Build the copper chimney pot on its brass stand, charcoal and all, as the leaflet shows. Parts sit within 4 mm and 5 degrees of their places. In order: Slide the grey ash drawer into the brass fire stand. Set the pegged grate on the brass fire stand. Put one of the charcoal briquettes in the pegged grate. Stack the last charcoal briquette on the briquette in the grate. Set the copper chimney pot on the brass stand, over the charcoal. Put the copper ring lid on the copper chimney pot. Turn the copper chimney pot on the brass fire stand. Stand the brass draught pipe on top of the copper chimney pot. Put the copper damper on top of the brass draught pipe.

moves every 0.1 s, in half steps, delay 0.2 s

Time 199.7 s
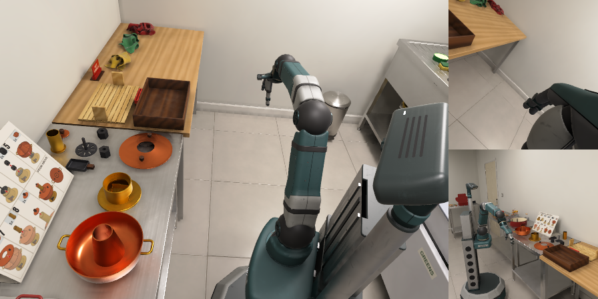C542 R564672531499600500496500600096t515488623i521606624m504606625e573613414

hold
Rm500498500
Ri498500500m500481499
Ri496500500m500456485
Ri495500500m501445462
Rm502459456
Ri498500500m502482469
Rm501496487
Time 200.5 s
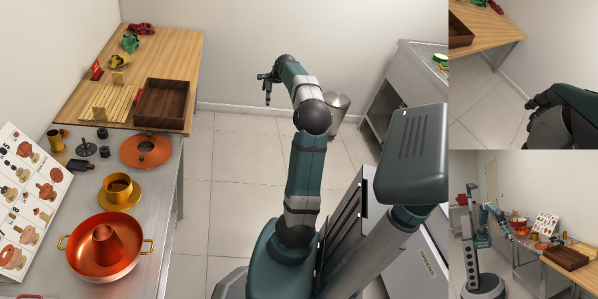C542 R564672531499600500496500600073t515488623i516605624m505548591e573613414

Rm500499493
Rt500501500i499499500m500500495
R493502490503498501500t500511501i499489501
R481506473507496501500t500514501
R464512451513492500500t500506501i500495501
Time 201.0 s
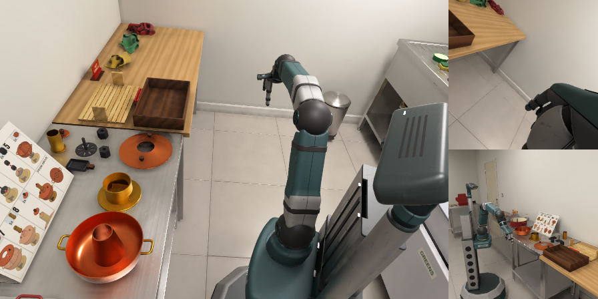C542 R563673531499600500496500600066t515491624i515601625m506544575e573613414

R448518430521488502500t500513501i501487501m500500498
R437522417525486502500t500505501i501494501m500499500
R432522410523484502500t501514500i501486500m500500498
R430524411519482502500t500499499i500502499m500500501
R430526411515482504500t500505500i500494500m500500499
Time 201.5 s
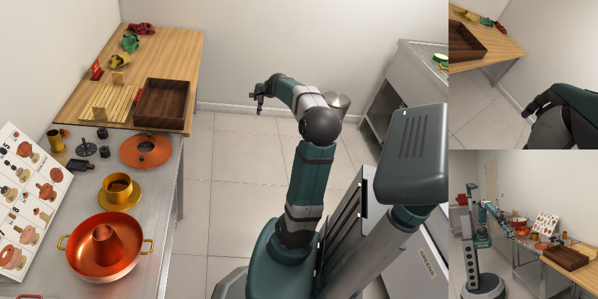C542 R550677513497598519486481597043t516507625i516586626m506543573e572606392

R435524416513482505500t499495499i499506499m500500501
R437522421512482503500m500500501
R449518438511486504500
R465512459508490503500t500498500i500502500
R479506479
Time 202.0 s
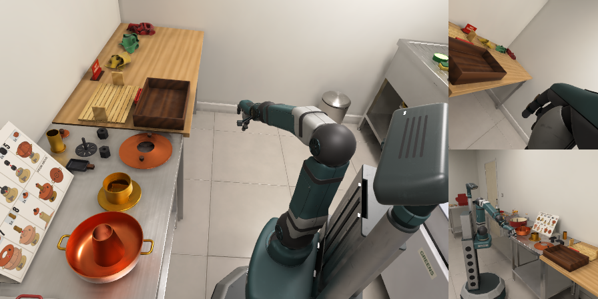C542 R535682494491595530472469591045t515506624i515588625m506544574e574604378

R490502492
hold
R497500499500500500500
hold
R500500500
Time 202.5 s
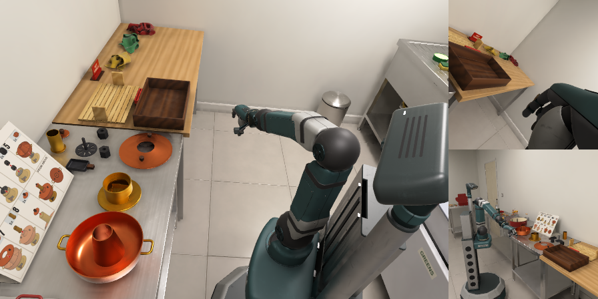C542 R532683490489594532470466589047t515504624i515590625m506544574e575604374

B500500498
B500500491
B501500482
B501500473
R501500502 B502500465
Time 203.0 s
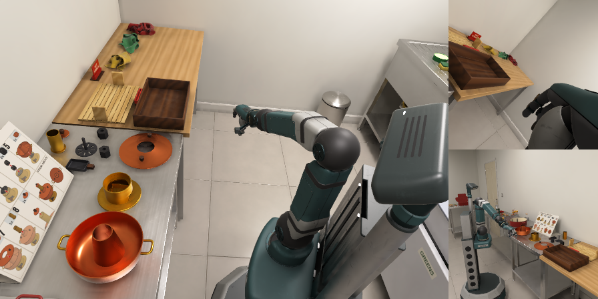C542 R534683492490594533472466590047t515504624i515590625m506544574e575604375

B502500456
B502500448
B502500442
B503500436
B504500430
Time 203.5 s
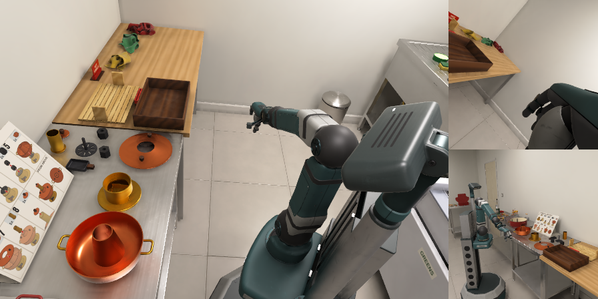C542 R552683499495594534485466593047t515504624i515590625m506544574e575604377

B504500425
R503500501 B503500422
B503500419
R502500499 B504500417
B504500415
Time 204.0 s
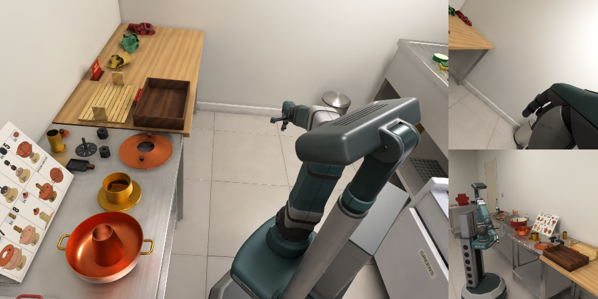C542 R590683505505594534513466593047t515504624i515590625m506544574e576604382

B504500415
B504500416
B504500418
B503500421
B503500424
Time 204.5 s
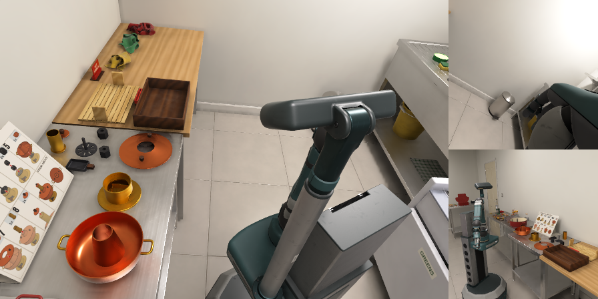C542 R625684500514594531539466586047t515504624i515590625m506544574e577604385

B503500429
B503500435
R500500500 B503500441
B503500447
B502500456
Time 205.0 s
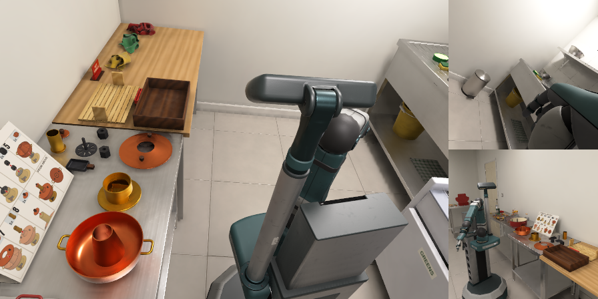C542 R658683485522594526561466571047t515504624i515590625m506544574e580604389

R500500500 B502500464
B501500473
R498500501 B501500481
B500500490
B503500497
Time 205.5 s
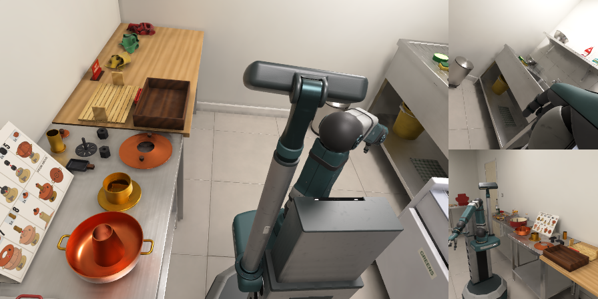C542 R671684477525594523569466564047t515504624i515590625m506544574e582604390

B510500500
B521500500
B533500500
B543500499
B551500499
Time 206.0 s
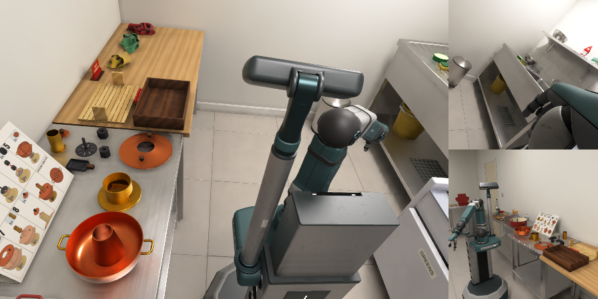C542 R671683482526594523570466563047t515504624i515590625m506544574e582604394

R501500502 B558500499
B564500499
B567500499
B568500499
B568500499
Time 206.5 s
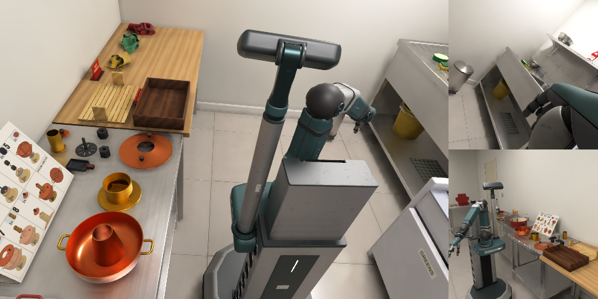C542 R669683511526594523570466563047t515504624i515590625m506544574e580604422

B565500499
B561500500
B555500500
B548500500
B538500500
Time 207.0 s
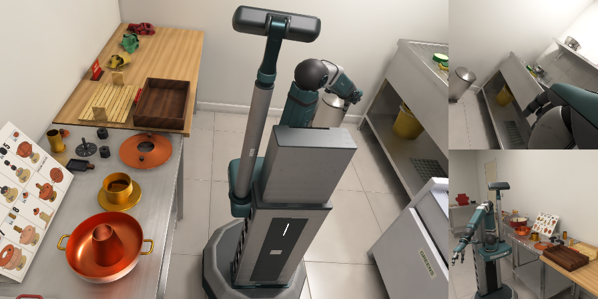C542 R667684548526594523570466563047t515504624i515590625m506544574e577604463

B528500500
B517500500
B506500501
B500500507
B500500516
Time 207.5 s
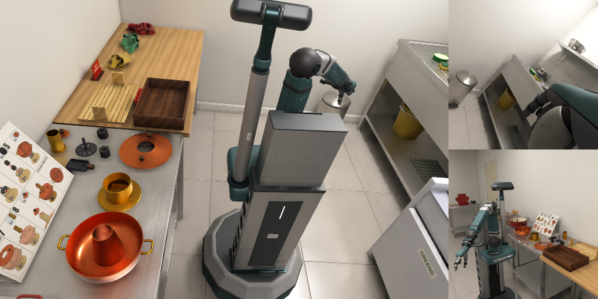C542 R666684562526594523570466563047t515504624i515590625m506544574e577604476

B501500526
R497500503 B502500535
B502500544
R498500501500500500500 B503500553
B503500560
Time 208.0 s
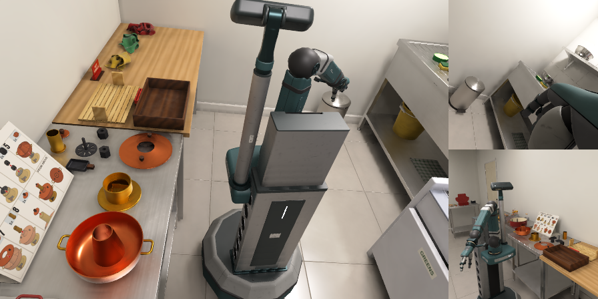C542 R658683569524594525564466568047t515504624i515590625m506544574e576604476

B503500566
B503500571
B504500575
R498500501 B504500579
B504500582
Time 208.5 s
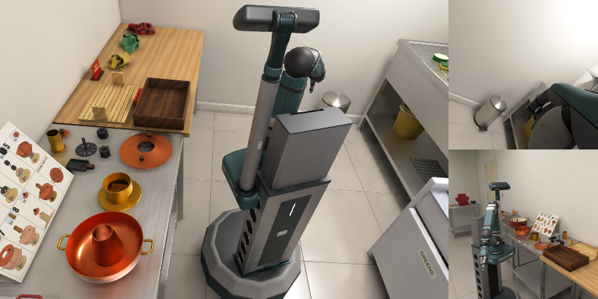C542 R626683587516594530544466583047t515504624i515590625m506544574e571604476

B504500583
B504500584
B504500584
B504500580
B504500577
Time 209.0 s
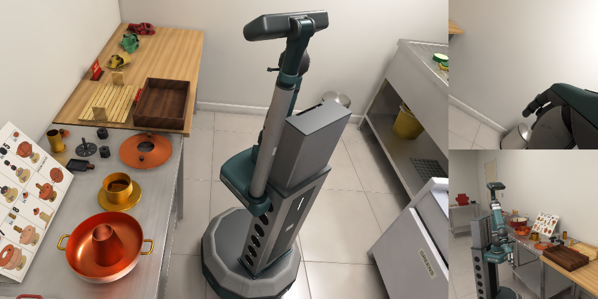C542 R586684598506594534517466592047t515504624i515590625m506544574e567604476

B504500573
B503500568
R500500500 B503500561
B503500554
B503500546
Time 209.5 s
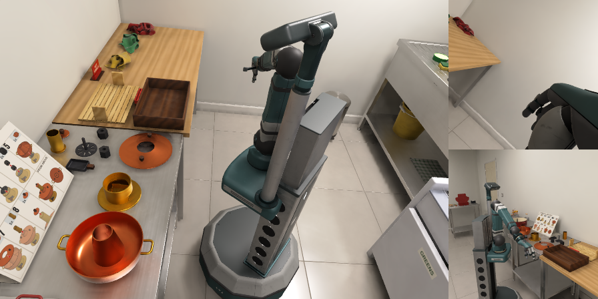C542 R553684597498594534495466594047t515504624i515590625m506544574e564604474

R500500500 B502500538
B501500529
B501500519
R501500502 B501500509
R501500502
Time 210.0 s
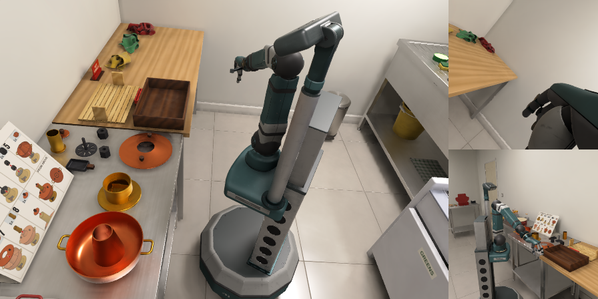C542 R533683593493594534481466592047t515504624i515590625m506544574e562604473

hold
hold
hold
R485502487500496500500t500505500i500494500
R466506469498490501500
R446510450496484500500i500495500
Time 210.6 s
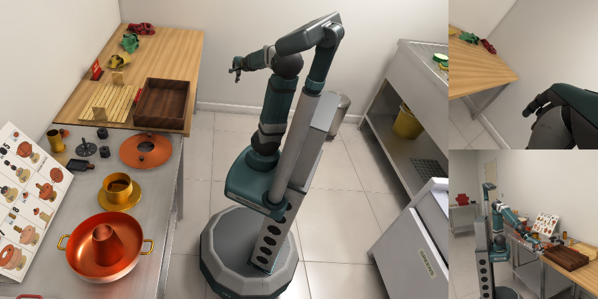C542 R532683593493594534480466592047t515504624i515590625m506544574e562604473

R429512436496480500500t500504500i500495500
R418512428498476501500t500504500
R414514423499474503500t500502500
R412516424499474503500t500509499i501490499m500500498
R411516422499472503500t500502500i500497500m500500499
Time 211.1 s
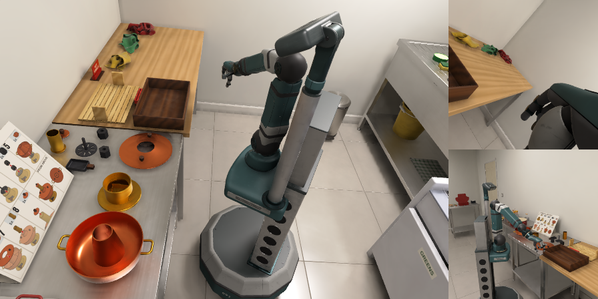C542 R516686578488595530465467588036t515511624i515581625m506544574e565605465

R408514419497470503500i500502500m500500501
R408514419497470503500t500497500m500500501
R408516421497470503500t500498500
R410516420496470502500
R410514420496470502500
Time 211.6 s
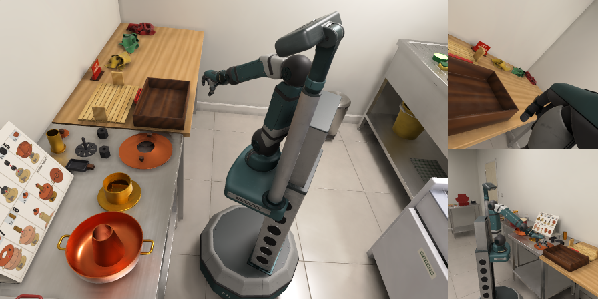C542 R493690558479595525445467577033t515514624i515580625m506544574e569605465

R409514419499470503500
R408514419499470503500
R408514419497472503500
R409514419496472502500
R409514419496472502500
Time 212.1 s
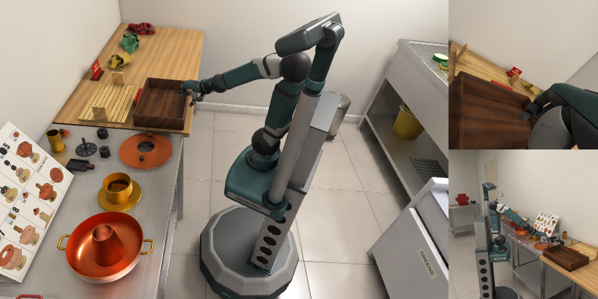C542 R473694540473595519428468562034t515513624i515580625m506544574e567604469

R409514419496474502500
R411516418496474502500
R411514418499476503500
R409514419497476503500
R409514419496478502500
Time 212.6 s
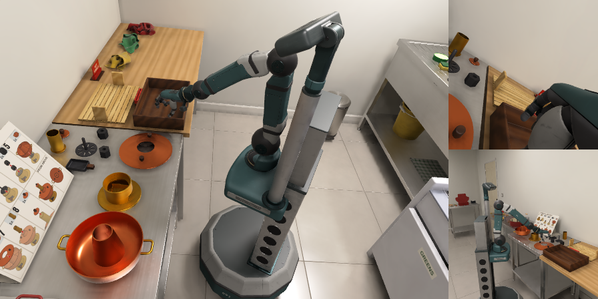C542 R448698518470595509415469542034t515513624i515580625m506544574e554605477

R411516418496478502500
R413514417498480501500
R411514418498482501500
R411514418496482502500
R411516418496484500500
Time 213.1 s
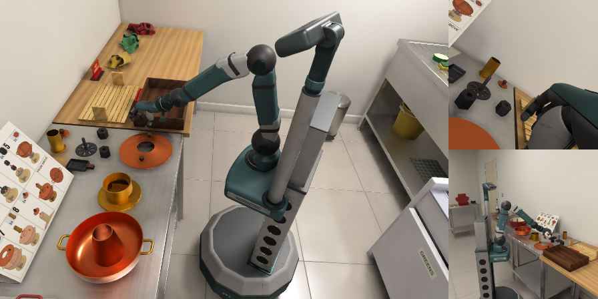C542 R425702498468595501408469526034t515513624i515580625m506544574e536608479

R412514419495486494500
R410514420495486485500
R411516422495488476500
R415520427494492468500
R425532433492496468500
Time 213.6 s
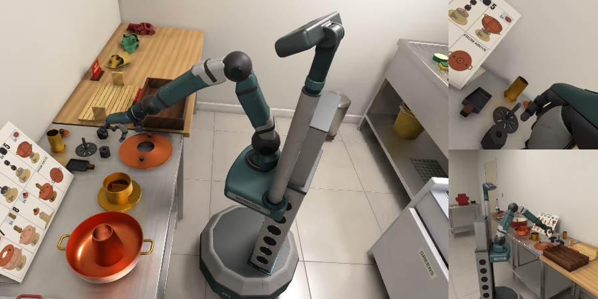C542 R403706477477597494404478514034t515513624i515580625m506544574e516617476

R439544440495496474500
R464544460498498486500
R484534479498498496500
R497518493
hold
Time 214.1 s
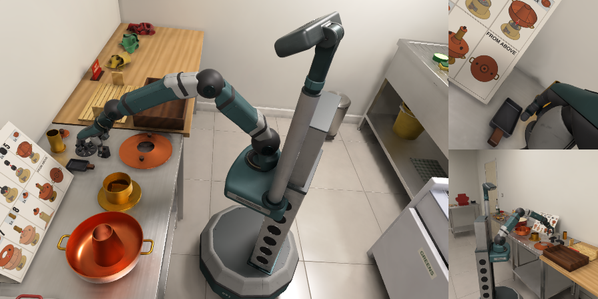C542 R388716463499599490401501510034t515513624i515580625m506544574e500630472

hold
hold
hold
hold
R496514500t500506500i500495500
R490530498502498499500
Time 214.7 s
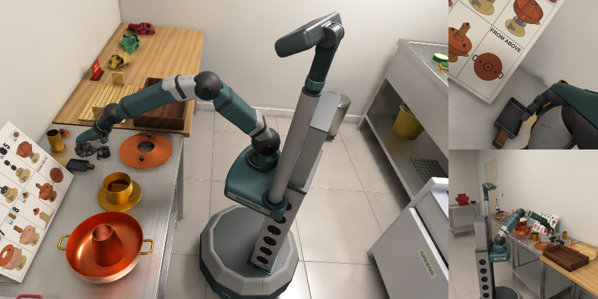C542 R388717463499599489401500510034t515513624i515580625m506544574e499631472

R489542494502496499500i500495500
R491544491t500504500i500496500
R496538491500498500500t500504500i500496500
R498526492i500496500
R500512496t500504500i500496500
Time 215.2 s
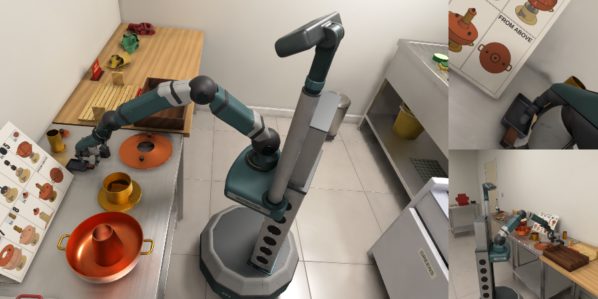C542 R386726461499600490400500508024t515520624i515574625m506544574e496635471

Rt500504500i500496500
Rt500504500i500496500
Rt500504500i500496500
Rt500499500i500496500
Rt499500500i499500500
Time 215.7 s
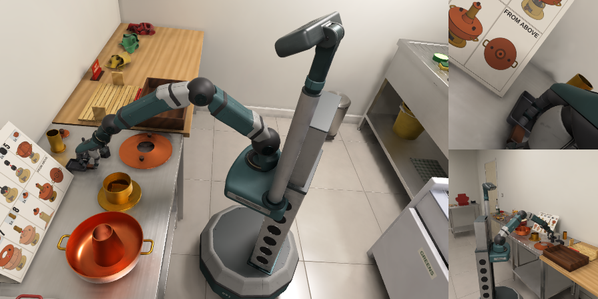C542 R386728460499600490400500508016t515525624i516568625m506544574e494637471

Rt500505499i500496499m500500499
R500500500498504501500t501510498i501493498m500500497
R499500498492510502500t501511498i501490498
R499500498487516501500i501491498m500500497
R500500496484520503500i501490498m500500497
R500500496480524505500t501510498m500500497
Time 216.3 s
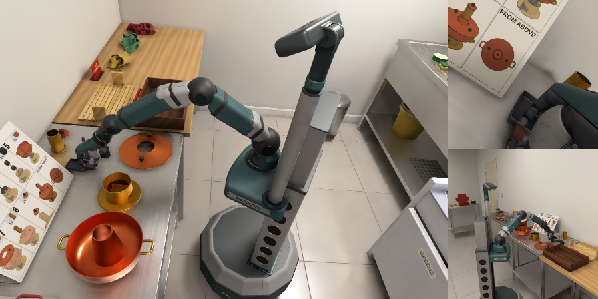C542 R386728460498599486401500513014t515526624i515567625m506544571e494636471

R500500496478526506500m500500497
R502502499480524505500m500500497
R503502501481522507500
R501502502485518505500m500500497
R501502502490510502500
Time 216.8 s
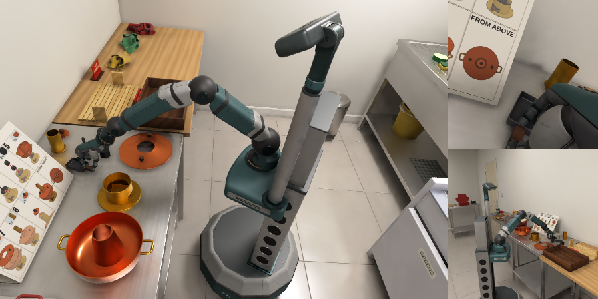C542 R386728459489595471406500534014t515526624i515566625m506544567e496635471

R501500502498502501500
R500498500505494497500m500501498
R499496498511486495500
R500490496513484494500
R508470494509488496500
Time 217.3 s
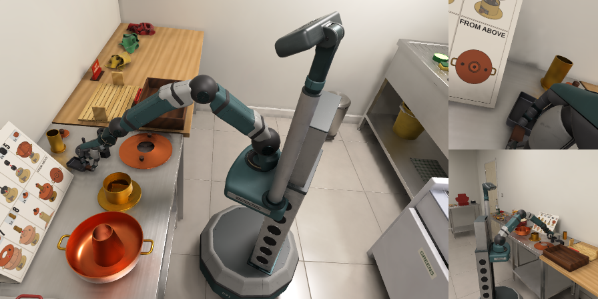C542 R386728459487594468407500537014t515526624i515566625m506544563e496634471

R522446490505492497500
R542426485503494501500
R561420479500494500500
R571420474500494500500
R577426471500494500500
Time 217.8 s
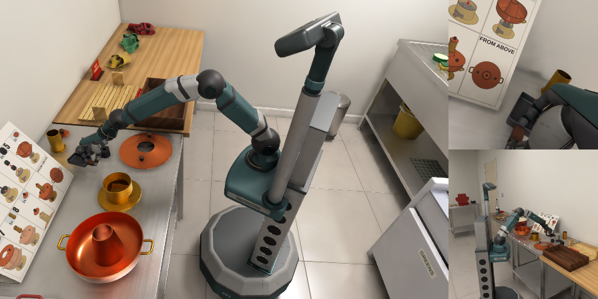C542 R394714456492596473404500528014t515526624i515567625m506545563e506625470

R584436468499494498500
R591446464499492498500
R597462462499490498500
R601476462500490500500
R603488461499488498500
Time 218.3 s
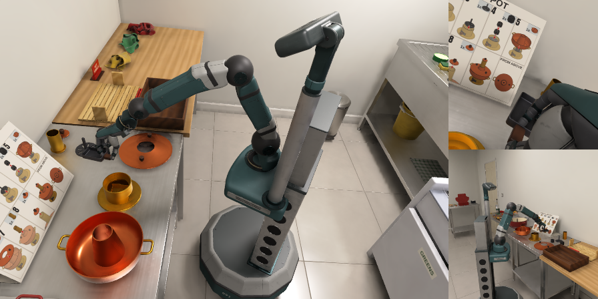C542 R414699448493596473403499522014t515526624i515567625m506545563e523613470

R604496458501488497500
R604500458501486497500
R604502458499486498500
R604504458500484500500
R602512459500484500500
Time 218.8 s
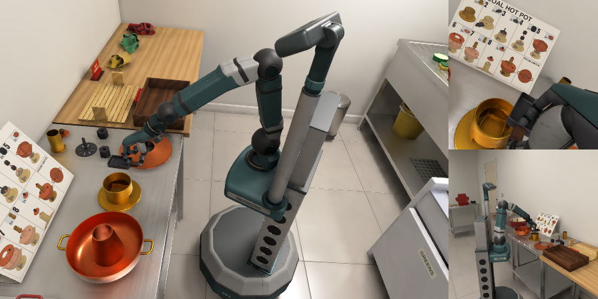C542 R441697439496596473401500512014t515526624i515567625m506545563e546606471

R591528462499486498500
R573548468499488498500
R543574478499492498500
R516590488
R492592493
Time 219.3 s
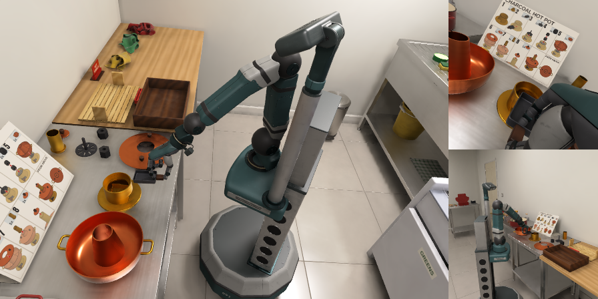C542 R464707430500596472400499499014t515526624i515567625m506545563e559604473

R479580497
R473556499500502500500
R478534501
R487514501
hold
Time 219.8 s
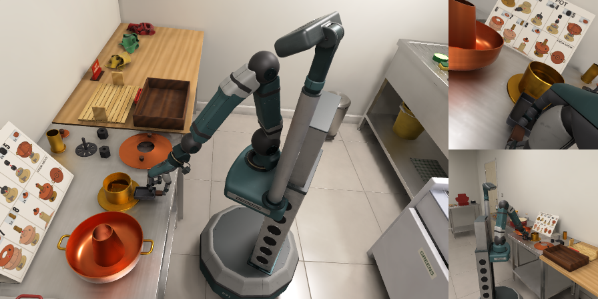C542 R460725429500596472400500500014t515526624i515567625m506545563e541607467

R499498503
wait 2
R500500500500500500500
R498498501
R495496503498502501500
R493496503
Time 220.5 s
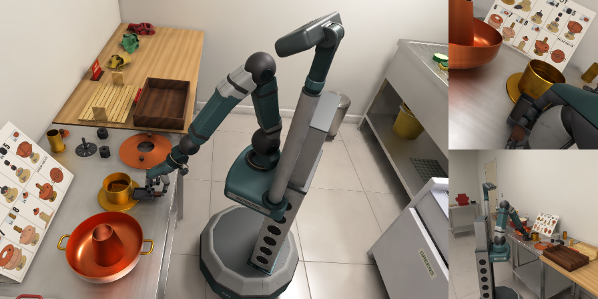C542 R459726429500596472400500500014t515526624i515567625m506545563e540607467

R495498503498502501500
hold
hold
hold
R498498501502498499500
R496498502504498498500
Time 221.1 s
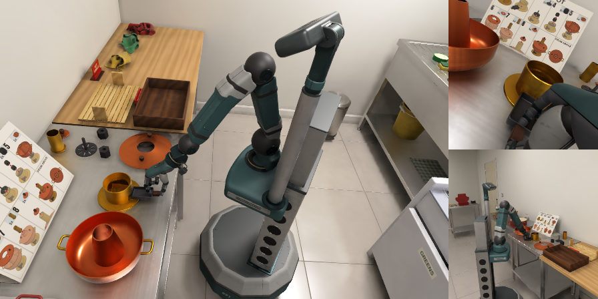C542 R458725430499596471400500502014t515526624i515567625m506545563e540607467

R492500502
R487500500
R482502499
R478502501
R477502502501500502500
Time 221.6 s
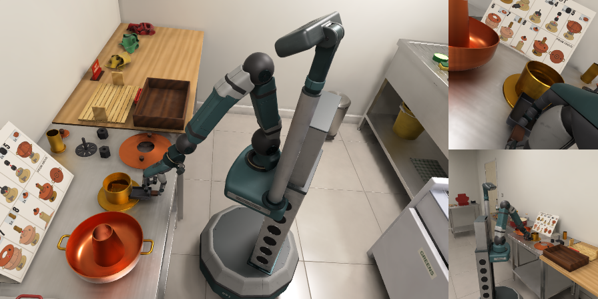C542 R456725430500596473400500501014t515526624i515567625m506545563e539608466

R476502500
R485502500
R496500500500500500500
hold
hold
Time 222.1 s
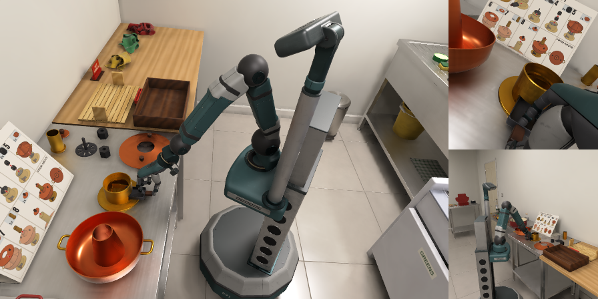C542 R451726430500596474400500501014t515526624i515567625m506545563e534609465

Rt500507498i501492498
Rt500502499i500497499
Rt500499500i500501500
Rt500497500i500503500
Rt500495500i500505500
Rt500493500i500508500m500499505
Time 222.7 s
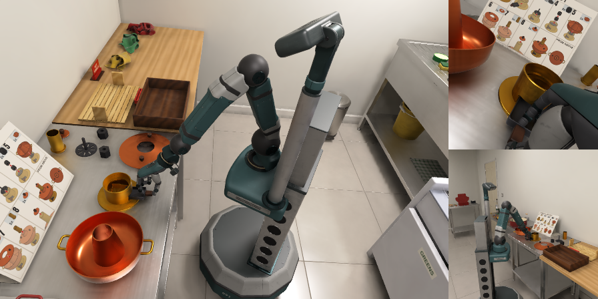C542 R451726430500596474400500501016t515525624i515567625m506545563e534609465

Rt500495500i500505500m500498507
Rt500498500m500499509
R501496502m500500506
R505484502m500501504
R513474500
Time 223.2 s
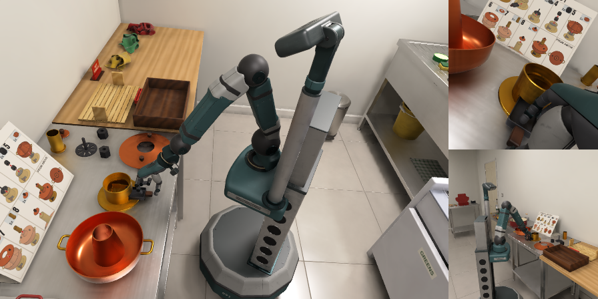C542 R451726430499596474400500501025t515519624i515575625m506543571e535609465

R532480498497500499500
R550492499497500499500m500500501
R557500500496500500500
R555506499
R537522498497498499500
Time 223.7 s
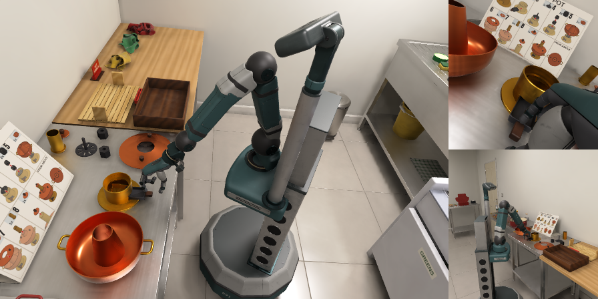C542 R459722430500596472400500501025t515519624i515575625m506544574e544606468

R514536498
R481530498502500499500
R457512498
R449500499504500500500
R456500500
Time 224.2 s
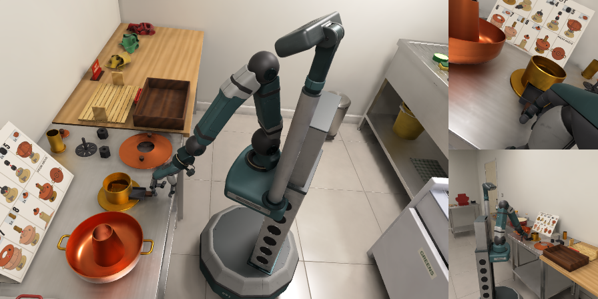C542 R464727430500596471400500500025t515519624i515575625m506544574e541607467

R467500500
R478500501
hold
R496500502500500500500
hold
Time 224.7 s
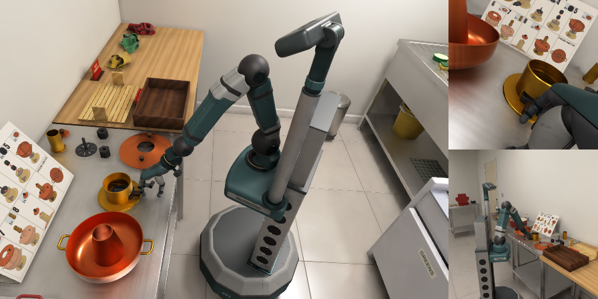C542 R454727429500596473400500501025t515519624i515575625m506544574e535609465

hold
R504482505501500502500i500499500
R506460508502498504500t501506499i501494499m500500499
R495436518501498513500t501513498i501487498m500500497
R477422526502498519500t501520495i502480495
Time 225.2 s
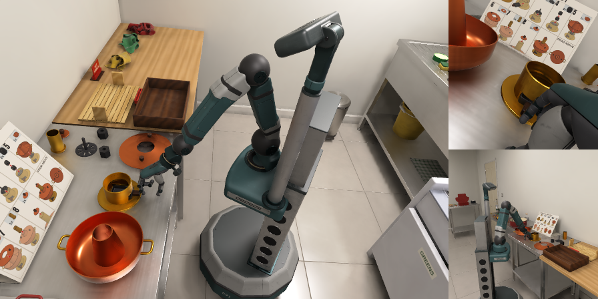C542 R454725430499596474400499500025t515519624i515574625m506544574e536609466

R461416536504500522500t500501500i500499500m500500501
R449420543505502524500t499491502i499510502
R437436549503506521500
R425454557502510514500
R418472565504514509500
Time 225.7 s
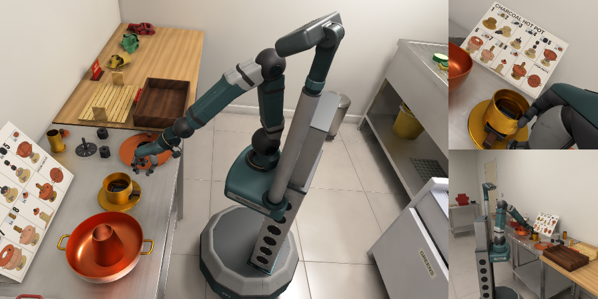C542 R444705439482595477402481500015t515526624i516568625m506544573e548605471

R416484570504514505500
R414494571503514503500
R414498571503512503500
R414500571503512503500
R414502571503512503500
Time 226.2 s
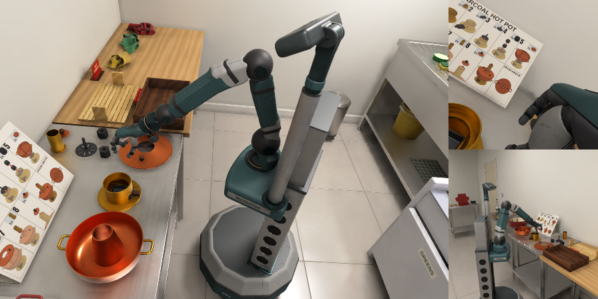C542 R422699455474595482404476511021t515522624i515572625m506544574e538607472

R413502569503510503500
R411502570505510502500
R414502571505508502500
R414504571504508500500
R413504569502508499500
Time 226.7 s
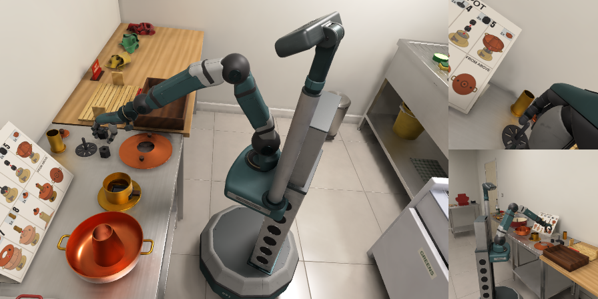C542 R399699473472595488405474519021t515521624i515572625m506544574e521614475

R414508566502508499500
R425518557503506501500
R442528540503502503500
R465530520
R485528505502500504500
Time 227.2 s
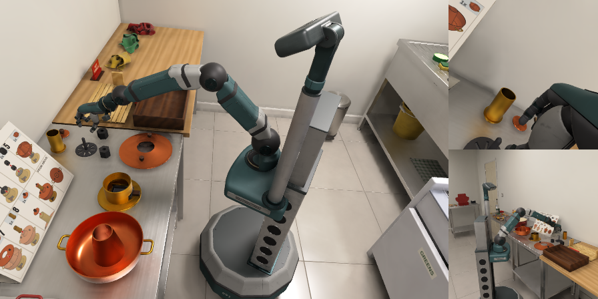C542 R378702489472596492406474524021t515521624i515572625m506544574e504627480

R495516498
hold
hold
hold
hold
hold
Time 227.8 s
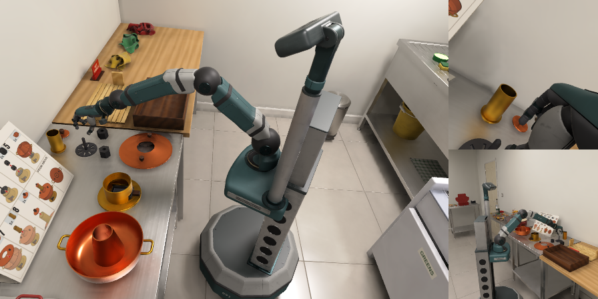C542 R374707490470595493407472524021t515521624i515572625m506544574e499632481

R501500497
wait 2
R500500500500500500500
hold
R500502500t501505500i500495500
R498512496
R498526492500498500500t500505500
R497538488t500504500i500495500
R499542487500498500500t500504500
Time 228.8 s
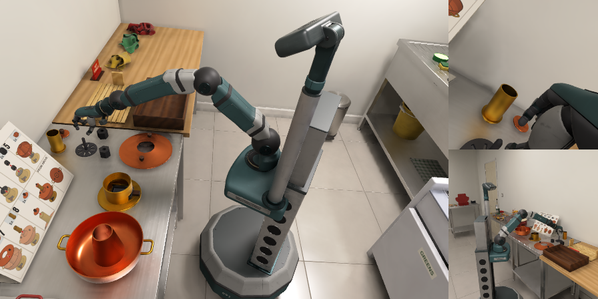C542 R374708489470595493407472524015t515526624i515568625m506544574e498633481

R499536489500498500500t500504500i500495500
R498524492t500504500i500495500
R498512496t499504500i500495500
R499504498t500504500i501495500
Rt500502500i501495500
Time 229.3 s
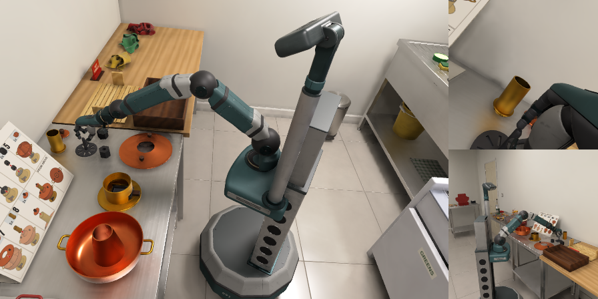C542 R373717486470595493406473522006t515531624i515561626m506544574e495636480

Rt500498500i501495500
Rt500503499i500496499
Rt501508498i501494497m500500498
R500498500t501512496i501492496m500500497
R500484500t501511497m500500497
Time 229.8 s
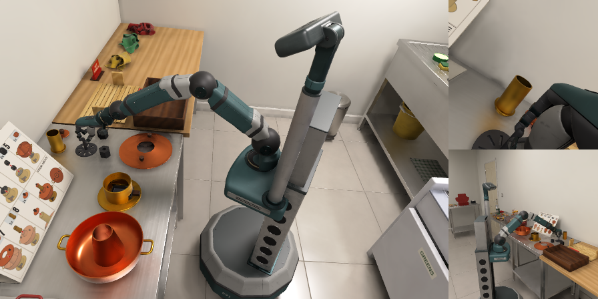C542 R373717486470595493406472522003t515532624i516557626m506544574e495636480

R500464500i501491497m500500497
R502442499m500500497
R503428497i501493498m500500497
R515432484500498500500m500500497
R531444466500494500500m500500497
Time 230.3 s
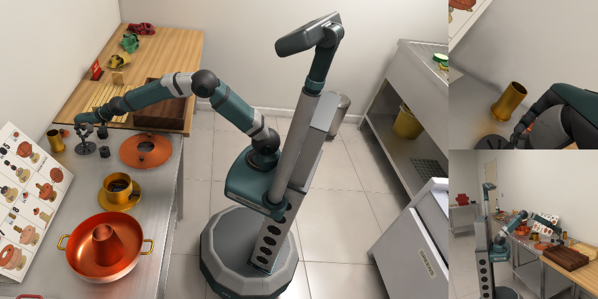C542 R373710486470595493406472522000t516540622i517551623m507544569e497633480

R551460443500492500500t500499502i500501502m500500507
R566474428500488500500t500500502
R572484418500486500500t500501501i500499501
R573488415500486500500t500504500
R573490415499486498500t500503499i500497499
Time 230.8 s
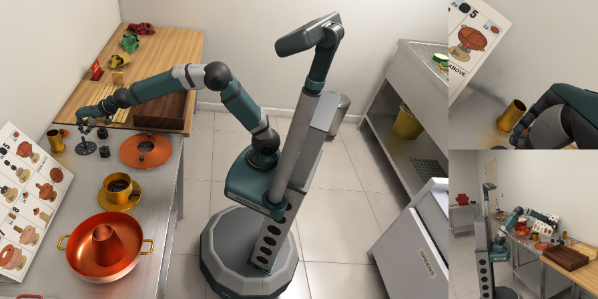C542 R383697475470595491405472517000t515539624i517553625m507543572e508622476

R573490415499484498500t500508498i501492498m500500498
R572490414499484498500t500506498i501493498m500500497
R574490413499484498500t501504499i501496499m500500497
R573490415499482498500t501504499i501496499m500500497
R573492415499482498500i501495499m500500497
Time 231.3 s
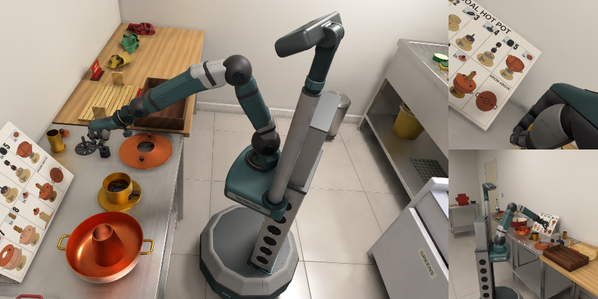C542 R405694451472595487404472502000t515540624i517551626m507544572e527612470

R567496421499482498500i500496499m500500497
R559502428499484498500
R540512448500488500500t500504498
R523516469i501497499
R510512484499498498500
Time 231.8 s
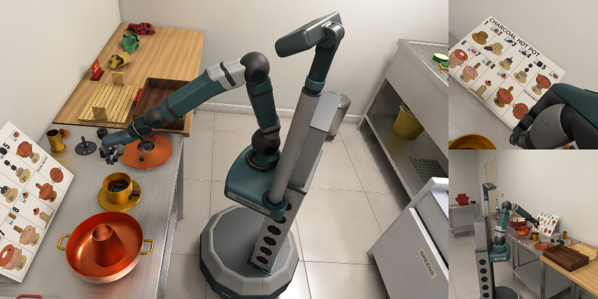C542 R422693432474595483405472488000t515540625i517551625m507544568e537608468

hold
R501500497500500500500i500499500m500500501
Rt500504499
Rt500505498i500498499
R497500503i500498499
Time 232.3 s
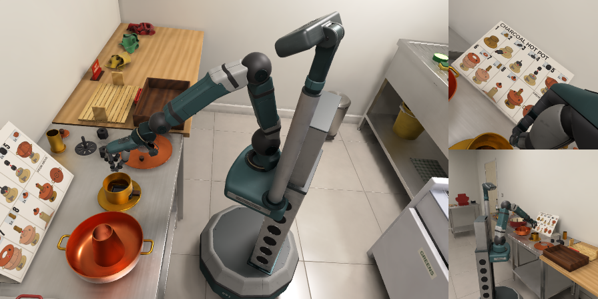C542 R424695429475595482405472486000t515539624i517550625m507544568e537608467

R487500515500504500500t500499500i500503501m500500502
R475502531500508500500t500488501i499515502m500500504
R459506554500512500500t500481501i499520501m500500505
R446508569500516500500t500483500i499517499
R438508581501516502500i499511498
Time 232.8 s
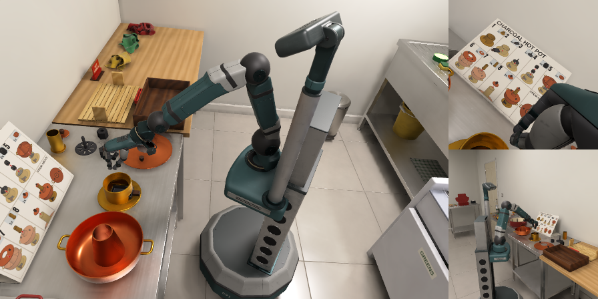C542 R421695432474595483405472489000t515537624i516556627m507544571e535608468

R434508586501518502500i499505498
R435508588501518502500t500499500
R433508588501516502500
R435508588501516502500t500501500
R436508589501516502500i500499500
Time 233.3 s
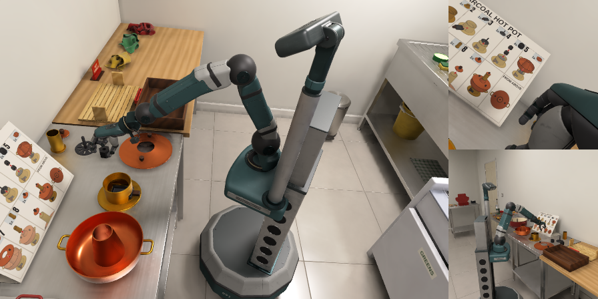C542 R404698455472595487404472505023t515520624i515573625m507544574e522614471

R436508589500516500500
R433508588500514500500
R435508588500514500500
R436510585500512500500
R440518576500510500500
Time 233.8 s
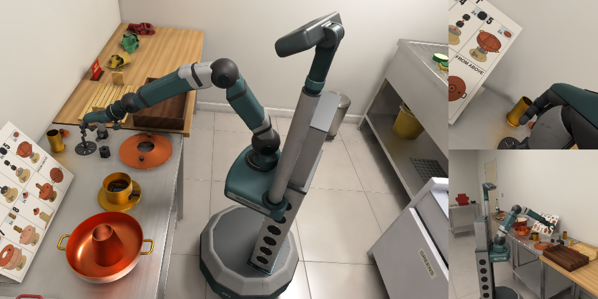C542 R388700475471595491405472517022t515521624i515572625m507544574e511621476

R449524561501508502500
R467526537
R484524514501502502500
R495514503
hold
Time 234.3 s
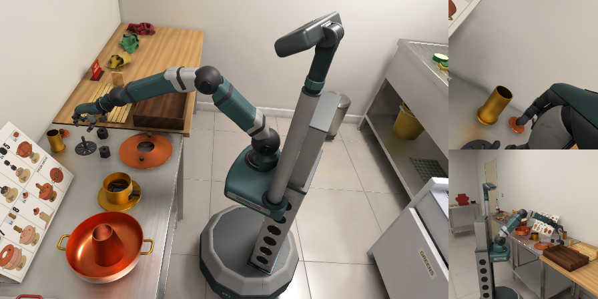C542 R373705492470595494407473525022t515521624i515572625m507544574e498632482

hold
hold
R500514496t500504500i500495500
R499530489500498500500
R497540484t500504500
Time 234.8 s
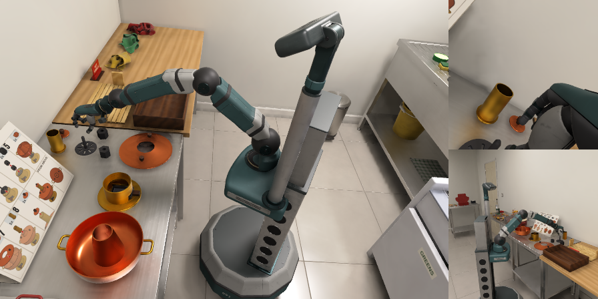C542 R373707492470595494407472525021t515521624i515572625m507544574e498633482

R497540484500498500500t501505499i501495499m500500499
R497534488500498500500t500501500i500499500m499500500
R498524492t500504499i500494499m500500499
R499512498t500498501i500502501m500500501
Rt500499501
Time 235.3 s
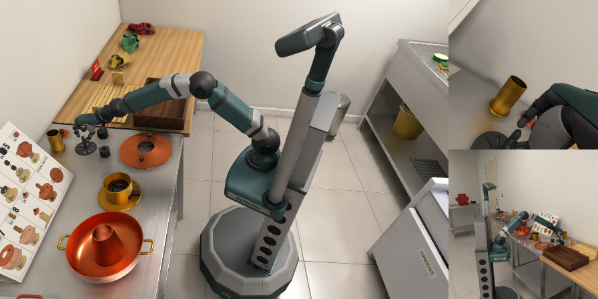C542 R372717488470595493407472523012t515527624i515565625m506544574e495637481

hold
Ri499501500
Rt500506500i500494500
hold
Rt500506500i500493500
Rt500505500i500493500
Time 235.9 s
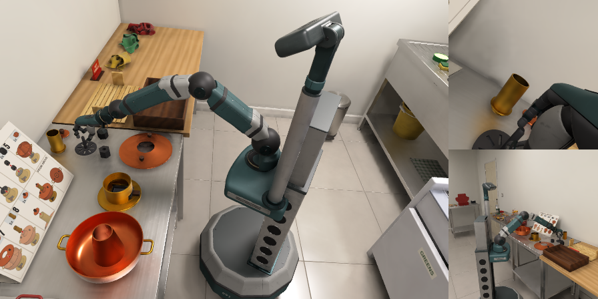C542 R372717488470595493407472523010t515529625i515565626m506544575e494637481

Rt500505500i501493500
Rt500505500i501493500
Rt500503499i501495498m500500499
Rt500507497i501492496m500500498
Rt501511496i502488495m500500497
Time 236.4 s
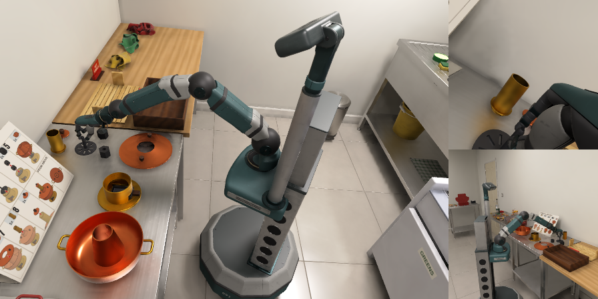C542 R372717488470595493407472523002t515534625i516558627m506544575e494637481

Rt501512496i502489496m500500497
Rm500500497
Rm500500497
Rt501510497m500500497
hold
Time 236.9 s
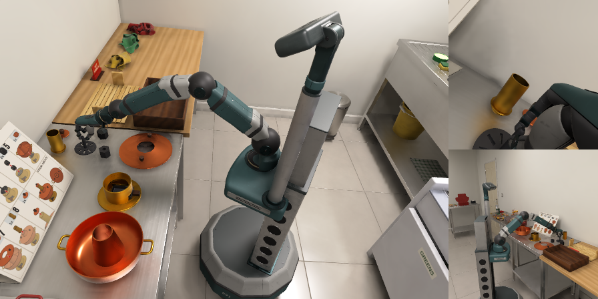C542 R372717488470595493407472523001t515535624i516557626m507544571e494637481

Rm500500497
R500496500
R502484499m500500497
R505468496
R512444488500498500500m500500497
R520426477500496500500
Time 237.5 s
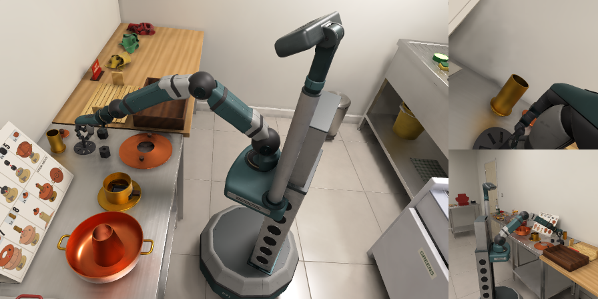C542 R372716488470595493407472523001t515535624i516556626m507544566e495636481

R533418463500494500500
R545424449500492500500
R555440437500490500500
R564458429499488498500
R569476420499488498500
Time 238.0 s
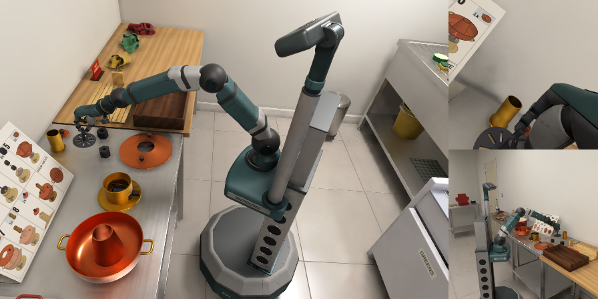C542 R380697479470595492406472518001t515535624i516556626m507544563e508623477

R571488416499486498500
R571496416500486500500
R571498416500484500500t502511497m500501499
R571500414499484498500
R572500414499484498500
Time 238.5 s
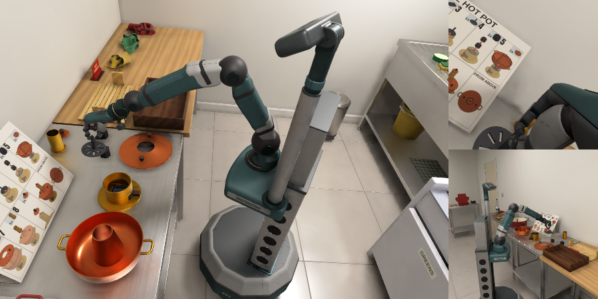C542 R399692459471595488404472507001t515535624i516556626m507544563e523613471

R572498414499482498500
R571498414499482498500
R564500424499484498500
R552506436500486500500
R535512457500490500500
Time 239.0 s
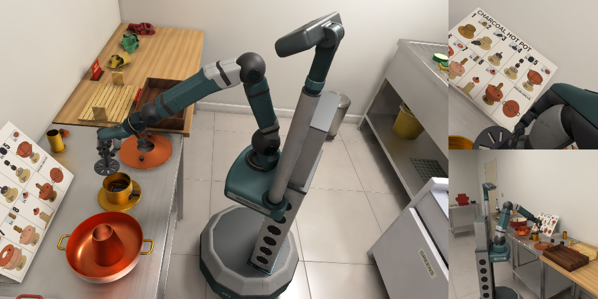C542 R416692439473595484404472494001t515535624i516556626m507545562e533609469

R518518476
R506514489499498498500
R502506495
hold
hold
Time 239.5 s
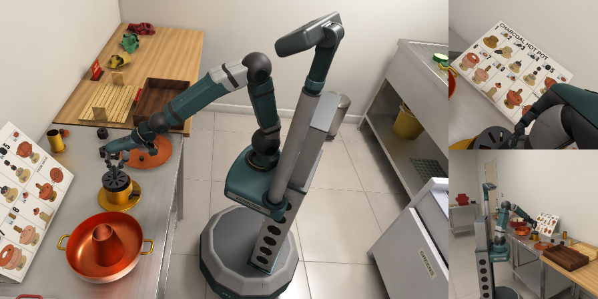C542 R424695429475595482405472486001t516535624i516556626m507545562e537608467

R500502500501498497500
R499506498504498494500
R499514498505498491500
R500522500505498491500
R500528500504498494500
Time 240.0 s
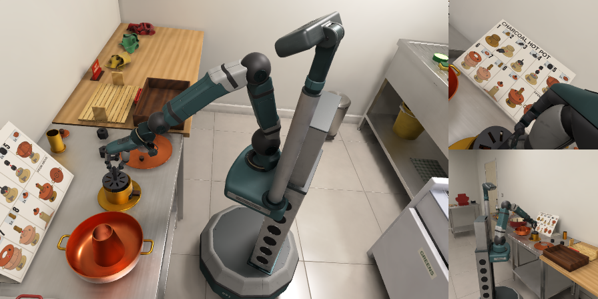C542 R424696429477596483404475485001t516535624i516556626m507545562e536608467

R500530500
R501526502
R501518502
R500508500504496500500
R499502498510490502500
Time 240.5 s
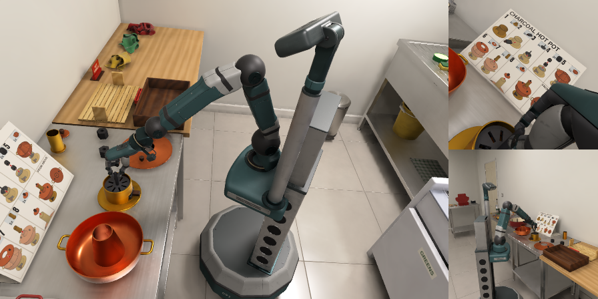C542 R424703429482597486403480484001t516535624i516556626m507545562e532610466

R501500497516484506500t503511497i501490497
R503500497520480506500
R503498497523478507500
R501498497521478508500
R501500497517482508500
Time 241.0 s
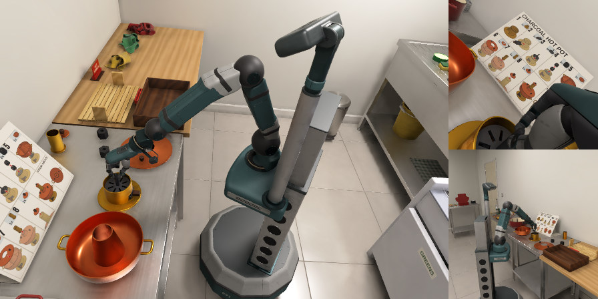C542 R424704429479598496407479469001t517535625i516556626m507545562e531610465

R501500497511488504500
R500502500502498499500t500510496
R501502502494506496500
R501504502
R501502502497504499500t499510497i502489496
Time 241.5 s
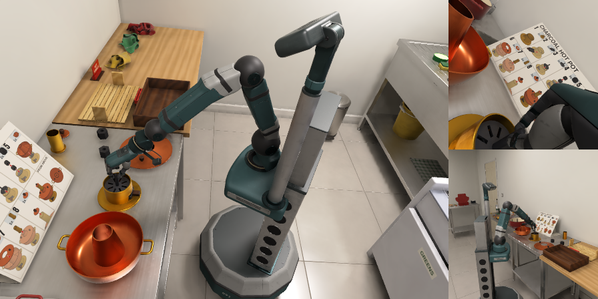C542 R424704429476597504412480457001t518535624i516557626m507545562e531610465

hold
R500500500
hold
hold
R498498501
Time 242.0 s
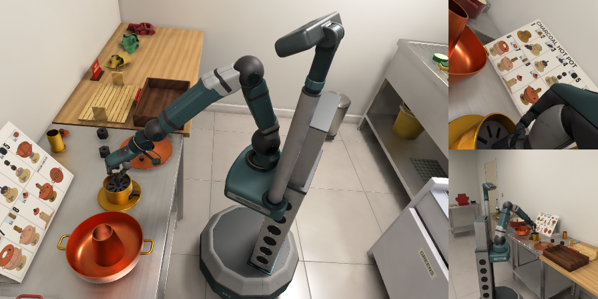C542 R424705429477597502410480461001t517535624i516556626m507545562e531610465

R498494501501500502500
R500494500503496503500
R502498499509490505500
R501500497514486507500
R501500497518482509500
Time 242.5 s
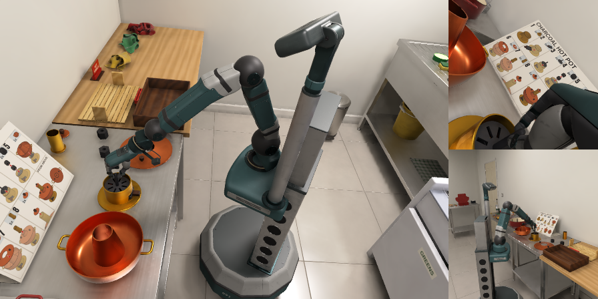C542 R424704429476597502411479459001t517534624i516556626m507545562e531610465

R502500499515484509500
R502500499510490507500
R500500500501498502500
R500502500494506496500
Rt499511497
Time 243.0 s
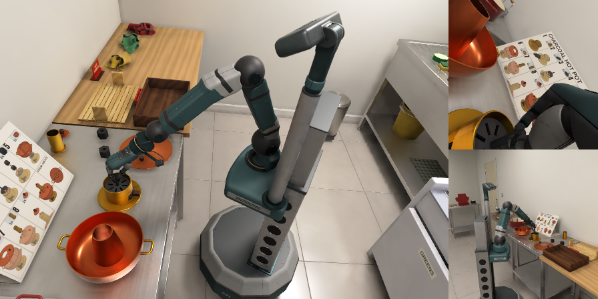C542 R424704429469594511419479446001t517534624i516556626m507545562e532610465

R500502500
R500502500
hold
hold
R500498500
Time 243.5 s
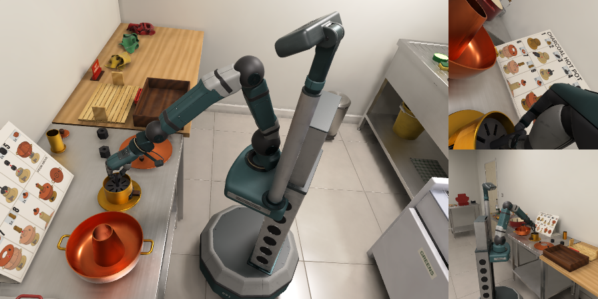C542 R424705429471595509417479449001t516535624i516556626m507545562e531610465

R501494502
R501494502497504497500
R499496503491508495500
R496498502489512494500
R497500503486514493500
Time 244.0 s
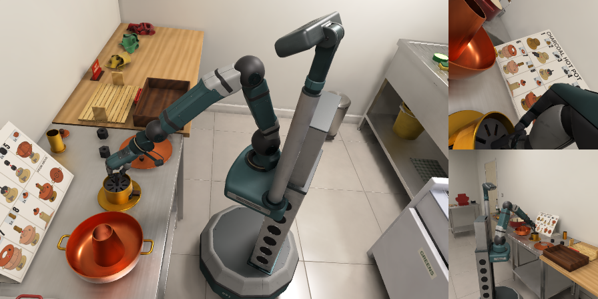C542 R424704429472596508416480450001t515535624i516556626m507545562e531610465

R500500504489512494500
R499500503492508497500
R500500500500500500500
R502502499506494504500
R502502499506494504500
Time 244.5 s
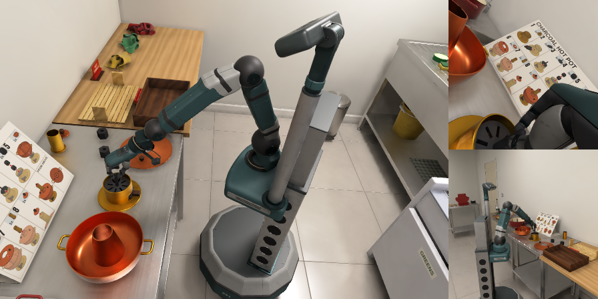C542 R424704429477597501410479461001t515535624i516556626m507545562e531610465

R500502500
hold
hold
hold
Rt501505498i501495498
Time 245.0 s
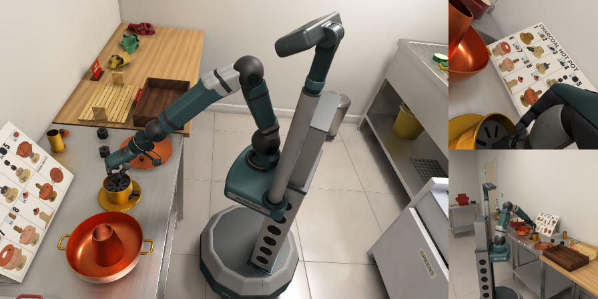C542 R424705429475597504412479457001t515535624i516556626m507545562e531610465

Rt501500500i500499500
Rt500498500i500502500
Rt500496500i500504500
Rt500490500i499512499m500500502
Rt500478500i499524499m500497504
Rt500478500i499524500m500499505
Ri500517500m500500506
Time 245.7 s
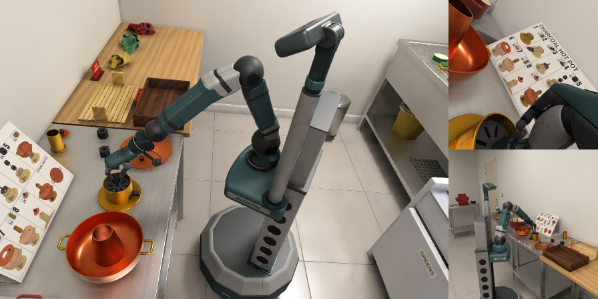C542 R424705429475597504412479457018t515523625i515569625m507544564e531610465

Ri500507500m500500506
Rm500500506
hold
hold
R500490504
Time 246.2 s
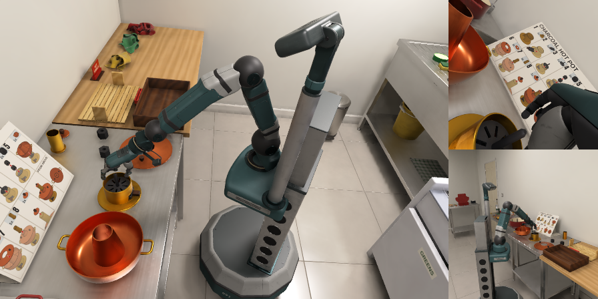C542 R424705429475597504412479457042t515508624i515586625m507543573e531610465

R496476511499502498500
R486470531497508499500
R474476558496516502500
R463488583494522505500
R457502597491526509500
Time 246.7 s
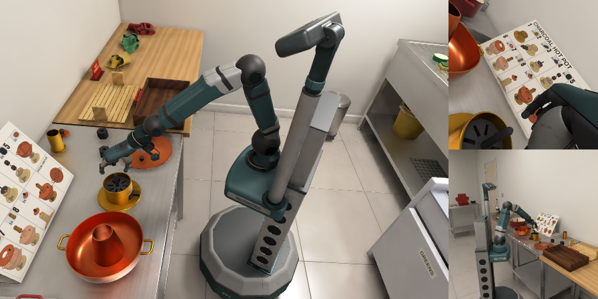C542 R421700435475597504410478463042t515508624i515586625m507544574e532610467

R455512602492528510500
R454516605492526510500
R454516605493526508500
R453516608493526503500
R453514608495524503500
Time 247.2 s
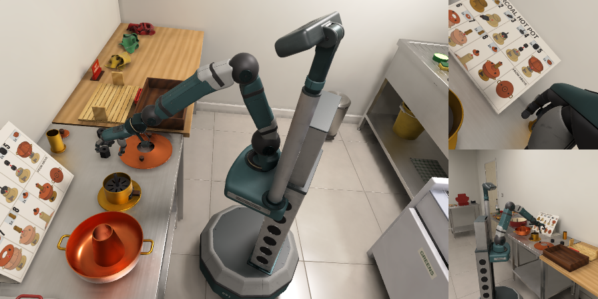C542 R410702458469595502406470485042t515508624i515586625m507544574e528611471

R455514607496522502500
R455514607495522498500
R455516607493522494500
R452516606493522490500
R452514606492522484500
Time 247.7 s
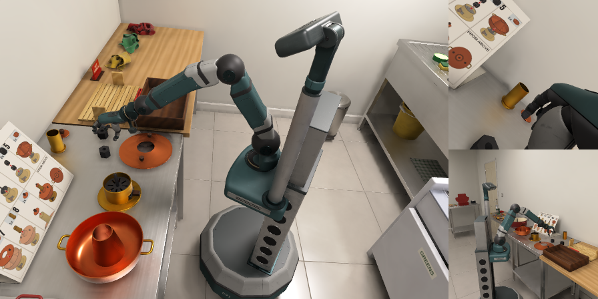C542 R397706488471596503405471509042t515508624i515586625m507544574e515618479

R454518601492520482500
R458524590492518484500
R467528566493514490500
R481528535
R495522513
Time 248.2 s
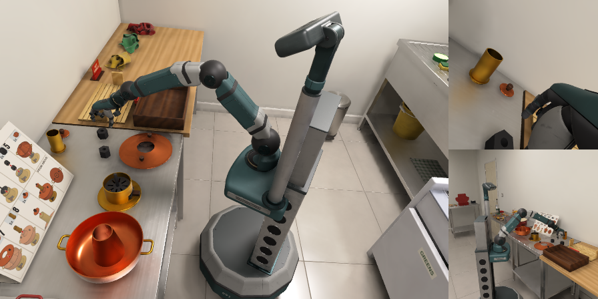C542 R386712511485599500405486527042t515508624i515586625m507544574e501630488

R500510504
hold
hold
hold
R498514496t500503500i500497500
R498528490t500512500i500489500m500500499
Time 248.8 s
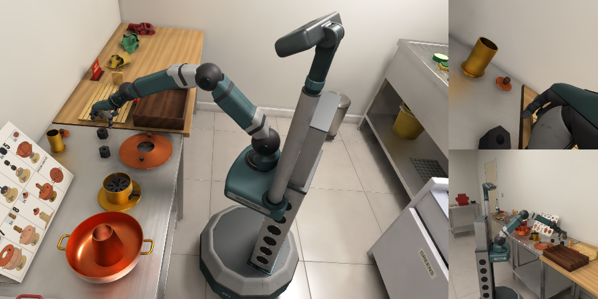C542 R385715513485599500405486528042t515508624i515586625m507544574e500632489

R497538488t500504500i500496500m500500501
R498538490500498500500t501514499i501487499m500500498
R498532492t500497500i500503500m500500501
R499522494
R498512496
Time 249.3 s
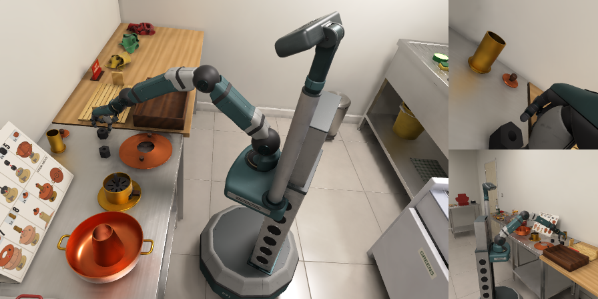C542 R384722510485599499405486527026t516518624i516575625m507544573e497635489

Rt500497500
R501500502
hold
hold
hold
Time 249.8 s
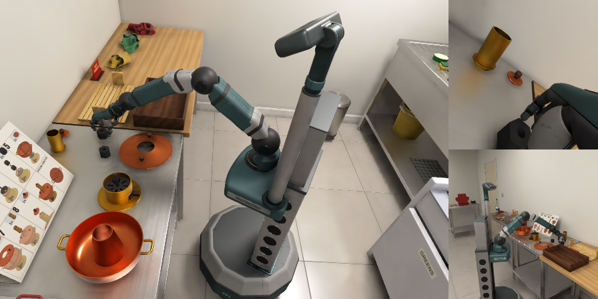C542 R384725510485599499405486527035t515512624i515581626m507544574e496636489

Rt500506500i500495500
hold
Ri500495500
Rt500504500i500495500
Rt500504500i500495500
Ri500495500
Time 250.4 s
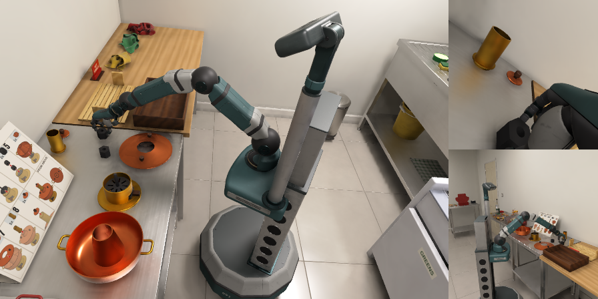C542 R384725510485599499405486527027t515518624i515576626m507544574e497636489

Rt500504500i500494500
Rt500502499i500497499
Rt500506499i501493499m500500498
Rt500511498i501490498m500500497
R502492499m500500497
R503478497t501512498i501489498m500500497
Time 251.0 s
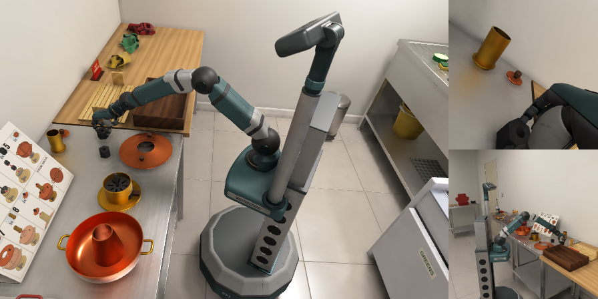C542 R384725510485599499405486527023t516520624i515571625m507544574e497636489

R508462483500498500500m500500497
R515448466500496500500m500500497
R525438449500492500500m500500497
R533436434500490500500
R536440426500488500500m500500497
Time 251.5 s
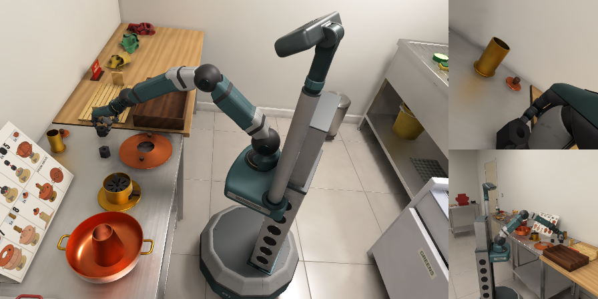C542 R386716505485599499404486525022t515521624i515571626m507544568e502629486

R539444418499488498500
R540450415499486498500m500500497
R541458413499486498500
R544466409500484500500
R545472407500484500500m500501499
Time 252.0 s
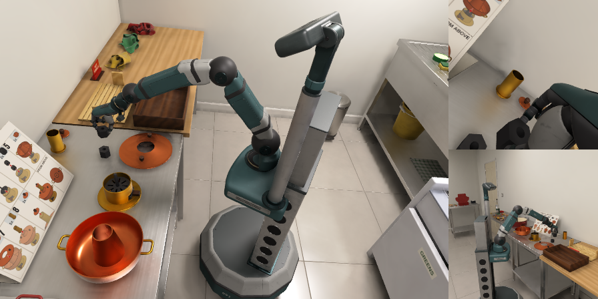C542 R395702487485599498402486515022t515521624i515571626m507544565e513619479

R544476405499484498500
R543480403499484498500
R545480402500482500500
R548480403500482500500
R546482404499482498500
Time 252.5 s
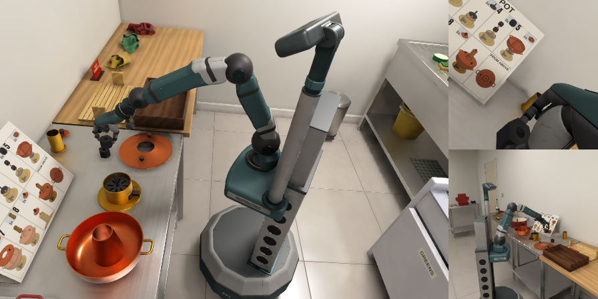C542 R408695461486599495401486499022t515521624i515571626m507545563e526612472

R545484402499480498500
R543486407500482500500
R542492414500482500500
R531500435499486498500
R518510458
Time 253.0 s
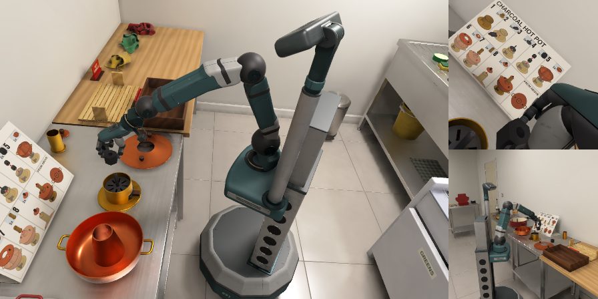C542 R419691439487599493402486484022t515521624i515571626m507545563e533609468

R510512478
R504508489498498501500
hold
hold
hold
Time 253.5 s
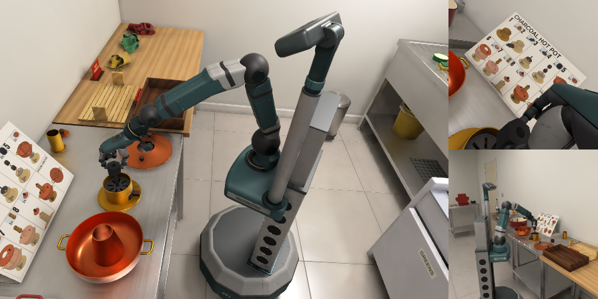C542 R424692429488599492404486477022t515521624i515571626m507545563e535609467

R500512500t501510498i501491498
R498526501499500498500t501509498
R499538503t501509499i501492499
R499542503t501508499
R501546502500500500500i501493499
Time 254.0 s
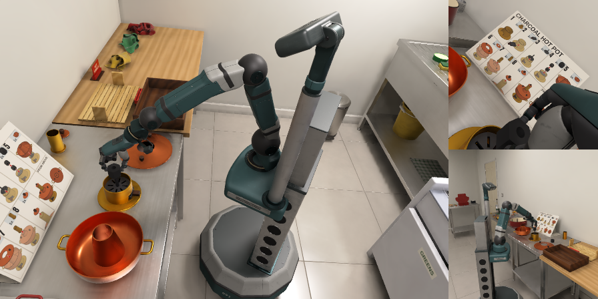C542 R424696429488599492404486477022t516520624i515571625m507545563e534609466

R500546500
R500544500
R500536500t500507499m500500501
R501528502
R500520500
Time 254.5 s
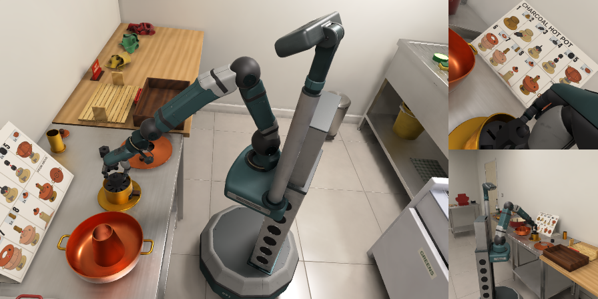C542 R424709429488599492404487477022t516520624i515571626m507545563e527612464

R500512500505494502500
R502504499510488502500
R503500497515482504500
R502502495520476506500
R502502495522474510500
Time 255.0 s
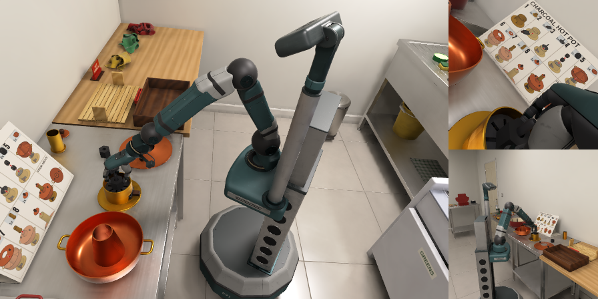C542 R424711429487599496405487471023t516520624i515571626m507545564e526612464

R503504497522474510500
R502506499517480508500
R500508500513486505500
R501508502508492503500
hold
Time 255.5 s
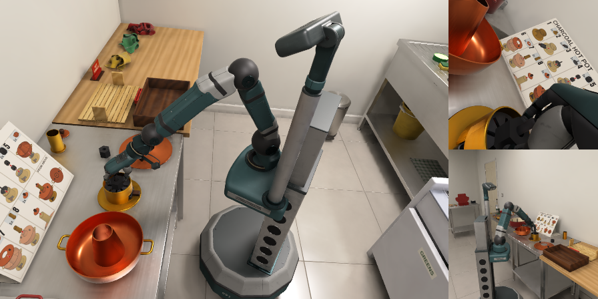C542 R424710429479597509414486451023t517520625i515571626m507545563e527612463

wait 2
R502510504
R504510505t497507499
R504512505505496502500
R502512504509492505500
R502512504509490505500
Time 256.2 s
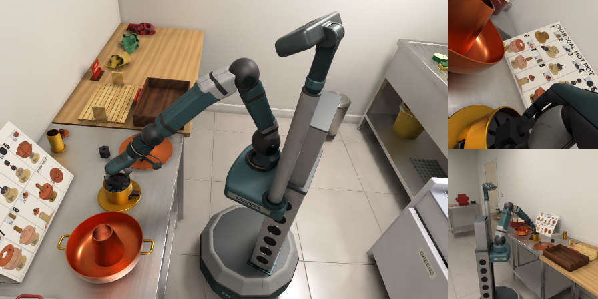C542 R424710428477597511416486448023t516520624i515571626m507545563e528612463

R502512504509490505500
R502514504508494503500
hold
R501514506
hold
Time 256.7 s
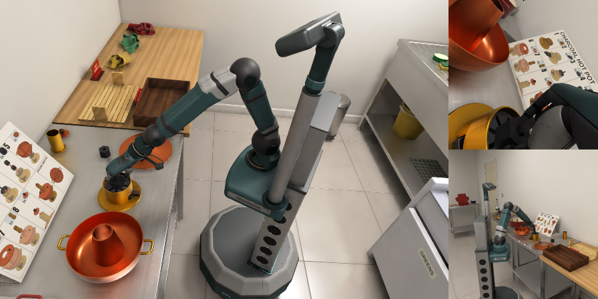C542 R425710428473595514420486442023t515520624i515571626m507545562e528612463

hold
R500496504502502499500
R500480504499502498500
R497462508497504499500
R497448508497506497500t501505499i500495499m500499501
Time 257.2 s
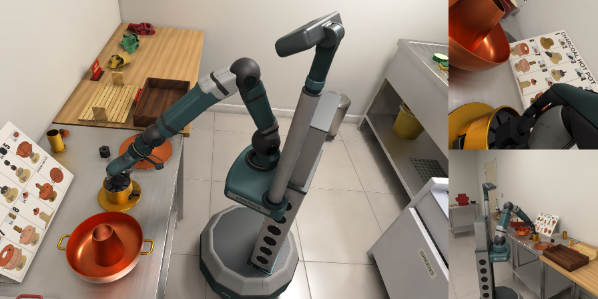C542 R425709428474596514419487442023t515520624i515571626m507545564e529611464

R498446505497506497500m500499502
R499448503497506497500t502506499
R499454503495506498500
R500462500t501507499i501494499
R500476500t501508499i501493499
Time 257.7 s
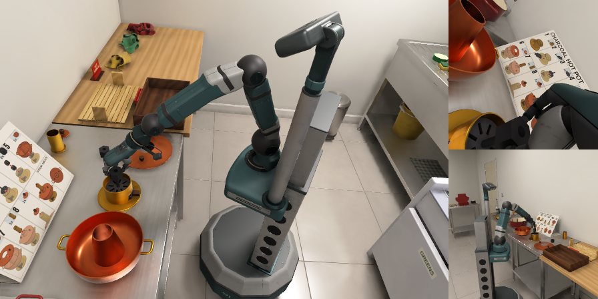C542 R425698429477596513417487446022t515520624i515571626m507544565e534609465

Rm500501499
hold
R500502500499502498500t500507499
hold
R500500500500500500500
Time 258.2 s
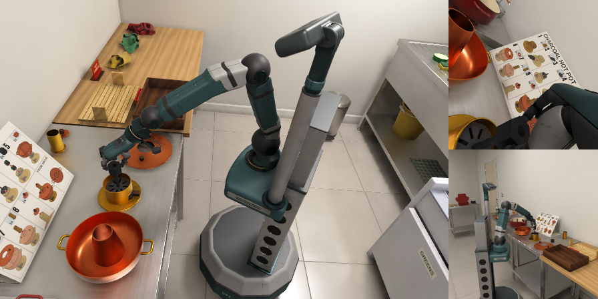C542 R425692429477597511416486448022t515521624i515571626m507545565e536608466

hold
R498502501497504499500
R496506502496506495500
R495512504494510492500
R495518504492510493500
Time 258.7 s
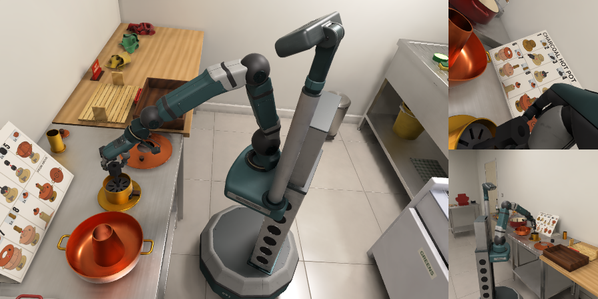C542 R424693429480597510414487451022t515521624i515571626m507545565e535609466

R496532502496508495500
R498544501
R498548501
R501546502
R500544500
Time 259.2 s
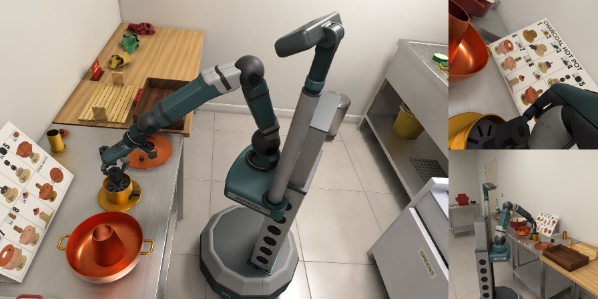C542 R424701430484598508411489456022t515521624i515571626m507545565e531610465

R500542500
R501534502
R501522502
R502514499503498501500
R502512499505494502500
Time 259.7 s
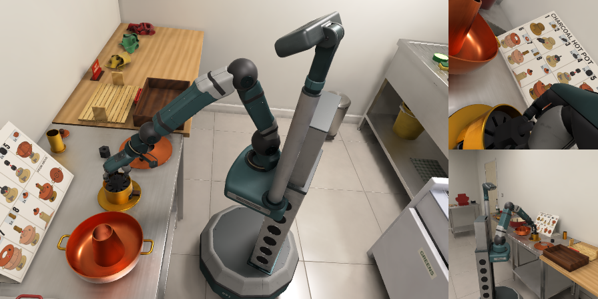C542 R423710430483598508411489456023t516520624i515571626m507545564e526612464

R504512498508490503500
R504512498511488504500
R503512501511488504500
R503514501508492503500
R502516504505494502500
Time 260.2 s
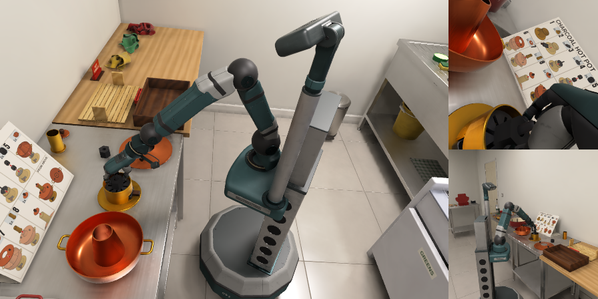C542 R424710429479597512415488449023t516520624i515571626m507546562e526612463

R502516504
hold
hold
R501500506501502497500
R499484507498504496500
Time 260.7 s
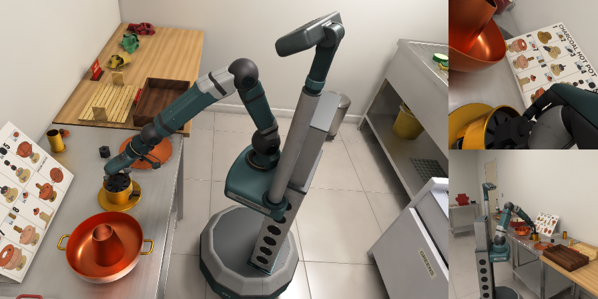C542 R424710429478597512416488447023t516520624i515571626m507546562e527612463

R497466508497506499500
R498448510495508498500t501506499i501494499
R499444507495508498500
R498448505497508497500
R499454503497506497500t500507499
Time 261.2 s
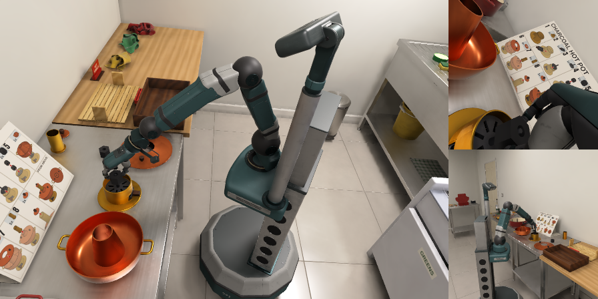C542 R424702429482598510413489451023t516520624i515571626m507545565e530611464

R501462502497506497500t500508499i500493498
R500478500
R498492501
hold
hold
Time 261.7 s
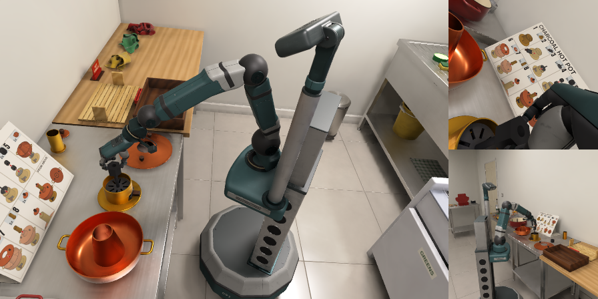C542 R424693430484598508411489456023t516520624i515571625m507545565e534609466

R500512500501500497500
R497526499504498494500
R497538497
R497542499
R500546500
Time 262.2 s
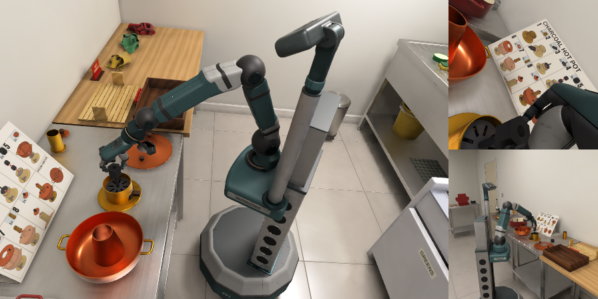C542 R423697430486599509411492455023t516520624i515571625m507545565e532610465

R500548500
R500546500
R501540502
R501532502
R500522500
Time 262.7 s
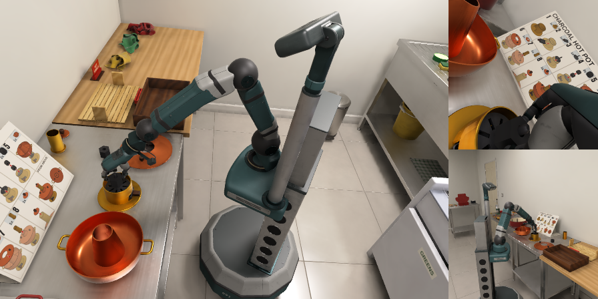C542 R423710430486599509411492455023t516520624i515571625m507545565e526613463

R502516499503494503500
R502512499508490503500
R503510501508490503500
R501512502508490503500
hold
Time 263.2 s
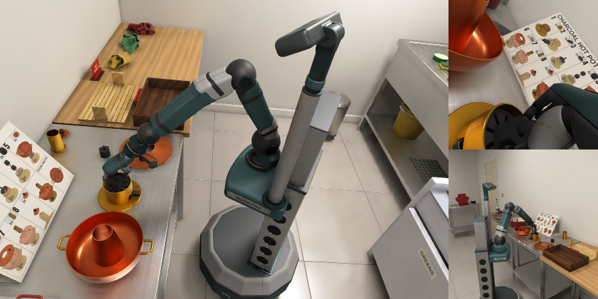C542 R423711429483598511414491450023t517520625i515570625m506545562e525613463

R502514504504496500500
hold
hold
R502514508
R503514512
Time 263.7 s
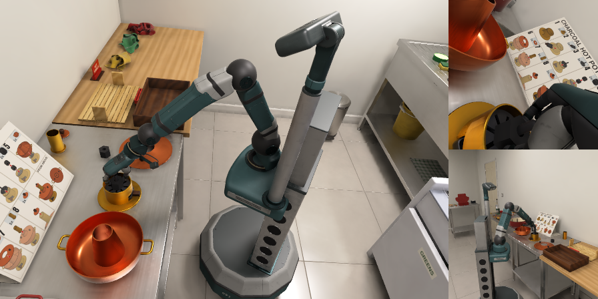C542 R423711429482598513415491448023t517520625i515570625m506545562e525613463

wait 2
R502514508
R502514510
R502512508t499506499i501495499m500500502
R500504504500500500500t499502500i500498500m500500501
R500496500t500499500i500501500
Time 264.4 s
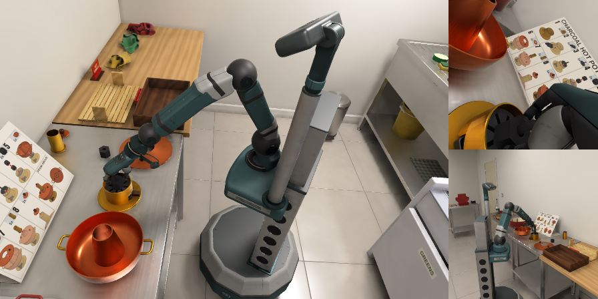C542 R424711429482598513415491448023t517520625i515570625m506546562e526613463

R500496500t500497500i500503500
Rt500495500i500505500
Rt499493500i500510500m500500502
Rt499495500i500507500m500497506
Rt499498500m500498511
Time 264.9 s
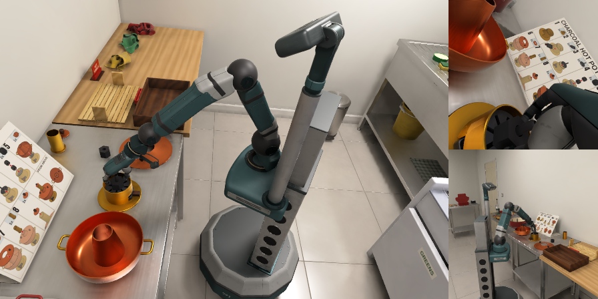C542 R424710429482598513415491448028t516517625i515574625m506546563e526613463

Rm500499508
R498502501m500500508
Rm500501508
R500500500m500501509
R500486500m500502507
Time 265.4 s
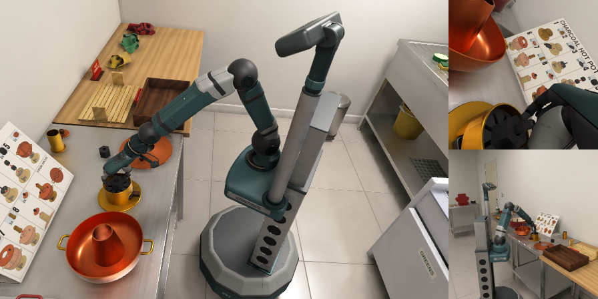C542 R423710429482598513415491448034t515512625i515580625m506543573e526612463

R500470500m499501505
R501464502m499501503
R501468502m500499496
R499482503m500499497
hold
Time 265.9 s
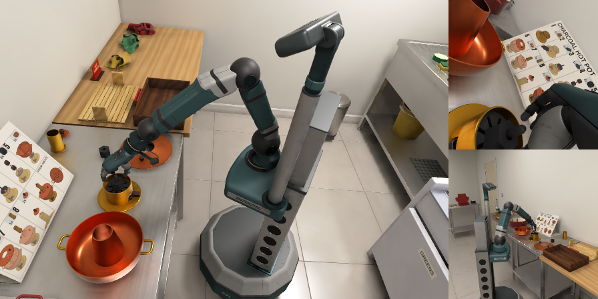C542 R424704429482598513415491448035t515512625i515581625m506544582e529611464

R498500501m500500496
Rm500499498
Rt500495499i500505500m500500496
hold
Rt500496500
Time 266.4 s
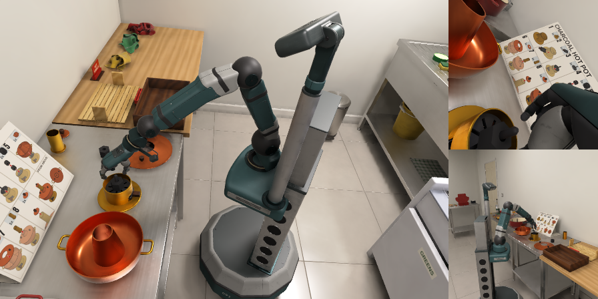C542 R423703429482598513415491448034t515512625i515581625m506543576e529611464

hold
R499500503
R492500517501502502500
R481500535502504504500
R468506559505506506500
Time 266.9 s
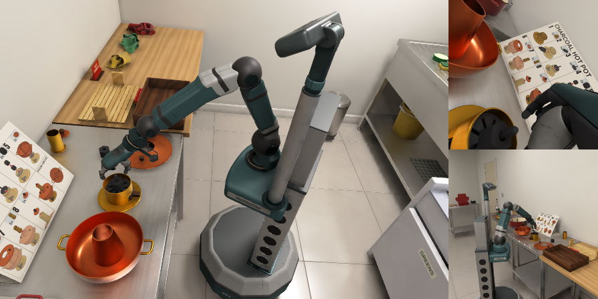C542 R423703430482597513415491448042t515508625i515585625m506543574e529611464

R457510575507506510500
R452512586508508512500
R451514593509508509500
R450516596510508507500
R448514597511508506500
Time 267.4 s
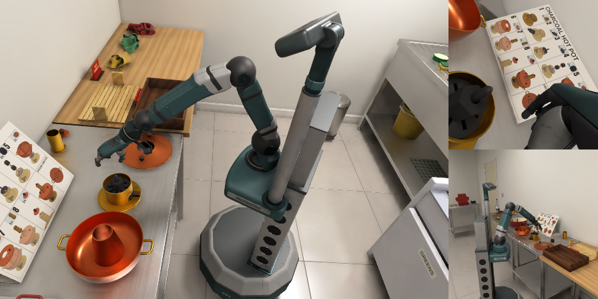C542 R412705450476595520412487453042t515508625i515585625m506543574e523613468

R448514597511506506500
R451516598512508508500
R454522587510506508500
R463526572508506507500
R477528546
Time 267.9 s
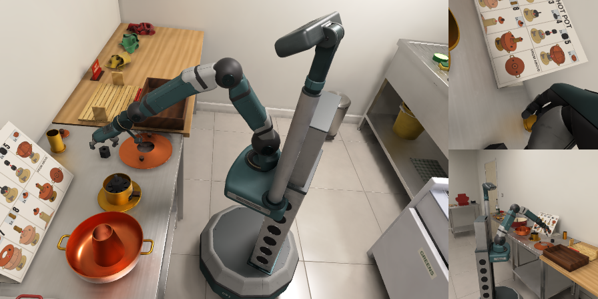C542 R400709472473591530410487458042t515508625i515585625m506543574e515617473

R490526522503500503500
R499516507
hold
hold
hold
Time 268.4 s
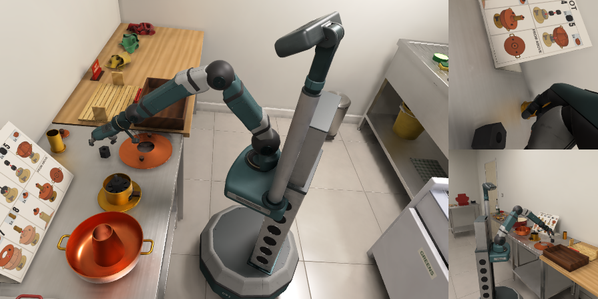C542 R395715480471589534410486459042t515508625i515585625m506543574e509622476

R500514500t500505500i500496500
R500528500t500507500i500493500
R500538500t500504500i500497500
R500538500t501508500i501492500m500500499
R500532500t500499500i500501500m501500500
R499524498
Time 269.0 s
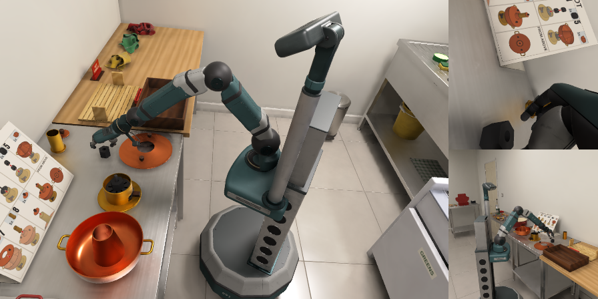C542 R395720480471589534410486459034t515513625i515580625m506543574e507624476

Rm500500501
R502504499
R501500502
hold
hold
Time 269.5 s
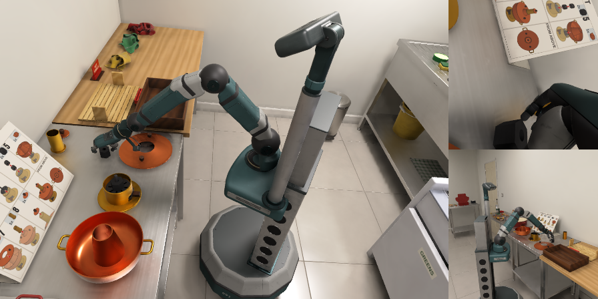C542 R395725480471589534410486458035t515512625i515581625m506543574e505626476

hold
Rt500506500i500495500
hold
Rt500506500i500495500
Rt500504500i500495500
Rt500504500i500495500
Rt500504500i500495500
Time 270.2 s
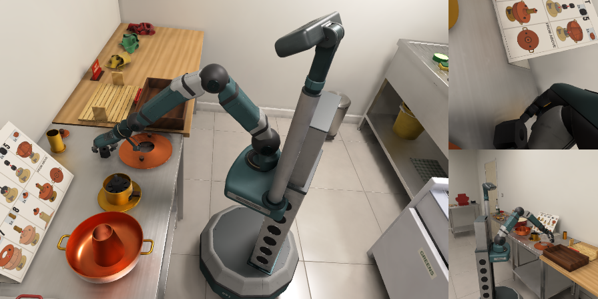C542 R395725480471589534410486459027t515518625i515576625m506543574e505626476

Rt500505500i500495500
Rt500502500i500498500
Rt500506499i500494499m500500498
Rt501510498i501490498m500500497
R502494499m500500497
R502480499t501512498i502488498m500500497
R507460490i501488498m500500497
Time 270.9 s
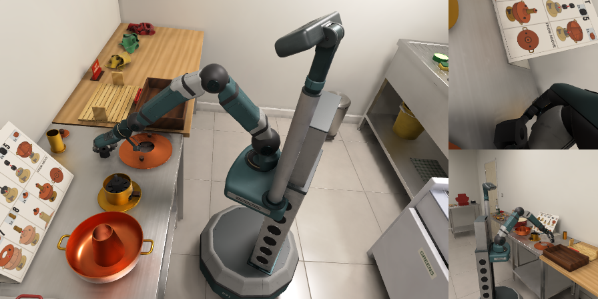C542 R395725480471589534410486459021t515521625i515572625m506543573e505626476

R512440479500496500500m500500497
R519428465500494500500m500500497
R526420455500492500500
R530420446500490500500m500500497
R536424439500488500500
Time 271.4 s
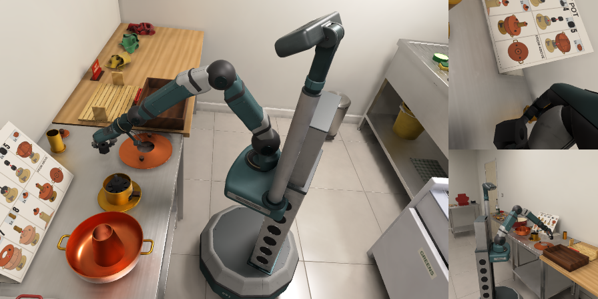C542 R398711475469589533411486456021t515521625i515571626m506543568e515618474

R539436431500488500500m500500497
R543452423500486500500
R546468415499484498500
R549482411499482498500t500512498m500501499
R550488408500482500500
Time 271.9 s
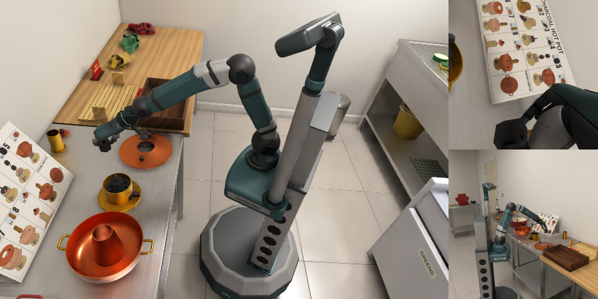C542 R408695457465589529417486446021t515521625i515571626m506543564e528611470

R552486408500480500500
R548486414500482500500
R543490423499484498500
R532498441499488498500
R518508463
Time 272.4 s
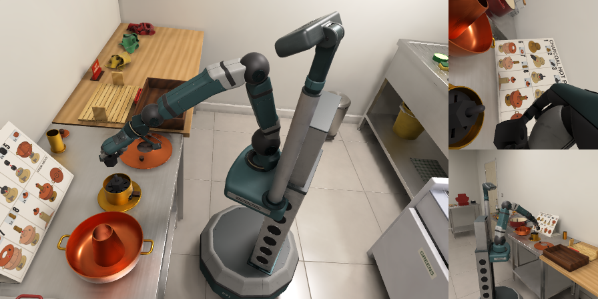C542 R421691435461589523428486433021t515521625i515571626m506544563e537608467

R509512481500496500500
R503508492500498500500
R503502497
hold
hold
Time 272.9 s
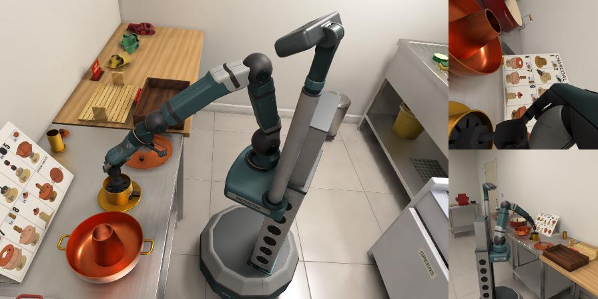C542 R424692428460589521431486429021t515521625i515571626m506544563e537608466

R502514499t500511498i502490498m500501499
R504528498499500498500t500510498
R503538501t500509498i502491498
R501540502i501491498
R500534500t500509498i500492498m500500501
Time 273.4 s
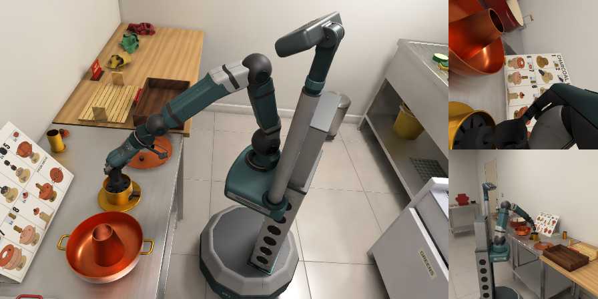C542 R425695427461590521431486429022t515521625i515571626m506545562e536608465

R500524500
R500512500497504497500t500508499
R498504501492508493500
R496500502488514488500
R497498503484520485500i501493499m500499501
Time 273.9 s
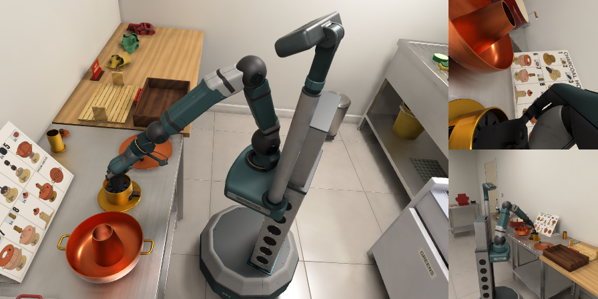C542 R425703427463591520429486431022t514521624i515571625m506545563e532610464

R497498503483522486500
R497500503481522487500
R498500501484518490500t502508499
R498500501490512493500
R498500501495506498500
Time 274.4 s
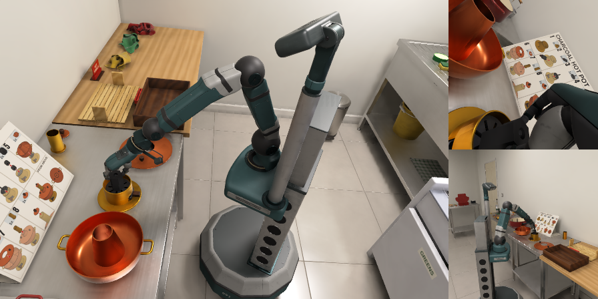C542 R425703428476596513418486445022t514521625i515572625m506544564e531610464

hold
R502500499500500500500
hold
hold
hold
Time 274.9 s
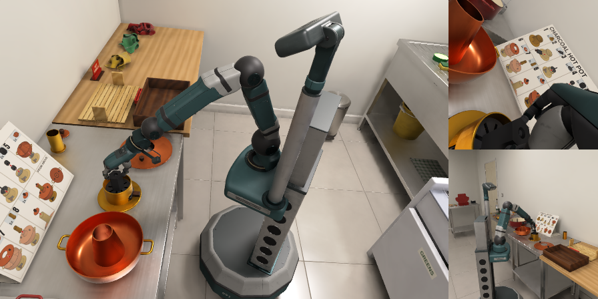C542 R425703428479597509414487450022t514521625i515572625m506544564e531610464

Rt501506499i501494499
Rt500502500i500498500
Rt500499500i500501500
Rt500497500i500503500
Rt500495500i500505500
R498500501t501492500i500508500m500499505
Rt501494500i500505500m500499507
Rt500497500m500499507
Rm500500505
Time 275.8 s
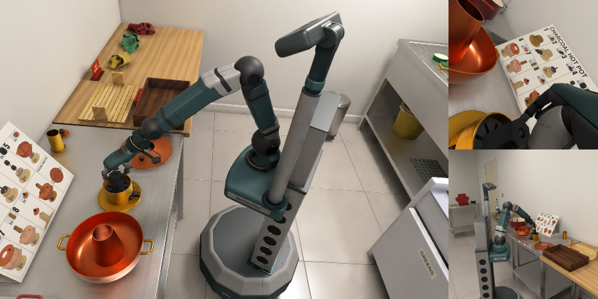C542 R425703428479597509414487450033t515513625i515580625m506543568e531610464

hold
R500496500t500501500m500501502
R500484500
R502474499m500500501
R501468497499500498500
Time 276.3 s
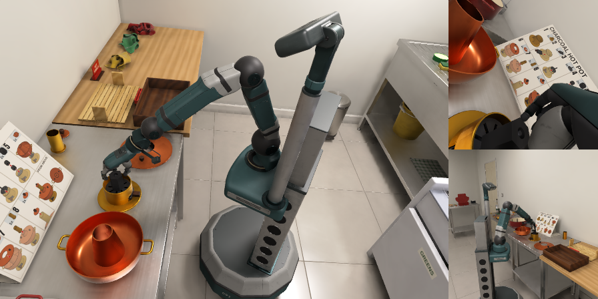C542 R425702428479597509414487450034t515513625i515580625m506544573e531610464

R500470496
R499480498
hold
hold
hold
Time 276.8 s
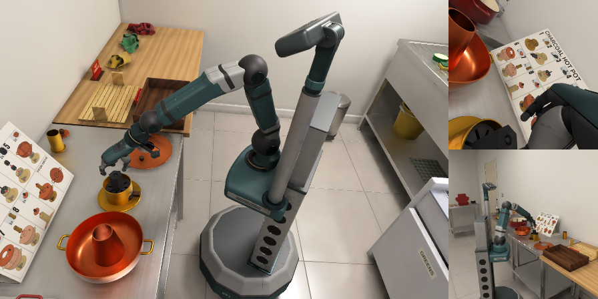C542 R425696427480598509414487450033t515513625i515580625m506543574e534609465

hold
hold
R502502499
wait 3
Rt500499500i500502500m500500501
Rt500494500i501508501m500501511
Rt500485500i503515501m499512532
Rt501480500i505521499m498539547
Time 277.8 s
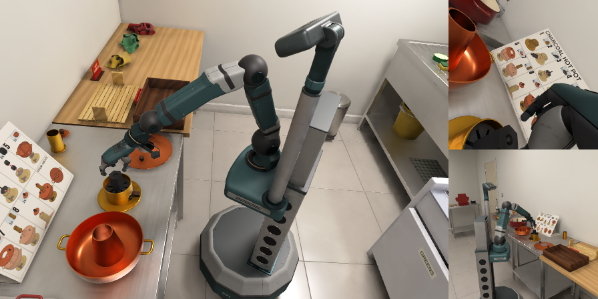C542 R425696427480598509414487450034t515513625i515581626m506543575e534609465

Rt501482498i505514498m498559537
R501500502t500488498i504510498m499551518
Rm500524502
Rm500510499
hold
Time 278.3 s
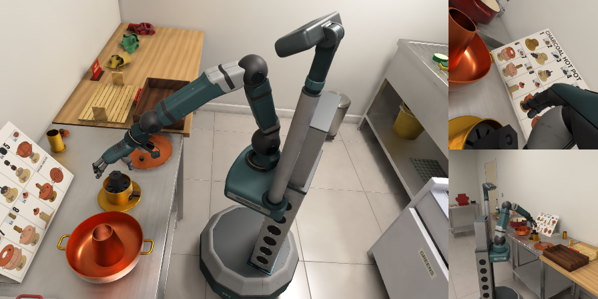C542 R425696427480598509414487450096t515489623i521604625m504601626e534609465

Rm500503500
R500492496501500497500t500511501i500485501m500488500
R499478487500498496500m500488500
R498472468498498496500t500514501i500487500m500488500
R500476443495494498500t500512500i500489500m500488500
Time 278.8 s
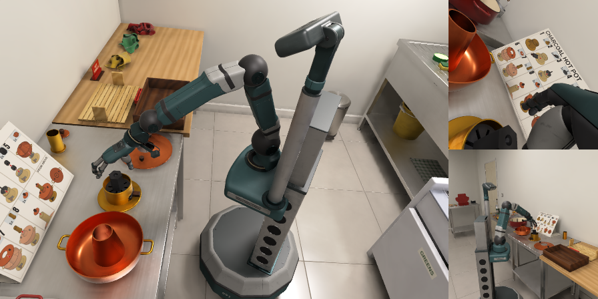C542 R425695426481598509414488450089t515494624i521597626m504599625e534609465

R501484422493492499500t500512500i500488500m500488500
R503488406490492502500t500512500i500488500m500488500
R502488400488492503500t500511500i500488500m500488500
R503486397488492503500t500510500i500488500m500488500
R503486397494492496500t500510500i500489500m500488500
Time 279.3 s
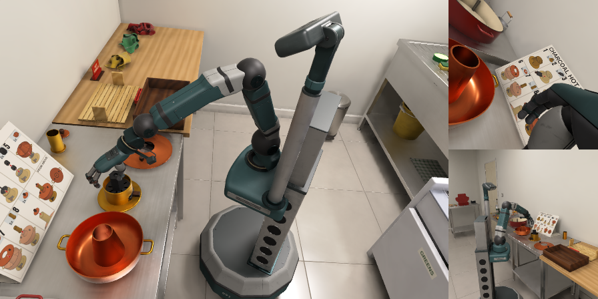C542 R425690406481598502417485446049t515514624i521576625m504579625e531611460

R500486396500490487500t500510500i500494500m500495500
R499488399507492477500t500509500i500497500m500495500
R498490406512492473500t500504500m500496500
R499490417513494472500i500498500m500499500
R498490424513496472500t501507498i499495499m500497499
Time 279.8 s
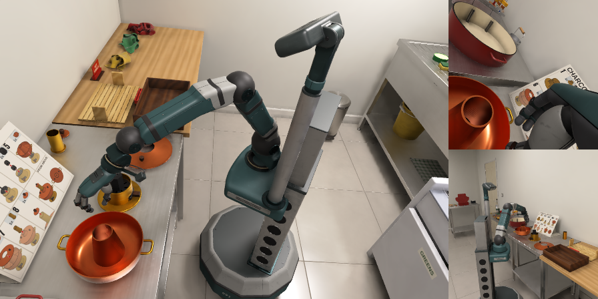C542 R425686382493600501420495440025t515527625i521566626m504568626e524617451

R499498432512498474500t500501500i499500500m500499500
R499514445510500480500i500501500
R498522463507502486500
R499524483503502492500
R500518496
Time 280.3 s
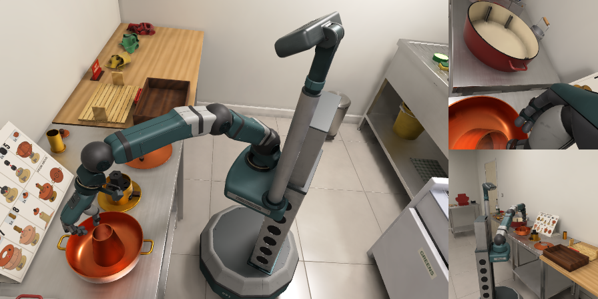C542 R425688364516598514423521439022t515528624i521565625m504566625e507639432

hold
hold
R500500500
hold
R500508500
R500524500
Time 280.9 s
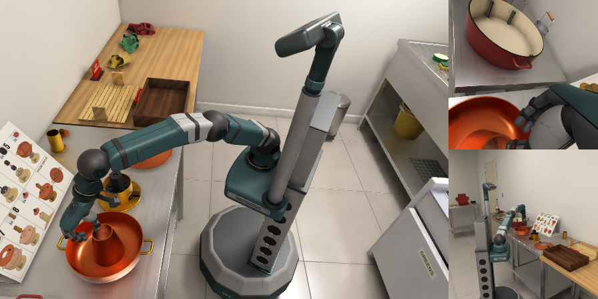C542 R425691364518597514423522440022t515528625i521565625m504566625e506641431

R500540500
R500548500
R500544500
R501534502
R501520502
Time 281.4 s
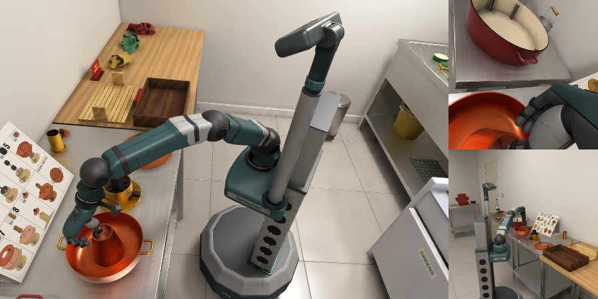C542 R425699364518597514423522440022t515528625i521565625m504566625e506640431

R500508500
hold
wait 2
Rt500505500i500495500m500495500
hold
Rt500506500i500495500m500494500
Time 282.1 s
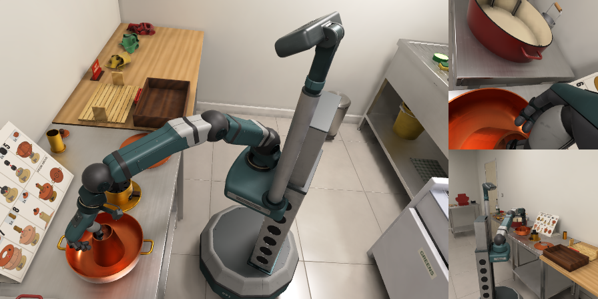C542 R425703364518597514423522440022t515528625i521565625m504565625e506641431

Rt500505500i500495500m500494500
Rt500505500i500495500m500494500
Rt500505500i500494500m500494500
Rt500505500i500494500m500494500
Rt500501500i500497500m500499500
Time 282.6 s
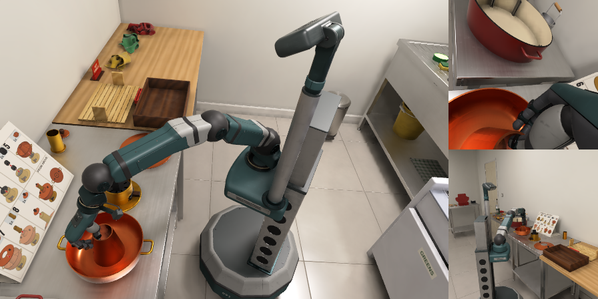C542 R425703364517597514423522440005t515537625i521556626m504556626e506641431

Rt501510496i499495497m500497497
Rt502520492i499490495m500494496
Rt503526488i499485492m501491495
Rt503523490
R500492500t503521491i498488494m501492496
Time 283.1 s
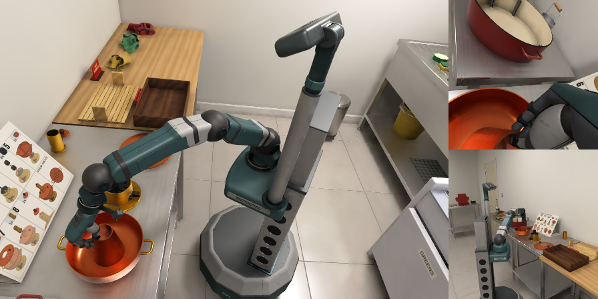C542 R425703364517598514423522440000t515539624i521553625m504554625e506640431

R499478503t502523490m500491496
R499460507500502500500t502520491i497489495m500492496
R499440516500504500500t503522490i498487494m500491495
R497422528501504497500t504525488i499484492m501489494
R495414537501504497500i499483492
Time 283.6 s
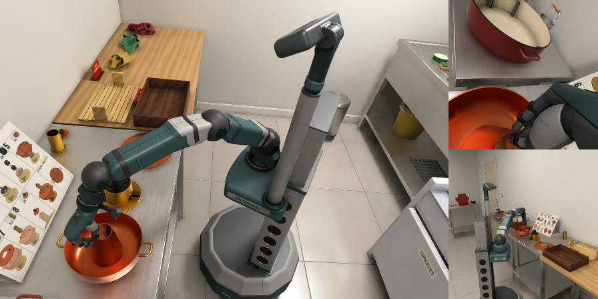C542 R425699364517598513423521440000t515540624i521553625m504554626e507639433

R494412545502506499500t503525488m501491495
R497416546501506497500
R495420551501508497500
R493428561501510497500
R493436570502510499500
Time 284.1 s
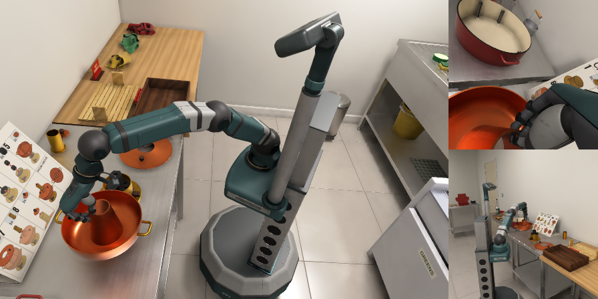C542 R424680373518598512420522444000t516540624i523552624m505554625e508635437

R491448577502512499500
R490462584502514499500
R488476589501514497500
R487484592501514497500
R487490592502514499500
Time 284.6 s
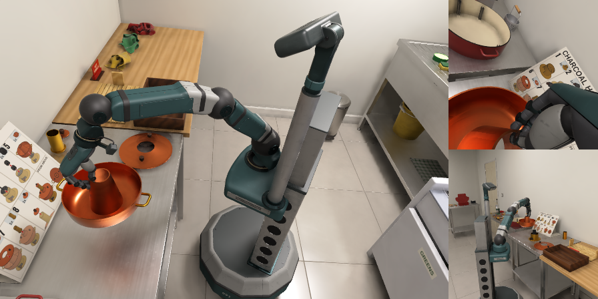C542 R421667391519598510415522453000t516540624i523552624m505554625e510627446

R489494591502514499500
R489496591501516497500
R490498584501516497500
R492502572501512497500
R495516551502508499500
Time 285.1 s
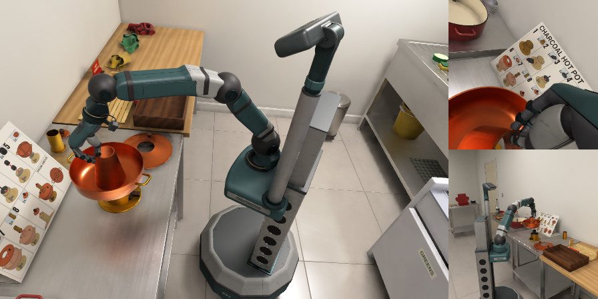C542 R418666417521598507409522466000t516540624i523552624m505554625e515620458

R496538524
R499552507
R501554502
R503542501t504525488i496485493m499489494
R502528504
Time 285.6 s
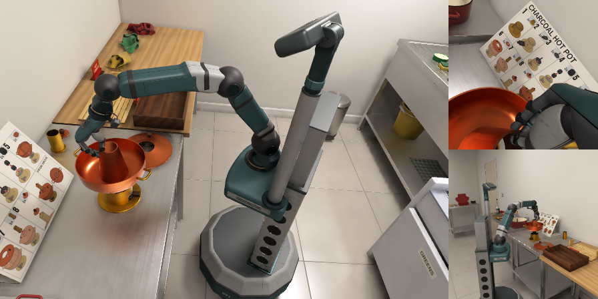C542 R416676425521598507407522471000t515540624i523552624m505554625e516618460

R501514502
hold
Rm502491496
hold
hold
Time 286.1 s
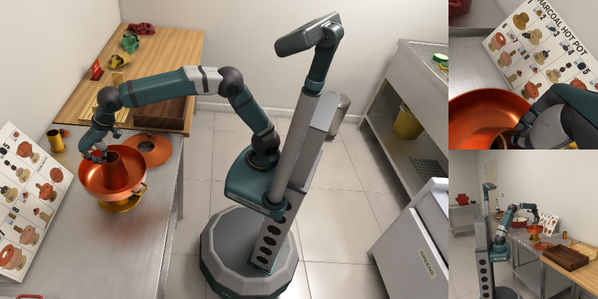C542 R416683425521598507407522471000t515540624i517554625m503552624e516618460

hold
Rt501526488i503483492m500494497
R502490499
R504490498
hold
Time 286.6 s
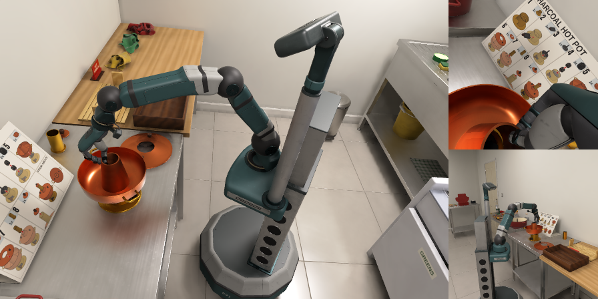C542 R416682426521598507407522471000t518540624i517554625m505551624e516618460

Rt500525488i503482492
hold
R500494500499502498500
R501496506499506498500t498525488
R501498513497510497500
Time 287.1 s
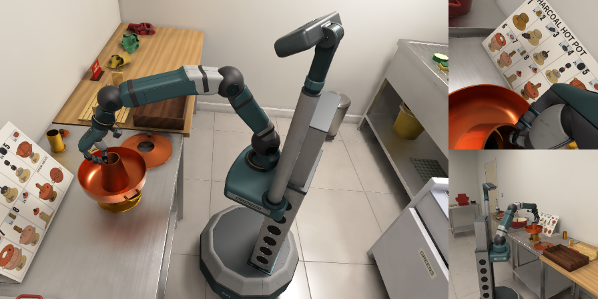C542 R416682426521598507407522471000t518540624i519554625m505551624e516618460

R500500515497512497500
R500502515497512497500i500484492
R501508511498508496500
R501512506
Ri494488495
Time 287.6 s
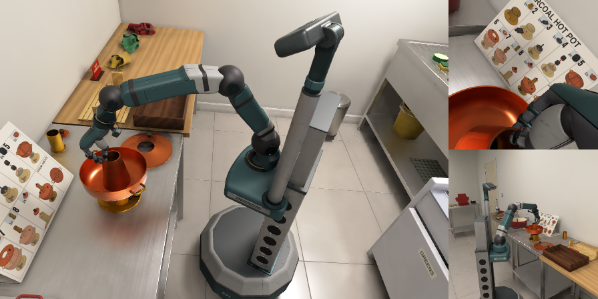C542 R416684429522598502405522479000t517540624i524553625m505552624e517618462

Ri493491496
Ri495489495m500491496
Ri498486493
R503500501
R502500499
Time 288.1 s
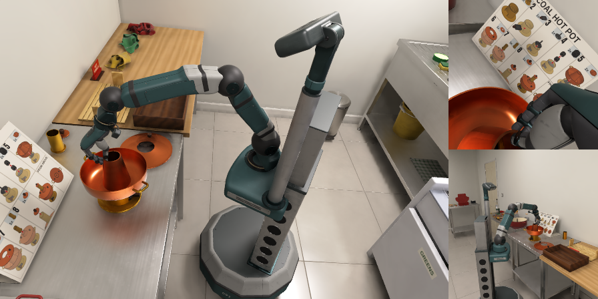C542 R416685429522597502405522479000t514540624i521553625m504554625e516618462

R501500497
hold
hold
hold
R503504503500500500500t501513495i500492497m501496498
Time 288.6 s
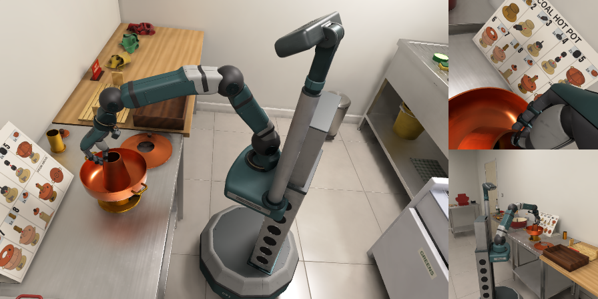C542 R416685428522597502405522479000t514540624i521553624m504553625e516618461

R503502503t499500500i500499500m500500501
Rt499498500i500502500m500503500
Rt499496500i500504500m499505500
Rt499491500i500510500m500511500
R500500500t500490500i500511500
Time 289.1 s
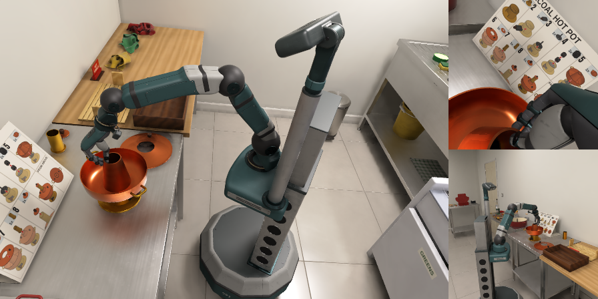C542 R416686428522598501405522479001t515538624i521555625m504554625e517618462

R499500498t501493500i499508500m500507500
Ri500503500m500503500
hold
hold
R501490502
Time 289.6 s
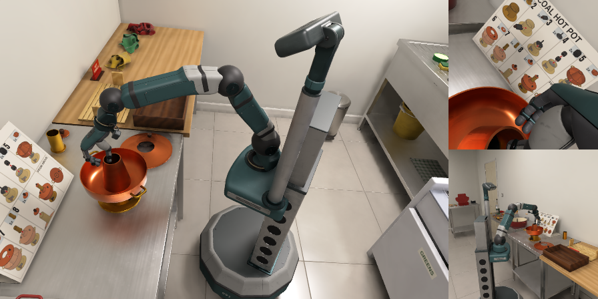C542 R416686428522597502405522479022t515528624i521566625m504565625e516618461

R502470504
R502458510498504501500
R501460522497506503500
R502472523497506503500
hold
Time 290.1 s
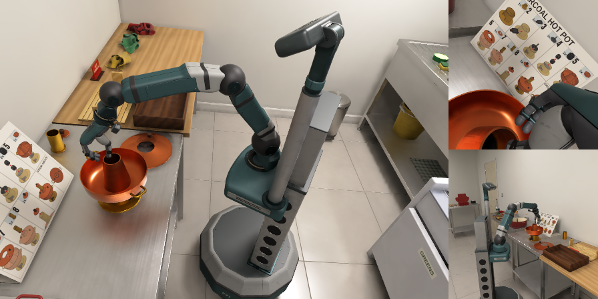C542 R417680430522598501404521481023t515528624i521566625m504565625e517617462

hold
R498502501500500500500
R499500503
Rt500499501i500502501
Rt500491502i499511503m501493496
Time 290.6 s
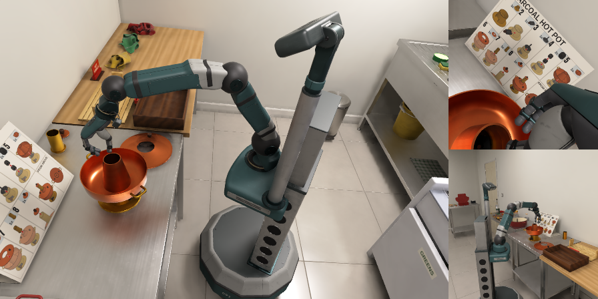C542 R417677432520598499404520483023t515528624i521566625m504565625e519616463

Rt500477502i497522502m501479476
Rt500470500i495532499m502478459
Rt500470497i495528496m501489463
Rt500480496i498517496m501500476
Ri498507498m501501488
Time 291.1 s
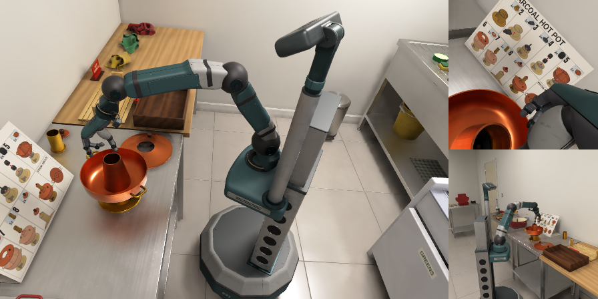C542 R417677432520598500404520483051t515503626i518594627m505543592e519616463

hold
Rm500499497
hold
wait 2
R502496514498504505500t500508502i500493502
R504494531496508511500t500513503i500488503m500500499
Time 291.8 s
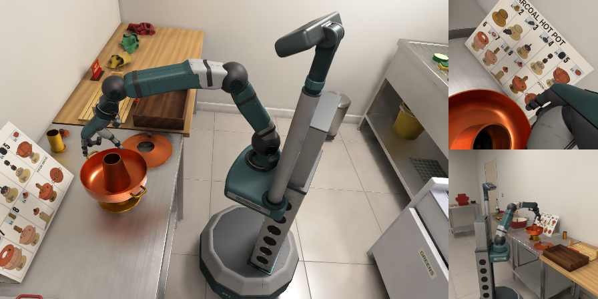C542 R417677432520598500404520483072t515488623i515606624m506543574e519616463

R507498549494510520500t500508502i500493502m500500499
R507506558495512527500t500510502i500491502m500500498
R509510562495512531500t500501500i500499500m500500501
R510516564494512534500t500505501i500495501m500500499
R510520568494514534500t500508501i500492501m500500497
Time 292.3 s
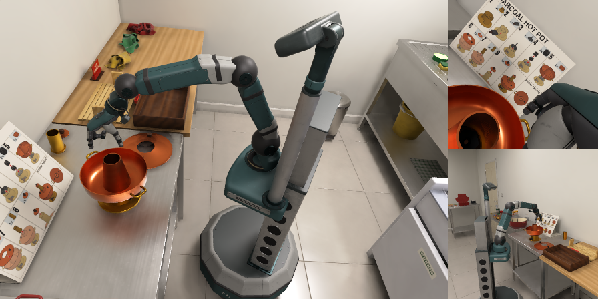C542 R417678442504600494401503490053t515500626i515594627m506543573e531610469

R508524575495516531500t500495499i500505499m500500501
R507528591497520521500
R508534602497524512500i500508498
R507540605495526504500
R505542601495526498500
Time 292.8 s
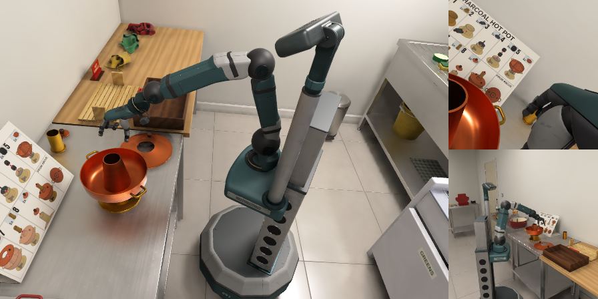C542 R418683459479597491402479503055t515499625i515595626m506543574e540607473

R502544594492526488500
R500546586491524480500
R500544575491522476500
R500542566488522475500
R501544559486524475500
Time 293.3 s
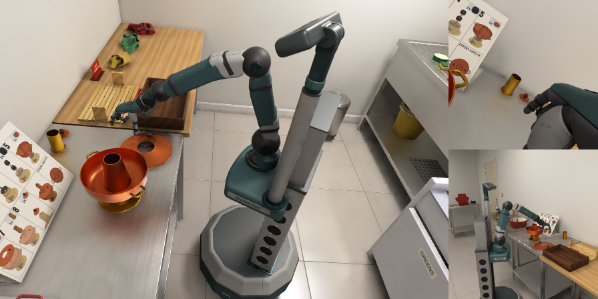C542 R420695486484598488405488529059t515496625i515598625m506543574e534609478

R501548555486524475500
R501552550487522482500
R500556544490520487500
R501548530495514494500
R500534515497506499500
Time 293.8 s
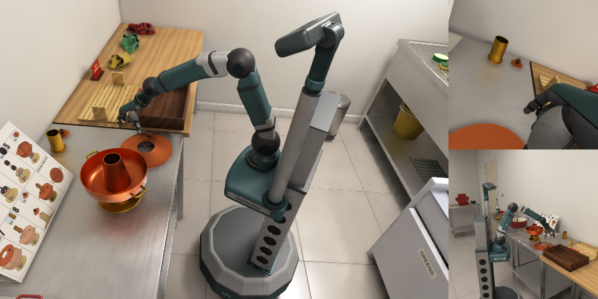C542 R420708499500598478413511548059t515496625i515598625m506543574e522614483

R503516505500502500500
hold
R501500502
hold
hold
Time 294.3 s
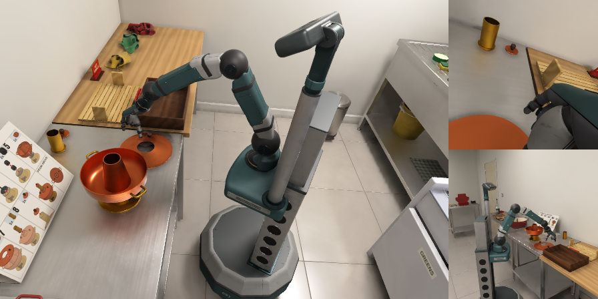C542 R420714502501597476416514552059t515496625i515598625m506543574e520615484

hold
R498500501
hold
hold
R499500498
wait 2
R500518500
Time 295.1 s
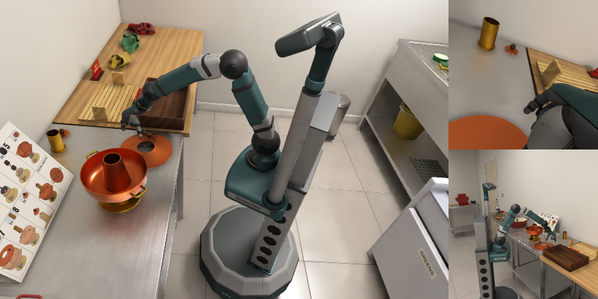C542 R420714502501597476416514552059t515496625i515598625m506543574e520615484

R500536500
R500548500
R500550500
R501542502
R501530502
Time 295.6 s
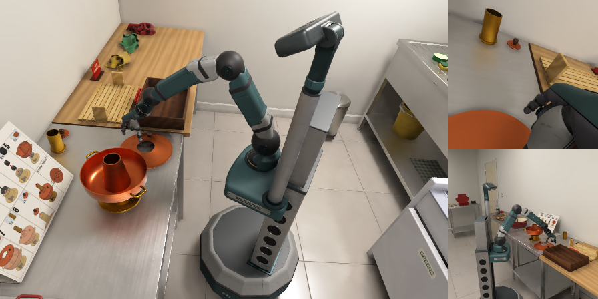C542 R420722502501597476416514552059t515496625i515598625m506543574e517617485

hold
R502504499
hold
hold
Rt500504500i500495500
hold
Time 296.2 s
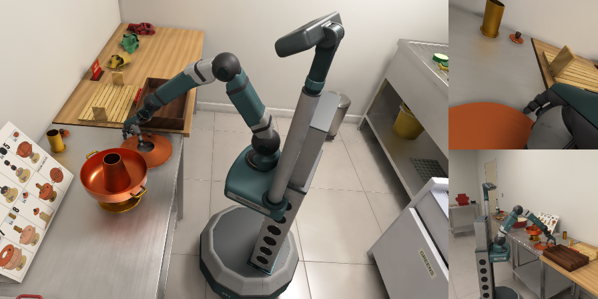C542 R420727502501597476416514552056t515498625i515594626m506543574e514619486

Rt500504500i500496500
Rt500504500i500496500
Ri500501500
Rt500502500i500497500
Rt500509501i500490501m500500498
Rt501516501i501482501m500500497
Rt501518500i501481500m500500497
R497500497502494499500t501518500i501481500m500500497
R494500492505488496500m500500497
R491500486508480494500m500500497
R492500482512474492500t500518500m500500497
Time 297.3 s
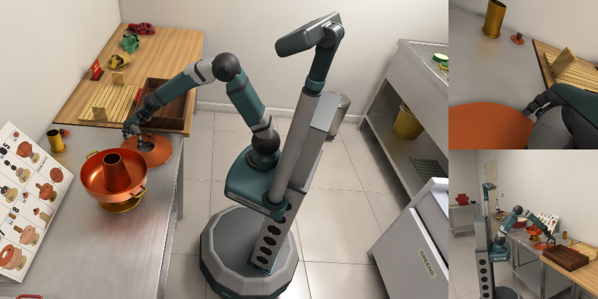C542 R420727501503598478414513549049t516503625i515591626m506544570e513620486

R491500476513468494500
R490500474515466493500m500500497
R492500473515466495500
R492500473514468496500m500500497
R495500471514468496500
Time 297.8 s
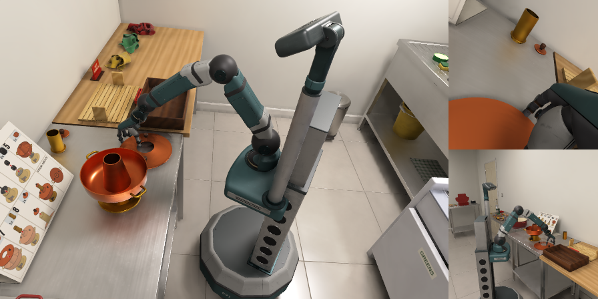C542 R418727497511599491405513527049t516503625i515590626m506544566e512621484

R497500470514466498500
R498500472514466498500t499518500m500501499
R500500471514466498500
R502500475515468500500
R503500479513472500500
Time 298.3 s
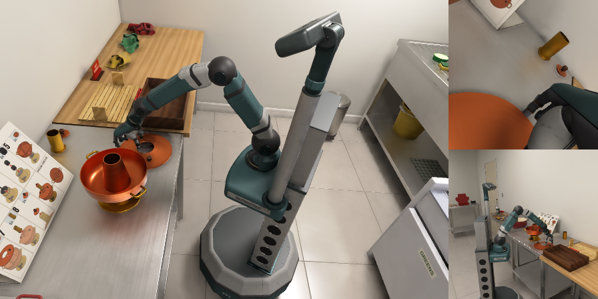C542 R417727491513599509401513499049t516503625i515590626m506544563e511621481

R502500486511478499500
R501502493509484500500
hold
R500500500
hold
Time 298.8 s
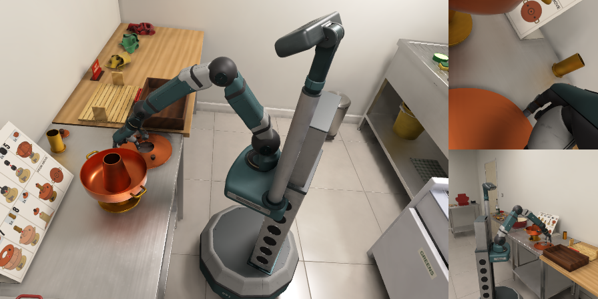C542 R417727488509597521403513480049t516503625i515590626m506545563e511620479

hold
Rt499509500i501491500
Rt501500500i499500500
Rt500498500i500502500
Rt500497500i500503500
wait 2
R500498500t500499500i500502500m500499504
Rt500498500m500500506
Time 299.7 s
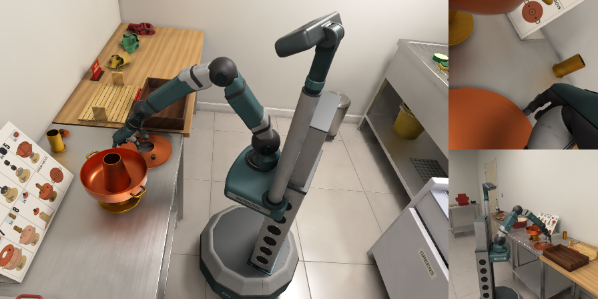C542 R417727488509597521403513480055t515499625i515594626m506545563e511620479

R500490500m500500506
R501474502m500500506
R501462502499504498500t500499500i501501500m500499505
R500458504493510494500
R500466504492514493500m500500502
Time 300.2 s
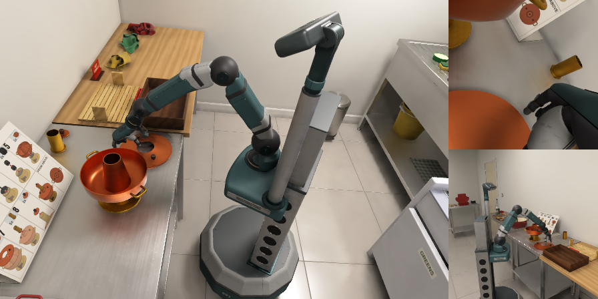C542 R417722488510597521403514481058t515497625i515596625m506544572e513619479

R498476505493514494500
R499486503494510496500
hold
hold
R501500502500500500500
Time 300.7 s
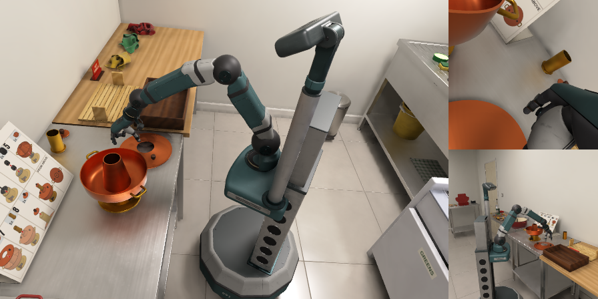C542 R417717489516598514402517490058t515497625i516597626m506544574e514618480

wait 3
Rt500499500i500501500
Rt500496500i500504500
Rt500494499i500507499
Rt500493498i500507498
hold
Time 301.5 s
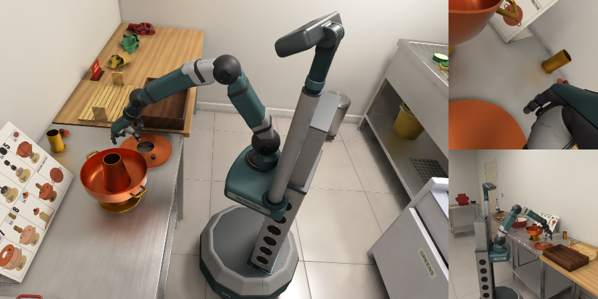C542 R417717489516598514402517490061t515495625i516599625m506544574e514618480

hold
hold
hold
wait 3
R501492502497506497500t500504502i500497501
R501486506494514496500t500516501i499487501
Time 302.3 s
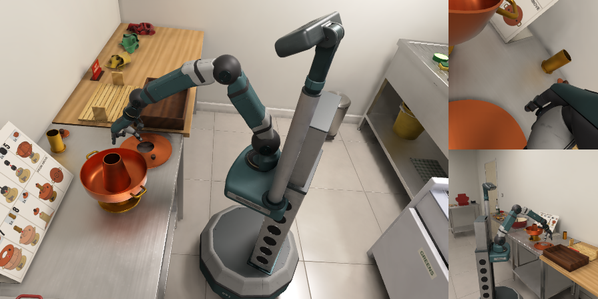C542 R417717489516598514402517490070t515488623i515603625m506544574e514618480

R503484516489522496500t500517498i500488500
R505486524489530494500t500513496i500491496
R505490529486534493500t500507494i500492489
R506496532487536495500t500503494i500496492
R508498532487536495500t500503494i500497494
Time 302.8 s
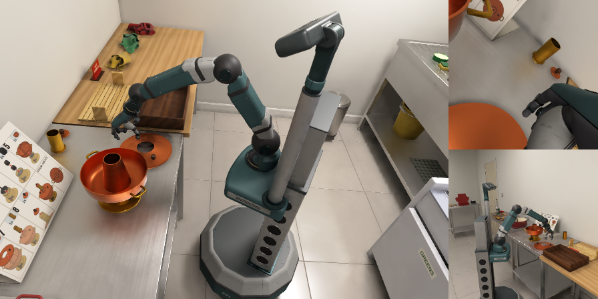C542 R418714492521598503402521506045t515506621i515588623m506544574e515618481

R508500532487536495500t500505497i500498500
R507500530488536497500t500501498i500500499
R507500530488536497500i500500499
R509498529488536497500t500499499
R506500528488536499500
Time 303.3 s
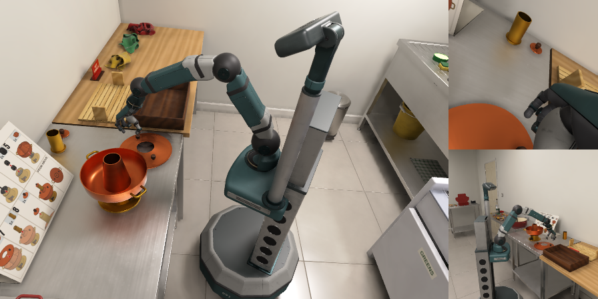C542 R420713499522596483410527535037t515511615i515583616m506544574e514619484

R506502528489536501500
R508504527489536501500
R509508524489536501500
R508512523489538501500
R508516516490534502500
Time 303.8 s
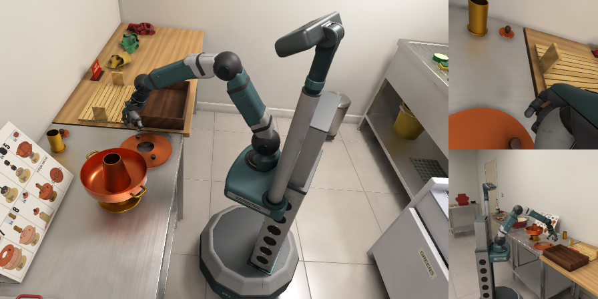C542 R422714505515593467427533559038t515511614i515583615m506544574e515619487

R506518513490530502500
R503516507494520501500
R503514505496512502500
R501510502
hold
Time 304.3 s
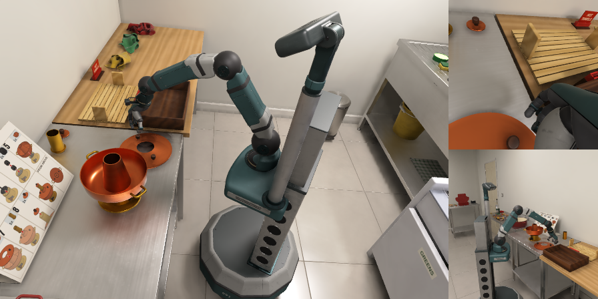C542 R423718508504590457444538573038t515511614i515583615m506544574e515619488

R500500500
hold
R500500500
R500514500
R500530500
R498542501
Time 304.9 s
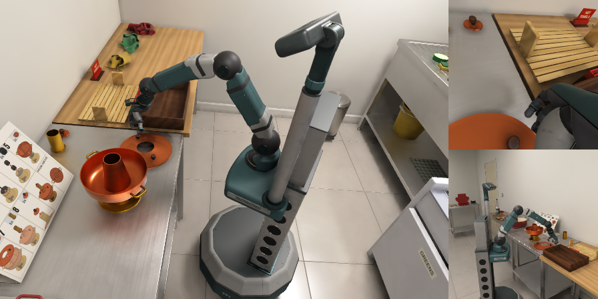C542 R423720508502590456444537574038t515511614i515583615m506544574e515619489

R498544501
R500536500
R503526501
hold
R502508499
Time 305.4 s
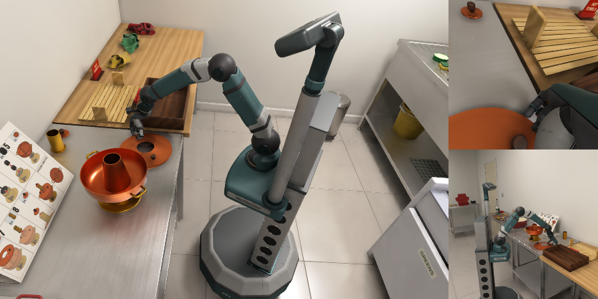C542 R422729509502590457444537574037t515511614i516582615m506544574e511622490

R501506497499500498500i499503501
hold
Rt500504495i500497493
Rt500505493
Rt500505494i500497495
Rt500502502i500499502
Rt500505503i500493502m500500498
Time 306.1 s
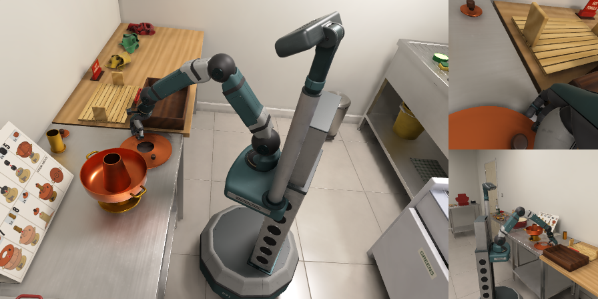C542 R423730508503590456444537574033t516513609i516580608m506544574e510623490

Rt500511502i501488500m500500497
Rt501513499i502487498m500500497
R503502501498504501500t501513497i502489497m500500497
R505502502497510503500m500500497
R511502506496518506500m500500497
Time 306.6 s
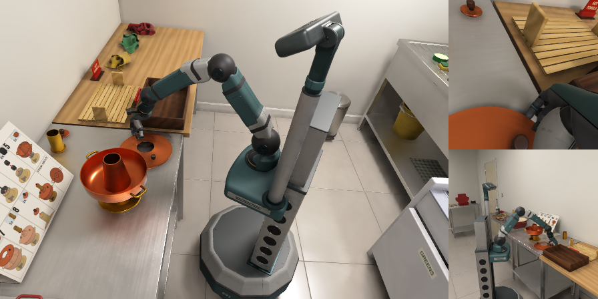C542 R422729509502590456444537574031t515514612i516578611m506544571e511623490

R514502507494524507500m500500497
R518502509493526510500
R518502509494528511500m500500497
R517502508492526512500
R513502505493524510500t502512498m500500497
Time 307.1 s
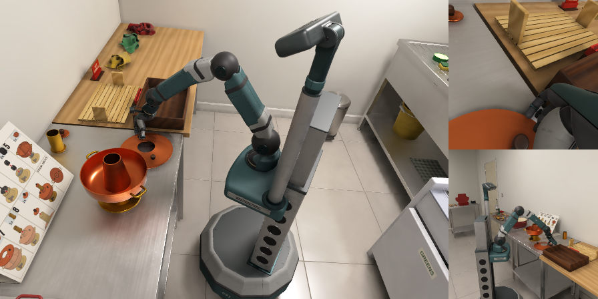C542 R425729510487588454456537582031t515515611i517577610m506544567e515620490

R508502503495518509500
R504502500496512506500
R502502499497506503500t503512498m500501499
hold
hold
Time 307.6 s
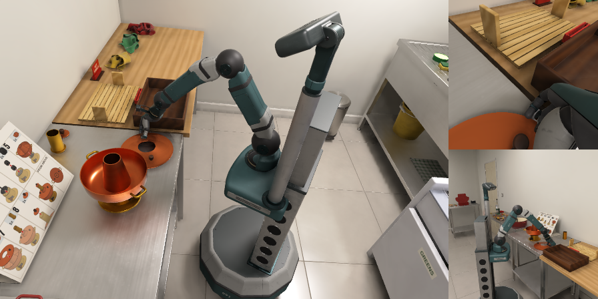C542 R427729512472584453466537587031t514515611i517577610m506544563e517618490

hold
R497488495
R497472493
R495446494
R497426495t504512498i500490498
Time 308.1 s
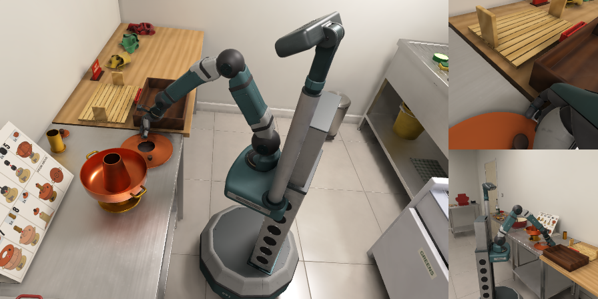C542 R427729512472584453467537587031t514515611i517577610m506545563e518618490

R498412496
R499404494
R497398495497502499500
R497398495
R497400493
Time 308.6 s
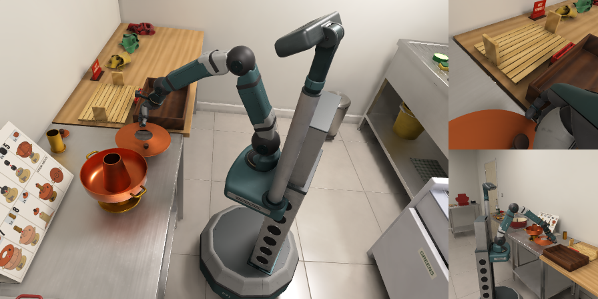C542 R427707512471584454467537587031t515515612i516577610m506545563e529611486

R497400488499498498500
R493404475499496498500
R487414458497492499500
R479434435497488499500
R473454418497484499500
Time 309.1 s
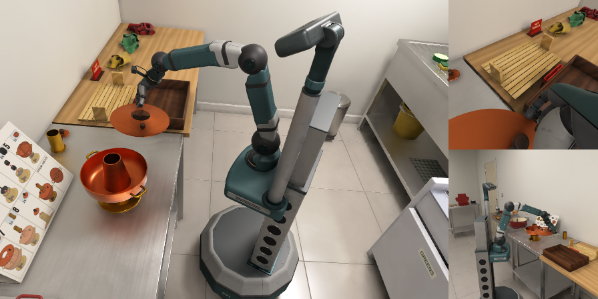C542 R427684510472584453466537586031t515515612i516577610m506545563e536608483

R470476406498482501500
R471490399498480501500
R470498397499480498500
R469500395499480498500
R469500395498482501500
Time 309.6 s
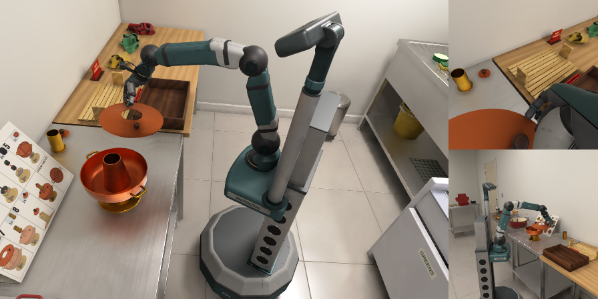C542 R421673491479584449454537581031t515515612i516577610m506545563e535608479

R471502394498482501500
R470506397497482499500
R470512397499482498500
R471518399497484499500
R474522402498484501500
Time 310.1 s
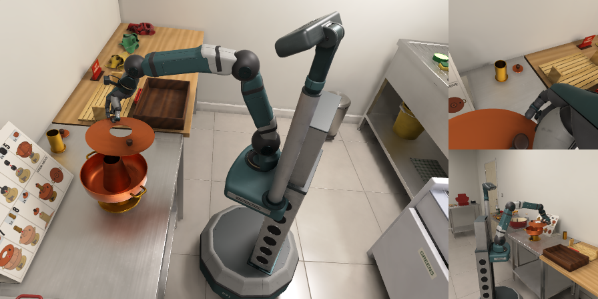C542 R412675463489584446440538570031t515515612i516577610m506545563e525612473

R478528415498486501500
R484530432497490499500
R491526456497494499500
R495520476
R501512488
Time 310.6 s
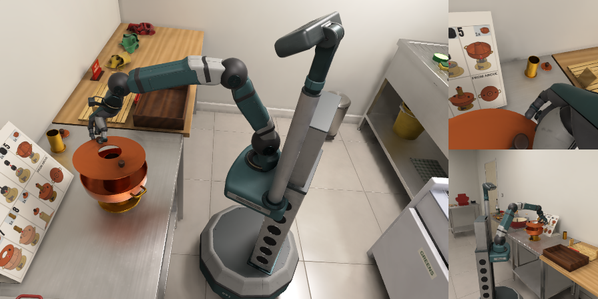C542 R406682443496584445432538562031t515515612i516577610m506545563e518616468

hold
Rt504512497i501490498
hold
hold
hold
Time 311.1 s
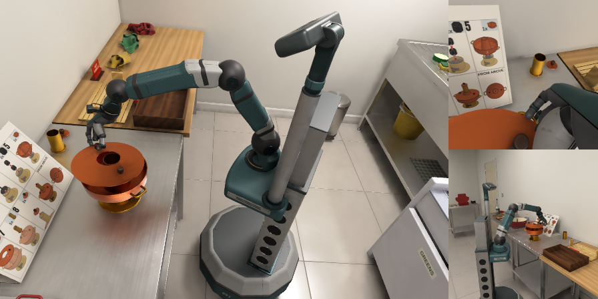C542 R406684441496583445431538562030t516516612i516578610m506545563e517617468

R502498495
R503498492
R503498492498500496500
hold
hold
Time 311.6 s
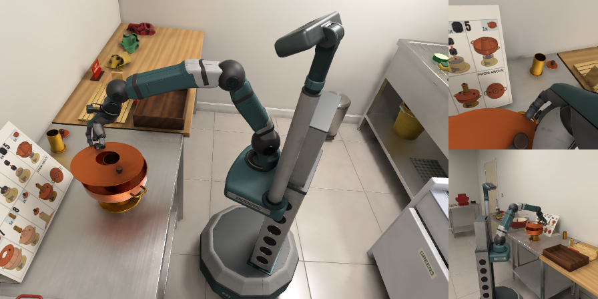C542 R406684441496583445431538562030t517516611i515578611m506545563e517617467

hold
R502498495502494499500
R502500495504490498500
R502502495505486496500t501511497
R500506496506484495500
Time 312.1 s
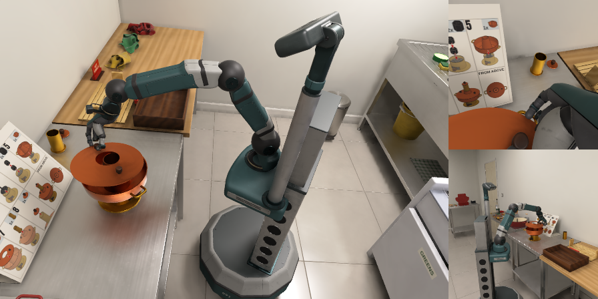C542 R406684441498584446430537560030t517516611i515578611m506545563e517617467

R500510496506484495500
R500516496505486496500
R502528495
R502540495499496498500
R503538497
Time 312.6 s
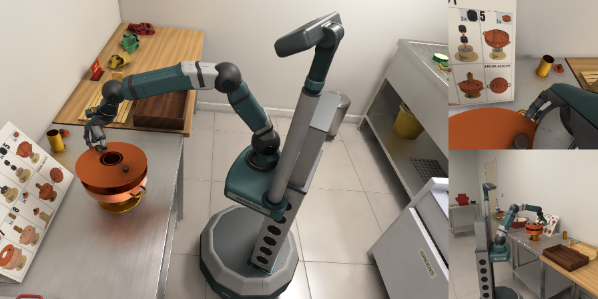C542 R406687441507587451424536554030t516516611i515578611m506545563e514619467

R501524497
R501510497
hold
hold
hold
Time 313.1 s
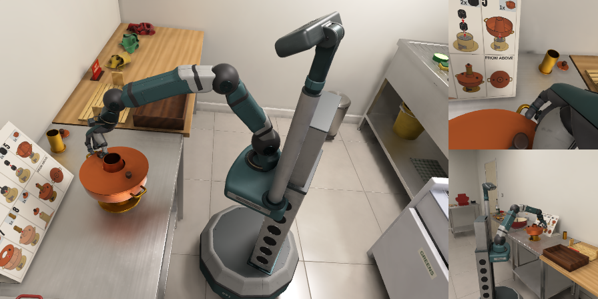C542 R406694441507588452423535553030t516516611i516578610m506545563e512620467

R500502491
R499502489
hold
hold
R501502488
hold
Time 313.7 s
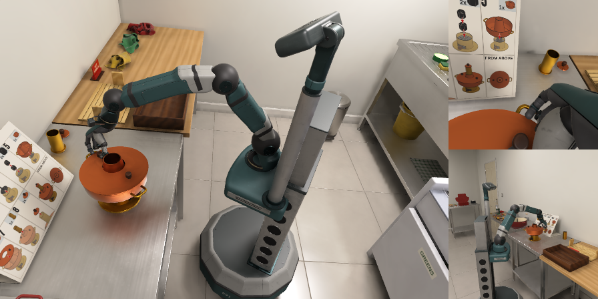C542 R406695441507588452423535553031t516515611i516577610m506545563e512620467

hold
R500502491
R501502488499498498500
hold
R501502488
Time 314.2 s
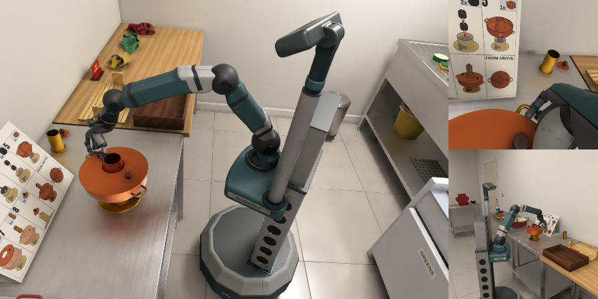C542 R406695441507587452423535553031t516515611i516577610m506545563e512620467

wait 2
R500502491499500498500t501509498i500493499
Rt500503500i500497500
R499500494t500499502i500501502
Rt500498505i500503506
R502498495t500496507i500505508
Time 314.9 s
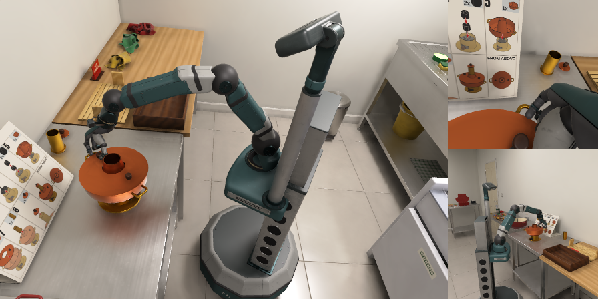C542 R406695440507588452422535552032t515514612i516577610m506545563e512620466

R502498495t499497506
R500500496
R501500497500500500500t499498502i500500501
R501496497t498498502
R502492499t498497501
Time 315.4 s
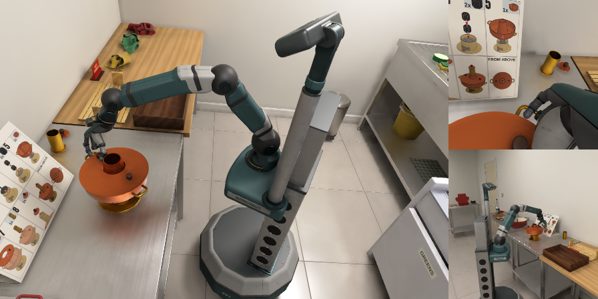C542 R406693440508587452423536553037t516512619i516582618m506545563e512620466

R501486502
R499482503t500499499
R499488503t501500499i500501501m500500502
Rt501499499i500502501m500499506
Ri500503500
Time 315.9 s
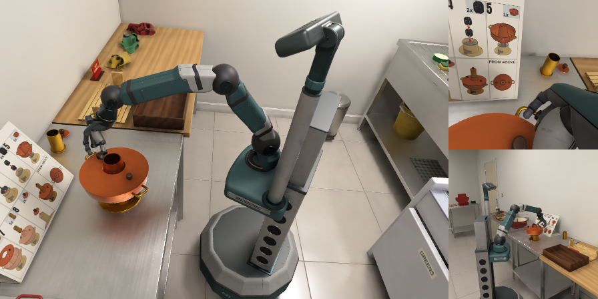C542 R406690439508587452423536552039t515510619i515583619m506545563e512620466

Rt500498499m500500506
Rm500500506
hold
R499500503m500500503
R498500505
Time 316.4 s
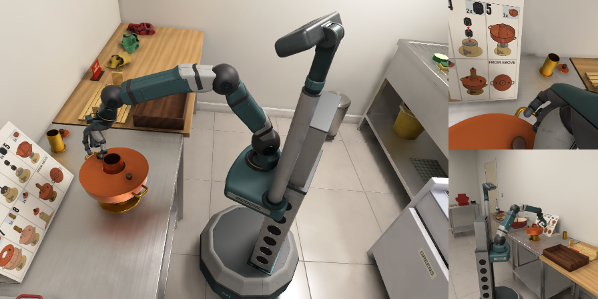C542 R406690439508587452423536552042t515508618i515586619m506544572e513620466

Rm500500501
hold
hold
R500486500500498500500
R502474499503492501500
R502474495507482501500
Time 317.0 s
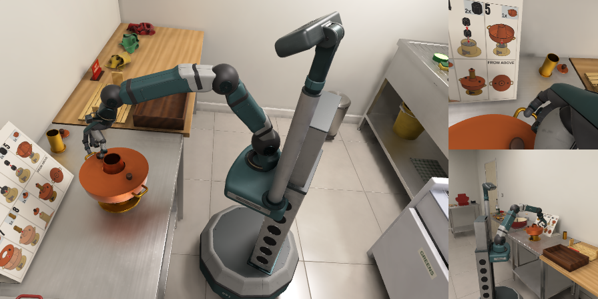C542 R405690440508588452423535553042t515508618i515586619m506544574e512620466

R504478494511474499500
R504482494513470499500
R506482493513468500500
R507484490514466502500
R508486490514466502500
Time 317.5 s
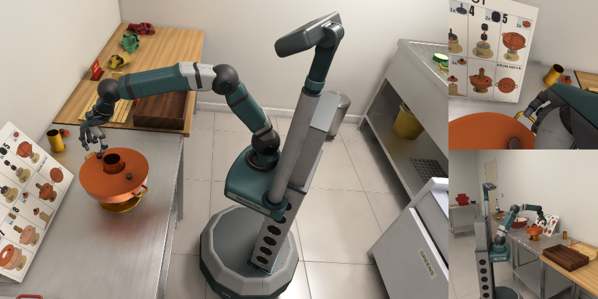C542 R407684439516591462413531539042t515508618i515586619m506544574e512620466

R510488489512466503500
R513490490512468503500
R513490490513468505500
R513488490511468506500
R514488487511468506500
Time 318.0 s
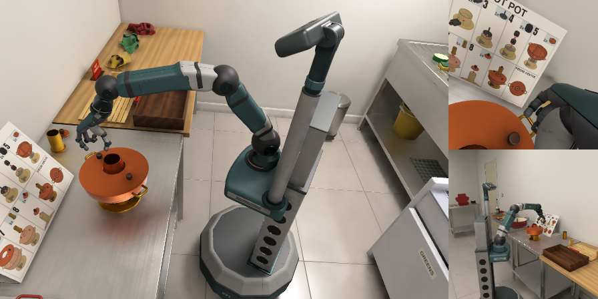C542 R409681438523595480404526514042t515508618i515586619m506544574e513620465

R513490490511470506500
R509492491509478505500
R506494495506486504500
hold
R502500499501498502500
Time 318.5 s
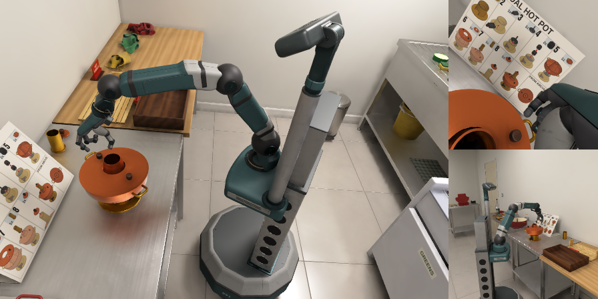C542 R412679436521598494402521493042t515508618i515586619m506544574e515618464

hold
R502500499500500500500
hold
hold
Ri500501501
Rt500495503i499506504
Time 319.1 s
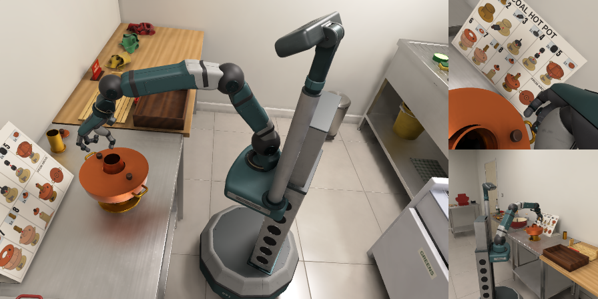C542 R413679435520598496403520490042t515508618i515586619m506544574e516618464

Rt502489505i499513505
Rt499484505i500515504
Rt499486502i501512501
Rt500492500
Rt500496499
Ri500501500
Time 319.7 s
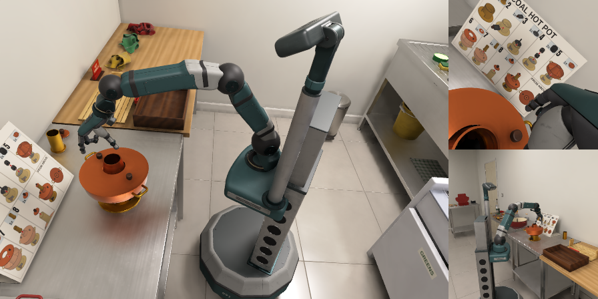C542 R413679435520598496403520490069t515490624i515604624m506544574e516618464

hold
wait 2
R501496497503494501500t500510502i500488502
R506494495504488505500
R512492492507480506500t500508501i500493501
R515490491510474508500t500504500i500497500
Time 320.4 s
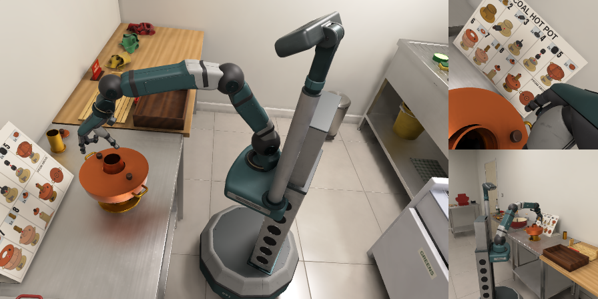C542 R413678435519598498403519486060t515495625i515596626m506544574e517617464

R516488488511470510500t500503500
R518486487512468512500t500501500
R520486486512468512500t500510501i500490501m500500498
R520486486512468512500t500503500i500497500m500500499
R522486485513470514500t500510500i500491500m500500498
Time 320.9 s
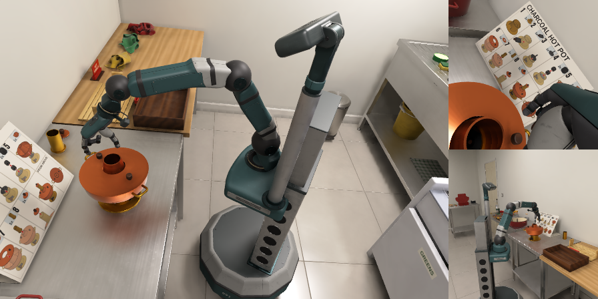C542 R417675433508599512408512462051t515501625i515591626m506544574e523614464

R523486487512470516500t500496499i500505499m500500501
R526486486510472517500
R526488484511472519500
R522498485509476520500t500498500i500503500
R519510489508480516500
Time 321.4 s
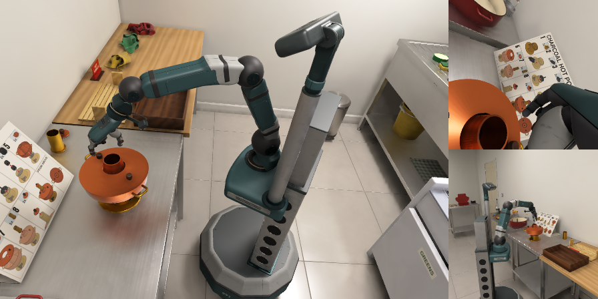C542 R422672430491597522419506441050t515502624i515591625m506544574e531610465

R513516494505488511500
R505516497503494507500
R502510499
hold
R500500500500500500500
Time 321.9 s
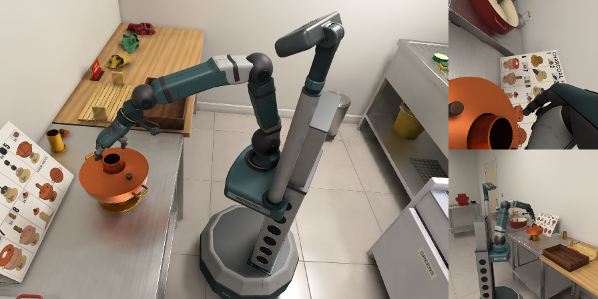C542 R425674428476594525428500431052t515501625i515593626m506544574e538608466

hold
R500502500
R500514500
R499528498
R499536498
R500540500
R500534500
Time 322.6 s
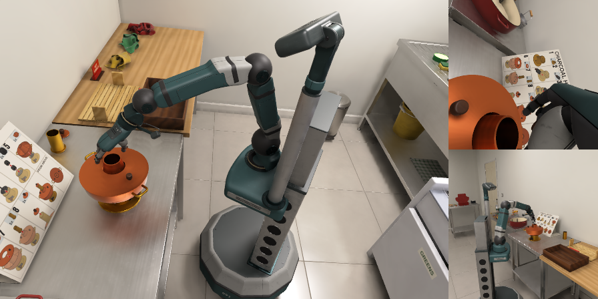C542 R424679428476594525428500431052t515501625i515593626m506544574e537608466

R500524500
R500512500
hold
hold
hold
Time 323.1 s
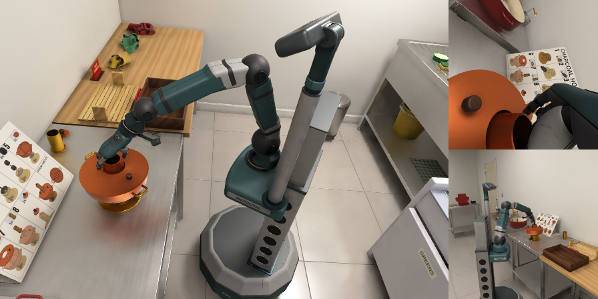C542 R424685428476594525428500431049t515503625i515591626m506544574e535609465

Rt500504500i500496500
hold
Rt500504500i500496500
Rt500504500i500496500
Rt500504500i500496500
Rt500504500i500496500
Rt500499500i500496500
Ri500496500
R502500499i500496500
Ri500495500
Rt500504500i500496500
R501500502t501513500i501487499m500500498
Rt501522498i502479497m500500497
Rt501523498i502476496m500500497
R498498501499502498500t501524497i502474495m500500497
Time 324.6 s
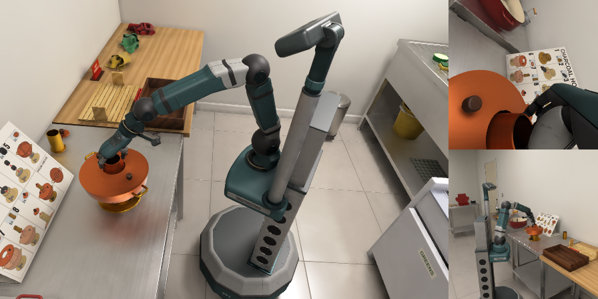C542 R424685428476594525428500431039t515508625i515581626m506544573e535609465

R498496501496508495500m500500497
R497494503490516492500m500500497
R497494503486522489500m500500497
R495494504483526488500
R496494506481530487500t503525497m500500497
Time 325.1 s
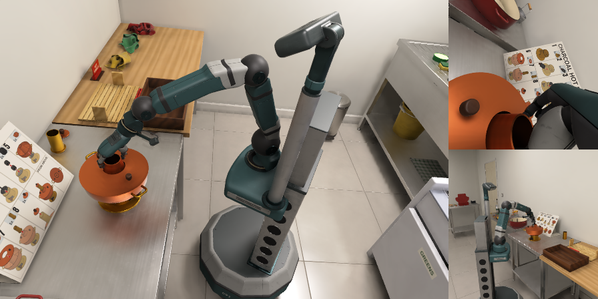C542 R424685427484597520421500439038t514509625i515580626m506544568e534609465

R496496506481532487500
R496496506480532490500t504525497m500500497
R498496505481532491500
R499496507479532492500
R499496507480532494500t507525497m500501499
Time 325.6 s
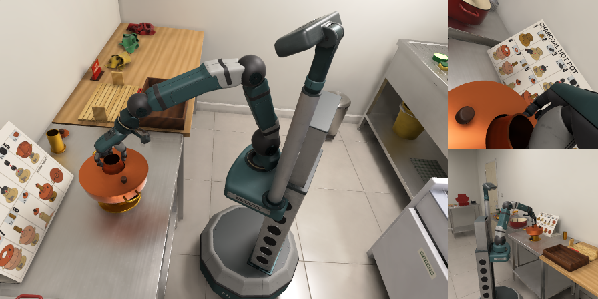C542 R424684427498600505407500463038t512509625i515580626m506544564e532610465

R500498509480532494500
R500498509478532495500
R500498509479532497500
R500500509478530499500
R502500508476530500500t508524497
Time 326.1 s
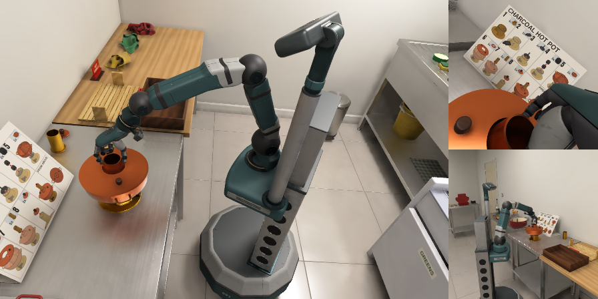C542 R424684428502599485400500490038t512510625i515580626m506545563e534609466

R502500508476532500500
R502502508474530501500
R502502510475528503500
R502502510476528505500
R502502510478524506500
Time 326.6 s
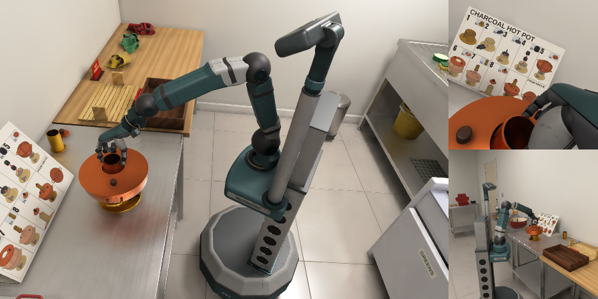C542 R424684428495594467401500515037t514510625i515580626m506545563e536608467

R502502510485516505500
R502502508490510502500
hold
hold
hold
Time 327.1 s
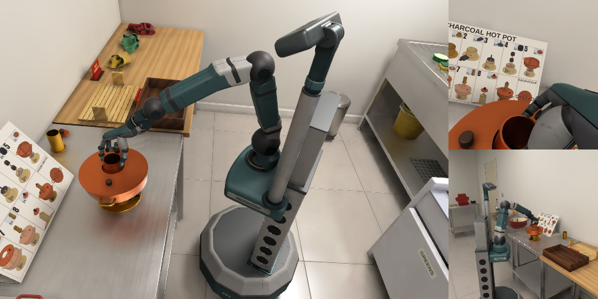C542 R424684428486588454404500529037t516510625i515580626m506545563e539607468

R502500504495506503500
R504500505488510503500
R504500505488512503500
R503502503488510503500
hold
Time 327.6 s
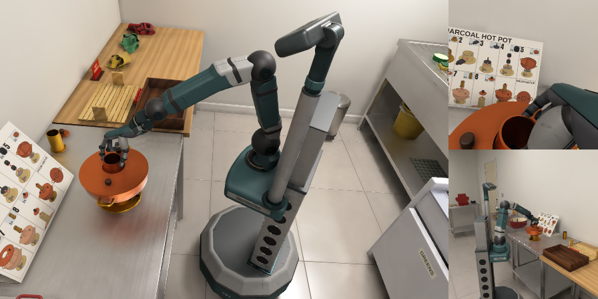C542 R424684429482585450406500534037t516510625i515580626m506545563e541607469

hold
hold
Rt501512499i500488498
Rt499500500i500500501
R501498502t500498500i500502500
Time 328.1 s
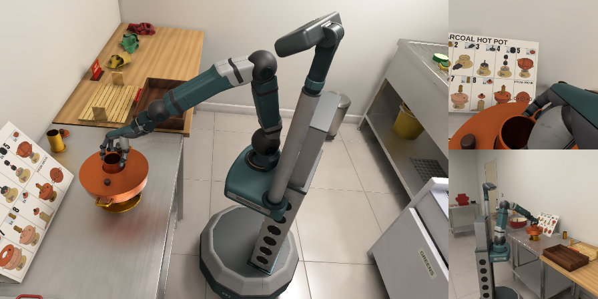C542 R424684429479583448407500536037t517510625i515580626m506545563e541607469

Rt500496500i501503500
Rt499491500i500509500m500499503
R501500502i500511500m500499507
Rt499496500i499506500m500498507
Ri500501499m500500506
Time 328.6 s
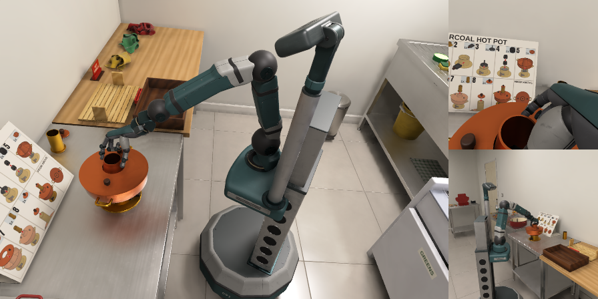C542 R424684429479583448407500537047t516504625i516588626m506544564e541607469

Rm500500505
Rt500501500
hold
Rm500500501
R500490500
R500470500
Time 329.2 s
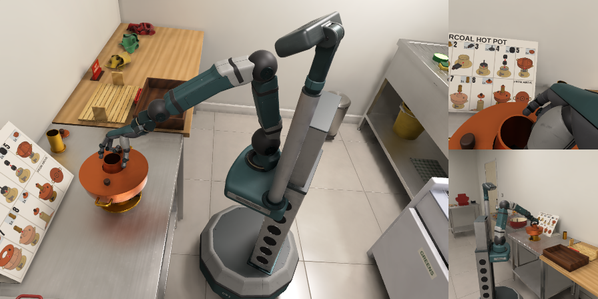C542 R424684429479583448407500537050t515502625i515591625m506543574e541607469

R497454503501498502500
R493448508503498503500
R476456520506500504500
R452472540509502505500
R431488556509506505500
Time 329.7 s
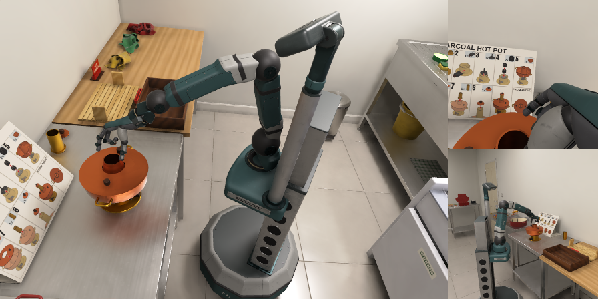C542 R422674431478584450407497536050t515502625i515591625m506543574e543606470

R418496566509506505500
R415500573510506507500
R414500575510506508500
R414500577510506508500
R416500576510506507500
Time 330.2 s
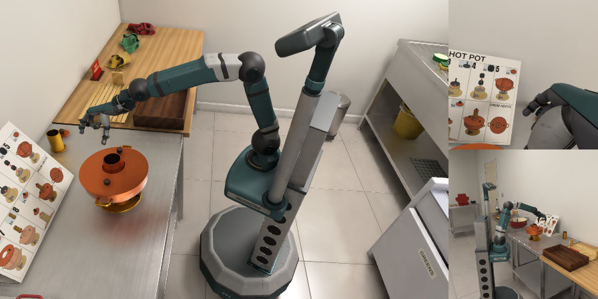C542 R401672448472587459409490540050t515502625i515591625m506543574e529611471

R414500575510506507500
R414502575510504507500
R414510575510504508500
R415518574510504508500
R417528574510504507500
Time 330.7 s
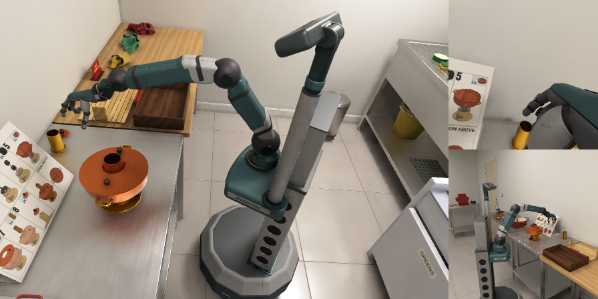C542 R378673467466589468411481542050t515502625i515591625m506543574e510621474

R420538570510502507500
R423550567510502508500
R427560562510502508500
R432566553510500507500
R441570538510498507500
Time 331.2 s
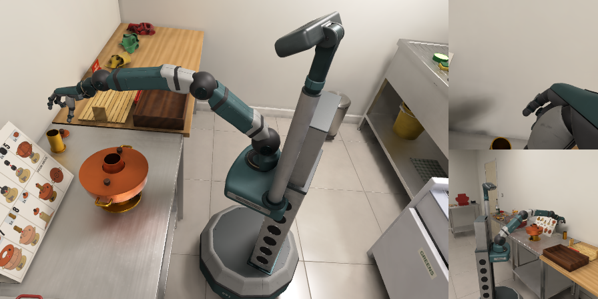C542 R357684485461589477413473542050t515502625i515591625m506543574e492640480

R458564519507498506500
R478546504504498505500
R491524495
R497510499
hold
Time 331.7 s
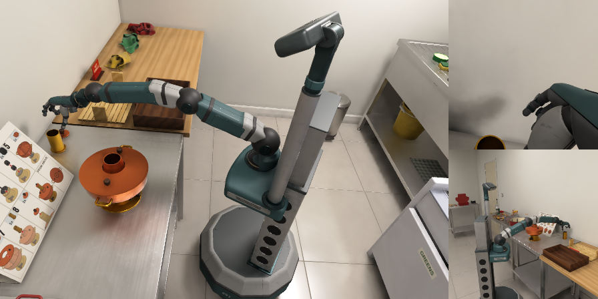C542 R348697489458589481414468539050t515502625i515591625m506543574e484655482

hold
hold
R498518492t500503499i500494500
R495540485500498500500
R493556475500496500500t500504500
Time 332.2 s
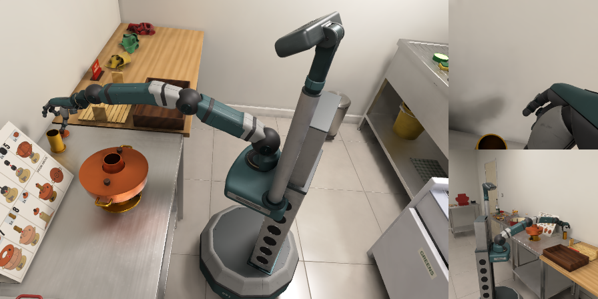C542 R348698489458589482414467539050t515502625i515591625m506543574e483656482

R493556475t500503500i500496500
R494546478500498500500i499500500
R497532488500498500500i500501500
R499516494
hold
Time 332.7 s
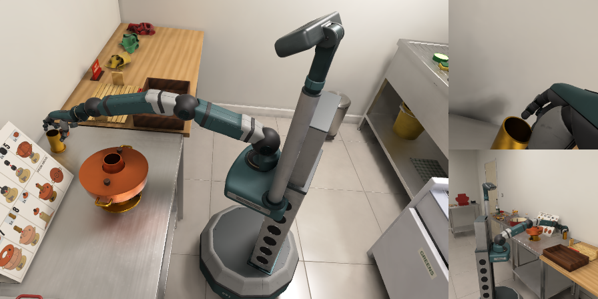C542 R346711484459589480413468537042t515507624i515585625m506543574e481661481

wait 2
Rt500505500i500494500
hold
Rt500505500i500494500
Rt500504500i500495500
Rt500504500i500495500
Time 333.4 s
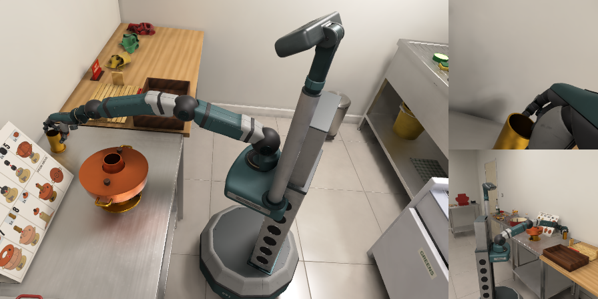C542 R346712483459589480413468537036t516511624i515581625m506543574e481662480

Ri500499500
Rt500504500i500496500
Rt500514498i501486498m500500498
Rt501523496i502476495m500500497
Rt502525495i503475494m500500497
R502492499t502527494i503473493m500500497
R504478498m500500497
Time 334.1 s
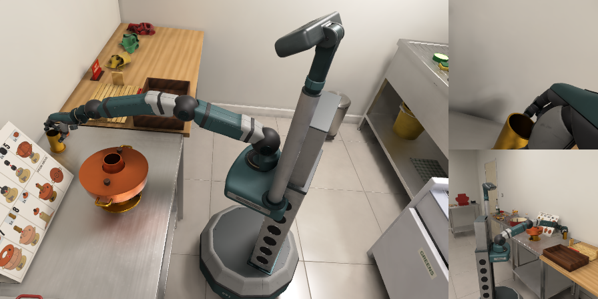C542 R346712483459589480413468537029t515515624i515576625m506543572e481662480

R510452493m500500497
R522430485500498500500t502528494m500500497
R536412477500496500500
R546404470500496500500m500500497
R550402466500496500500
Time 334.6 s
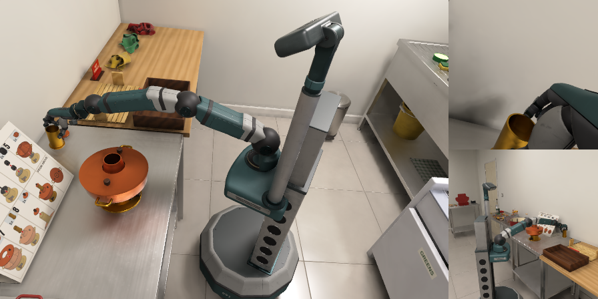C542 R349701481459589480412468536029t515515624i515575625m506543567e485650479

R551404463500496500500
R553404462500494500500m500501498
R557408461499494498500
R563416455499494498500
R570428448500492500500
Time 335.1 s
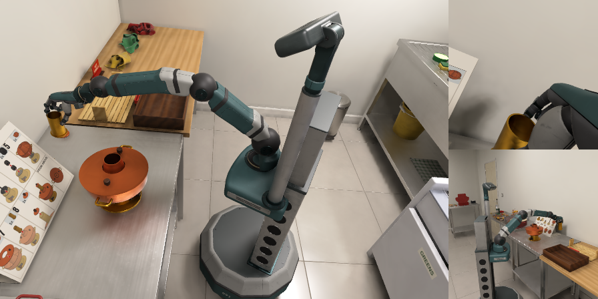C542 R363676472459589478411467532029t515515624i515575625m506544564e500630475

R580444443502490499500
R586462438501490497500
R590476436499490498500
R591484434499488498500
R592488433500488500500
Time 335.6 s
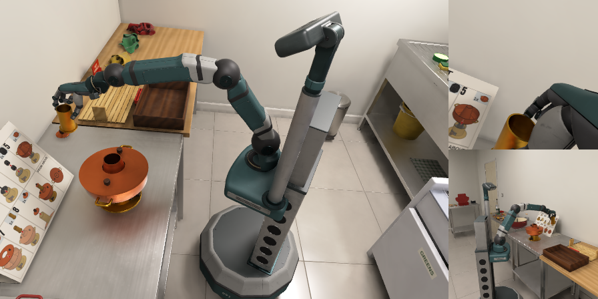C542 R381662460461589476409467526029t515515624i515575625m506544563e516617472

R592490431500486500500
R593490430499486498500
R592490431501484497500
R589492435501484497500
R582498440499486498500
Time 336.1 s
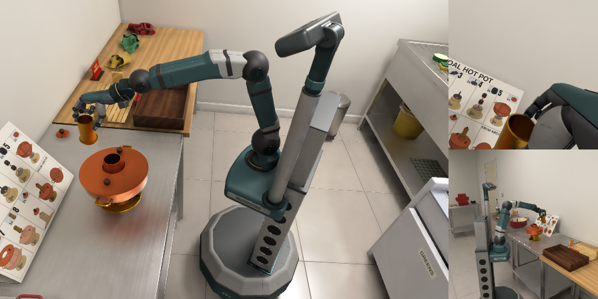C542 R405658443463588471407467516029t515515624i515575625m506544563e537608470

R565506450499488498500
R539514466499492498500
R518514483
R507508492500498500500
hold
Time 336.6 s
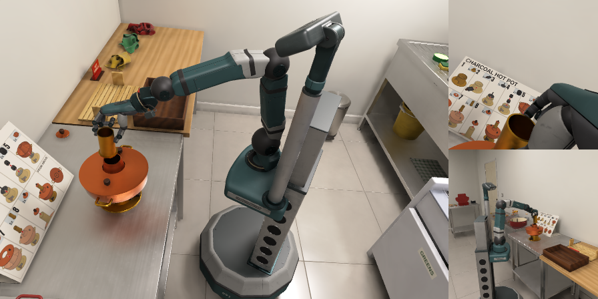C542 R424659430467589468406467505029t515515624i515575625m506544563e551605472

R501500497
hold
hold
R498502501500500496500
R497506499498502492500
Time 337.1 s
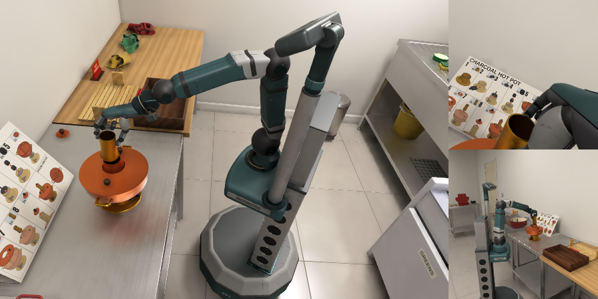C542 R424660429468589467406467504029t515515624i515575625m506544563e551605472

R497512499498502490500
R498516501498502492500
R499518503498502496500
R500516500
R500508500
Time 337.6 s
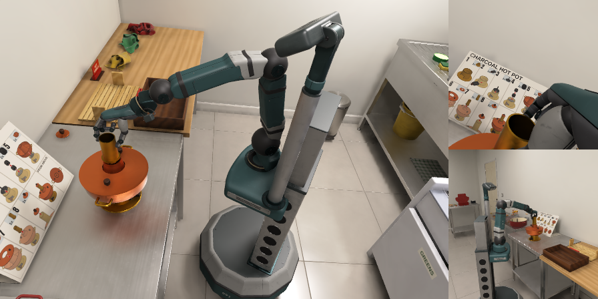C542 R424663428473590467404473506029t515515624i515575625m506544563e549605471

R500502500
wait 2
Rt502514498i502487498
Rt500499500i500499500
Rt500498500i500502500
Rt500496500i500504500
Rt500494500i500508500m500499503
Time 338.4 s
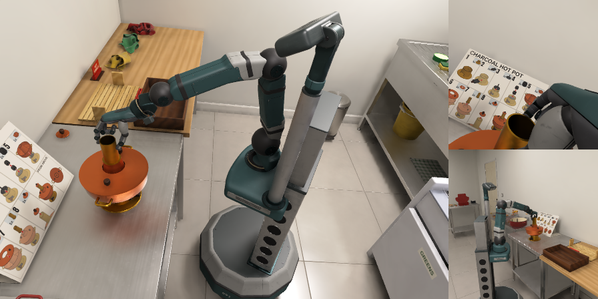C542 R424665428473590467404473507032t515513624i515576625m506544563e549605471

Ri500507500m500500506
Rt500498500m500500506
Rm500500506
R500490500m500500505
R500472500t500501500m500500504
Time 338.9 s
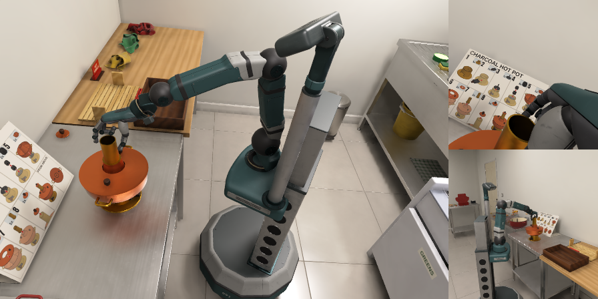C542 R424665428473590467404473507041t514508624i515584625m506544568e549605471

R501450502
R501432502498502501500
R493434510496504500500
R481452522496508500500
R462472542496512500500
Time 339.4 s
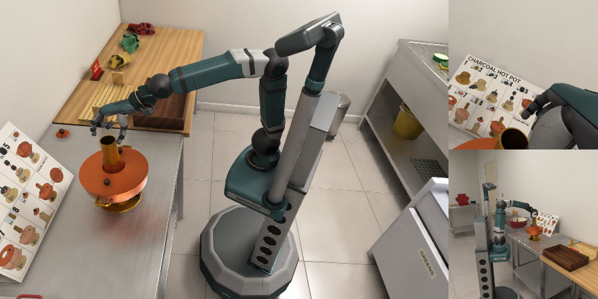C542 R424653429472590466404473508040t515509624i515584625m506544574e551605471

R445486563495518503500
R435494579495520503500
R431500585495522503500
R429502586495522503500
R429500586495520503500
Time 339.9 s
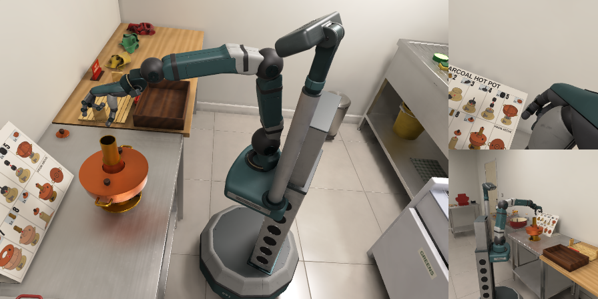C542 R413648441468588466406473521040t515509624i515584625m506544574e545606471

R428500588495520503500
R430500587495520504500
R430500587495518504500
R432500587495518504500
R430504587495518504500
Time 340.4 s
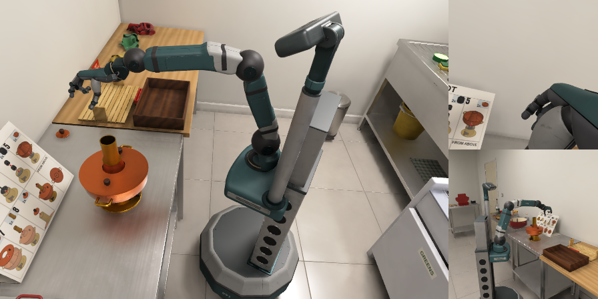C542 R392648464459586468412474540040t515509624i515584625m506544574e527611474

R429508586495516504500
R432520582495516504500
R438538580494514505500
R445556572494514507500
R452572562496512506500
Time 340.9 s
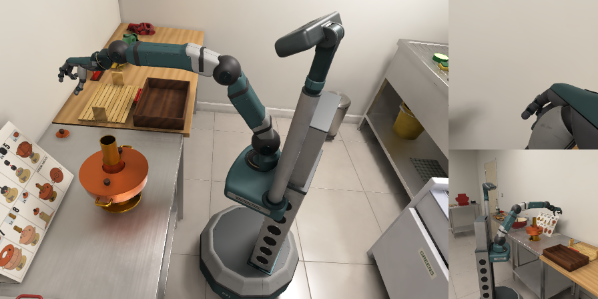C542 R376650484454583470419474553040t515509624i515584625m506544574e513619479

R458586552495510504500
R462592546495508504500
R466594545496508506500
R467594544496508506500
R467596544495508504500
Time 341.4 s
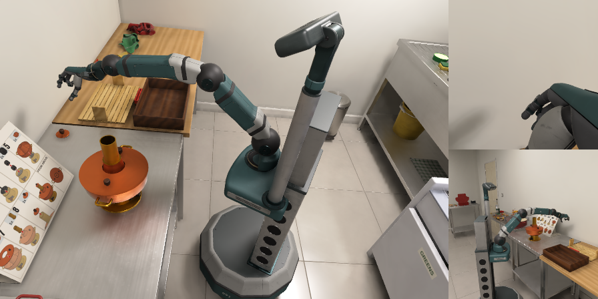C542 R362672500447580472427473562040t515509624i515584625m506544574e498633486

R467596542495508504500
R467596542496508506500
R467596537496506506500
R468592530495506504500
R470586521495504504500
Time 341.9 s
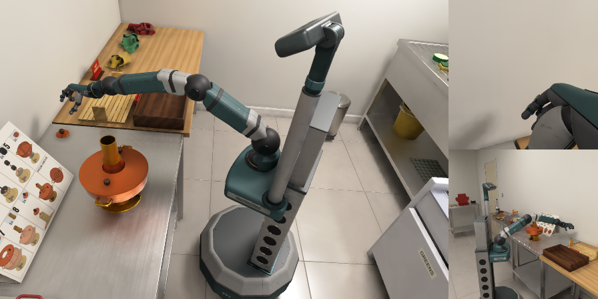C542 R353694510442577472432473568040t515509624i515584625m506544574e490646490

R474570510
R482546499499500503500
R492524497
R497508499
R500500500
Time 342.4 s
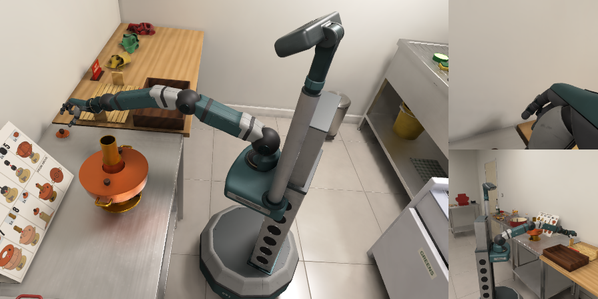C542 R346714514439574472434473570040t515509624i515584625m506544574e482664492

hold
hold
R494512492t500504500i500494500
R487526482500498500500
R483540473500496500500t500504500i500494500
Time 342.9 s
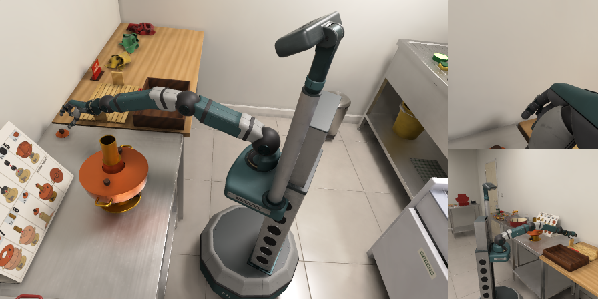C542 R345716514439574472434473570040t515509624i515584625m506544574e481666492

R485540472500496500500t500504500i500495500
R488532479i500495500
R491522486500498500500t500504500i500495500
R495512494t500504500i500496500
Rt500504500i500496500
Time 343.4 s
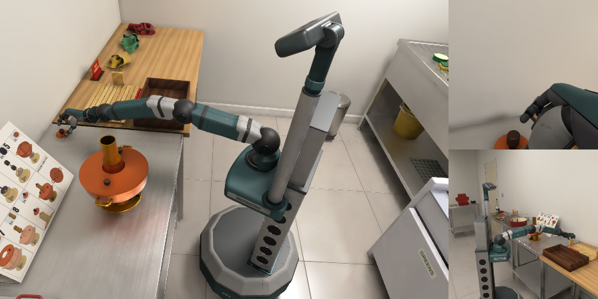C542 R342724508440574470432473569030t515514624i515576625m506544574e479674490

Rt500504500i500496500
Rt500505500i500496500
Rt500505500i500496500
Rt500505500i500496500
Rt500505500i500496500
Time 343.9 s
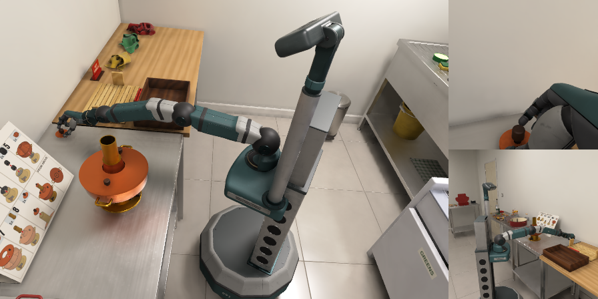C542 R341726507440574470432473568022t515520625i515570625m506544574e478676490

Rt500502500i500498500
Rt501507498i501493498m500500499
Rt501512497i502488497m500500497
Rt501515496i502487496
Rt500512497i501489497m500500497
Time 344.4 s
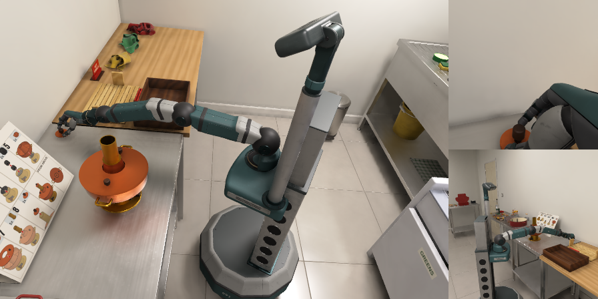C542 R341725507440574470432473568015t515525624i516566625m506544573e478676490

R500496500m500500497
R502484499t501511497i501490497m500500497
R505468496m500500497
R512444488t502512497i502490497m500500497
R522426481500498500500m500500497
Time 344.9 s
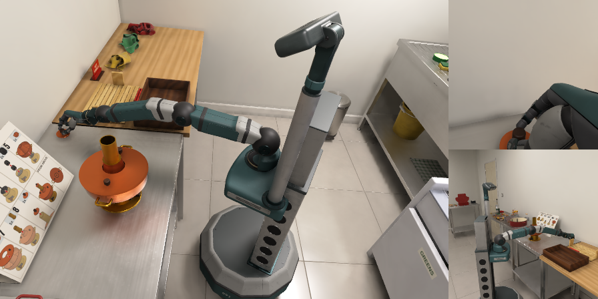C542 R341724507440574470432473568006t515530623i516560624m506544568e479673490

R531412472500496500500
R537408465500496500500t502512497i501488497m500500497
R540404462500496500500
R541404461500496500500
R541408461500496500500t502515496i502487495m500501499
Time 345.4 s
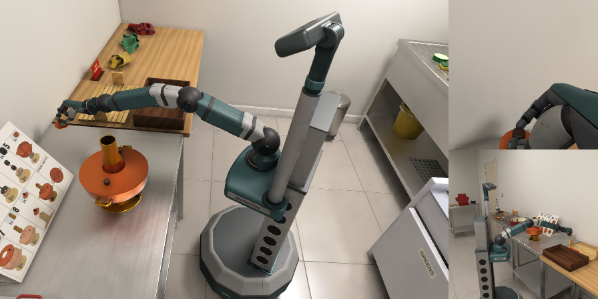C542 R349703500440573468431472567006t515531623i516560624m506544564e487649486

R541408459501494497500
R541408459501494497500
R542410458500494500500
R549416453500494500500
R554422446499494498500
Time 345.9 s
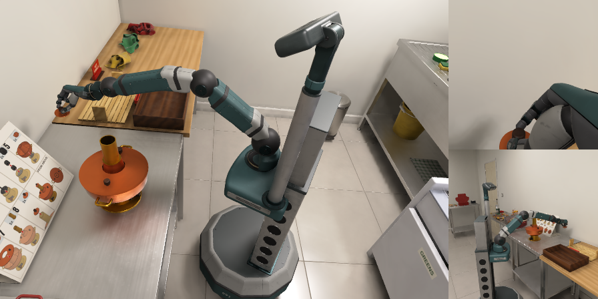C542 R359681491442574466428472564006t515531624i516559624m507545563e497634482

R562436438499492498500
R568450433500490500500
R573462429500490500500
R575472428499488498500
R576478425499488498500
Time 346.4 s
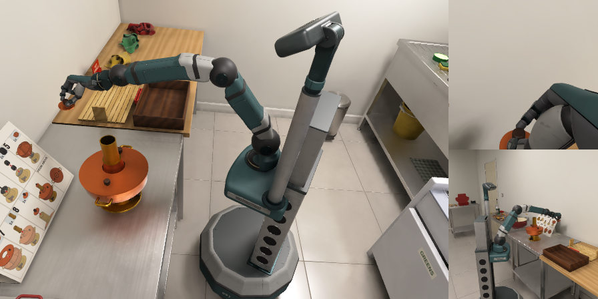C542 R376661475444573462424472558006t515531624i516559624m507545563e517616476

R577480423500488500500
R577480424500486500500
R576480425499486498500
R575480424499486498500
R577480423499484498500
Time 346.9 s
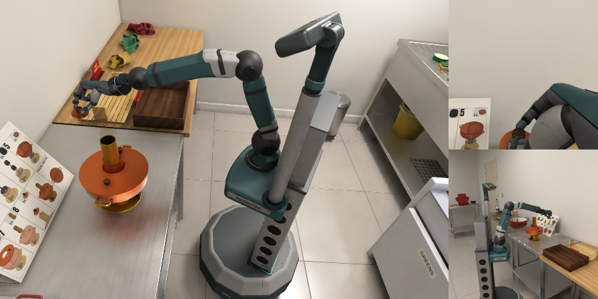C542 R394656458448573457419472551006t515531624i516559624m507545563e532609473

R577480423502484499500
R575482424502484499500
R570488428499484498500
R561494437499486498500
R542504457500490500500
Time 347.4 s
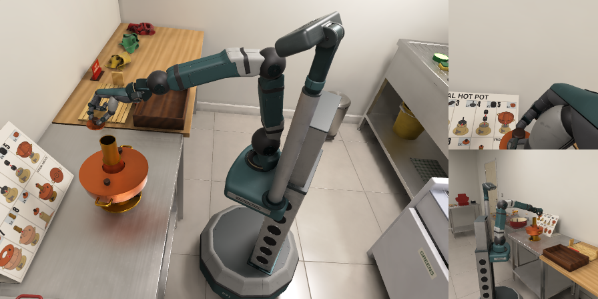C542 R416650437455574450412472538006t515531624i516559624m507545563e552605472

R523512474500494500500
R509512487
hold
R501500497
hold
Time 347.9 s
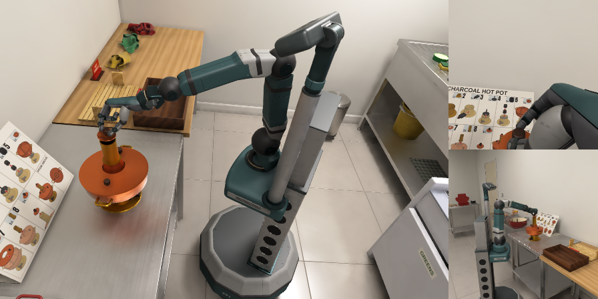C542 R424652429458574447409472532006t515531624i516559624m507545563e556604473

R501500497499500498500
R499502498498500496500
R499506498497502495500
R497512499497502493500
R497514499497502495500
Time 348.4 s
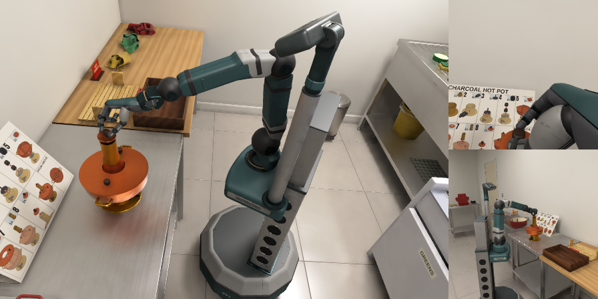C542 R425652429460574446409475533006t515531624i516559624m507545563e556604473

R500514500498502496500
R501514502
R500508500t503515496i502488496
hold
hold
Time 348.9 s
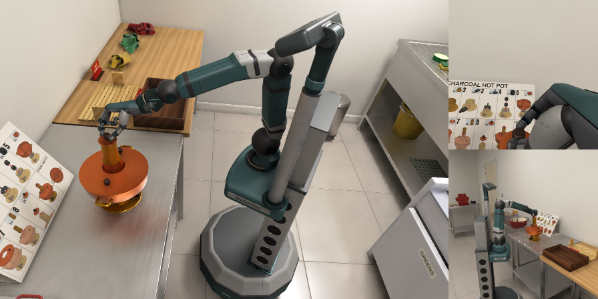C542 R424656428462574445409478534006t515531624i516560624m507545563e554604472

hold
Rt501507498i501493498
Rt500499500i500499500
Rt500498500i500502500
Rt500496500i500504500
Rt500490500i500511500m500500502
Rt500479500i500522500m500497504
Rt500483500m500498507
Rt499488500m500499507
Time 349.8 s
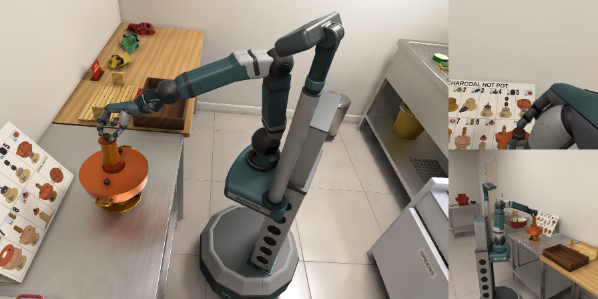C542 R424656428462574445409478534018t516524624i516568625m506545564e554604472

Rt499496500m500500506
Rm500501505
hold
Ri499500500
R502492504
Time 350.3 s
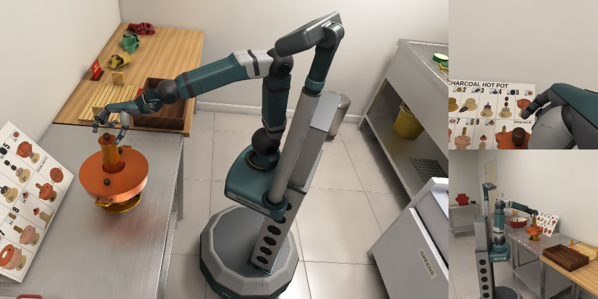C542 R424656428462574445409478534040t515509624i516584625m507543573e554604472

R503476512500502500500
R506462532500506500500
R510456559500512500500
R511460576500516500500
R513468580500516500500
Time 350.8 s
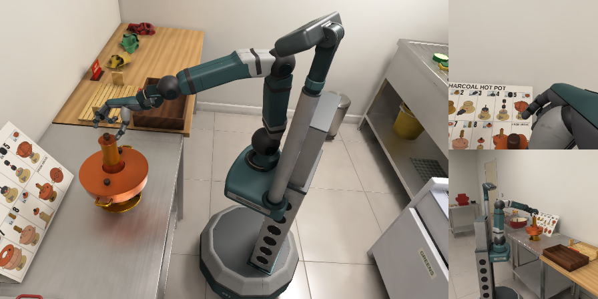C542 R425651431461574446409478536040t515509624i515584625m506544574e557604473

R510478570500514500500
R507486549500510500500
R502492528
R501498513500502500500
R499498507
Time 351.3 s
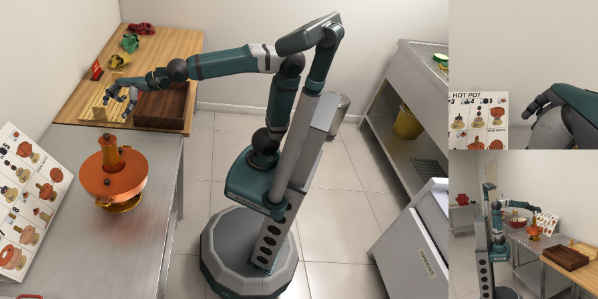C542 R428644449454574451415478547040t515509624i515584625m506544574e565604475

hold
hold
R500502500
hold
hold
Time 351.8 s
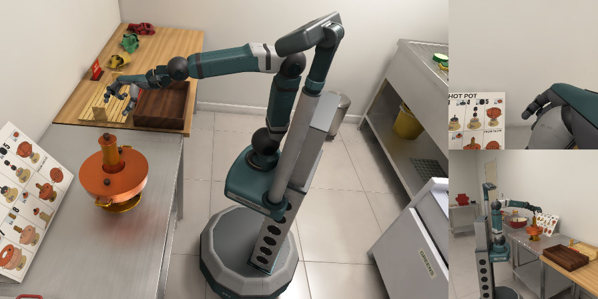C542 R427643451454574451415478548040t515509624i515584625m506544574e565604475

hold
hold
hold
hold
hold
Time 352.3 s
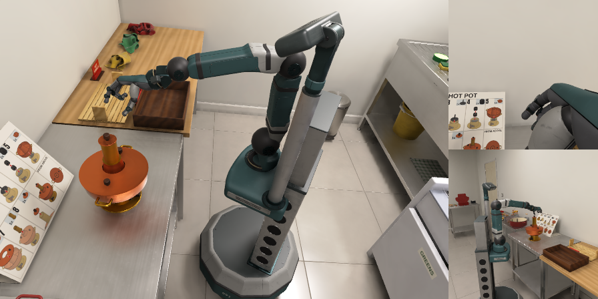C542 R427644450454574451415478548040t515509624i515584625m506544574e565604475

hold
hold
hold
hold
hold
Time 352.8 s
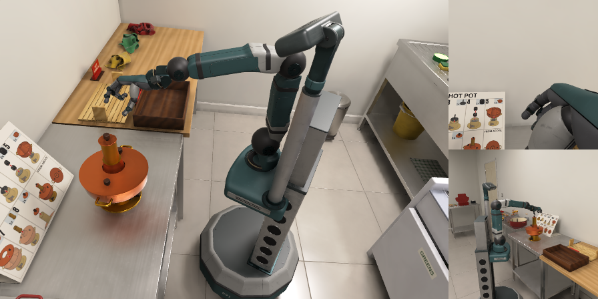C542 R427644450454574451415478548040t515509624i515584625m506544574e565604475

done
